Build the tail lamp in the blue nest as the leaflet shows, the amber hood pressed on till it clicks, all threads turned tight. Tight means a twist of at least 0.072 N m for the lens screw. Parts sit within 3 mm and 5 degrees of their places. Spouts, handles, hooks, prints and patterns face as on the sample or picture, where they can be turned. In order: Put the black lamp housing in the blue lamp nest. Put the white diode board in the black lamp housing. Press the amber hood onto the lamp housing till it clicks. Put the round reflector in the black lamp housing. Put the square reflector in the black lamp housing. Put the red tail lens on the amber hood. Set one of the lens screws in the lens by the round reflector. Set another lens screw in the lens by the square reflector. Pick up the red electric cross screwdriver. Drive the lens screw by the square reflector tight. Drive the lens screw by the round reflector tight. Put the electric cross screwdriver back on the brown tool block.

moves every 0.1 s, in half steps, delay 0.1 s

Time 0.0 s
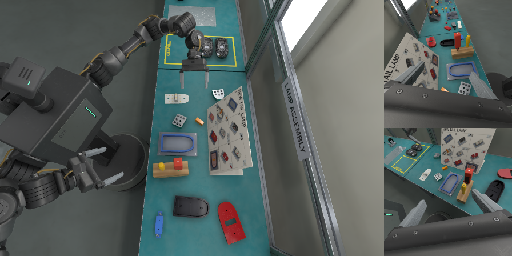C567 R433665283557565550565502424110e376638192 L509677375501552415406530517110e455665463

hold
R500498500 L500498500
R500492500e500492500 L500492500e500492500
R500482500e500482500 L500482500e500482500
R498472501e500472500 L500472500e500472500
R498464501e500464500 L498464501e500464500
R500458500e500458500 L498456501e500458500
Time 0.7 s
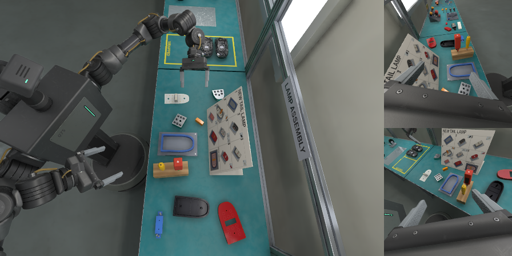C567 R433660283557565550565502424110e376632192 L509672375501552415406530517110e455660463

R500450500e500454500 L500450500e502454499
R500446500e498452501 L500446500e501452498
R500452500e498454501 L499452498e501456498
R500458500e500458500 L499456498e500458500
R500460500e500460500 L500460500e500460500
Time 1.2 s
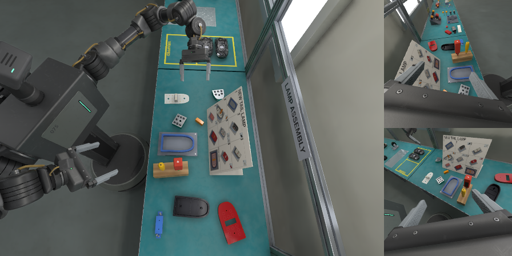C567 R433648283557565550565502424110e376621193 L509660375501552415406530517110e456649462

R500460500e500460500 L500460500e500460500
R498462501e500462500 L500462500e500462500
R498462501e500462500 L500462500e500462500
R499462498e500462500 L498462501e500462500
R499460498e502460499 L498460501e498460501
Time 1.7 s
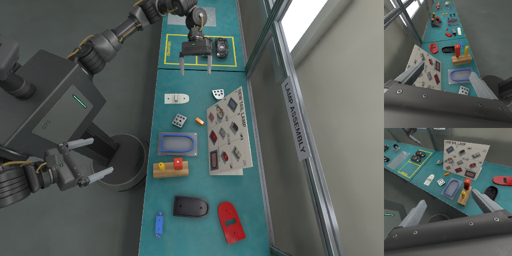C567 R433637283557565550565502424110e376610193 L509649375501552415406530517110e456638462

R500456500e502458499 L500456500e500456500
R500458500e500458500 L500458500e500456500
R500458500e500458500 L500458500e500458500
R500458500e500458500 L500456500e500458500
R500458500e500458500 L500456500e500458500
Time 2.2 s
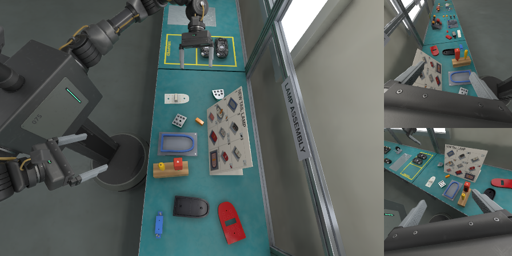C567 R433626283557565550564502424110e376600193 L509638375501552415406530517110e456627462

R500458500e500456500 L500458500e500458500
R498458501e500456500 L500460500e500458500
R498456501e500456500 L500456500e500456500
R500454500e500456500 L498456501e500456500
R500456500e500456500 L498456501e500456500
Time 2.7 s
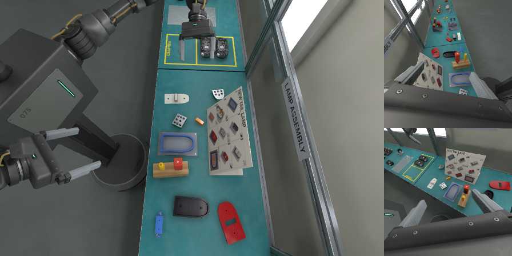C567 R433616283557565550564502424110e376588193 L509628375501552415406530517110e456616462

R500454500e500456500 L500454500e500454500
R500458500e500458500 L500458500e500456500
R500458500e500458500 L499458498e500458500
R500460500e499458498 L499460498e500460500
R499458498e500458500 L500456500e500458500
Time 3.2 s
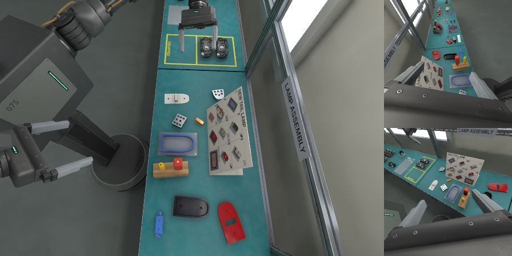C567 R433604283557565550565502424110e376577193 L509617375501552415406530517110e456605462

R499456498e500458500 L500456500e500456500
R498458501e500458500 L500458500e498458501
R498466501e502462499 L498466501e499462502
R500476500e501470498 L498476501e497468503
R500486500e501480498 L500486500e496480501
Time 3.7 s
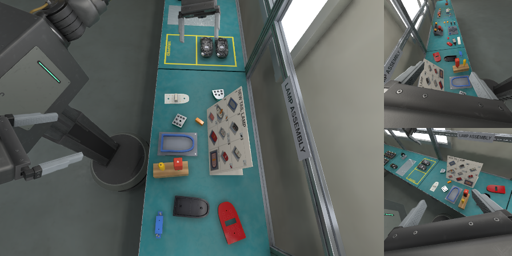C567 R433595283557565550565502424110e376567192 L509607375501552415406530517110e455595463

R500494500 L500494500
hold
hold
hold
hold
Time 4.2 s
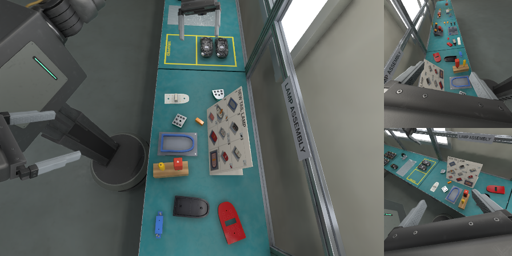C567 R433594283557565550565502424110e376566192 L509606375501552415406530517110e455594463

B502500505
B509500519
L502500501 B517501537
R509502502 B523501553
L512506505 B527501560
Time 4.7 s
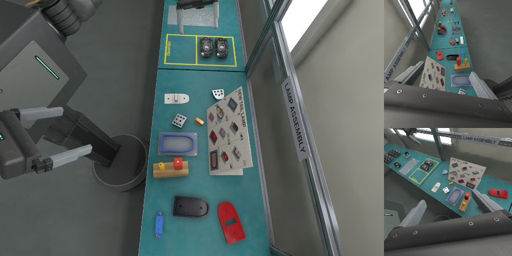C567 R443593289552565555572502430110e396566193 L509605388510552415405531508110e448594470

L506504507 B529502562
R501498504 B527502560
B522501549
B515501532
L492494494 B507500515
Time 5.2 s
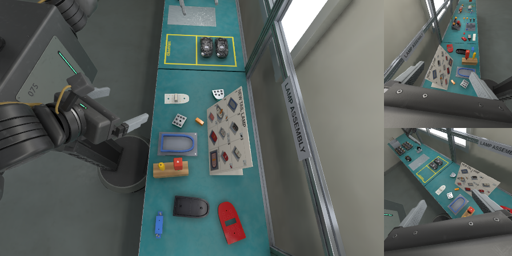C567 R466594306540566564584502446110e436566201 L510606416526552419405530489110e433594483

R491498492 L497496490
hold
hold
hold
hold
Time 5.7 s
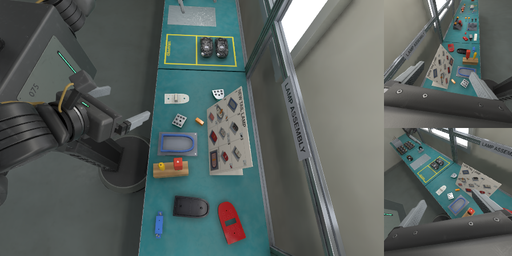C567 R464593304540565564584502446110e437566201 L510605415526552419405530489110e433594483

R510514491 L497520503499494504465
R515532475499500498500 L489538497498486507500
R521554458 L479560494495478512500
R523570451499500496500 L472576491494474516500
R526586453 L469590493493470519500
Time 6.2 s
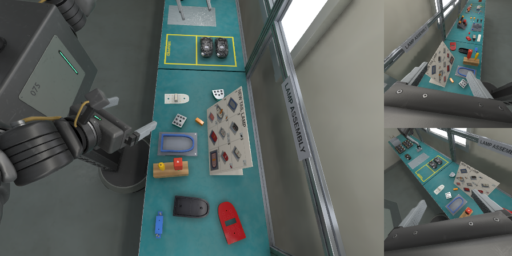C567 R469606296541565564584500446110e435576195 L506619414534553422406520473075e424599487

R527596457 L470596496493468519500
R526600461498504501500 L470598498493466519500
R524600462500508500500e474574470 L468600499493466519500
R524600462499514498500e473566472 L466602498492464517500
R524602460501518498500 L465606496495464512500
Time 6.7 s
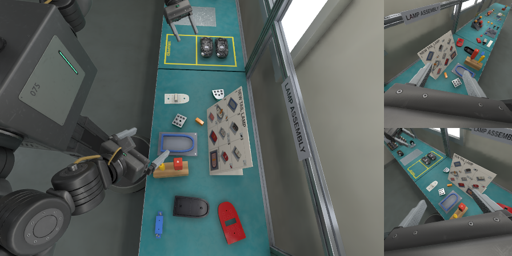C567 R476632286546565561580499440110e429596187 L498646413548555432417503444075e410603491

R524600460501522498500 L465606496497464509500
R525600459501526498500 L468606497498464507500
R528600460501528498500 L470608498499464502500
R528602460501528498500 L468608497500462500500
R526602461501530498500 L466608498500462500500
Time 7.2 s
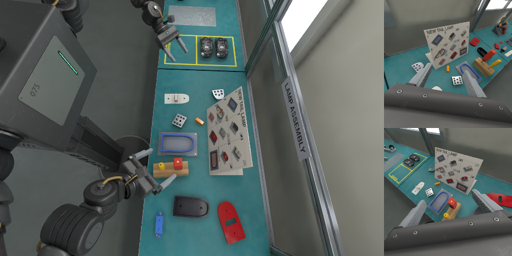C567 R482655277558563551566499425110e421615183 L490671412564556448437500422075e406606491

R524600460501530498500 L466604499500464500500
R524600460501528498500e460564497 L468606499500464500500
R525602459501528498500 L468608499500462500500e573592472
R527600459501530496500 L469606501501462502500e573614458
R525602459501530496500 L468606503502462501500e561634445
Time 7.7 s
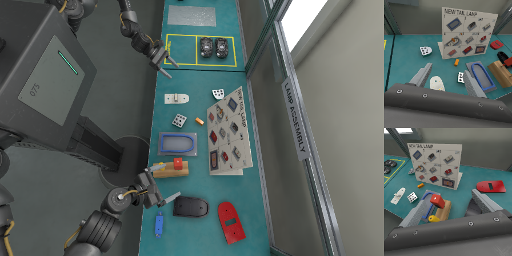C567 R488682267571562535545498411110e412633183 L481698412577557471465499406075e421625486

R525600459501530498500 L465608502502462499500e535652434
R525598459503528497500 L465606500501462498500e496656430
R523600458503528495500 L466600498499462498500e461646430
R524598460503530495500 L470590498500466500500e442620438
R524598462501530496500 L477570500502474499500e445588449
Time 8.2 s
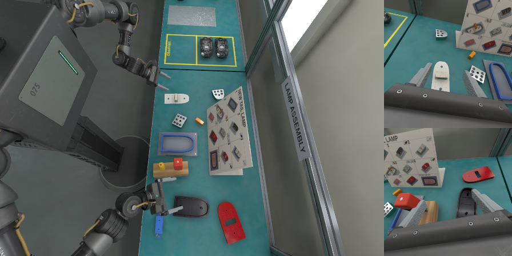C567 R494708255578560516521499402110e405651189 L472725412581558497496499400075e418660470

R526598461501530496500 L488548501501482498500e456560463
R528598460503528495500 L496522501499490498500
R529598462503528495500 L500508500
R528590469501524496500
R530582474501520496500
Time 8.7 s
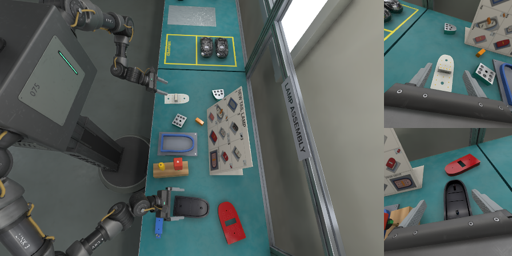C567 R500737244581558495495499400110e404667201 L470732413582558504505499400075e412667465

R529560485501512498500
R524540495
R517518501
hold
hold
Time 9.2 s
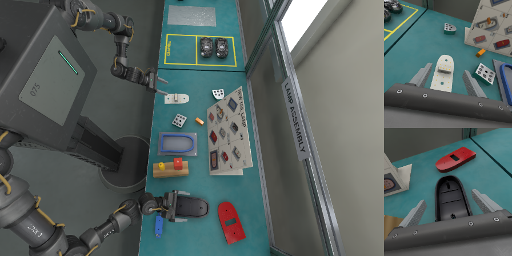C567 R504744243582557493491500400110e407672208 L470731412582558504505499400075e413667465

hold
hold
R510516497
R519534494
R524540495
R522534496
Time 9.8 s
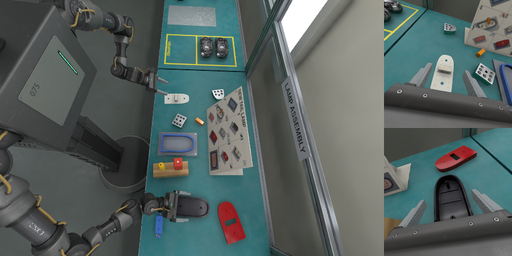C567 R507749242582557493492500400110e410675212 L470731412582558504505499400075e413667465

R518530497
R516526499
R510516499499500498500
hold
hold
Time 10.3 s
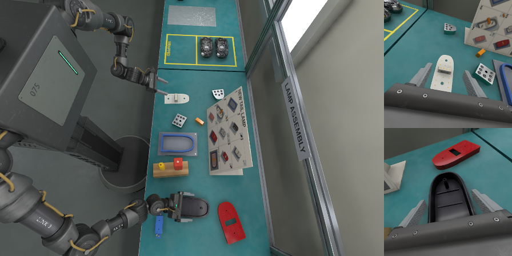C567 R511755242582557493492500400110e412677216 L470731413582558504505499400075e413667465

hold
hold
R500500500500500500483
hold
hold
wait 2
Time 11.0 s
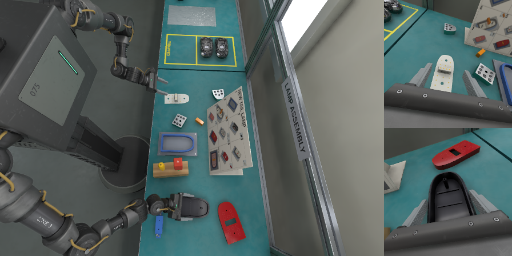C567 R511755242582557493492500400099e412677216 L470731412582558504505499400075e413667465

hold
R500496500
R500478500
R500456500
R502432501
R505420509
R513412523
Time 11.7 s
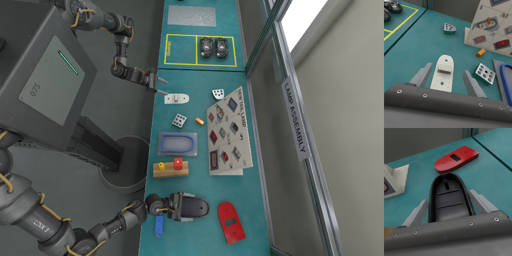C567 R511742243582557493492500400100e411672210 L470731412582558504505499400075e413667465

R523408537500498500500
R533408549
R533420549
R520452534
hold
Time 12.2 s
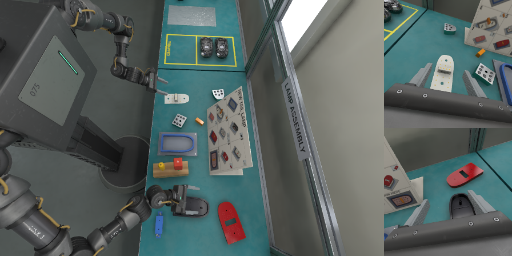C567 R517723252582557494492500400093e417668208 L470731413582558504505499400075e413667465

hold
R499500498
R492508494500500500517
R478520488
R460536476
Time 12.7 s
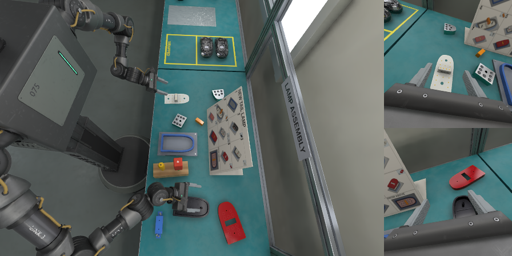C567 R517723252582557493492500400093e416668207 L470731412582558504505499400075e413667465

R442552465
R436564460
R441574461
R466568470
R495554485
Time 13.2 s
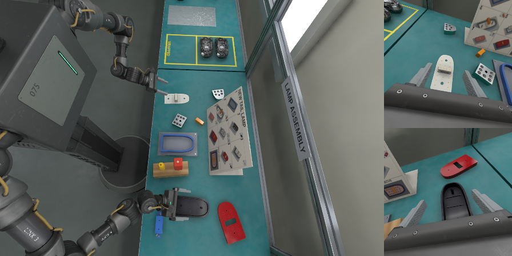C567 R503738243582557494492500400110e406671205 L470731412582558504505499400075e413667465

R512532497
R509514502501502502500
R502504499
hold
hold
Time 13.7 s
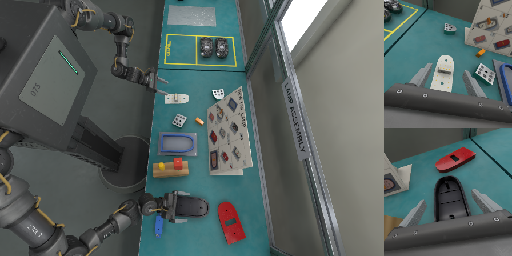C567 R504744242582557493492500400110e407672208 L470731413582558504505499400075e413667465

R510516499
R519532501
R523538501
R521534500
R518530499
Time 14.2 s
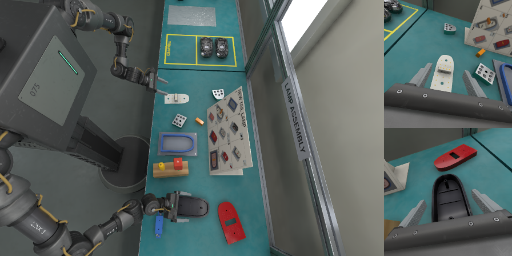C567 R507750242582557493492500400110e410675213 L470731413582558504505499400075e413667465

R516526499
R510516497
R504506501
hold
hold
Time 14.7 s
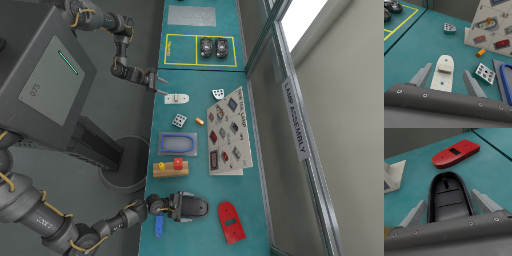C567 R510755242582557493492500400110e412677216 L470731413582558504505499400075e413667465

hold
R499500498500500500482
hold
hold
hold
hold
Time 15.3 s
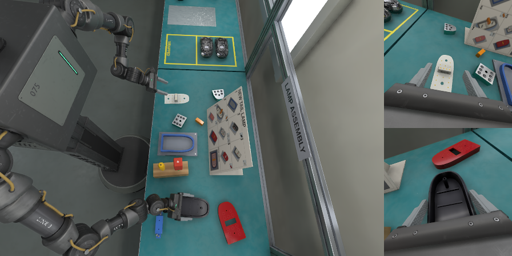C567 R510755242582557493492500400099e412677216 L470731413582558504505499400075e413667465

R498500501500500500492
hold
hold
R500500500
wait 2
R500478500
R500454500
R504430501
R505418509
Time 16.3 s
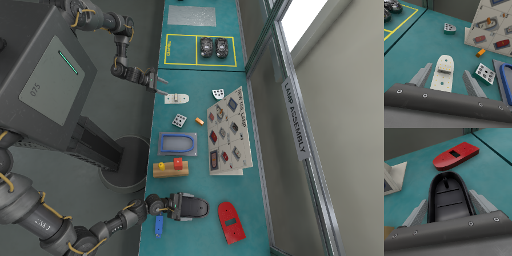C567 R510747242582557493491500400099e411674211 L470731412582558504505499400075e413667465

R515410523
R526406538499498498500
R534406551
R538404558500498500500
R538406560
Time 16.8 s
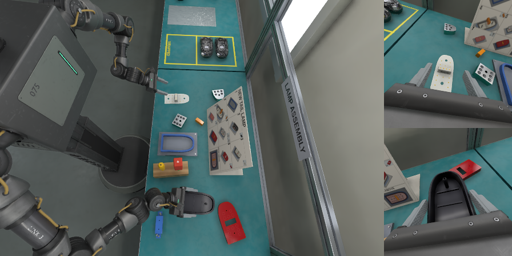C567 R516726250582557493492500400099e416668207 L470731412582558504505499400075e413667465

R538404560502498499500
R538404560
R538404560500498500500
R538404560
R536406560500498500500
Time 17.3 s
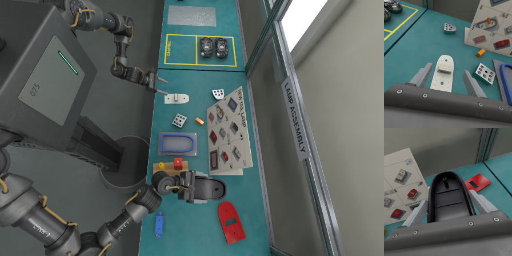C567 R526701266582557495494500400099e429665214 L470731412582558504505499400075e413667465

R531412568
R525418578499498498500
R511436593500498500500
R499456602500498500500
R482482609500498500500
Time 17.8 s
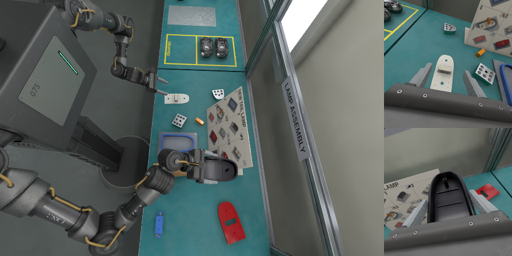C567 R532681288582557496495500400099e441667231 L470731413582558504505499400075e413667465

R470502611
R457530600500498500500
R448552586502496499500
R442572565
R437586550
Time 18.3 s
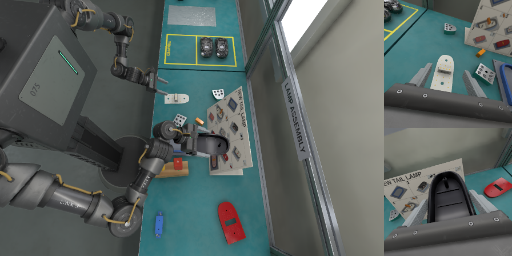C567 R521689313583556498497500400099e453658240 L470731413582558504505499400075e413667465

R437594540499498502500
R437596535
R435596534
R436594531500498500500
R437594533
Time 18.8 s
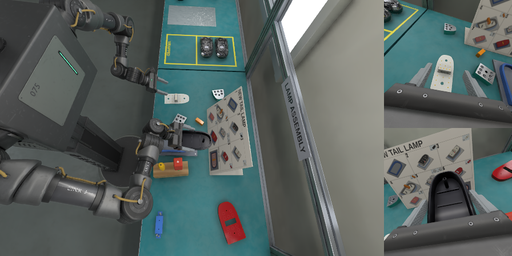C567 R505714322582557498498500400099e460652251 L470731413582558504505499400075e413667465

R439592533
R437592533499498502500
R440590530
R451580525
R467564516500498500500e472536540
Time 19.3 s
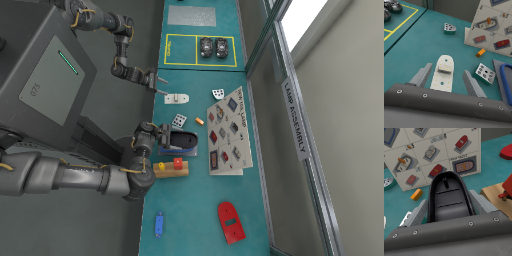C567 R492735329582557499499500400099e457660269 L470731413582558504505499400075e413667465

R481554508e476530524
R492544502
R498524501
hold
hold
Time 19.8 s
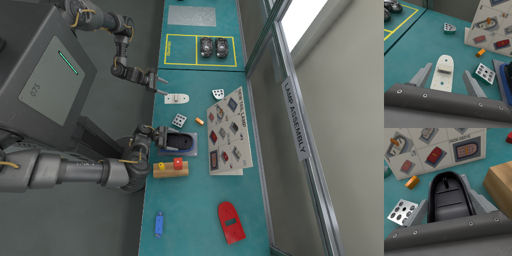C567 R488746331582557500500500400099e453665273 L470731413582558504505499400075e413667465

R500500500
R500504500
R502508499
R501512498
R501512498501500502500
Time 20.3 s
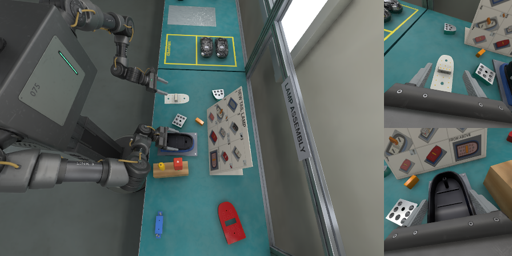C567 R489748331582557500500500400099e452666273 L470731413582558504505499400075e413667465

R500512500
R500510500
R500510500
R500510500
R498512501
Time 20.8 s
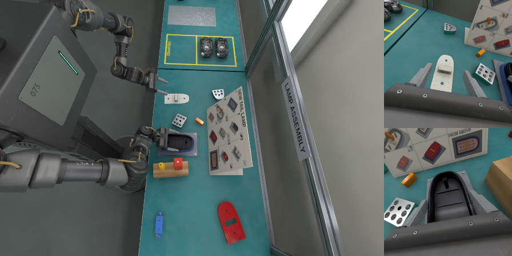C567 R489750331582558500500500400099e451667274 L470731413582558504505499400075e413667465

R498512501
R499510498
hold
R498502501
hold
hold
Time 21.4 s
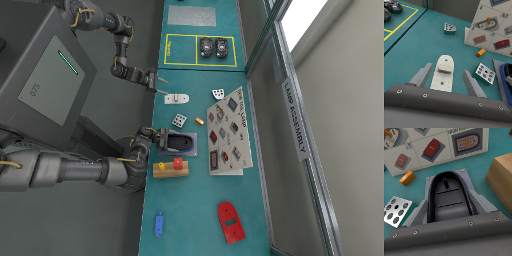C567 R489752331582557500500500400099e450668275 L470731413582558504505499400075e413667465

R500500500500500500500
hold
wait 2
R500500500500500500511 L508514500501500504500e500500500
R500498500 L519530501500500508500e501498502
R494482500 L530544502501500510500
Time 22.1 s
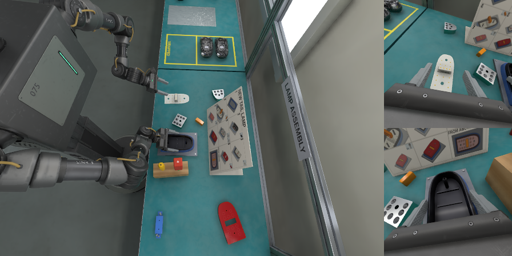C567 R489752331582557500500500400110e450668275 L472736413580560504505500400075e413667465

R485462498 L532550503500500508500
R479444500 L527546500
R479434498 L519532501499500502500
R481422493 L510516499
R483414486500502500500
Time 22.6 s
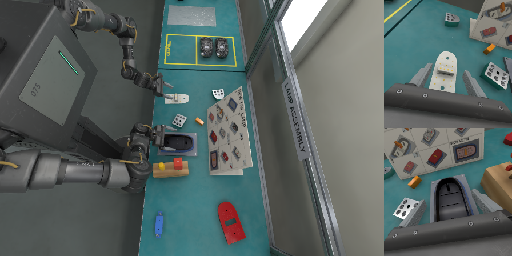C567 R484738331582557500500500400110e456661270 L478744413578563504505500400075e416668464

R490402480501502502500 L499500498
R495394474
R497390470
R493392462e522454446
R489406447498500501500e518452441
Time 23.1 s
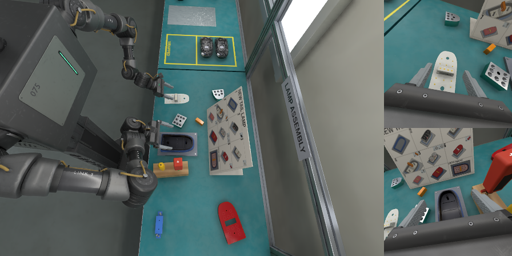C567 R481709323581558500499500400110e463650257 L478744413578563504505500400075e416668463

R485422427e516448433
R483452407500502500500e505452419
R479482394501502502500e491464405
R477502386e476474399
R477512386e469480403
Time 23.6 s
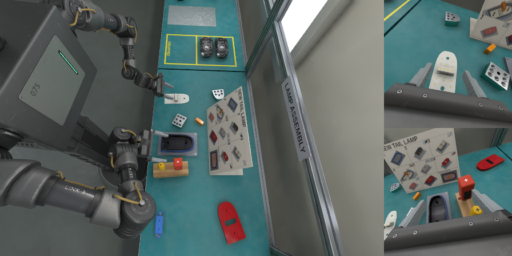C567 R476700300580559500499500400110e462639235 L478744413578563504505500400075e416668463

R475516388e465480410
R475520388499502502500e464482419
R477518394e462488428
R479518402e464496442
R484516423e469504459
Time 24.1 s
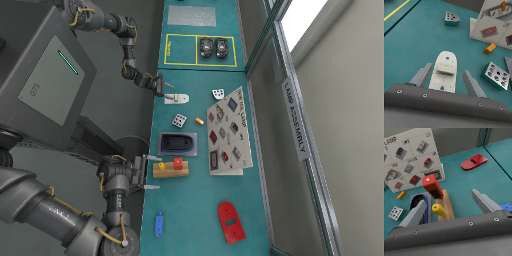C567 R470704273580560499499500400110e454635216 L478744413578563504505500400075e416668463

R489512447e478506473
R494508473e483504484
hold
hold
hold
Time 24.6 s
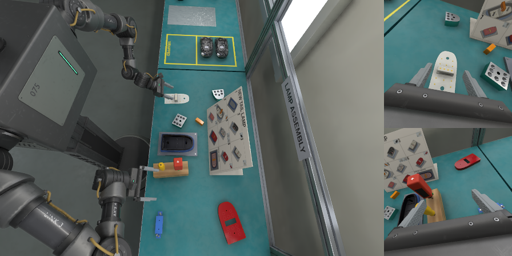C567 R469706266580560499498500400110e451636213 L478744413578563504505500400075e416668463

R499500498
hold
hold
L506512500
L513524502
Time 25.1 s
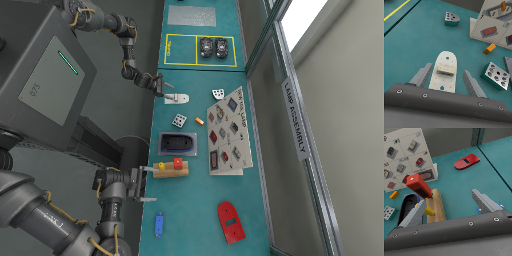C567 R469706266580560499498500400110e451636213 L479746413578563504505500400075e417668463

L518532503
L520532503
L517530501
L515526500
L510524499
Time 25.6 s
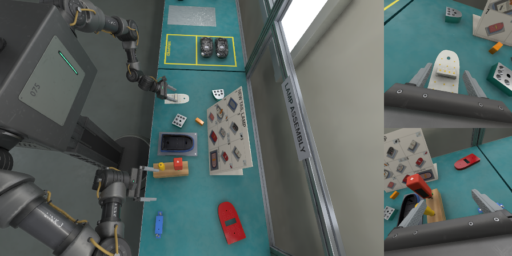C567 R469706266580560499498500400110e451636213 L483753413578563504505500400075e418671460

L511520501
L506512500
hold
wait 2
L500500500500500500469
hold
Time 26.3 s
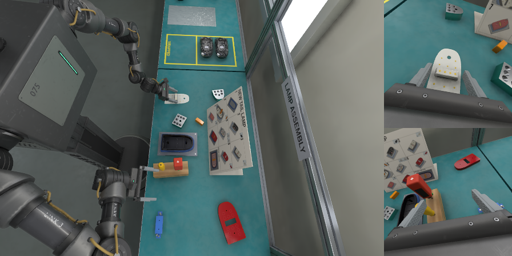C567 R469706266580560499498500400110e451636213 L484755413578563504505500400075e419672459

hold
hold
hold
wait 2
L500500500500500500504
L500488500
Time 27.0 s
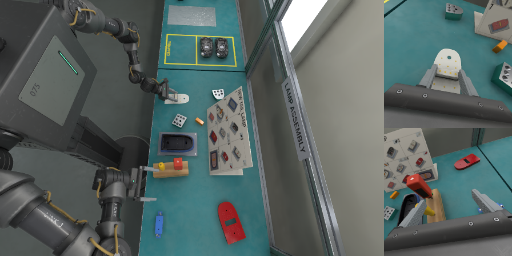C567 R469706266580560499498500400110e451636213 L484756413578563504505500400051e419672459

L500470500
L500450500
L500432500
L501426489
L504430470500502500500e514490504
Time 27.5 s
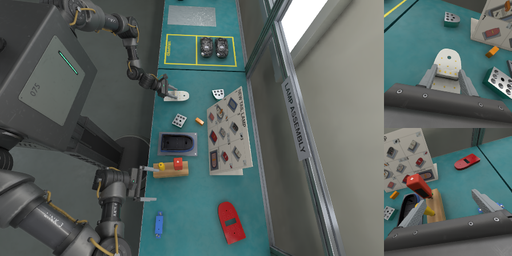C567 R469706266580560499498500400110e451636213 L484742412578563504505500400051e419666464

L505452440e518518476
L508476412e517548443
L507494396500502500500e513566417
L506500388e514570406
L506500388500502500500e510568399
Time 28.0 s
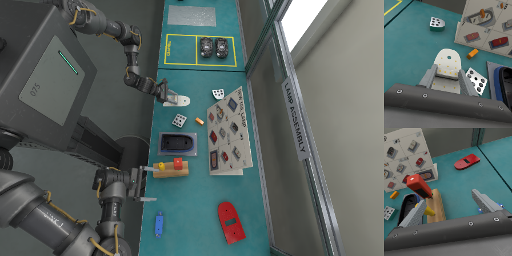C567 R469706266580560499498500400110e451636213 L486736391577563502503500400051e423677450

L507500390e489568393
L505500390500502500500e467564389
L506500392e460558387
L505498390e470548384
L505500390499502498500
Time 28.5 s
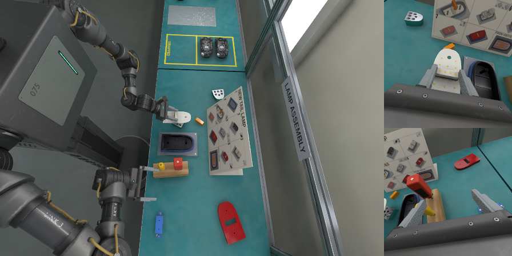C567 R469706266580560499498500400110e451636213 L487736359577563501502500400051e417693421

L505500390
L508500391500504500500
L505500398
L505504411
L502512437
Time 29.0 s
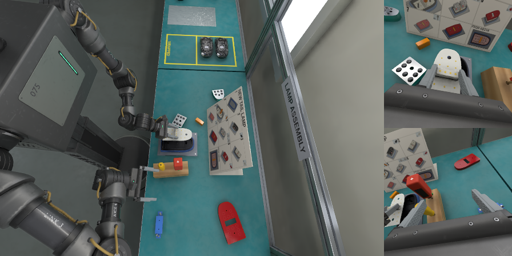C567 R469706266580560499498500400110e451636213 L489737334578563500500500400051e418696395

L501524466e509496474
L499524488e514496498
L500514500500502500500
hold
hold
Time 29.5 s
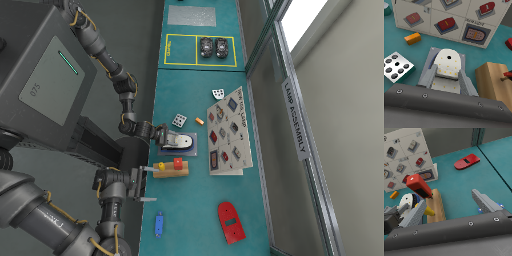C567 R469706266580560499498500400110e451636213 L489741331578563499499500400051e420695392

hold
L500500500
L500504500
L501510502500498500500
L500512500
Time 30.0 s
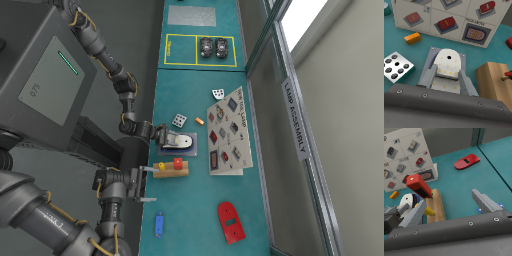C567 R469706266580560499498500400110e451636213 L489742331578563500500500400051e419695391

L500510500
L500510500
L498512501
L498512501
L500512500
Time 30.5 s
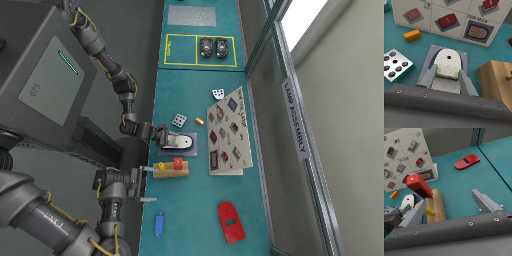C567 R469706266580560499498500400110e451636213 L489745331578563500500500400051e418695391

L500512500
L500512500
L500510500
L500510500
L500512500
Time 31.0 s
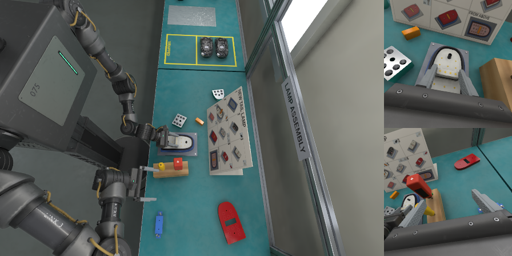C567 R469706266580560499498500400110e451636213 L489748331578563500500500400051e418695391

L500512500
L500512500
L500510500
L500508500
hold
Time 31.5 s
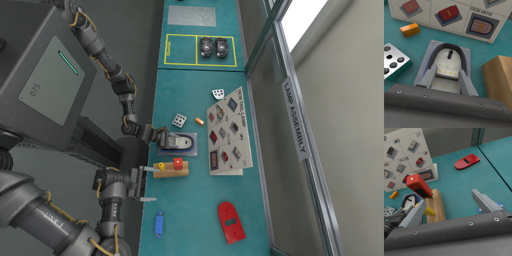C567 R469706266580560499498500400110e451636213 L489751331578563500500500400051e417696391

hold
L498500501500500500500
hold
hold
R500498500 L500500500500500500510
R500488500 L500500500500500500505
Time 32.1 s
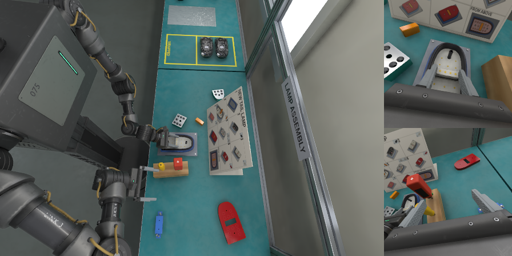C567 R469706266580560499498500400110e451636213 L489751331578563500500500400051e417696391

R500476500 L500498500
R500464500 L500480500500500506500
R500458500 L498460501500500515490
R500462500 L492446502501506518500e530492524
R501472502 L485446505501514516500e548486542
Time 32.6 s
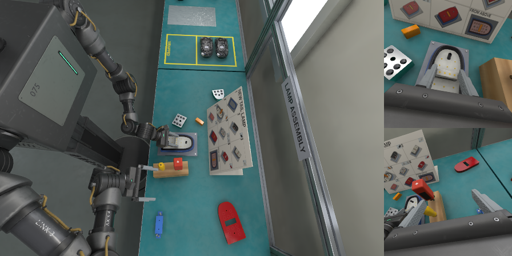C567 R469697266580560498498500400110e447632206 L488742331571570498497500400051e420695393

R501484502 L474460510501526510500e550484571
R499494502 L469478515501534504500e545480595
L465494523502540501500e530478608
L462504526504542499500e510478605
L462500520499542498500
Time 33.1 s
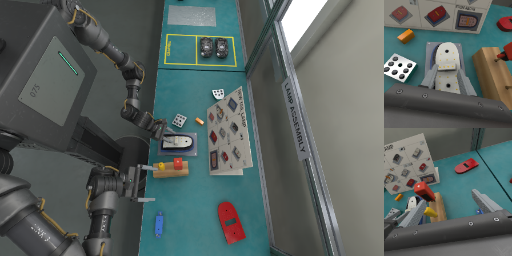C567 R469696266580560499498500400110e446631204 L480738335566572477467500406046e429690415

L470498511499534498500
L484498503
hold
hold
hold
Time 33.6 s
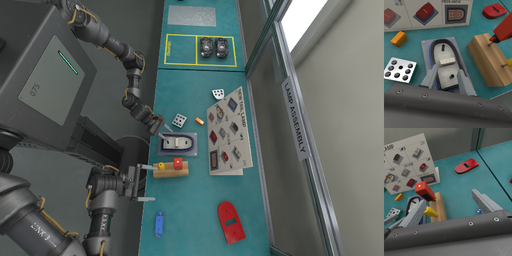C567 R469696266580560499498500400110e446631204 L477738336563571470456501410046e429688424

hold
B502500501
B510500507
B522500516
B535501526
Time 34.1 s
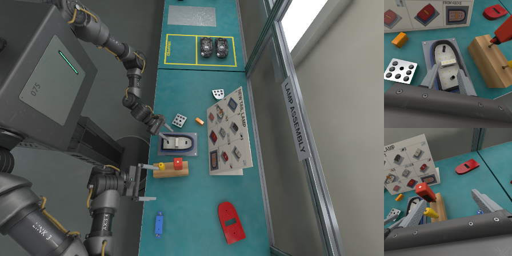C567 R473695267580560500500500400110e452631205 L480737337564571471458501409046e432688425

B546502534
R512504505 L509504503 B555502539
B560502541
B563503543
B563503544
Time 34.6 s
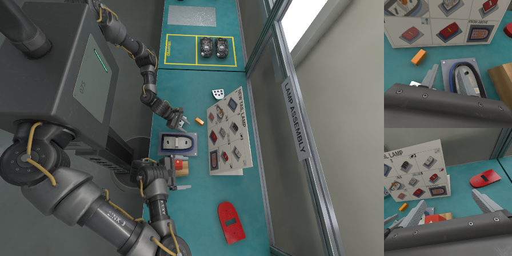C567 R512696282579560512515500401110e499631218 L509738352567571480472500404046e447688432

B560502541
B555502536
B545502531
B535501524
B522501514
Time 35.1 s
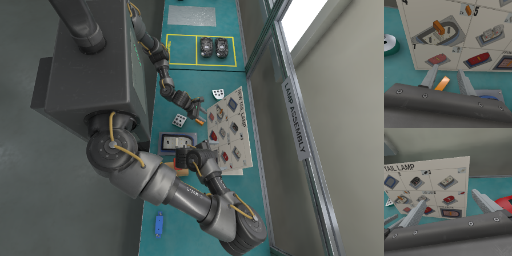C567 R547696301576561522528500404110e540631234 L534738370569571489485500401046e461688440

R490496495 L493496496 B509501505
hold
hold
hold
hold
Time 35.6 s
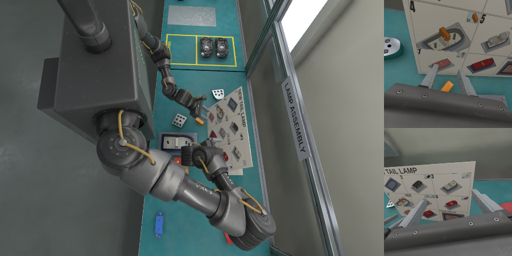C567 R546695301577560522528500404110e543631236 L533737370570571490485500401046e462688440

hold
L494500502500506500500 B500500500
L482500503499514498500
L473500506499522498500
L465500508499526498500
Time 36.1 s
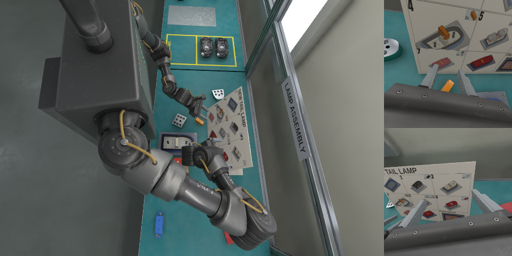C567 R547696301577560522528500404110e543631236 L530738371569571482474501403046e460686446

L464502511498530499500
L459502510498534499500
L457502511498536499500
L456504507499536496500
L464514504499532498500
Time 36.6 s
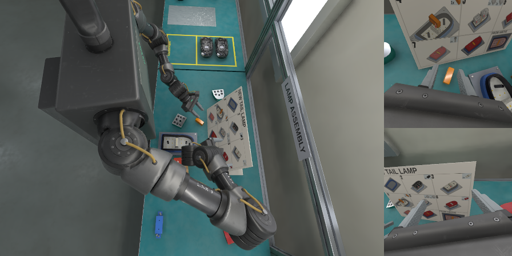C567 R547696301577560522528500404110e543631236 L519739373562569462447500415046e457677460

L475522501498528499500
L493528496
L504530493500506500500
L508518491
hold
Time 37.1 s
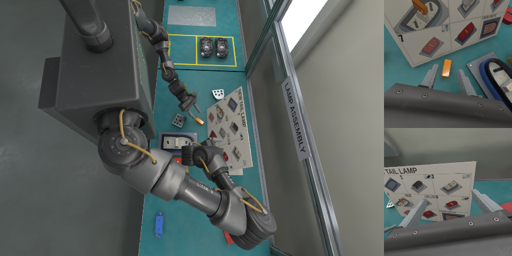C567 R547696301577560522528500404110e543631236 L518745372558568455439500421046e458676462

hold
hold
L505514496
L512528490
L514538485
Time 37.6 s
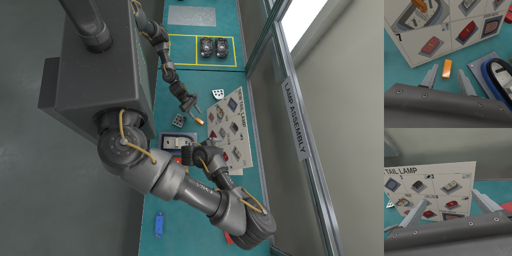C567 R547696301577560522528500404110e543631236 L520748371558568455439500421046e459677460

L517540487
L515536487
L512530490
L510526491
L508524493
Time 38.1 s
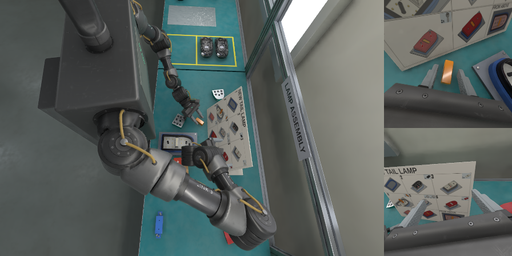C567 R547696301577560522528500404110e543631236 L523757368558568455439500421046e461681453

L505514494
hold
L500500500
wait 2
L500500500500500500464
hold
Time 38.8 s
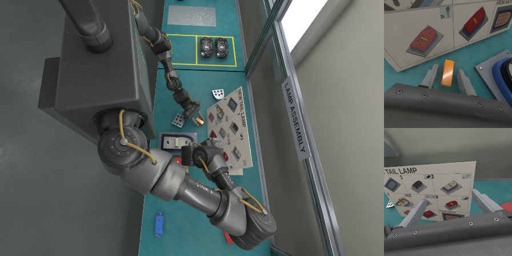C567 R547696301577560522528500404110e543631236 L524758368558568455439500421042e462682452

hold
hold
hold
hold
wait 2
L500488500
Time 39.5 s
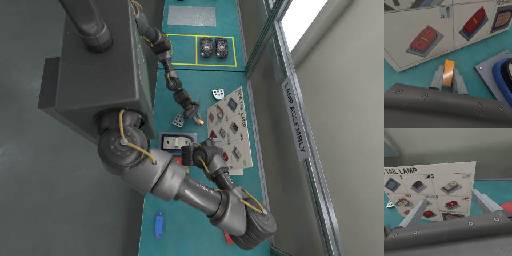C567 R547696301577560522528500404110e543631236 L524758368558568455439500421021e462682452

L500468500
L500446500
L500430500
L493424492498506501500
L481434477498516501500
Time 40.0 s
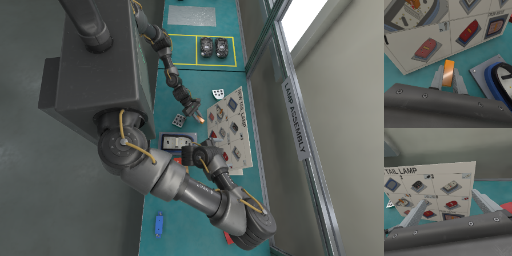C567 R547696301577560522528500404110e543631236 L523744367557568455438500422021e463678458

L465454458500526500500
L455478447500534500500
L447494441500538500500
L446500439500540500500e532496488
L445500439498540501500e537496483
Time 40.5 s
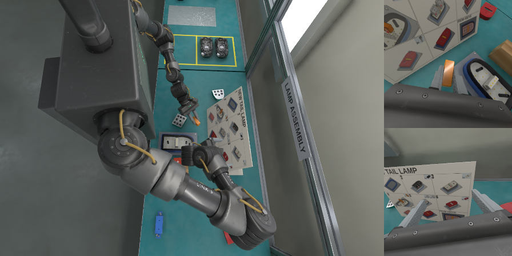C567 R547696301577560522528500404110e543631236 L512738354542568440418500443021e468676458

L445500441498540501500
L446500443500540500500
L445498441500542500500
L443498442500540500500
L444498444500540500500
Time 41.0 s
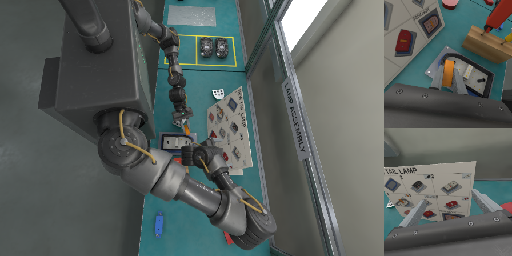C567 R547696301577560522528500404110e543631236 L498738339518568429403500475021e477676451

L447502449500538500500
L456506457500534500500
L466516468501524502500
L482528482501512502500
L494528493500504500500
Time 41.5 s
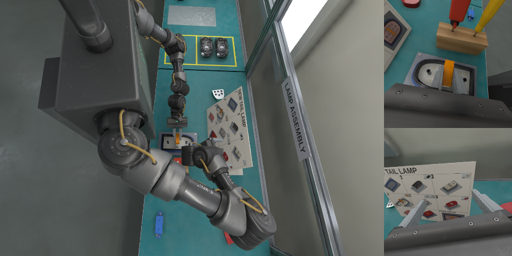C567 R547696301577560522528500404110e543631236 L488740330500568427400500499021e484677442

hold
hold
hold
L498504501
L498508501
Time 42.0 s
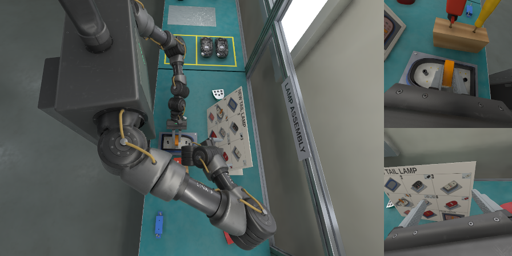C567 R547696301577560522528500404110e543631236 L487743329500568427400500500021e483678441

L498510501
L498512501502500499500
L499512502
L501512502
L500512500
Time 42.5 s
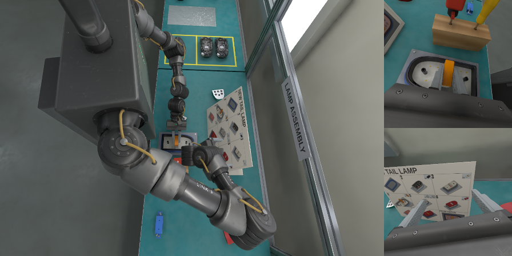C567 R547696301577560522528500404110e543631236 L487747330500568427400500500021e482679440

L499512498
L500512500
L500512500
L500510500
L500508500
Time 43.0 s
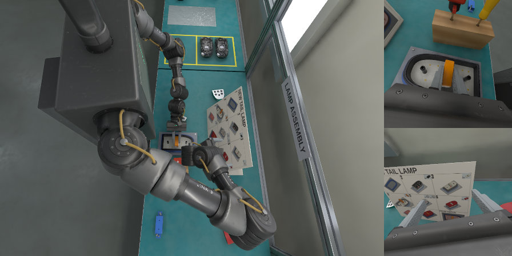C567 R547696301577560522528500404110e543631236 L487749329500568427400500500021e481680439

hold
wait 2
L498508501
L498514501
L499520502
L499526502502500501500
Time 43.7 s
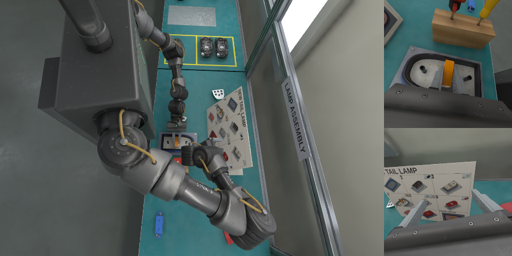C567 R547696301577560522528500404110e543631236 L487750329500568426400500500021e481680439

L499528502
L499530502
L499532502
hold
hold
L499516502
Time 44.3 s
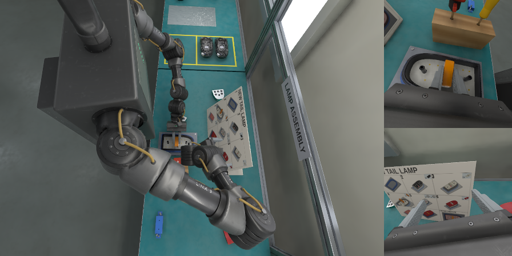C567 R546696302577560522528500404110e543631236 L487750329500568426400500500021e481680439

L499504504504500501500
L499500504
L499500502
hold
hold
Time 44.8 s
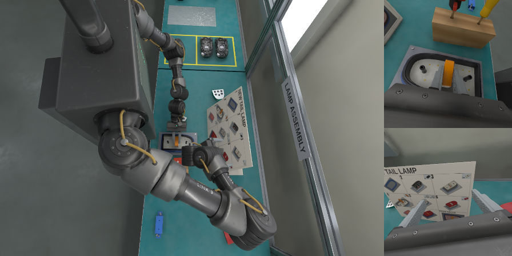C567 R547696301577560522528500404110e543631236 L487750330500569427400500500021e482680439

hold
hold
R502502487501506502500 L500500500501500502513
R507502473499514504500 L501498502
R509504453498524509500 L500482506
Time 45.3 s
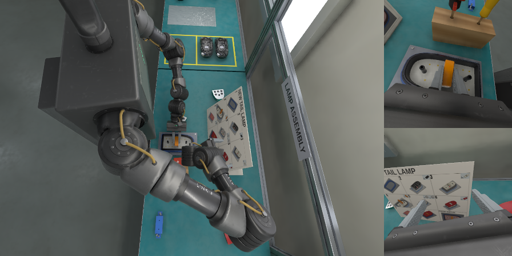C567 R547696299577561519524500403110e542630232 L487750330499569428400499500033e482680439

R512506440499530511500 L501460512500500500540
R514508433501534512500 L504446522502500499540
R514512433501536512500 L513442536502500499540
R513514431500536513500e454500445 L529448556502498499539
R514514433501536512500e457504454 L547460576504496501500
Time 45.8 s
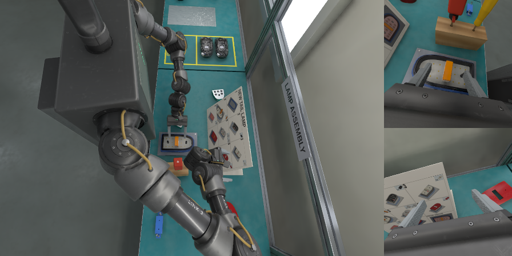C567 R551699280571570494491501400110e530630216 L491737339500570429400500499098e485672448

R514516435501536512500e460514464 L559468587506496500500
R514520435503538512500e464528475 L564472592506496500500
R514524435503538512500e469536486 L564476592506496500500
R512528436503538512500e474542495 L565478593507494502500
R511530438505536511500e476544503 L566482595509494502500
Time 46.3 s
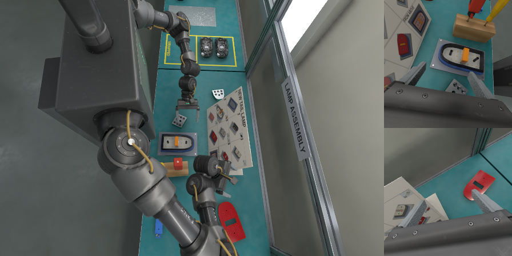C567 R554704265559577476461501408110e521637210 L506730360503574433400499495101e488657464

R512534440507536510500 L564488596508496500500
R512536442507538510500e471554508 L566494595506496500500
R509540445507538510500e463560509 L566498595506496500500
R509540452507536508500e454562507 L563502592507496502500
R509540453509536508500e440570509 L562504590506494500500
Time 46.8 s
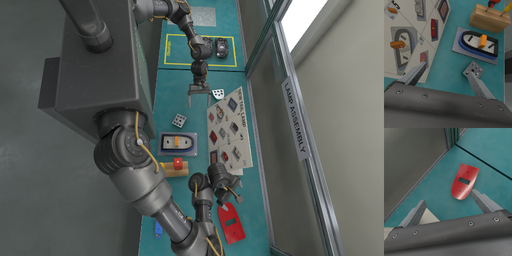C567 R556713251541584465434501425110e512652211 L523729385505578438400499491101e487645473

R509542453509536508500e432580516 L562508590508494500500
R508544450509536508500e430580525 L563512594508496500500
R507546452508536506500e438576537 L565518593507496502500
R507548452511538507500e447572547 L568524595507494502500
R508546456511536507500e461564553 L565528593509494502500
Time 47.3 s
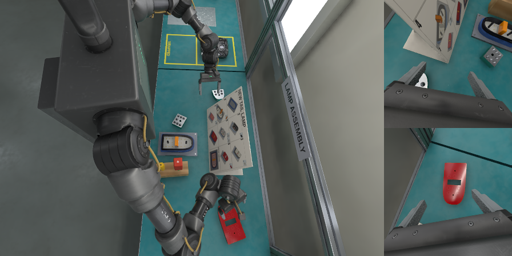C567 R558726237521590463412501453110e495671219 L541733411507582443401499486101e490639474

R507544460508534506500e475554555 L563530594508494500500
R506534469506526505500e485540548 L560534584508496500500
R504524478505520503500e492528538 L553540574506496500500
R503512489 L538540543
R501506496500504500500 L519540513504498501500
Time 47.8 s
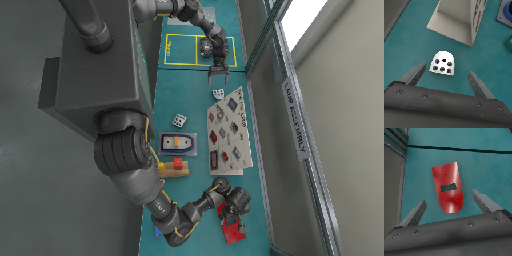C567 R558733230511593464405500469110e491681229 L554742428509584447402499483101e498641466

L505528494
hold
L500502500
hold
hold
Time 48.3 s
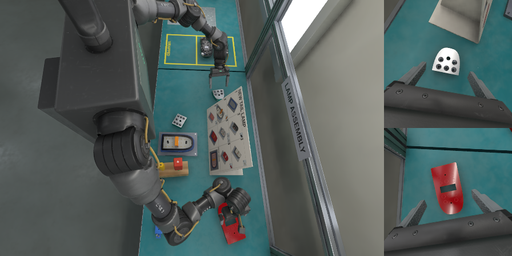C567 R558733230511593464405500470110e491681230 L555745428509585448402499482101e500644463

L503516495499500498500
L503530491
L502536487498500499500
L503532489
L503530489
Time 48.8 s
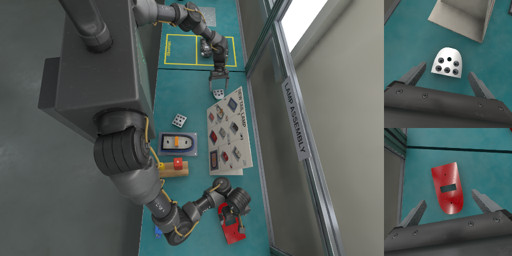C567 R558733230511593464405500469110e492681230 L555752425510584447402500482101e501648458

L501526489
hold
L500504500
L500500500
hold
hold
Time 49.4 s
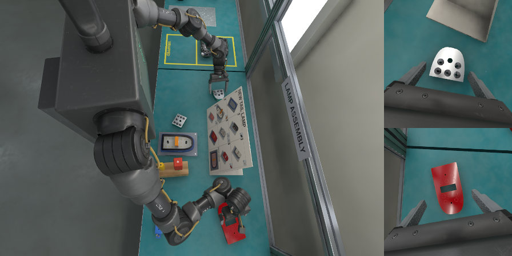C567 R558733230511593464405500469110e492681230 L555755424510585447402500482101e502651455

L500500500500500500468
hold
hold
hold
hold
hold
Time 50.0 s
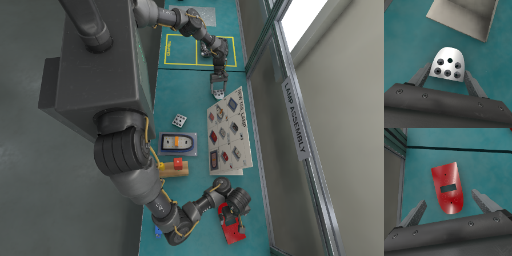C567 R558733230511593464405500469110e492681230 L555755424509585447402500482077e502651455

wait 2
L500488500
L500468500
L500446500
L498430501
L487426498500494500500
L465434494500488500500
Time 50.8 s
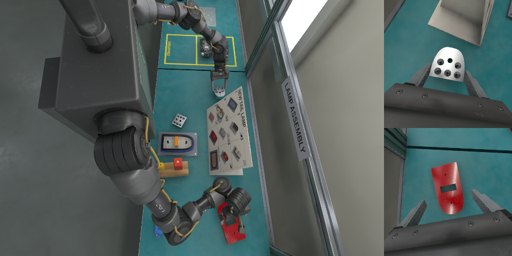C567 R558733230511593464405500469110e492681230 L555743424510585448402500482077e498642466

L437454483500478500500
L414478475498470501500
L405494459498464501500
L412498441498462501500
L427498421500462500500
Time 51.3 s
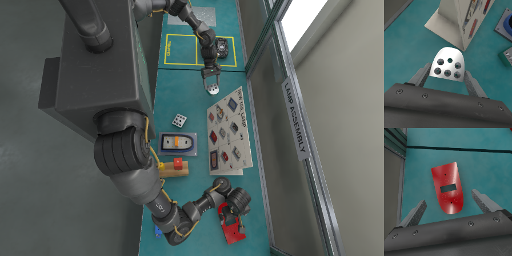C567 R558733231511593464405500469110e492681230 L537735418522585452409500458077e477642481

L439500407500464500500
L450500402500464500500
L456500400498464501500
L459500402500464500500
L458500400499464498500
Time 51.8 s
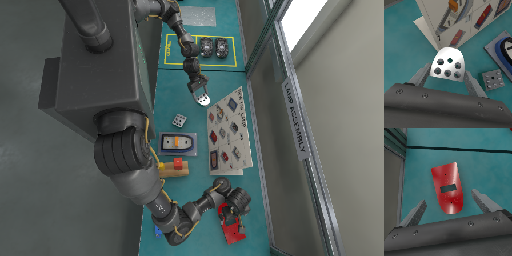C567 R558733230511593464405500470110e492681230 L522735394536585462428500431077e474655475

L460500399499464498500e507574433
L460500399500464500500
L466500406500466500500
L468500413500468500500e510564414
L469500422500472500500e565528408
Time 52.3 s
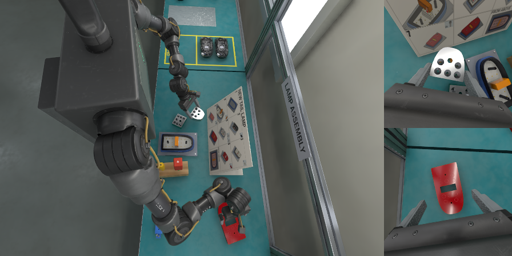C567 R558733230511593464405500469110e492681230 L511735367547585476456500410077e475674455

L467500422500472500500
L468500420502470499500
L466500414502468499500
L462500407502466499500
L458500408500464500500
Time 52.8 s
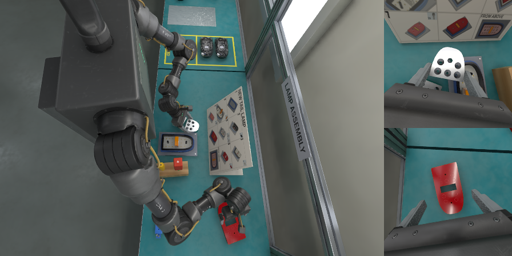C567 R559733230511593464405500469110e492681230 L504735347552585488478500402077e499673420

L461500416500468500500
L471508436500476500500
L485520463500486500500
R502500501 L495522483498494501500
L498512494
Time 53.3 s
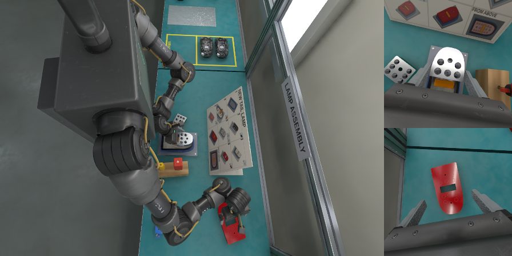C567 R558733230511593464405500469110e492681230 L496739331553585500500500400077e493680400

hold
hold
hold
L500500500
L499504502
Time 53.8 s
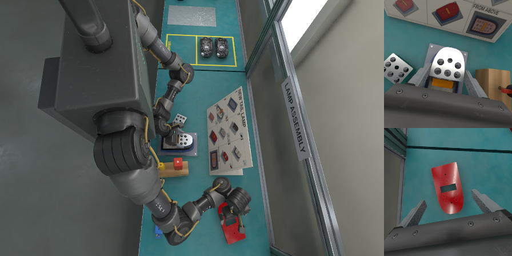C567 R558733231511593464405500469110e492681230 L496739331553585500500500400077e493680400

L497508503
L497512503
L497512503
L499512502502500499500
L498512501
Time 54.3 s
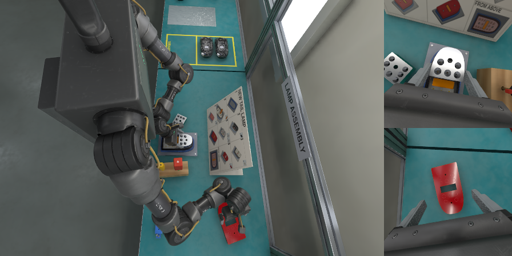C567 R558733231511593464405500469110e492681230 L495742331553585500500500400077e492681401

L500512500
L500512500
L501512502
L500510500
L500510500
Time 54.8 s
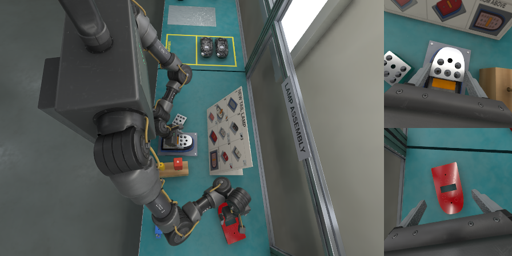C567 R558733231511593464405500469110e492681230 L495745331553585500500501400077e490682401

L500512500
L498514501
L498512501
L501512502
L501512502
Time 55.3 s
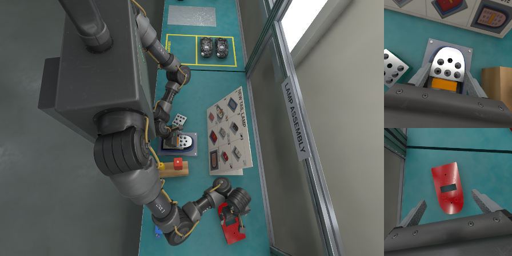C567 R558733230511593464405500469110e492681230 L495748331553585500500501400077e489683401

L500510500
L500508500
hold
L501504502500500500500
hold
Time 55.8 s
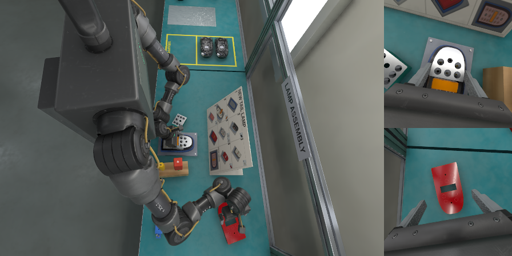C567 R558733231511593464405500469110e492681230 L495749331554584500500500400077e488683401

hold
L500500500
R500500500
hold
hold
L500500500500500500514
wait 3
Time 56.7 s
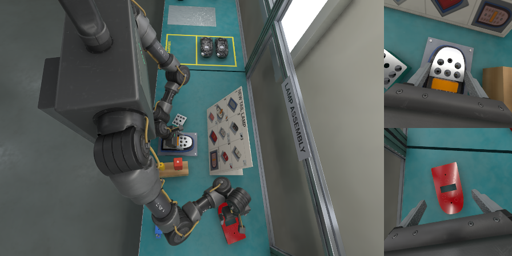C567 R558733230511593464405500469110e492681230 L495749331554584500500500400091e488683401

L501498502
L501482502500498500500
L502466506499494502510
L503462512498486507500
L508470519498476513500
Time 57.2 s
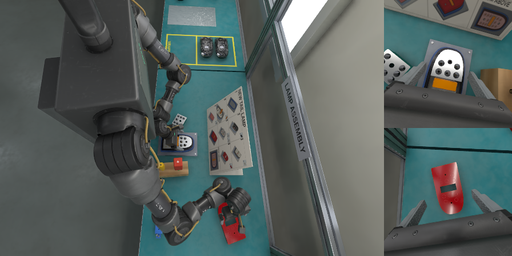C567 R559733230511593464405500469110e492681230 L496743333550586503507499400101e490682402

L507480523496468516500
L507490525495466518500
L507496523495466518500
L509498522494466516500
L509498522494466516500
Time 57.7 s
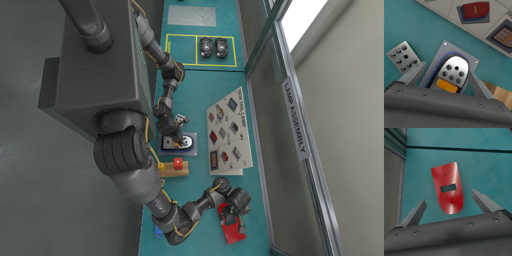C567 R558733231511593464405500469110e492681230 L498741339534593511536498407101e480688407

L507500523492466517500
L505500524492464515500e472512504
L506500521491464513500e478510502
L506498521491464513500e478510502
L504500520491466513500e474510504
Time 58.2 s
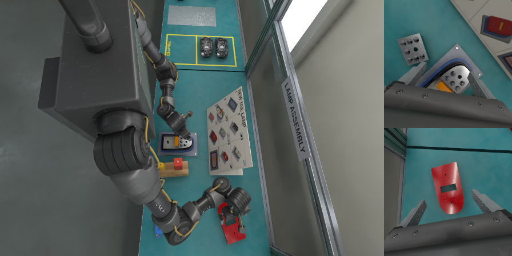C567 R558733231511593464405500469110e492681230 L500741344518598512562499421101e472692409

L506498519489466512500e476508503
L504500520488464510500e474508504
L503498518488464510500
L501498518490464509500
L501498516490464507500
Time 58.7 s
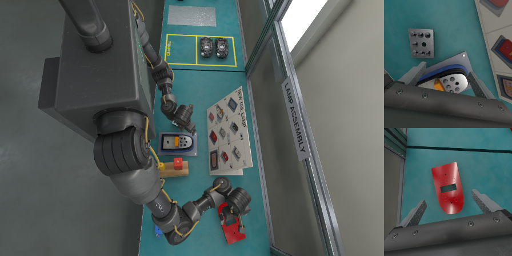C567 R558733231511593464405500469110e492681230 L501740349504600505585499448101e465694410

L501498516489464505500
L499500517489464505500
L499500519488462503500
L499500517488462503500
L498498515490462503500e484504511
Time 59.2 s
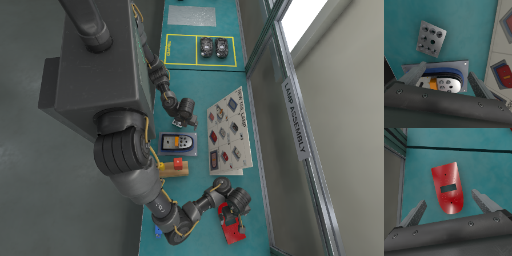C567 R558733231511593464405500469110e492681230 L501740353500600496597499476101e458696412

L494498516490462503500e487502514
L494500516492462500500
L494500516492462500500
L492500517492462500500
L491500517494462500500
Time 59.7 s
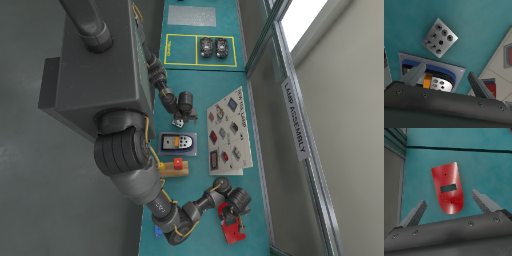C567 R558733230511593464405500469110e492681230 L499740358502599487599500513101e454696415

L490500515494462500500e467504514
L490500515496462499500e467504514
L488500516495462497500e473500521
L486500517495462497500
L486500517496462499500e478498523
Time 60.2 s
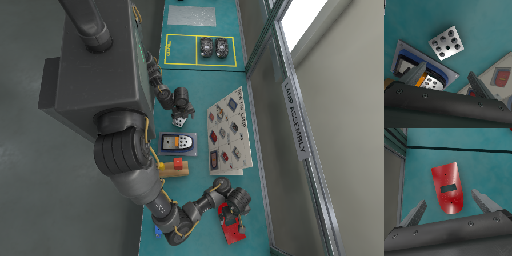C567 R558733230511593464405500469110e492681230 L496740361508599485590500543101e447697419

L486500517498462499500e476498524
L484500515498462499500
L482500516498460499500
L482500516498460499500
L482502518499462498500
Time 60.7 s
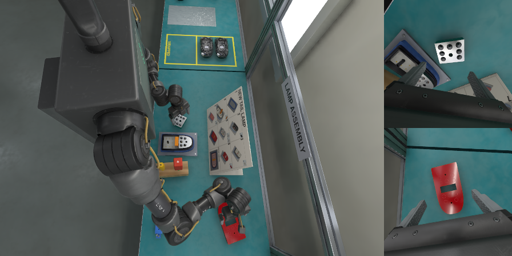C567 R558733230511593464405500469110e492681230 L492740365514598486570500572101e444695427

L482504518499462498500
L484508515500464500500
L484514511498468501500
L493524506498478501500
L498530501e429516456
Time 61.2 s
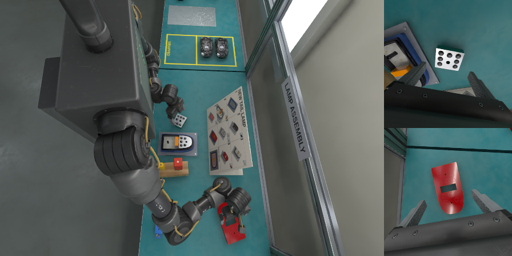C567 R559733231511593464405500469110e492681230 L489744369518598490545500589101e444694433

L499524498500496500500e441512463
Le475504485
hold
hold
L501500502
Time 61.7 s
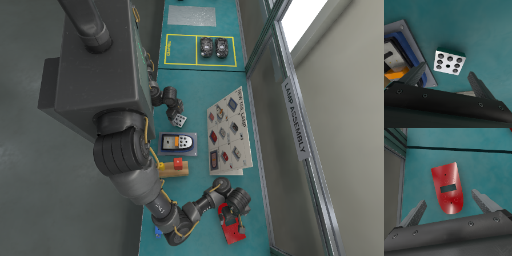C567 R559733231511593464405500469110e492681230 L489746369518598491544500590101e436696428

L502506499
L506518498499502498500
L507530496
L504534499502500499500
L504532499
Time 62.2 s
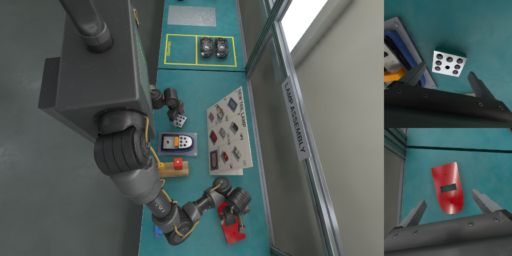C567 R558733230511593464405500469110e492681230 L490751368519598490545500589101e421697413

L504528501
L501522502e463492444
Le480494468
hold
L500500500
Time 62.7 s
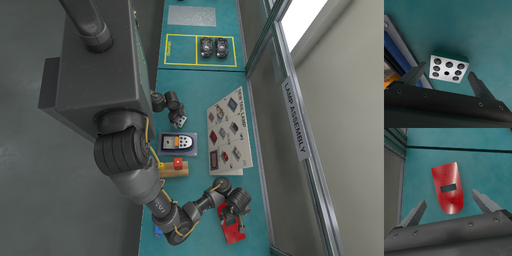C567 R558733230511593464405500469110e492681230 L490755368519598491545500589101e414696402

hold
hold
L500500500500500500468
hold
hold
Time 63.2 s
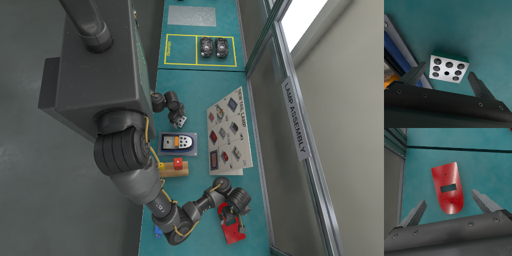C567 R558733230511593464405500469110e492681230 L490755368519598491545500589080e414696402

hold
hold
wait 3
L500496500
L502478499
L505458496
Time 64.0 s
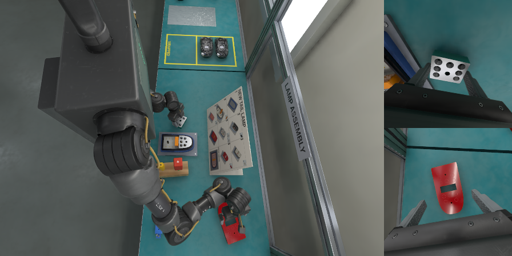C567 R558733230511593464405500469110e492681230 L490755368519598491545500589078e417696405

L503448497498502501500e631502634
L501446502e645484637
L497444503499504502500
L493446496501514502500
L490452486501526502500
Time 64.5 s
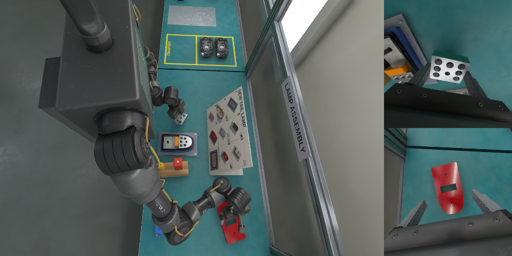C567 R559733231511593464405500469110e492681230 L491742368519598490547499588078e450693434

L490466480499534502500
L491480478499538502500
L491492478500538500500e489508478
L492496479500538500500e489508478
L492498479500540500500e484510475
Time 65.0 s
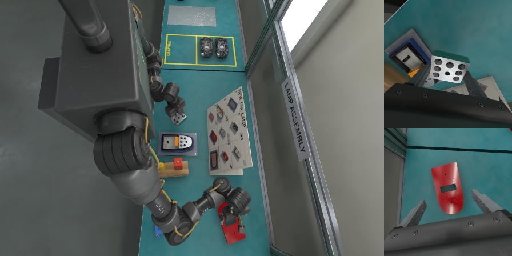C567 R558733230511593464405500469110e492681230 L489735363514598485572500569078e450693432

L492498479500540500500e484510473
L494498479499538498500e486508475
L492498479500538500500
L492500481500538500500
L492500481500540500500
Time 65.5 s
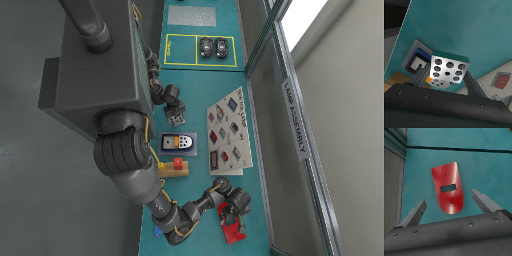C567 R558733230511593464405500469110e492681230 L486735357507598481593500537078e446696425

L492498479500540500500
L492498479500540500500
L490498480500538500500
L490500480500538500500e503504480
L492500481500538500500e507502481
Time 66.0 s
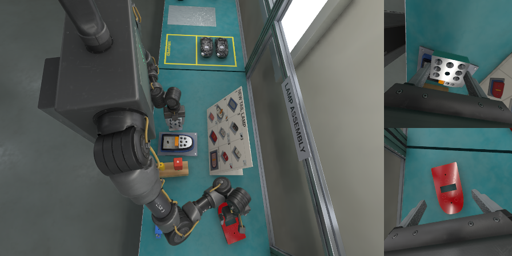C567 R558733230511593464405500469110e492681230 L484735352500598479600500502078e444697419

L492498481500540500500
L492498481500538500500
L491500482500538500500
L492500481500538500500
L492500481500540500500
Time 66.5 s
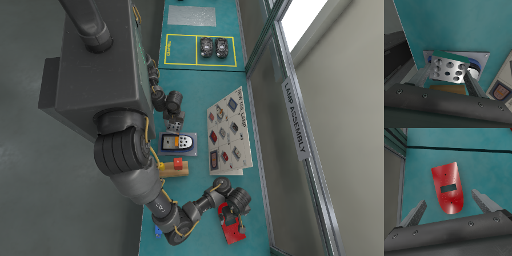C567 R558733230511593464405500469110e492681230 L482735347493598481595500468078e445698414

L492500481500540500500
L491500482500538500500e507500481
L492500481498538501500e509500481
L492500481498538501500
L493500483500538500500
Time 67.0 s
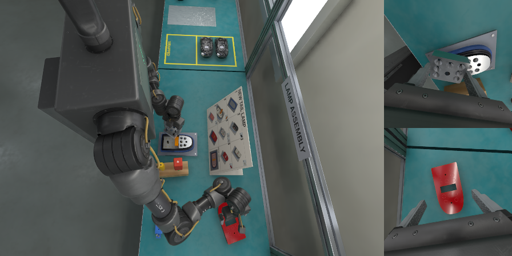C567 R558733231511593464405500469110e492681230 L480735343487598483580500440078e447698408

L493500483499540498500
L493502483500540500500
L491502482500538500500
L492502481500538500500
L493500483500540500500
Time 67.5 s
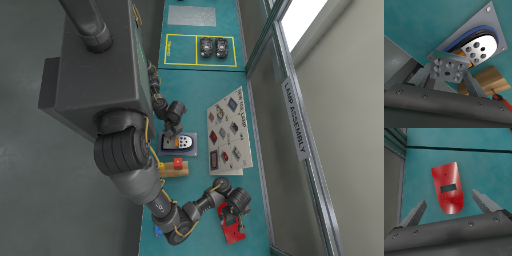C567 R558733230511593464405500469110e492681230 L478735338482598489551500414078e447698402

L493500483500540500500
L493502483500538500500e489500476
L493504483498538501500e477500471
L493502483498538501500e476500469
L493504483499536498500e487500477
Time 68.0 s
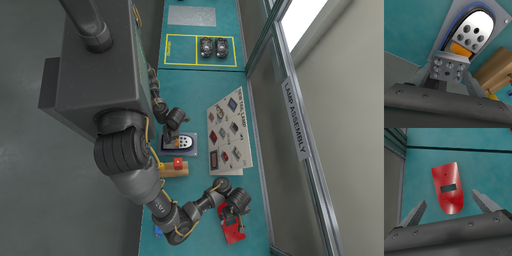C567 R559733230511593464405500469110e492681230 L476736334479598495521500402078e444698396

L494508485499532498500
L497516490500524500500
L499522496500512500500
L499516498500506500500
hold
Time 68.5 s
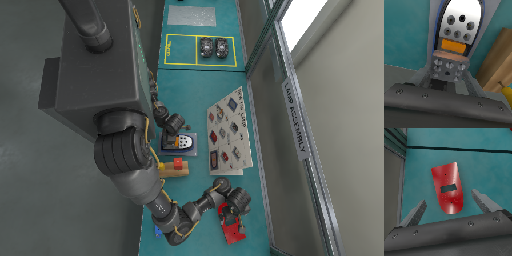C567 R559733230511593464405500469110e492681230 L475740331479598500500500400078e443698392

hold
hold
L498502501
L498506501
L498510501
L498512501
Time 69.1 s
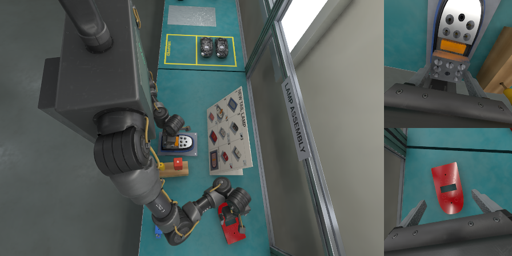C567 R559733230511593464405500469110e492681230 L475741331479598500500500400078e442698392

L498512501
L500512500
L500512500
L500512500
L500512500
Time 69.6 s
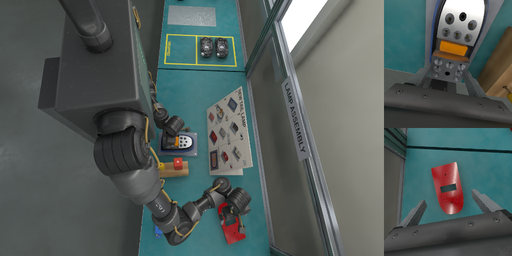C567 R558733230511593464405500469110e492681230 L475744331479598500499500400078e441698392

L500512500
L500512500
L500512500
L500512500
L498512501
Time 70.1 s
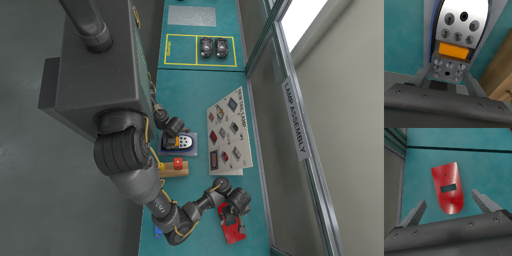C567 R558733230511593464405500469110e492681230 L475747331479598500500500400078e440698391

L498510501
L501510502
L501512502
L500510500
L500506500
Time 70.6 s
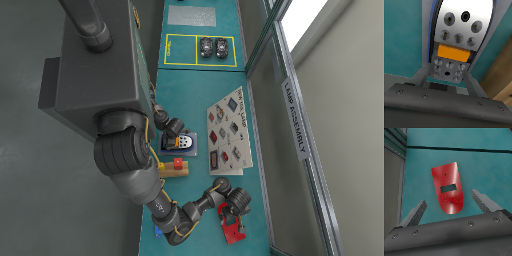C567 R558733230511593464405500469110e492681230 L475750331479598500500500400078e439698391

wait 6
L500500500
hold
hold
hold
R499498498496496501500 L500500500500500500514
R499496496492490500500
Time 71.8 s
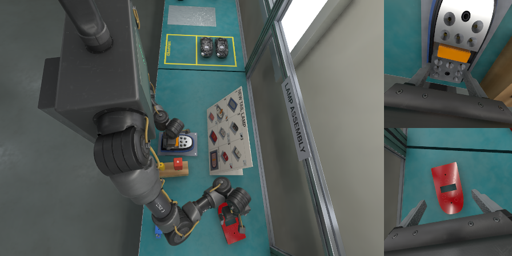C567 R558733230511593464405500469110e492680229 L475750331479598500500500400078e439698391

R499498496 Le507500502
Le516500504
Le524500503
Le526498503
Le527498500
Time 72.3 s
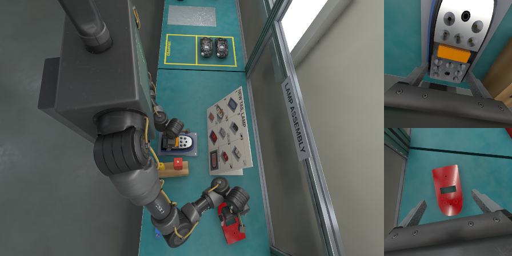C567 R558732230513591461406498465110e491680228 L475750331479598500500500400092e443697391

R499498498496496499500e493500496 L500492500e526498503
R498494492485486500500e492490481 L502476501
R499492488477478500500e501478466 L504458507499502498500e519500522
R498490486475474501500e507470460 L505448524498506492500e512504542
R499490488473472502500 L505450544497510484500e508506569
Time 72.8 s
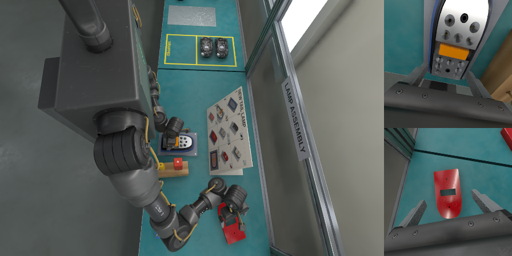C567 R558731228518585451412493454110e491676223 L476742333481598500498499400092e448697396

R499490488474470504500 L506466569497516476500e507502596
R499490488474470504500 L505480586496520472500e508494619
R499490490474470504500 L507486594495522470500
R499490490474470504500 L509484593495522468500
R501492489477470507500 L514484590495522468500
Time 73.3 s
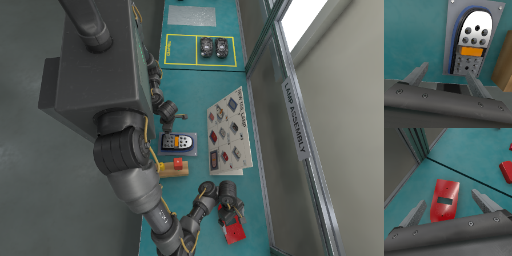C567 R558729225531573439427476436110e496665213 L478736354506600497481498402092e451695426

R501492489477470507500 L522484587493522469500
R502492491477470507500 L527484586491524469500e507444631
R502492491481474508500 L526484574490520474500
R501496496489484505500 L518490547493512483500
R499498496495490504500 L511494522497506490500
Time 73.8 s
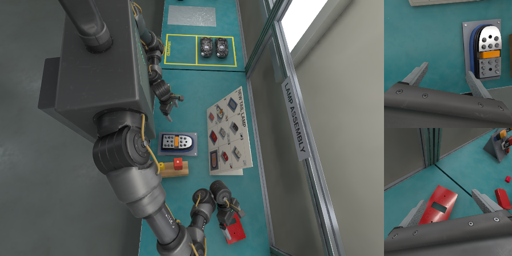C567 R558727222541564435444461427110e502655207 L483732372527595488464498407092e452683455

R499500498499494502500 L507496510498504494500
R499502498499496502500 L509496510499504496500
R499500498496496501500 L508498512499502496500
R499498498496494501500 L506498513498502494500
R502498499496494501500 L508498512498504494500e491492513
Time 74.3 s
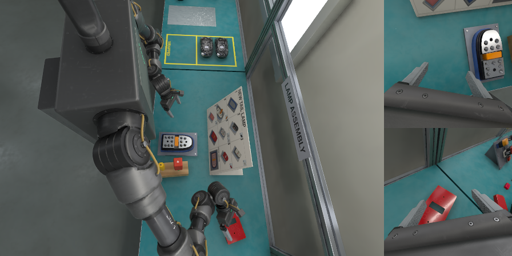C567 R558727222543563435449458425110e503653207 L485731376532594485461499408092e452679459

L507498510497504497500e476500505
R501498498498496501500 L505498511497504497500e473502502
R499498498496494501500 L509492495496504493500e531488507
R500498500496494501500 L510490485494504493500e615458514
R502500501497496503500 L511496501496504495500e671424521
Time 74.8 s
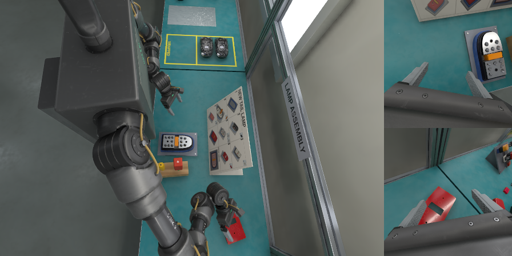C567 R558727221546561435453455424110e504651206 L487730376536591481457497410092e459676461

R506502498495492504500 L517502543500506494500e630408539
R505500496491480505500 L531494570495512485500e525416572
R505496494488470508500 L542484571489518476500e454424593
R503494495486464508500 L553478568484522473500e446418587
R505498496486462510500 L564478562481522472500e465416571
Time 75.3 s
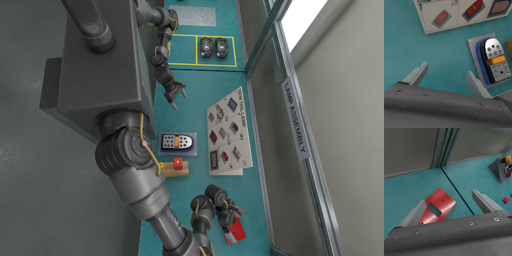C567 R560727220553559439468447421110e507645204 L495728388545584471448499415092e467655478

R513504496490462509500 L573480556480524475500
R515508495493464511500 L579482550480524475500
R516506497495464510500 L573482543482522476500
R511506501497462509500 L557482539483518478500
R509506502498462509500 L541484532487514483500
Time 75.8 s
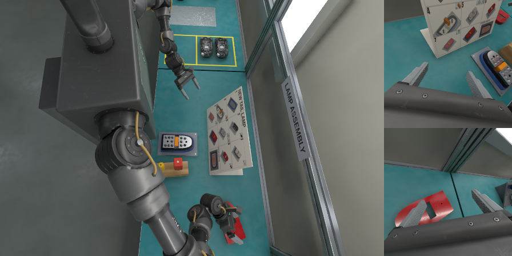C567 R563728220567560457503439421110e507638200 L515723402555565447431499428092e463640488

R511506501498462509500 L527488521493508490500
R515508502498462509500 L517494508496504495500
R515510502501460510500
R513512500501462510500
R509510502501462510500 L498500499
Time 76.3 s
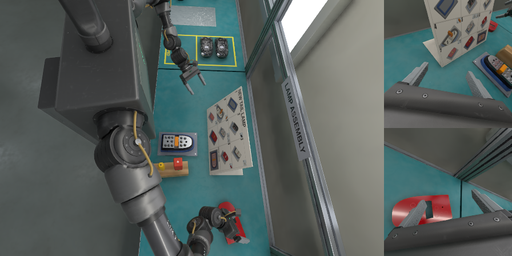C567 R567731220573566481535440428110e503632196 L519721405555560442428500431092e462638489

R507508504501462510500
R507508504500462513500
R507512502500462515500
R505512503500464515500
R502512501500464515500
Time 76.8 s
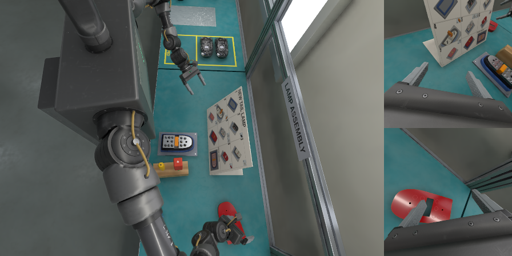C567 R568733221567574504563446444110e501626193 L519721405555560442428500431092e462638489

R501510502499464517500
R499510502499464517500
R499510502499466517500
R496510501497466520500
R494510502498466521500
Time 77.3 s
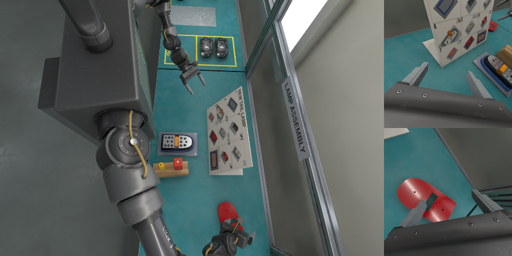C567 R568736221551583522585457468110e503624194 L519721405555560442428500431092e462638489

R494508500498466521500
R491508498498468521500
R491508498498468521500
R491508498499468523500
R491508498499468523500
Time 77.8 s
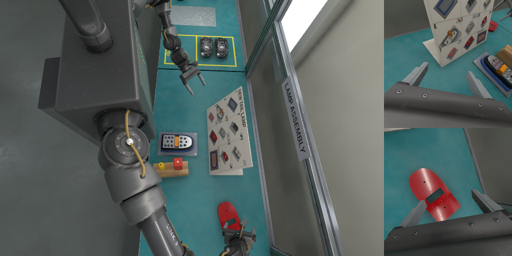C567 R566738221528590532596472493110e510623197 L519721405555560442428500431092e462638489

R489508499499468523500
R487508498499468525500
R489506497500474521500
R496502499501484512500
hold
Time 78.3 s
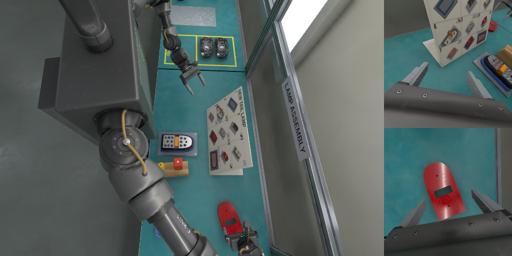C567 R564740220501593536598492519110e521625205 L519721405555560442428500431092e462638489

hold
hold
hold
R495516504499494504500
R492534507498488509500
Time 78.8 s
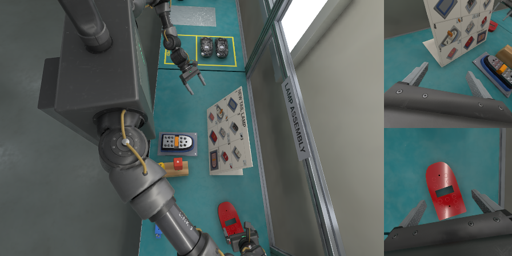C567 R563740220500593536598492520110e522626206 L519721405555560442428500431092e462638489

R488552510499486511500
R489562514499486511500
R489560514
R493550512
R494540508500500500500
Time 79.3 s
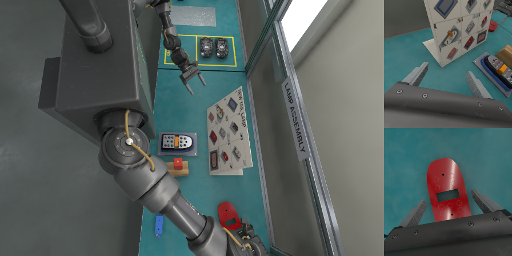C567 R561754223489593535595500530110e527639218 L519721405555560442428500431092e462638489

R497532509
R499518504
hold
hold
R500500500
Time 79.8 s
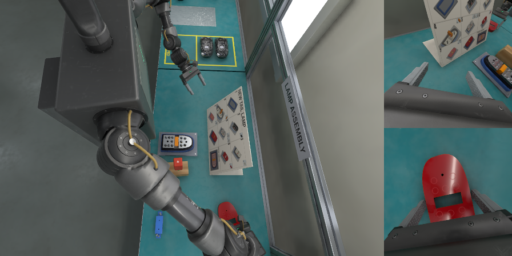C567 R560759225489593535595500530110e527644221 L519721405555560442428500431092e462638489

hold
R500500500500500500482
hold
hold
hold
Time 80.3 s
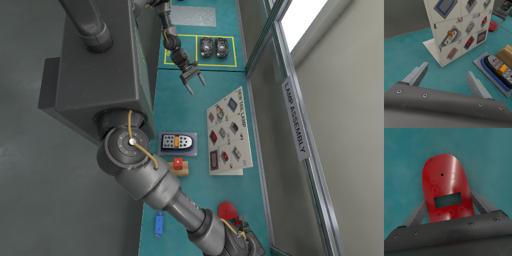C567 R560759225489593535595500530098e527644221 L519721405555560442428500431092e462638489

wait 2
R498500501500500500493
R498500501500500500504
R500488500
R500468500
R501444498
R498426501
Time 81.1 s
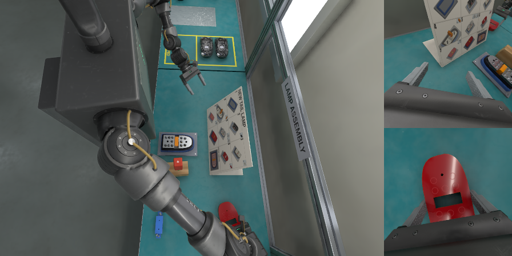C567 R560753225489593535595500530098e527637216 L519721405555560442428500431092e462638489

R495414506500502500500
R489410512498504501500
R479408521496510501500
R470404534494516500500e456420444
R464402542493520498500e441434442
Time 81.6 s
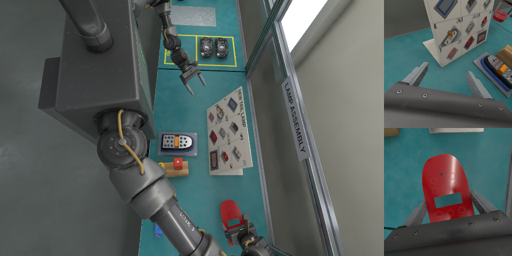C567 R557730229492594533597500523098e520616202 L519721405555560442428500431092e462638489

R462402549491522498500e435452448
R463404553489522499500e442468459
R467406558490522501500e461472474
R471410563488522501500e480474487
R475416570486524502500e507476502
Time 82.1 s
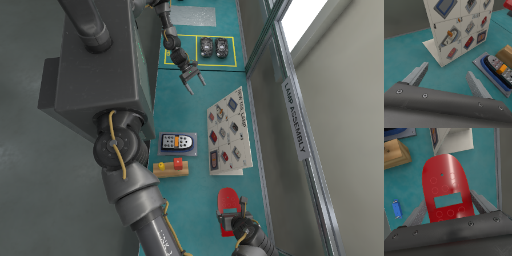C567 R547703244500597523600500501098e507606193 L519721405555560442428500431092e462638489

R475422578484524501500e530472518
R477428586484524503500
R481436591482526503500
R484444594483526505500e604450584
R484454601483528505500e615444608
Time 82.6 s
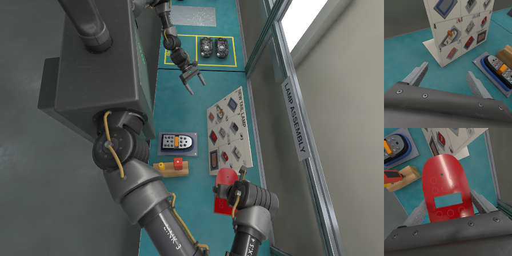C567 R543688264502600509598500480098e523597204 L519721405555560442428500431092e462638489

R485462606485530505500e612448632
R483474611487530504500e603460643
R483484611489530505500e586470644
R481492614493530504500e570480646
R481502614497532503500
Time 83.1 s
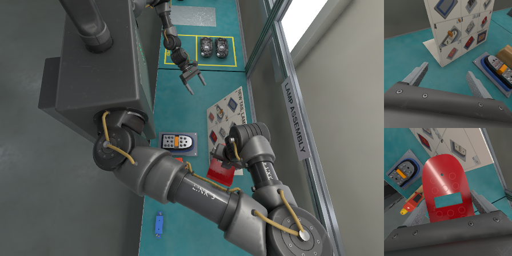C567 R539681292499600497590500456098e548587240 L519721405555560442428500431092e462638489

R479512613499532502500
R477520613502534499500
R472528610505534496500
R471532608508534493500e512528619
R472536604508534493500
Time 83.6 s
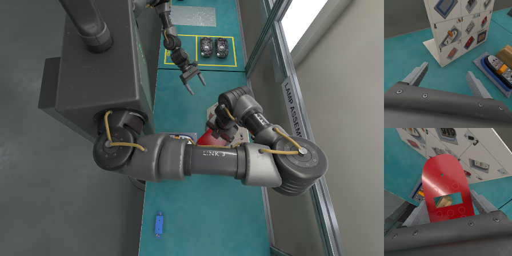C567 R533687321500600499573499431098e556592273 L519721405555560442428500431092e462638489

R472538596510532491500
R476534580508526491500
R482526559507518494500
R489514534505512496500
R496506514
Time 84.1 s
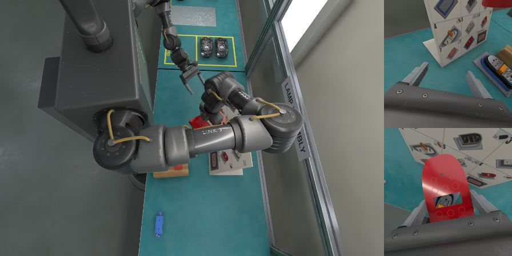C567 R528695340506600504557500418098e556600293 L519721405555560442428500431092e462638489

hold
hold
R499498498
B499500500
B493500498
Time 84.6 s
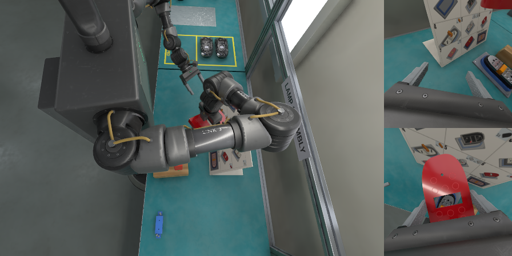C567 R528695340506600505556500417098e556600293 L519721405555560442428500431092e462638489

B480500494
B466500489
B454501484
B446501481
B439501481
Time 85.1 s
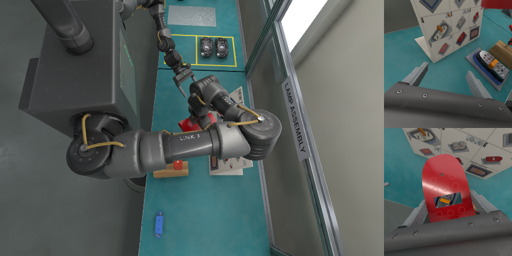C567 R509695332506600504553500415098e534600284 L503721398553560440425500434092e450638484

R498500501499500498500 B439501482
B441501481
B446501482
R502500499 B455501486
B466500490
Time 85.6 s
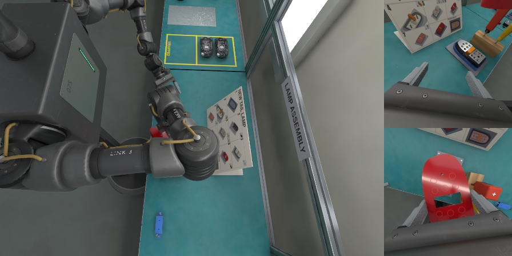C567 R476695322508600504547500411098e501600273 L475721387549560436420500439092e430638478

B480500495
hold
hold
hold
hold
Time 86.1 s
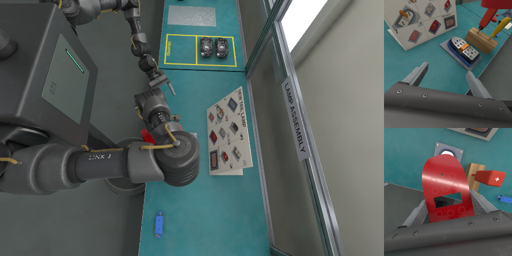C567 R474695321507600503546500411098e496600272 L473722387548560436420500440092e427638477

hold
hold
hold
hold
hold
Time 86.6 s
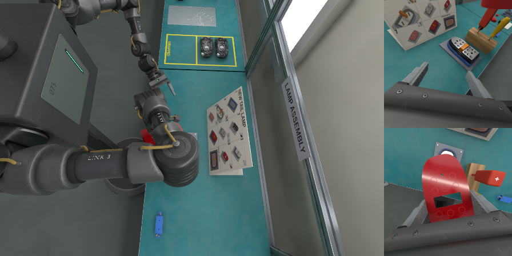C567 R474695321508600503546500411098e496600272 L473721387548560436420500440092e426638477

hold
R503518503501506496500
R509540508502512491500
R519566515502520487500
R529584521504526484500
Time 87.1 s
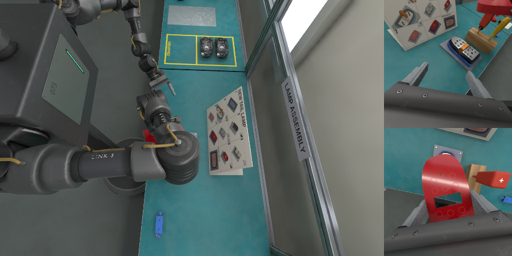C567 R476702323513599503539498408098e496607275 L472721387548560436420500440092e427638477

R532598522505530482500
R532602522506532479500
R530602523506534479500
R530602523506532479500e471586538
R527592519505528482500e472572533
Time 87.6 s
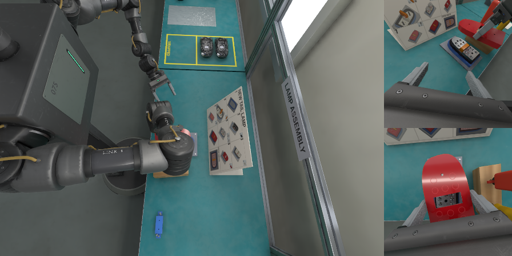C567 R484729329530596501511498401098e491630283 L473721387548560436420500440092e427638477

R523578516504524484500
R515560510503516491500
R507544504503508495500
R502524499
R500508500
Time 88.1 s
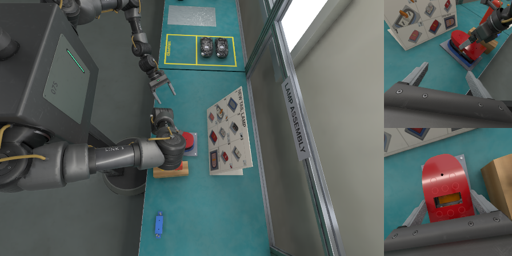C567 R487743331537593499499500400098e486641287 L473721387548560436420500440092e427638477

hold
hold
hold
R500504500
R502508499
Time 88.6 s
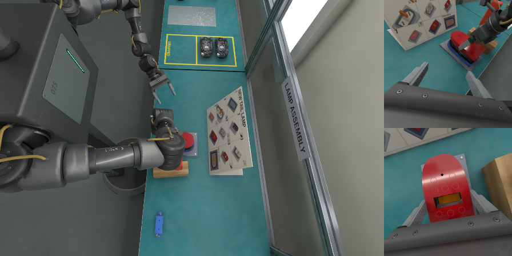C567 R488743331537593499499500400098e486641287 L473721387548560436420500440092e427638477

R502512499
R500512500
R498512501
R500512500
R500512500
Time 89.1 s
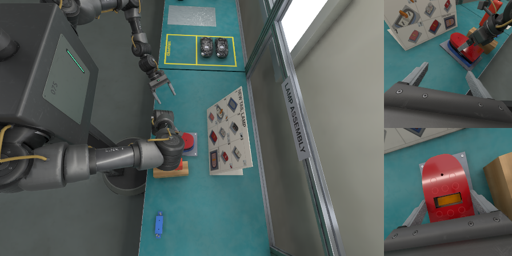C567 R488747331537593499499500400098e485643288 L473721387548560436420500440092e427638477

R499510498e495514491
R499510498e495516489
R499512498e495516491
R500512500e494514493
R500510500e494512495
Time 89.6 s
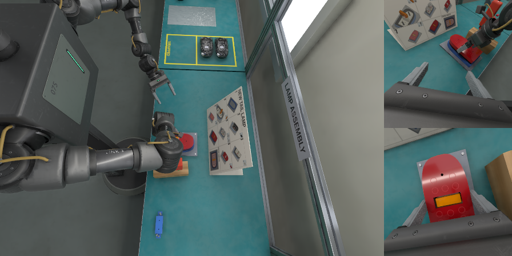C567 R488750331537593499499500400098e483647286 L473721387548560436420500440092e427638477

hold
hold
hold
R500500500500500500511
hold
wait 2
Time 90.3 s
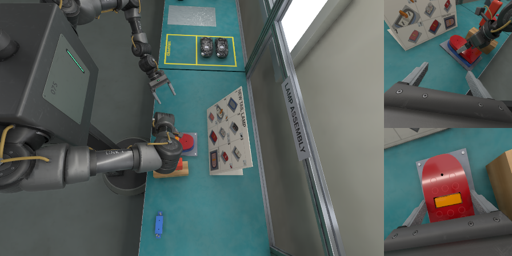C567 R488750331537593499499500400107e483648286 L473721387548560436420500440092e427638477

hold
R498484499
R496464499500500500460
R498444499501500502460
R506434498501500504460
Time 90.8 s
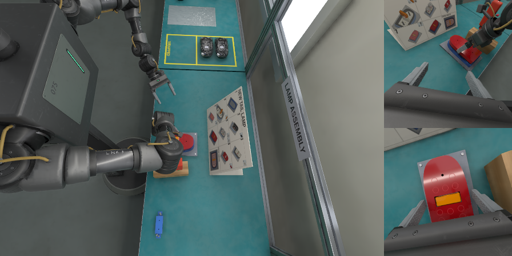C567 R487744331537593499499500400094e485644285 L473721387548560436420500440092e427638477

R527428494500500506460
R551426489501502510460
R567426480500502515461
R573428470500500515500
R570432454501500510500
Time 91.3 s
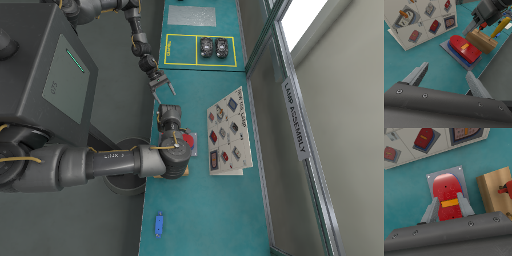C567 R500725327528596500498500400026e492628275 L473721387548560436420500440092e427638477

R564438440500498508500
R555448423e512444421
R549458413501496502500
R540470401499494498500
R530478395500492494500
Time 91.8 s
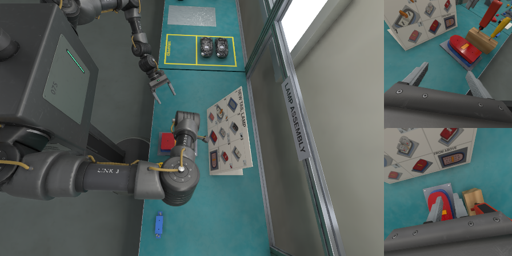C567 R514712307524597501501500400026e494616253 L473721387548560436420500440092e426638477

R520486390502492491500
R508494387501492489500
R500500387500492487500e460492387
R494506389500492485500
R485512392501492481500
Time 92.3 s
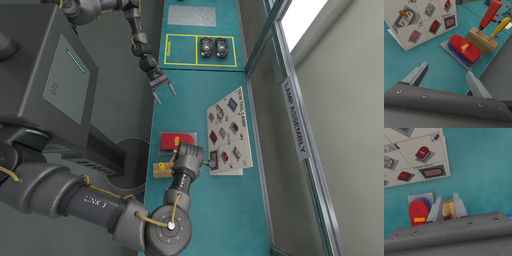C567 R516711278534594503509500400026e485613223 L473721387548560436420500440092e427638477

R474518397503492480500
R460524401504494478500
R453528410503496476500
R438534424503500476500
R429538437503502476500
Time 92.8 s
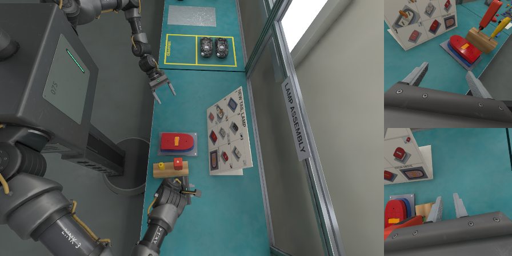C567 R507716256549587507513500401026e461621195 L473721387548560436420500440092e427638477

R425538451503506476500e376572434
R425538459504508478500e385578455
R425538466502512479500e400586477
R426538468502516479500e414592498
R420540469501518481500e427596515
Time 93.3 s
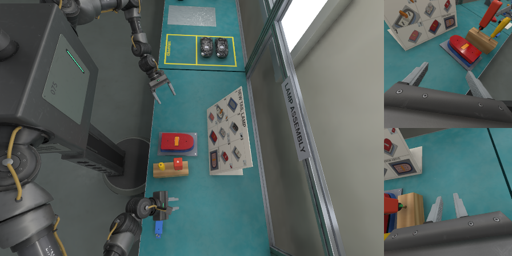C567 R485727244566575503504501400026e434640185 L473721387548560436420500440092e426638477

R416542469501522481500e431598529
R412548470499524482500e419602536
R420554467499524482500e411592537
R435556471499522484500e415576536
R470548482499514490500e441550528
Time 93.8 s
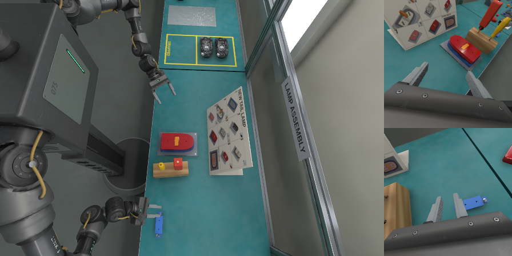C567 R467738236575566490487500401026e414661192 L473721387548560436420500440092e427638477

R500540494e470528517
R510524499e490512509
hold
R501502502
hold
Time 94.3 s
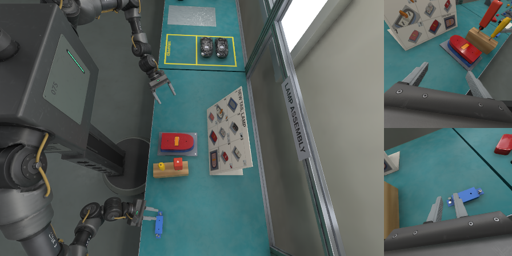C567 R465745234576563487483500402026e411665194 L473721387548560436420500440092e427638477

hold
R509514502499500498500e494508508
R518528499e491514513
R520536498e496516514
R518534497
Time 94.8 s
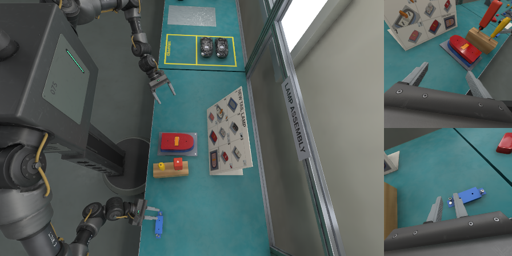C567 R468749234577563486483500402026e410667196 L473721387548560436420500440092e427638477

R516530497
R514524498
R508514498
R504506499
hold
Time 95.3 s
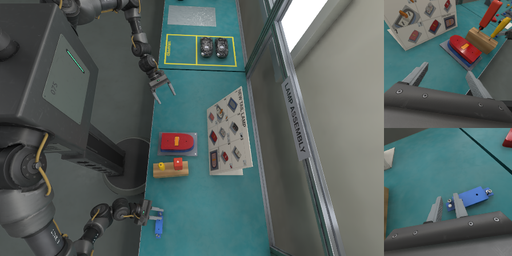C567 R471755233577563486483500402026e411669198 L473721387548560436420500440092e427638477

hold
hold
R500498500500502500474
hold
R498500501
hold
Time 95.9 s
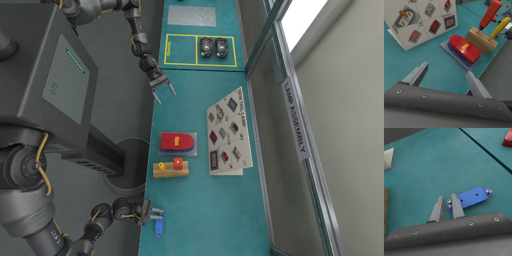C567 R471754233577563486482500402008e411669198 L473721387548560436420500440092e427638477

hold
hold
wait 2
R500490500
R500472500
R500448500
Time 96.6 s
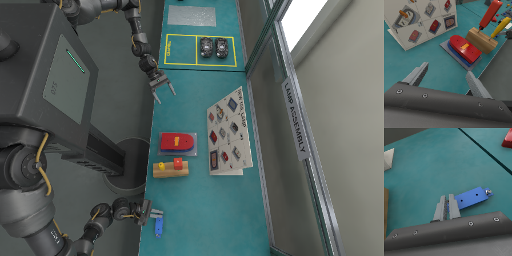C567 R471752234577563486482500402007e411668197 L473721387548560436420500440092e427638477

R498430501
R490432515499494498500
R478450540499484498500
R463476565501476496500e458512506
R452502585501472496500e444530521
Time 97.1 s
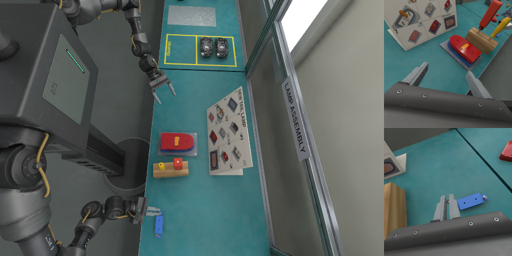C567 R466739243578562495494500400007e407664193 L473721387548560436420500440092e427638477

R443518596500470494500
R444520600500468494500
R446518599502470491500
R448516601502472491500
R452512606503474489500
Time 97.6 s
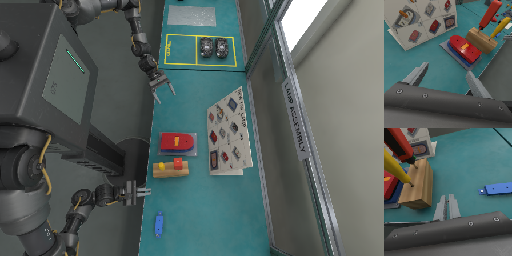C567 R452743269581556516520500402007e397675203 L473721387548560436420500440092e427638477

R459508608504478486500e479544556
R467506608504482484500e484546565
R480504610506486484500e487548575
R497504611506490484500
R516504610506496484500
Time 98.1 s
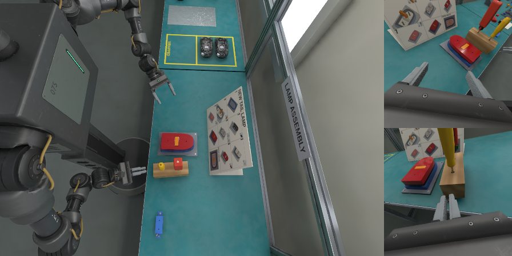C567 R447745297585543529532500405007e392687221 L473721387548560436420500440092e427638477

R531504604504498486500
R544502600505502488500
R558502589503504491500
R570500582501504496500
R581496570499504502500e551518568
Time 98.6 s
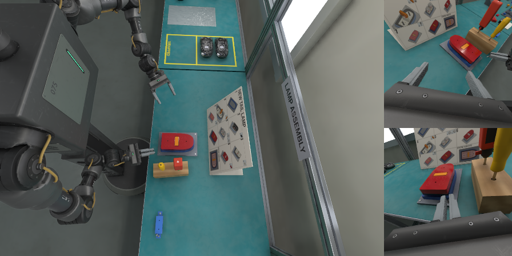C567 R461745321589535528530500405007e396696245 L473721387548560436420500440092e427638477

R590492559498504509500e570510554
R595488547498504513500e576504540
R621480542498504513500e587500535
R619484528494502521500
R605476517495502526500
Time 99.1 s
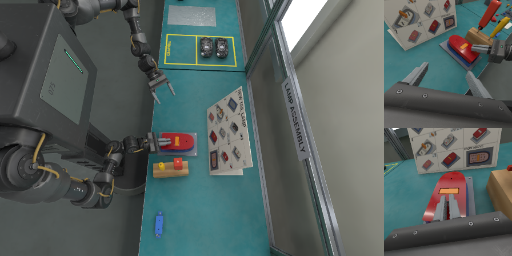C567 R487742331584548523527500404007e414697255 L473722387548560436420500440092e426638477

R592470506498502528500
R579472500499502525500
R560486497499500519500
R537508499500500513500
R517520501
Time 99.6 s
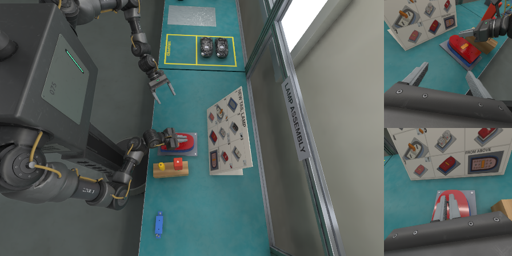C567 R503739331575562522525504403007e429693255 L473721387548560436420500440092e426638477

hold
hold
R498498499
hold
hold
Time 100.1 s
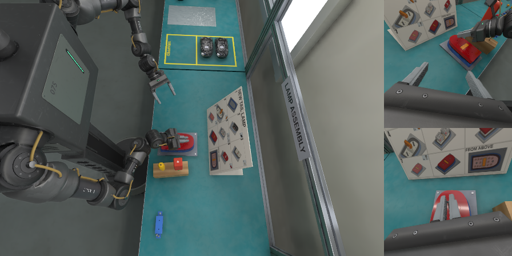C567 R503740331575562522525504403007e429693255 L473721387548560436420500440092e427638477

R502504501
R502506501
R502506501
R502508499
R501510498
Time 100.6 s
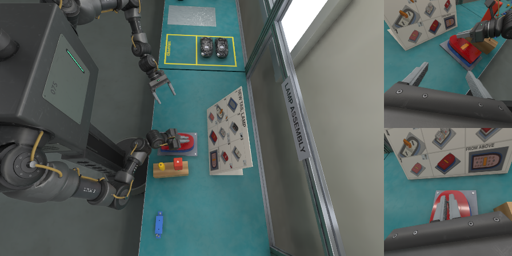C567 R504741332575562522525504403007e429693255 L473721387548560436420500440092e427638477

R499512498
R500510500
R500510500
R500510500
R500510500
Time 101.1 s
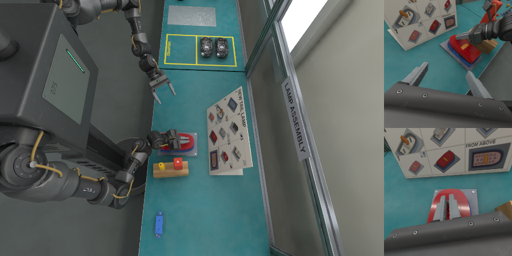C567 R504744332575562522525504403007e429694256 L473721387548560436420500440092e427638477

R500506500
hold
hold
R499500498500500500510
R500500500500500500506
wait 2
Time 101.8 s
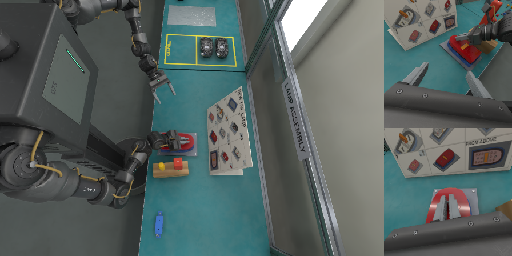C567 R504745332575562522525504403017e429694256 L473721387548560436420500440092e427638477

hold
hold
hold
hold
R499496498
R498480499
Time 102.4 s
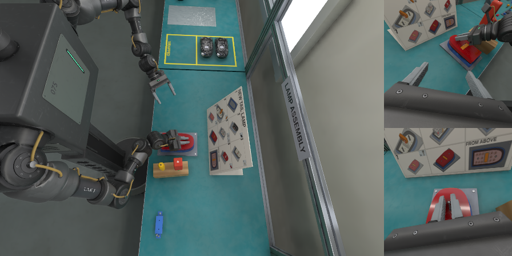C567 R504745332575562522525504403013e429694256 L473721387548560436420500440092e427638477

R494464500500500500512
R474460497500496494500
R448466494500490487500
R420478490502486479500
R400486486505484474500
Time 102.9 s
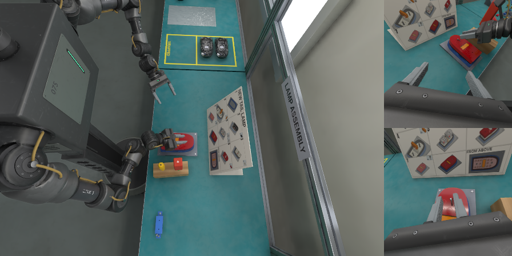C567 R494736331578556527531502405025e425694250 L473721387548560436420500440092e427638477

R391492478505482474500
R392492471508480477500 L499500498500498500460
R396492460508480479500 L507502489502494506460
R403492447509482481500 L514506477503488512460
R413492432508482485500 L523508466507482517460
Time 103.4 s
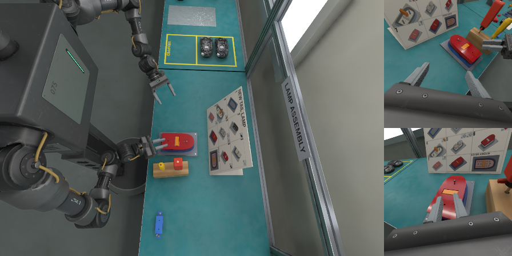C567 R465734321582537544548500412025e409692234 L474722384548563440424497435066e429639475

R424494418505484490500 L525510459508478521460
R441496407503488495500 L530510454509474522465
R453498397502490499500e491444407 L531514451509472524500
R466498393499494502500e499440411 L531514449508472527500
R478500390495498506500e499438419 L531514449510470526500
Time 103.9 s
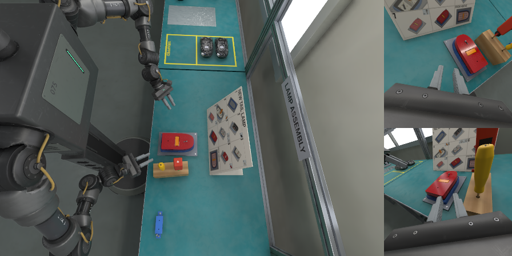C567 R453733298578535552555500417025e404679209 L481725373546576454440488421024e445643463

R484504388496504507500e495438426 L531512449510470526500
R489506384495506510500e495438433 L531512449510470526500
R493506383493510511500e497440440 L530512452510470526500
R497506384493512511500 L527512450510470528500
R502508385493516511500 L527512450510470528500
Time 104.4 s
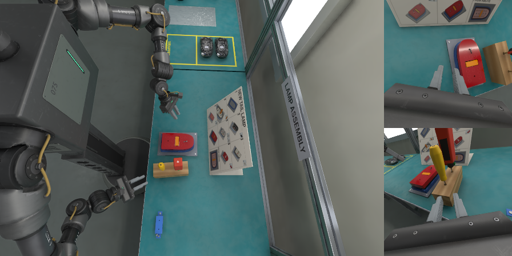C567 R450734266578545544549500413025e403663192 L490729358536590474469485406024e467641439

R507508383493518512500 L529512450510470528500
R509508383495520512500 L527512450510470526500
R513508381495520512500 L527512450510470526500
R515508387495520510500 L525512451510470526500
R519508386495520510500 L525510449510470526500
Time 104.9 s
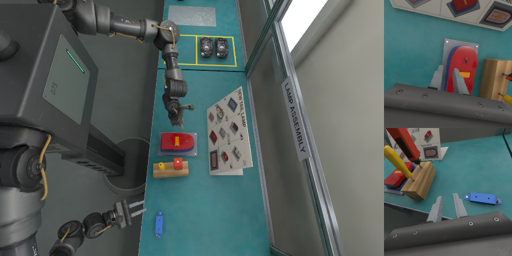C567 R453736236579555528533500406025e403649183 L497732345518598489498489401024e477640412

R520508386497520511500 L525510449510472526500
R524508389497520511500 L526510448510472526500
R529514400497518509500 L525512451509472524500
R531524416496516507500e517486495 L522516456506474521500
R529530450e516506504 L514524471504484513500
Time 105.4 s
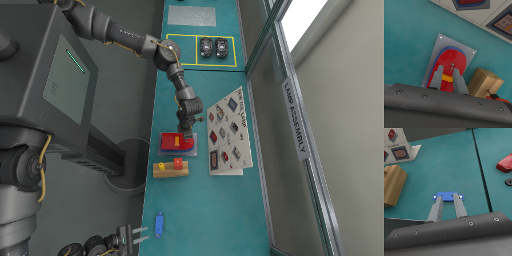C567 R459740211578561515519500402025e406640179 L502735333499600498522498402024e478640384

R523530485 L509532487502492506500
R511520503500502500500 L502524499
L501510504
R499500502
hold
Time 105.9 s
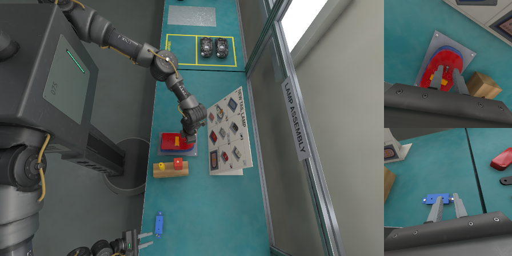C567 R462744209578561513517500401025e407643180 L503739332496600499525500403024e476642377

hold
R509518502 L500512500501500498500
R518532503 L498524501
R522538504 L498528499501500498500
R520534505 L498524501
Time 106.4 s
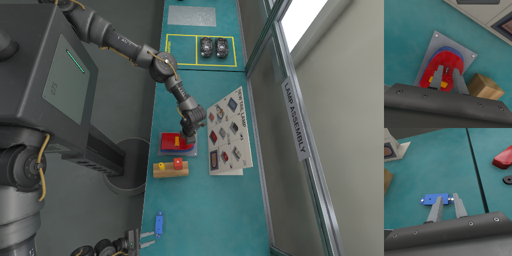C567 R465750210578562513517500401025e408648182 L503744331498600500525500403024e474645375

R518530503 L500520500
R516526504 L500518500
R509516502
R502506501
hold
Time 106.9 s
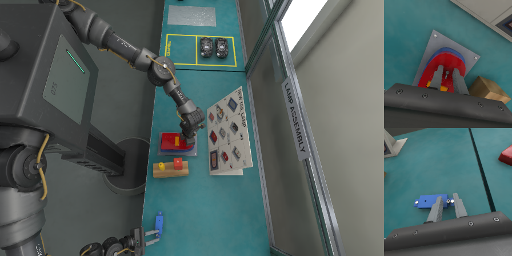C567 R468755210578561513517500401025e409653185 L503747331498600500525500403024e473646373

hold
L500500500
R500498500500500500474 L500500500500500500476
hold
R500500500
hold
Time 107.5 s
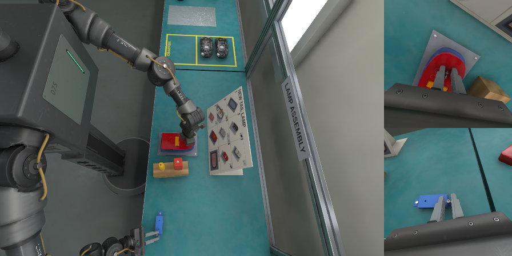C567 R468755210578561513517500401008e409653185 L503747331498600500525500403008e473646373

hold
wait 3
R500490500 L500490500
R500472500 L500470500
R499450504500498500500 L502460501498506494500
R496434516499496498500 L502466501492514486500
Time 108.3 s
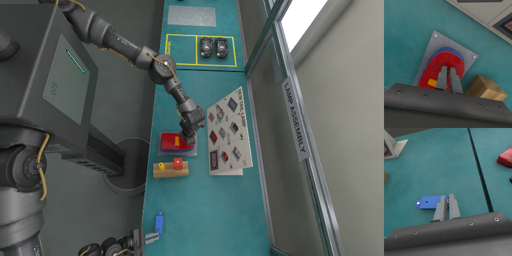C567 R468750210577562514517500401007e409648183 L503742331500600499524499403008e475644377

R491434540501492496500 L503476503486520479500
R482450572502486491500 L502484501482524476500e513492580
R477464599503484489500 L502488499482526476500
R475472607505484488500 L502492499482526476500
R478474609505484488500e497534518 L502496499482526474500
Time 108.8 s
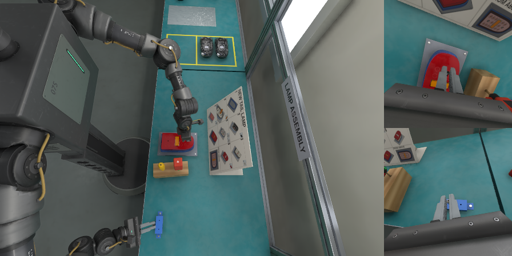C567 R463737232580555524529500404007e407646181 L504737331520596482499482402008e478642396

R482476609503486491500 L504496499484524473500
R485478611502488493500 L504496499482524474500
R482480609504488493500 L502496499482526476500
R482482609505486490500 L500498500482526476500
R478486611505484488500 L501496498482526474500
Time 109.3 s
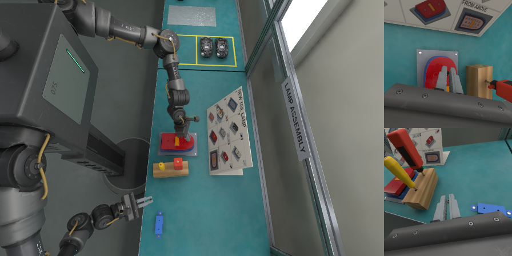C567 R459732257580549534539500408007e406657188 L505737331533587464474472408008e475644411

R476490611505482488500e498556542 L501496498482526474500
R476494611507480488500 L501496498484526473500
R481498612507480489500 L500496500484526473500
R487500610505484494500 L500496500482524474500
R494502612501490498500 L499496498482524474500
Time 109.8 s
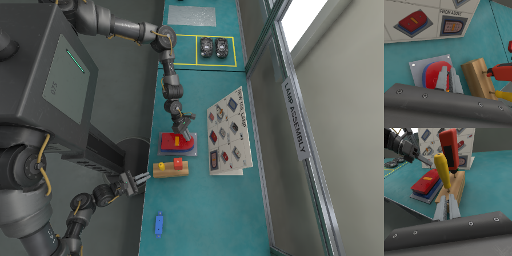C567 R454731289578540549554500416007e405672200 L505736330541570442445468423008e471648422

R501504610500496500500 L499496498482526474500
R507508608497500505500e507560579 L498496499482526474500
R513508607496502507500e510560589 L498496501482526476500
R517508601495504510500e507556594 L498498499482526476500
R519508594495508510500e503550595 L498496499484526473500e472532510
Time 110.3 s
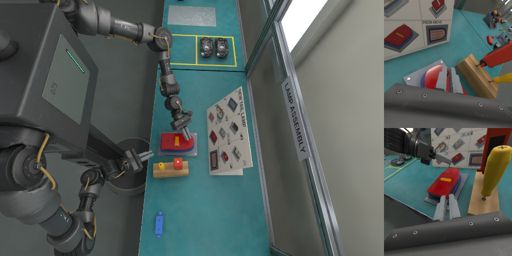C567 R457733316576545547552500415007e406687222 L504735330538551423422472443008e466654426

R516508577494508508500e515538587 L496498499484524473500
R511506557495506506500e531524570 L494498502482524474500
R506504534497504505500e531512543 L496498501482526476500
L496498499484526475500
R502500501 L496500499484524475500
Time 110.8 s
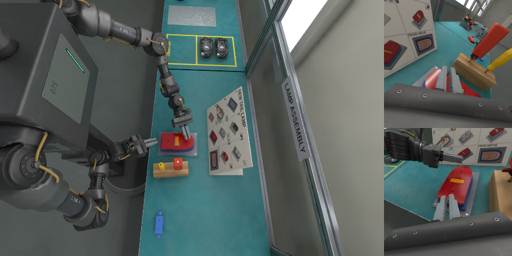C567 R460734327576549542549500413007e411693237 L503734330528530409407485466008e460661425

R499500498 L493502498482524476500
L492504500485522477500
L494508502486520479500
L496516501489516484500
L496528501
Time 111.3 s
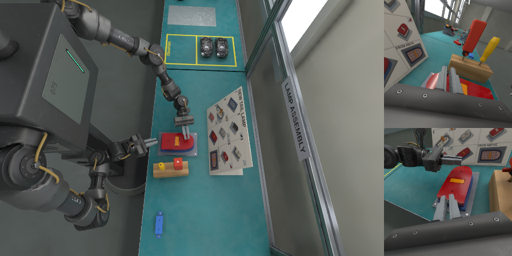C567 R460734327576549542549500413007e411693237 L502737331516515402401499484008e454672415

L498526501
L499514498
hold
hold
hold
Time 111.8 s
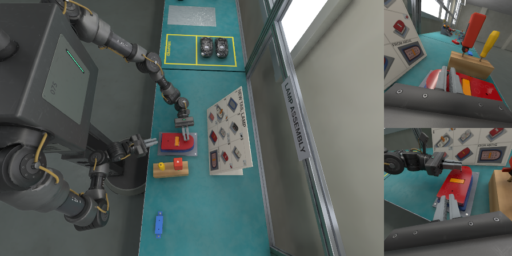C567 R459734327576549542549500413007e411693237 L502740330516515402401499484008e451675411

L501502502
L501504502
L500506500
L500508500
L500510500
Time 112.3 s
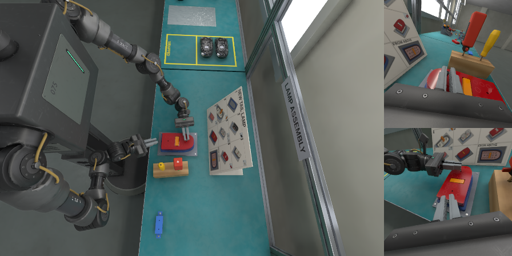C567 R459734327576549542549500413007e411693237 L502741331516515402401499484008e450676409

L500510500
L500510500
L500510500
L500512500
L500500500
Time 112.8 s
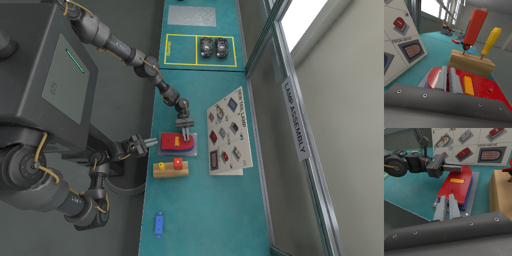C567 R459734327576549542549500413007e411693237 L502742331516514402401500484008e448679405

hold
hold
hold
hold
hold
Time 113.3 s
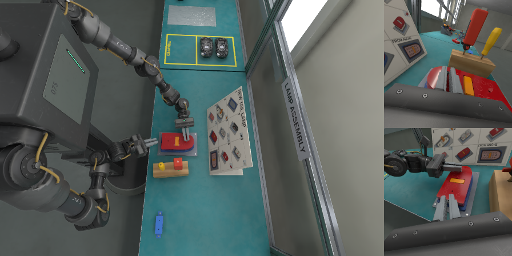C567 R459734327576549542549500413007e411693237 L502742331516515402401499484008e449678407

hold
hold
hold
L498502501
hold
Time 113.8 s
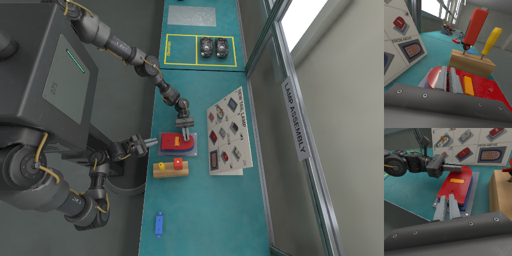C567 R459734327576549542549500413007e411693237 L502742331516515402401499484008e449678407

hold
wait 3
L501504502
L502502499
hold
L499502498
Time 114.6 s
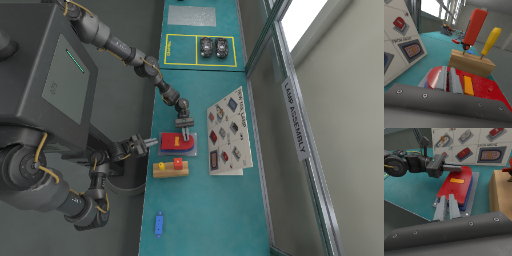C567 R459734327576549542549500413007e411693237 L502742331516515402401499484008e449678407

L498504499
hold
L500500500
hold
L501500502
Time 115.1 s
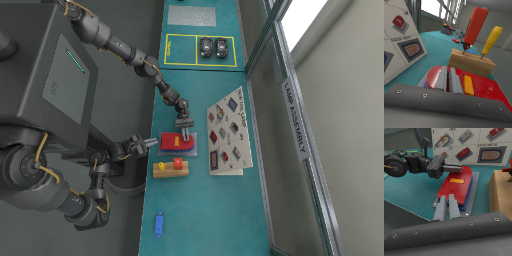C567 R459734327576549542549500413007e411693237 L502743330516515402401499484008e449678407

L501502502
L500504500
hold
L500502500
L500502500
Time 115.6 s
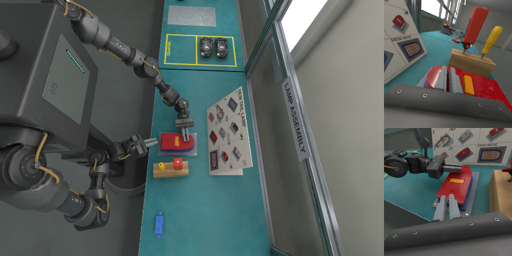C567 R459734327576549542549500413007e411693237 L502743331516515402401499484008e448678406

L500504500
hold
L500502500
L500502500
L500504500
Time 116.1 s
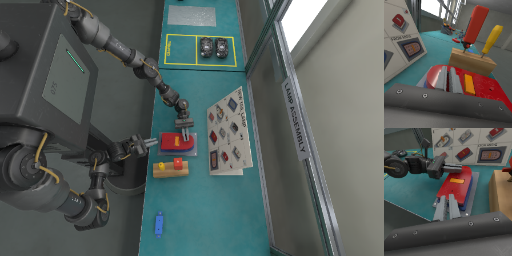C567 R459734327576549542549500413007e411693237 L502744331516515402401499484008e448679404

hold
L498502501
L500502500
L500504500
L500504500
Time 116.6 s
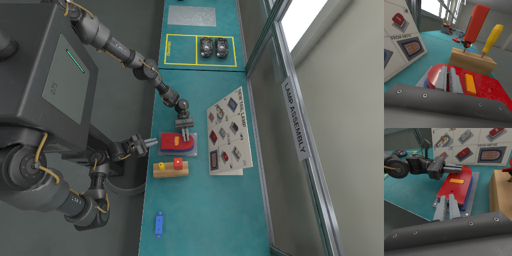C567 R459734327576549542549500413007e411693237 L502744330515515402401498484008e447680403

hold
L498506501500500500500
L498504501
hold
L500502500501500502500
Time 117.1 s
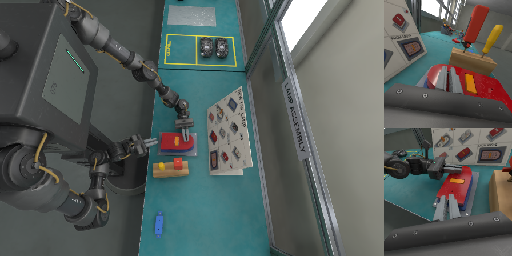C567 R459734327576549542549500413007e411693237 L502744330516514402401499484008e446680402

L500502500499500502500
L500500500500500500500
hold
hold
hold
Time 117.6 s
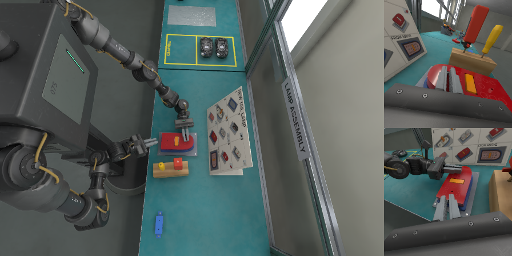C567 R459734327576549542549500413007e411693237 L502744330516514402401498484008e446680402

hold
L500500500500500500510
hold
hold
hold
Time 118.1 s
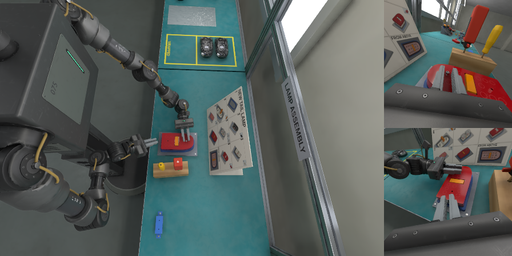C567 R459734327576549542549500413007e411693237 L502744330516514402401498484018e446680402

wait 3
L500492508
L498480521
R509500503499500502500 L495466539506500500500
R524502510495498506500 L491460553515502502500
R541506517495498510500 L489456570524502503500
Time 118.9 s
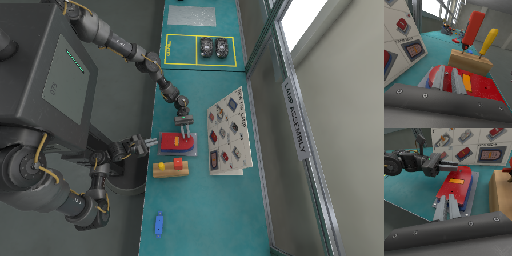C567 R462734328575552542549500413007e413693237 L500738339515521403401499484018e454671418

R556508521491496513500 L486452579531504506500e554376626
R560512520491496513500 L484450582535504504500e533378620
R553514518491496513500 L485450575534506502500e517390599
R533518513495498510500 L485458563528506504500e506416571
R516522506 L490468545522506504500e496442551
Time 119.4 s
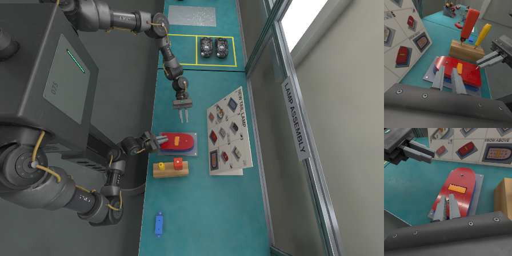C567 R475737332568561540551499414007e426691240 L497727356512545412401500486018e462643445

R502520501 L493480527513504502500
hold
R498502501
hold
hold
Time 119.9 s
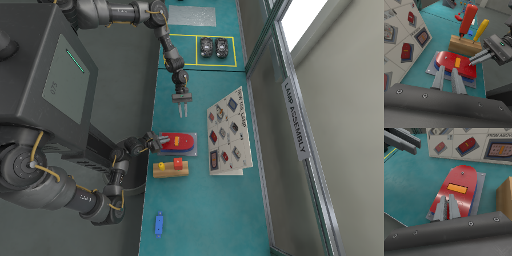C567 R475740332568561540551499414007e426691241 L497725360510550414401500488018e461639449

R500502500
R500504500
R502508499
R502510499
R502512499
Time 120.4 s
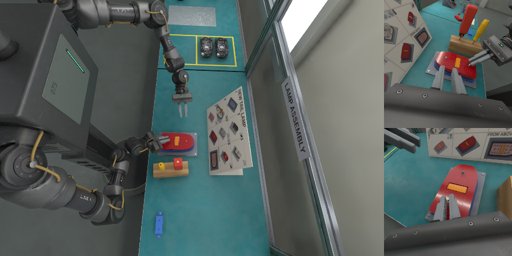C567 R475742332568561540551499414007e426691241 L497725360510550414401500488018e461639449

R500510500
R498512501
R498512501
R500512500
hold
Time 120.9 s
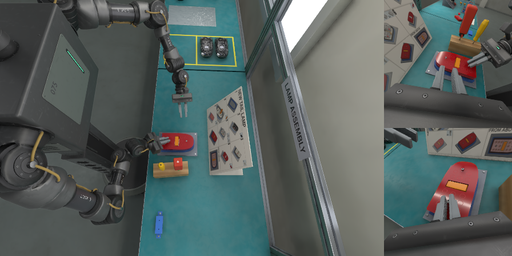C567 R475745332568561540551499414007e426692241 L497725360510550414401500488018e461639449

hold
R500500500500500500512 L499498498500500500540
L497494484502500499540e501502498
R498498499 L496488464502500499540e502506493
R493486496 L493480440502502499531e511502482
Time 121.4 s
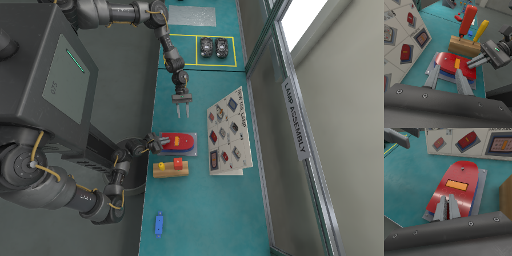C567 R475744332568561540551499414019e426692241 L496723355510551414401500488059e461639448

R484474488 L491474421504502501500
R468470478501500498500 L490468411
R455476467504500493500 L489468405504500501500
R439486455507500489500 L488466401504502501500
R430496448509500487500 L488464401504502501500
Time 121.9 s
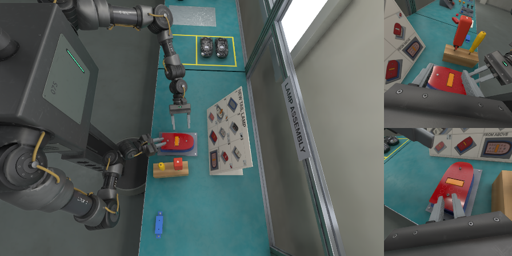C567 R466739326570558542552500414019e419691235 L494716334509554416401500489068e469638438

R432504447508500485500 L488466403504502501500
R438504452508500485500 L490466403504502499500
R454502465507500489500e467494474 L490470411504502499500e533484430
R468502476505500494500e482496482 L489472420504502501500
R484502488 L493478440
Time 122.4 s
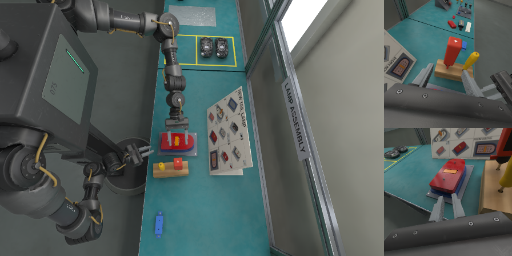C567 R452739315575548545552500414019e408689226 L491708310508557418400500491068e477635420

L496484459
L498494480
L498498494
hold
hold
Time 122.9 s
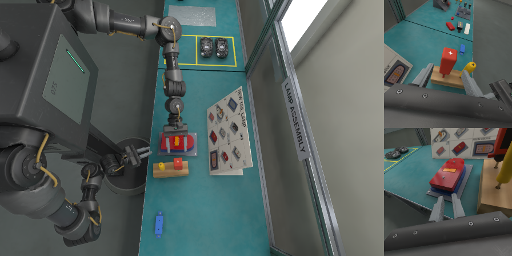C567 R451740315575548546552500414019e407689226 L490706304507557418400500491068e478635416

hold
L500510487
L503520474502500499500
L503528460
L503532453
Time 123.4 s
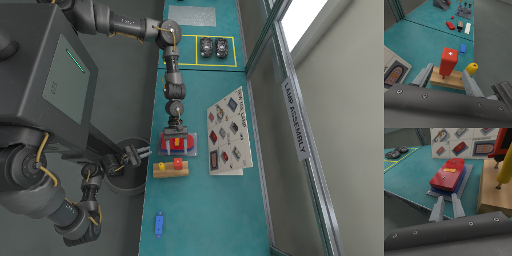C567 R451740315575548545552500414019e407689226 L491710299507558419400500491068e479637411

L503534455
L505530459
L504526463500498500500
L502524464
L503522468
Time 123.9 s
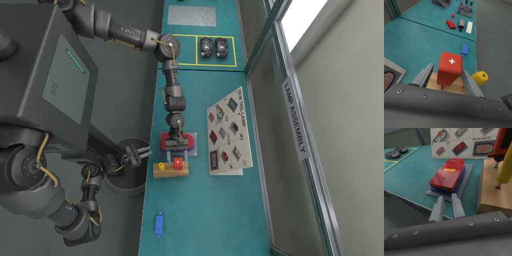C567 R451740315575548545552500414019e407689226 L491718288508558419400500491068e477644399

L503518474
L502510485
L501504496
hold
hold
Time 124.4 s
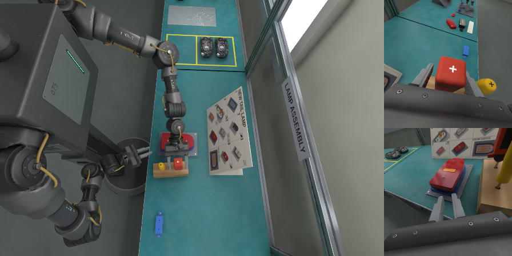C567 R451740315575548546552500414019e407689226 L492720285508558419400500491068e476646395

hold
L500500500500500500460
L500500500500500500460
L500500500500500500460
L500498500500500500460
L500498500500500500460
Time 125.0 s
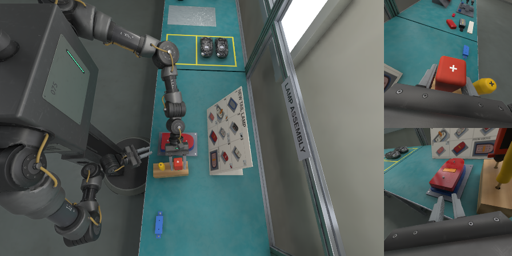C567 R451740315575548546552500414019e407689226 L492720286508558419400500490042e476646395

L500498500500500500490
L500498500500500500490
L498498501500500500490
L498488501
L500468500
L499446498
L499432498502500499500
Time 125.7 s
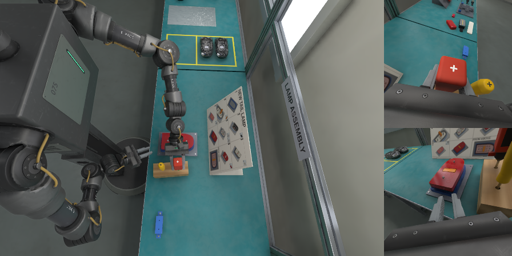C567 R451740315575548546552500414019e407689226 L492714285508558419400500490042e478643396

L496426501
L495424506
L489440526500498500500
L476466559500494500500e504474562
R499498502499500498500 L463488588501490502500e492490586
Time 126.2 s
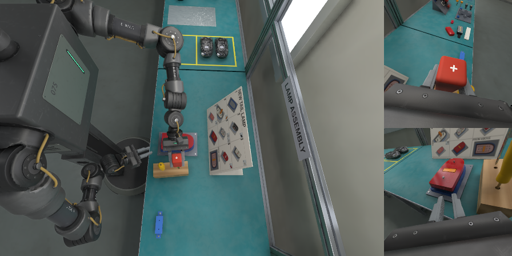C567 R451740315575548546552500414019e407689226 L489699291510559420401501488042e481632405

L457496602499488502500e481502599
R499500502 L456498607498488501500e473506606
L456500605500488500500
L459502595502490499500
L464506582500492500500
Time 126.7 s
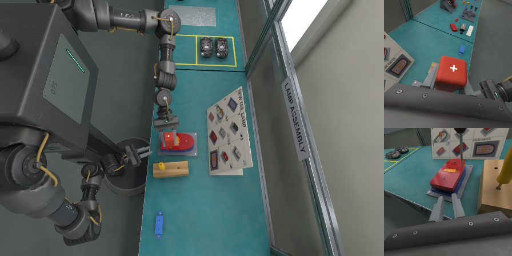C567 R451740315576547546552499415019e407689226 L479698317518559421403500478042e474633431

L476514559499494498500
L486528531
L497528509
hold
L501502498
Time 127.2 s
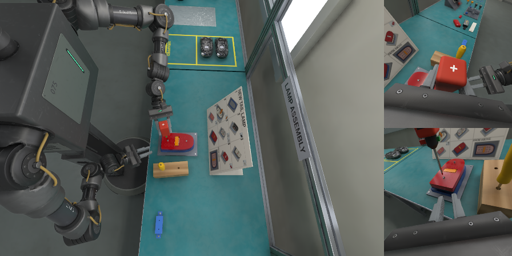C567 R451740315576547545552499414019e407689226 L475703326521559422403501475042e468638439

hold
hold
hold
hold
L500502500
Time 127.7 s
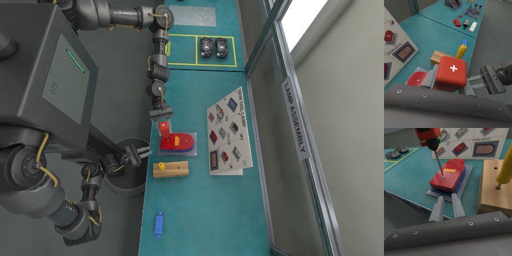C567 R451740315576547545552499414019e407689226 L475704325521559422403501475042e468638439

L500506500
L498512501499500502500
L499512502
L501514502500498500500
L501512502
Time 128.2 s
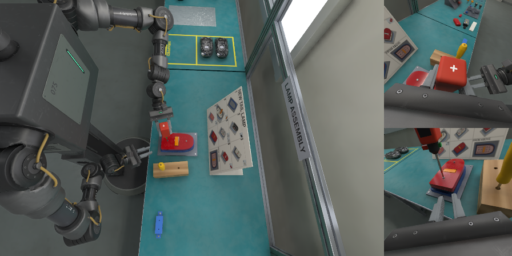C567 R451740315576547545552499414019e407689226 L475706325521558421403500475042e467640439

L500514500
L500518500
hold
L501518502
hold
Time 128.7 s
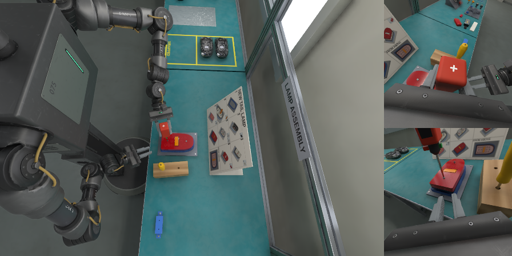C567 R451740315576547545552499414019e407689226 L475706325521558422403500474042e467640438

hold
hold
L500518500
hold
hold
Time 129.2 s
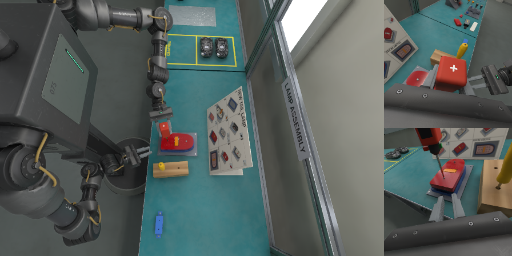C567 R451740315576547545552499414019e407689226 L475706325521558422403500474042e467640438

hold
L501518502
hold
hold
L500518500
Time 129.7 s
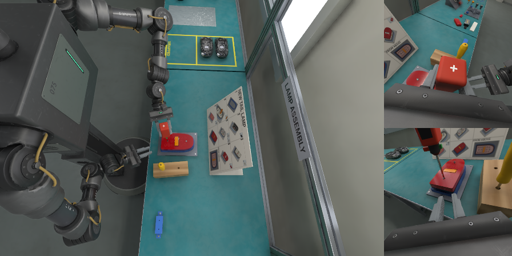C567 R451740315576547545552499414019e407689226 L475706325521558421403500474042e467641439

L500518500502502499500
hold
L501520502
hold
L501518502
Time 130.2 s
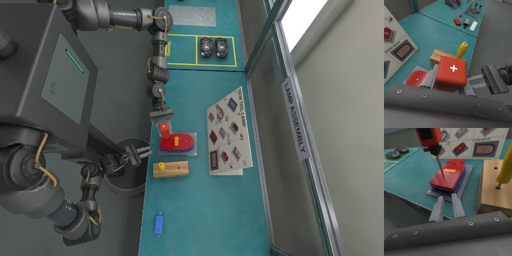C567 R451739315576547545552499414019e407689226 L475707325521558421403500475042e467641438

hold
hold
L501518502
L501520502500502500500
hold
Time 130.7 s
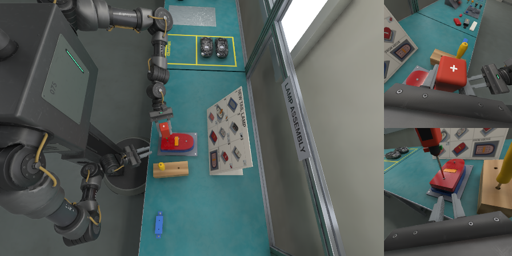C567 R451739315576547545552499414019e407689226 L475707325521558421403500475042e467641439

hold
L502500499500502500500
hold
hold
hold
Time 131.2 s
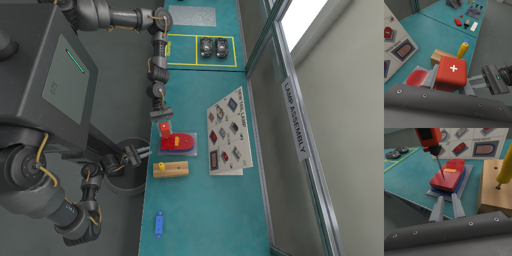C567 R451740315576547545552499414019e407689226 L476707326521559422403499474042e467641439

hold
L500500500500494500500
L502496501500488500500
L500482500500490500500
L504470499
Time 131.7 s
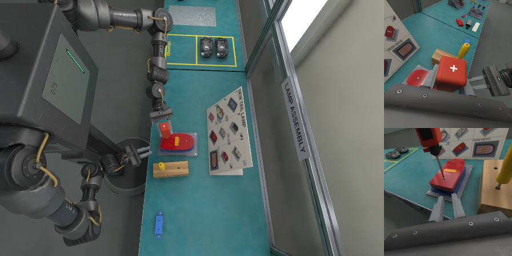C567 R451740315576547545552499414019e407689226 L476706326525559423405500469042e466642439

L527470500501500498500
L556482500501504498500
L582490501500506500500e525460484
L592498500500506500500e524462482
L586500502500504500500e521472479
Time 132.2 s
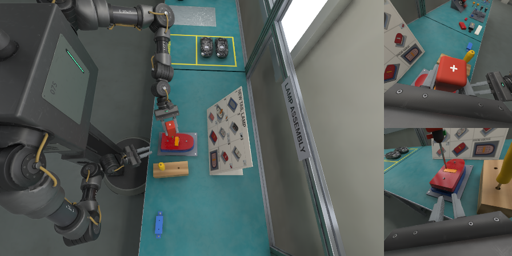C567 R451740315576547545552499414019e407689226 L491702325523559422404500472042e471633437

L573500501500504500500
L549504502
L530510504
L511510501
hold
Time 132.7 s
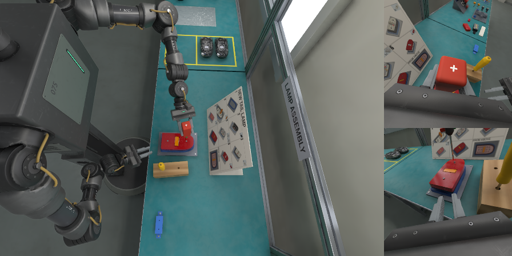C567 R451740315576547545552499414019e407689226 L503704326522559422404500473042e474632433

hold
hold
L498502501
L500508500499500498500
L500512500
L500512500
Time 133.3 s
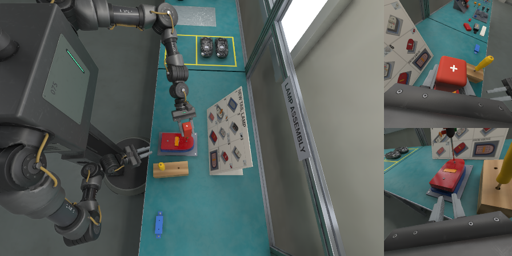C567 R451740315576547545552499414019e407689226 L503705325522558422404501473042e473633433

L500512500
L500514500
L500518500
L500520500
hold
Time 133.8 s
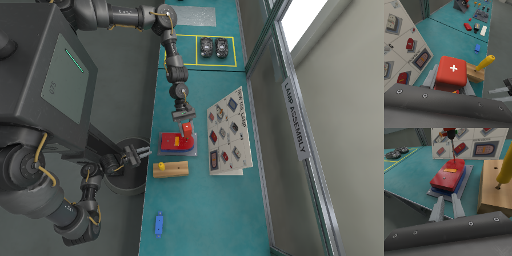C567 R451739315576547545552499414019e407689226 L503706325522558422404501473042e473634432

L501522502
hold
hold
L500520500
hold
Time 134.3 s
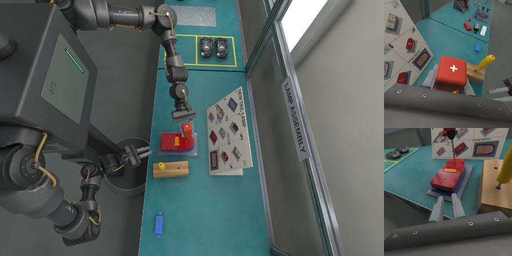C567 R451739315576547545552499414019e407689226 L503706325522558422404501473042e473634432

hold
hold
hold
hold
L501520502
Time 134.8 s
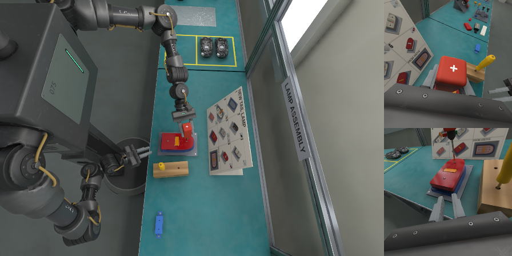C567 R451739315576547545552499414019e407689226 L503706325522558422404501473042e473634432

hold
L500520500500502500500
L500520500
hold
L500522500
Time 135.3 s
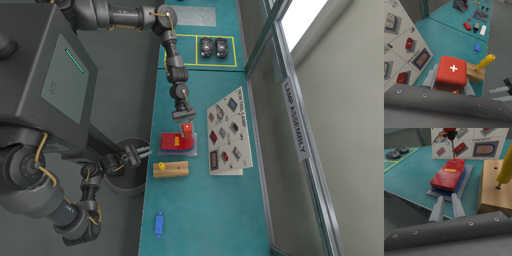C567 R451739315576547545552499414019e407689226 L503706325521558422403501474042e473634432

hold
hold
L501520502
hold
hold
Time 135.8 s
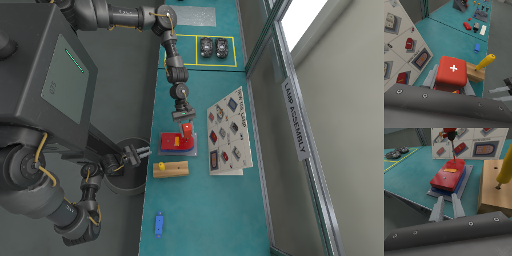C567 R451739315576547545552499414019e407689226 L503707325522558421403501474042e473634432

L500522500
hold
L500520500502502499500
hold
L504500499500500500500
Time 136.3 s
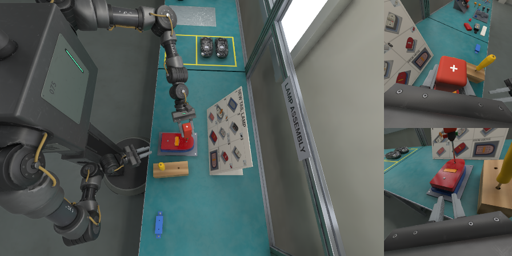C567 R451739315576547545552499414019e407689226 L503707325523558422404500472042e473635432

hold
hold
hold
L500500500
L500500500499498498500
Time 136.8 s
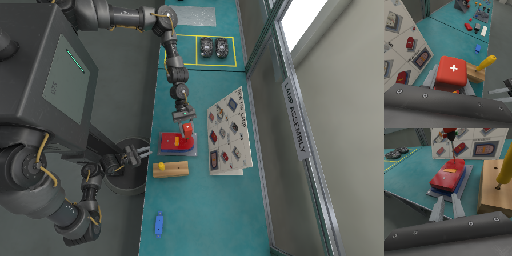C567 R451739315576547545552499414019e407689226 L503707325522558422404500472042e473635432

L502500501500492500500
L502492501500488500500
L500474500
L495460489
L488458466500506500500
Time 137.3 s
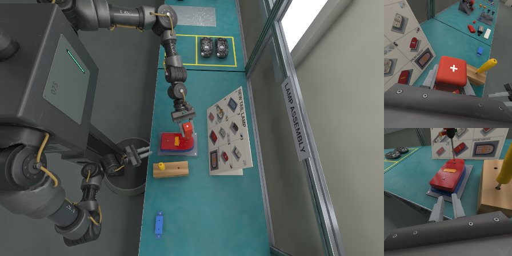C567 R451739315576547545552499414019e407689226 L504703325527558423406500467042e473633433

L480470439500512500500
L476482413500514500500
L472494398500518500500e529500414
L468498393500518500500e526502405
L470498398500518500500
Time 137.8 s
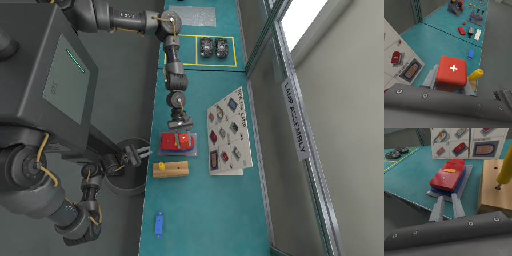C567 R451740315576547545552499414019e407689226 L496699300515558420402500481042e479632416

L472498404500518500500
L477502421499514498500
L485510448501510498500
L491514476
L496510493500502500500
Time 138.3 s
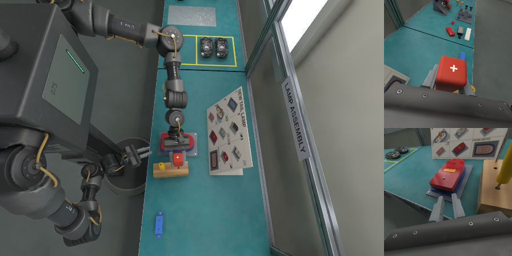C567 R451740315576547545552499414019e407689226 L492701285508559419400501491042e481634399

hold
hold
hold
L499504498
L499512498
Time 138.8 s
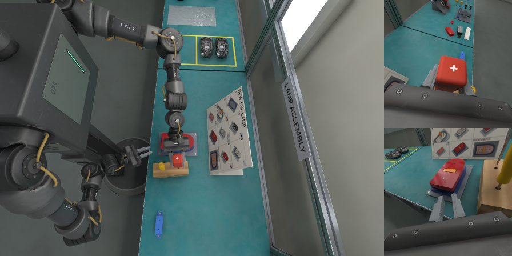C567 R451740315576547545552499414019e407689226 L492702285508558419400501491042e481635399

L498516501
L499516502
L501516502
L500518500
L500524500
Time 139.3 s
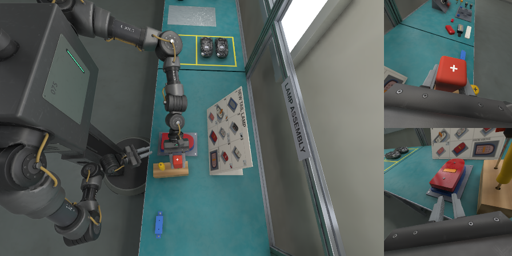C567 R451740315576547545552499414019e407689226 L492706285508558419400500491042e479638398

L500534500
L499540502
L499544502
L500540500
L500536500
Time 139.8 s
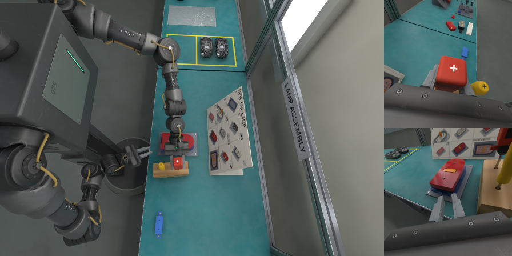C567 R451740315576547545552499414019e407689226 L492717285508558419400500491042e476645396

L500520500
hold
hold
L500498500500500500528
hold
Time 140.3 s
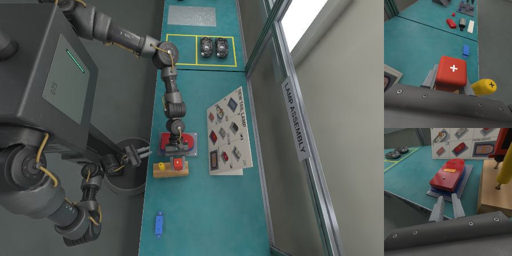C567 R451740315576547545552499414019e407689226 L492719285508558419400500491045e476647395

hold
hold
L499500504
L497490518
L495478533
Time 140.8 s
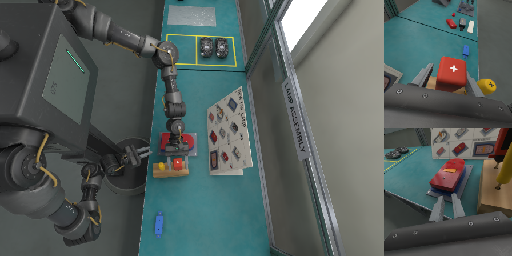C567 R451740315576547545552499414019e407689226 L492719286508559419400500491070e476646396

L494462552
L493452569
L493448575e509454579
L493450569e505454574
L494460552e502464556
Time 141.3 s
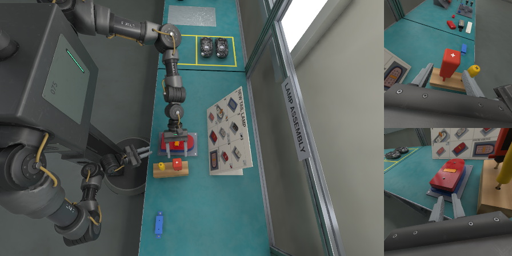C567 R451740315576547545552499414019e407689226 L490707303508558419400501490070e478636414

L494474537e499476540
L497486520
hold
hold
hold
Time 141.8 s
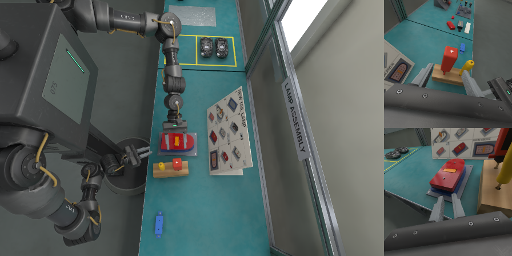C567 R451740315576547545552499414019e407689226 L490703308508559419400500491070e478633419

hold
hold
hold
hold
hold
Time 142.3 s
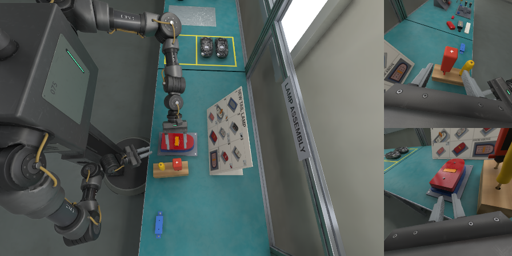C567 R451740315576547545552499414019e407689226 L490703308508558419400500491070e478633419

hold
hold
hold
hold
hold
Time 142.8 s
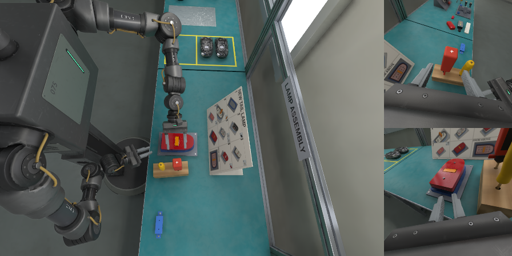C567 R451740315576547545552499414019e407689226 L490703307508558419400500491070e478633419

done
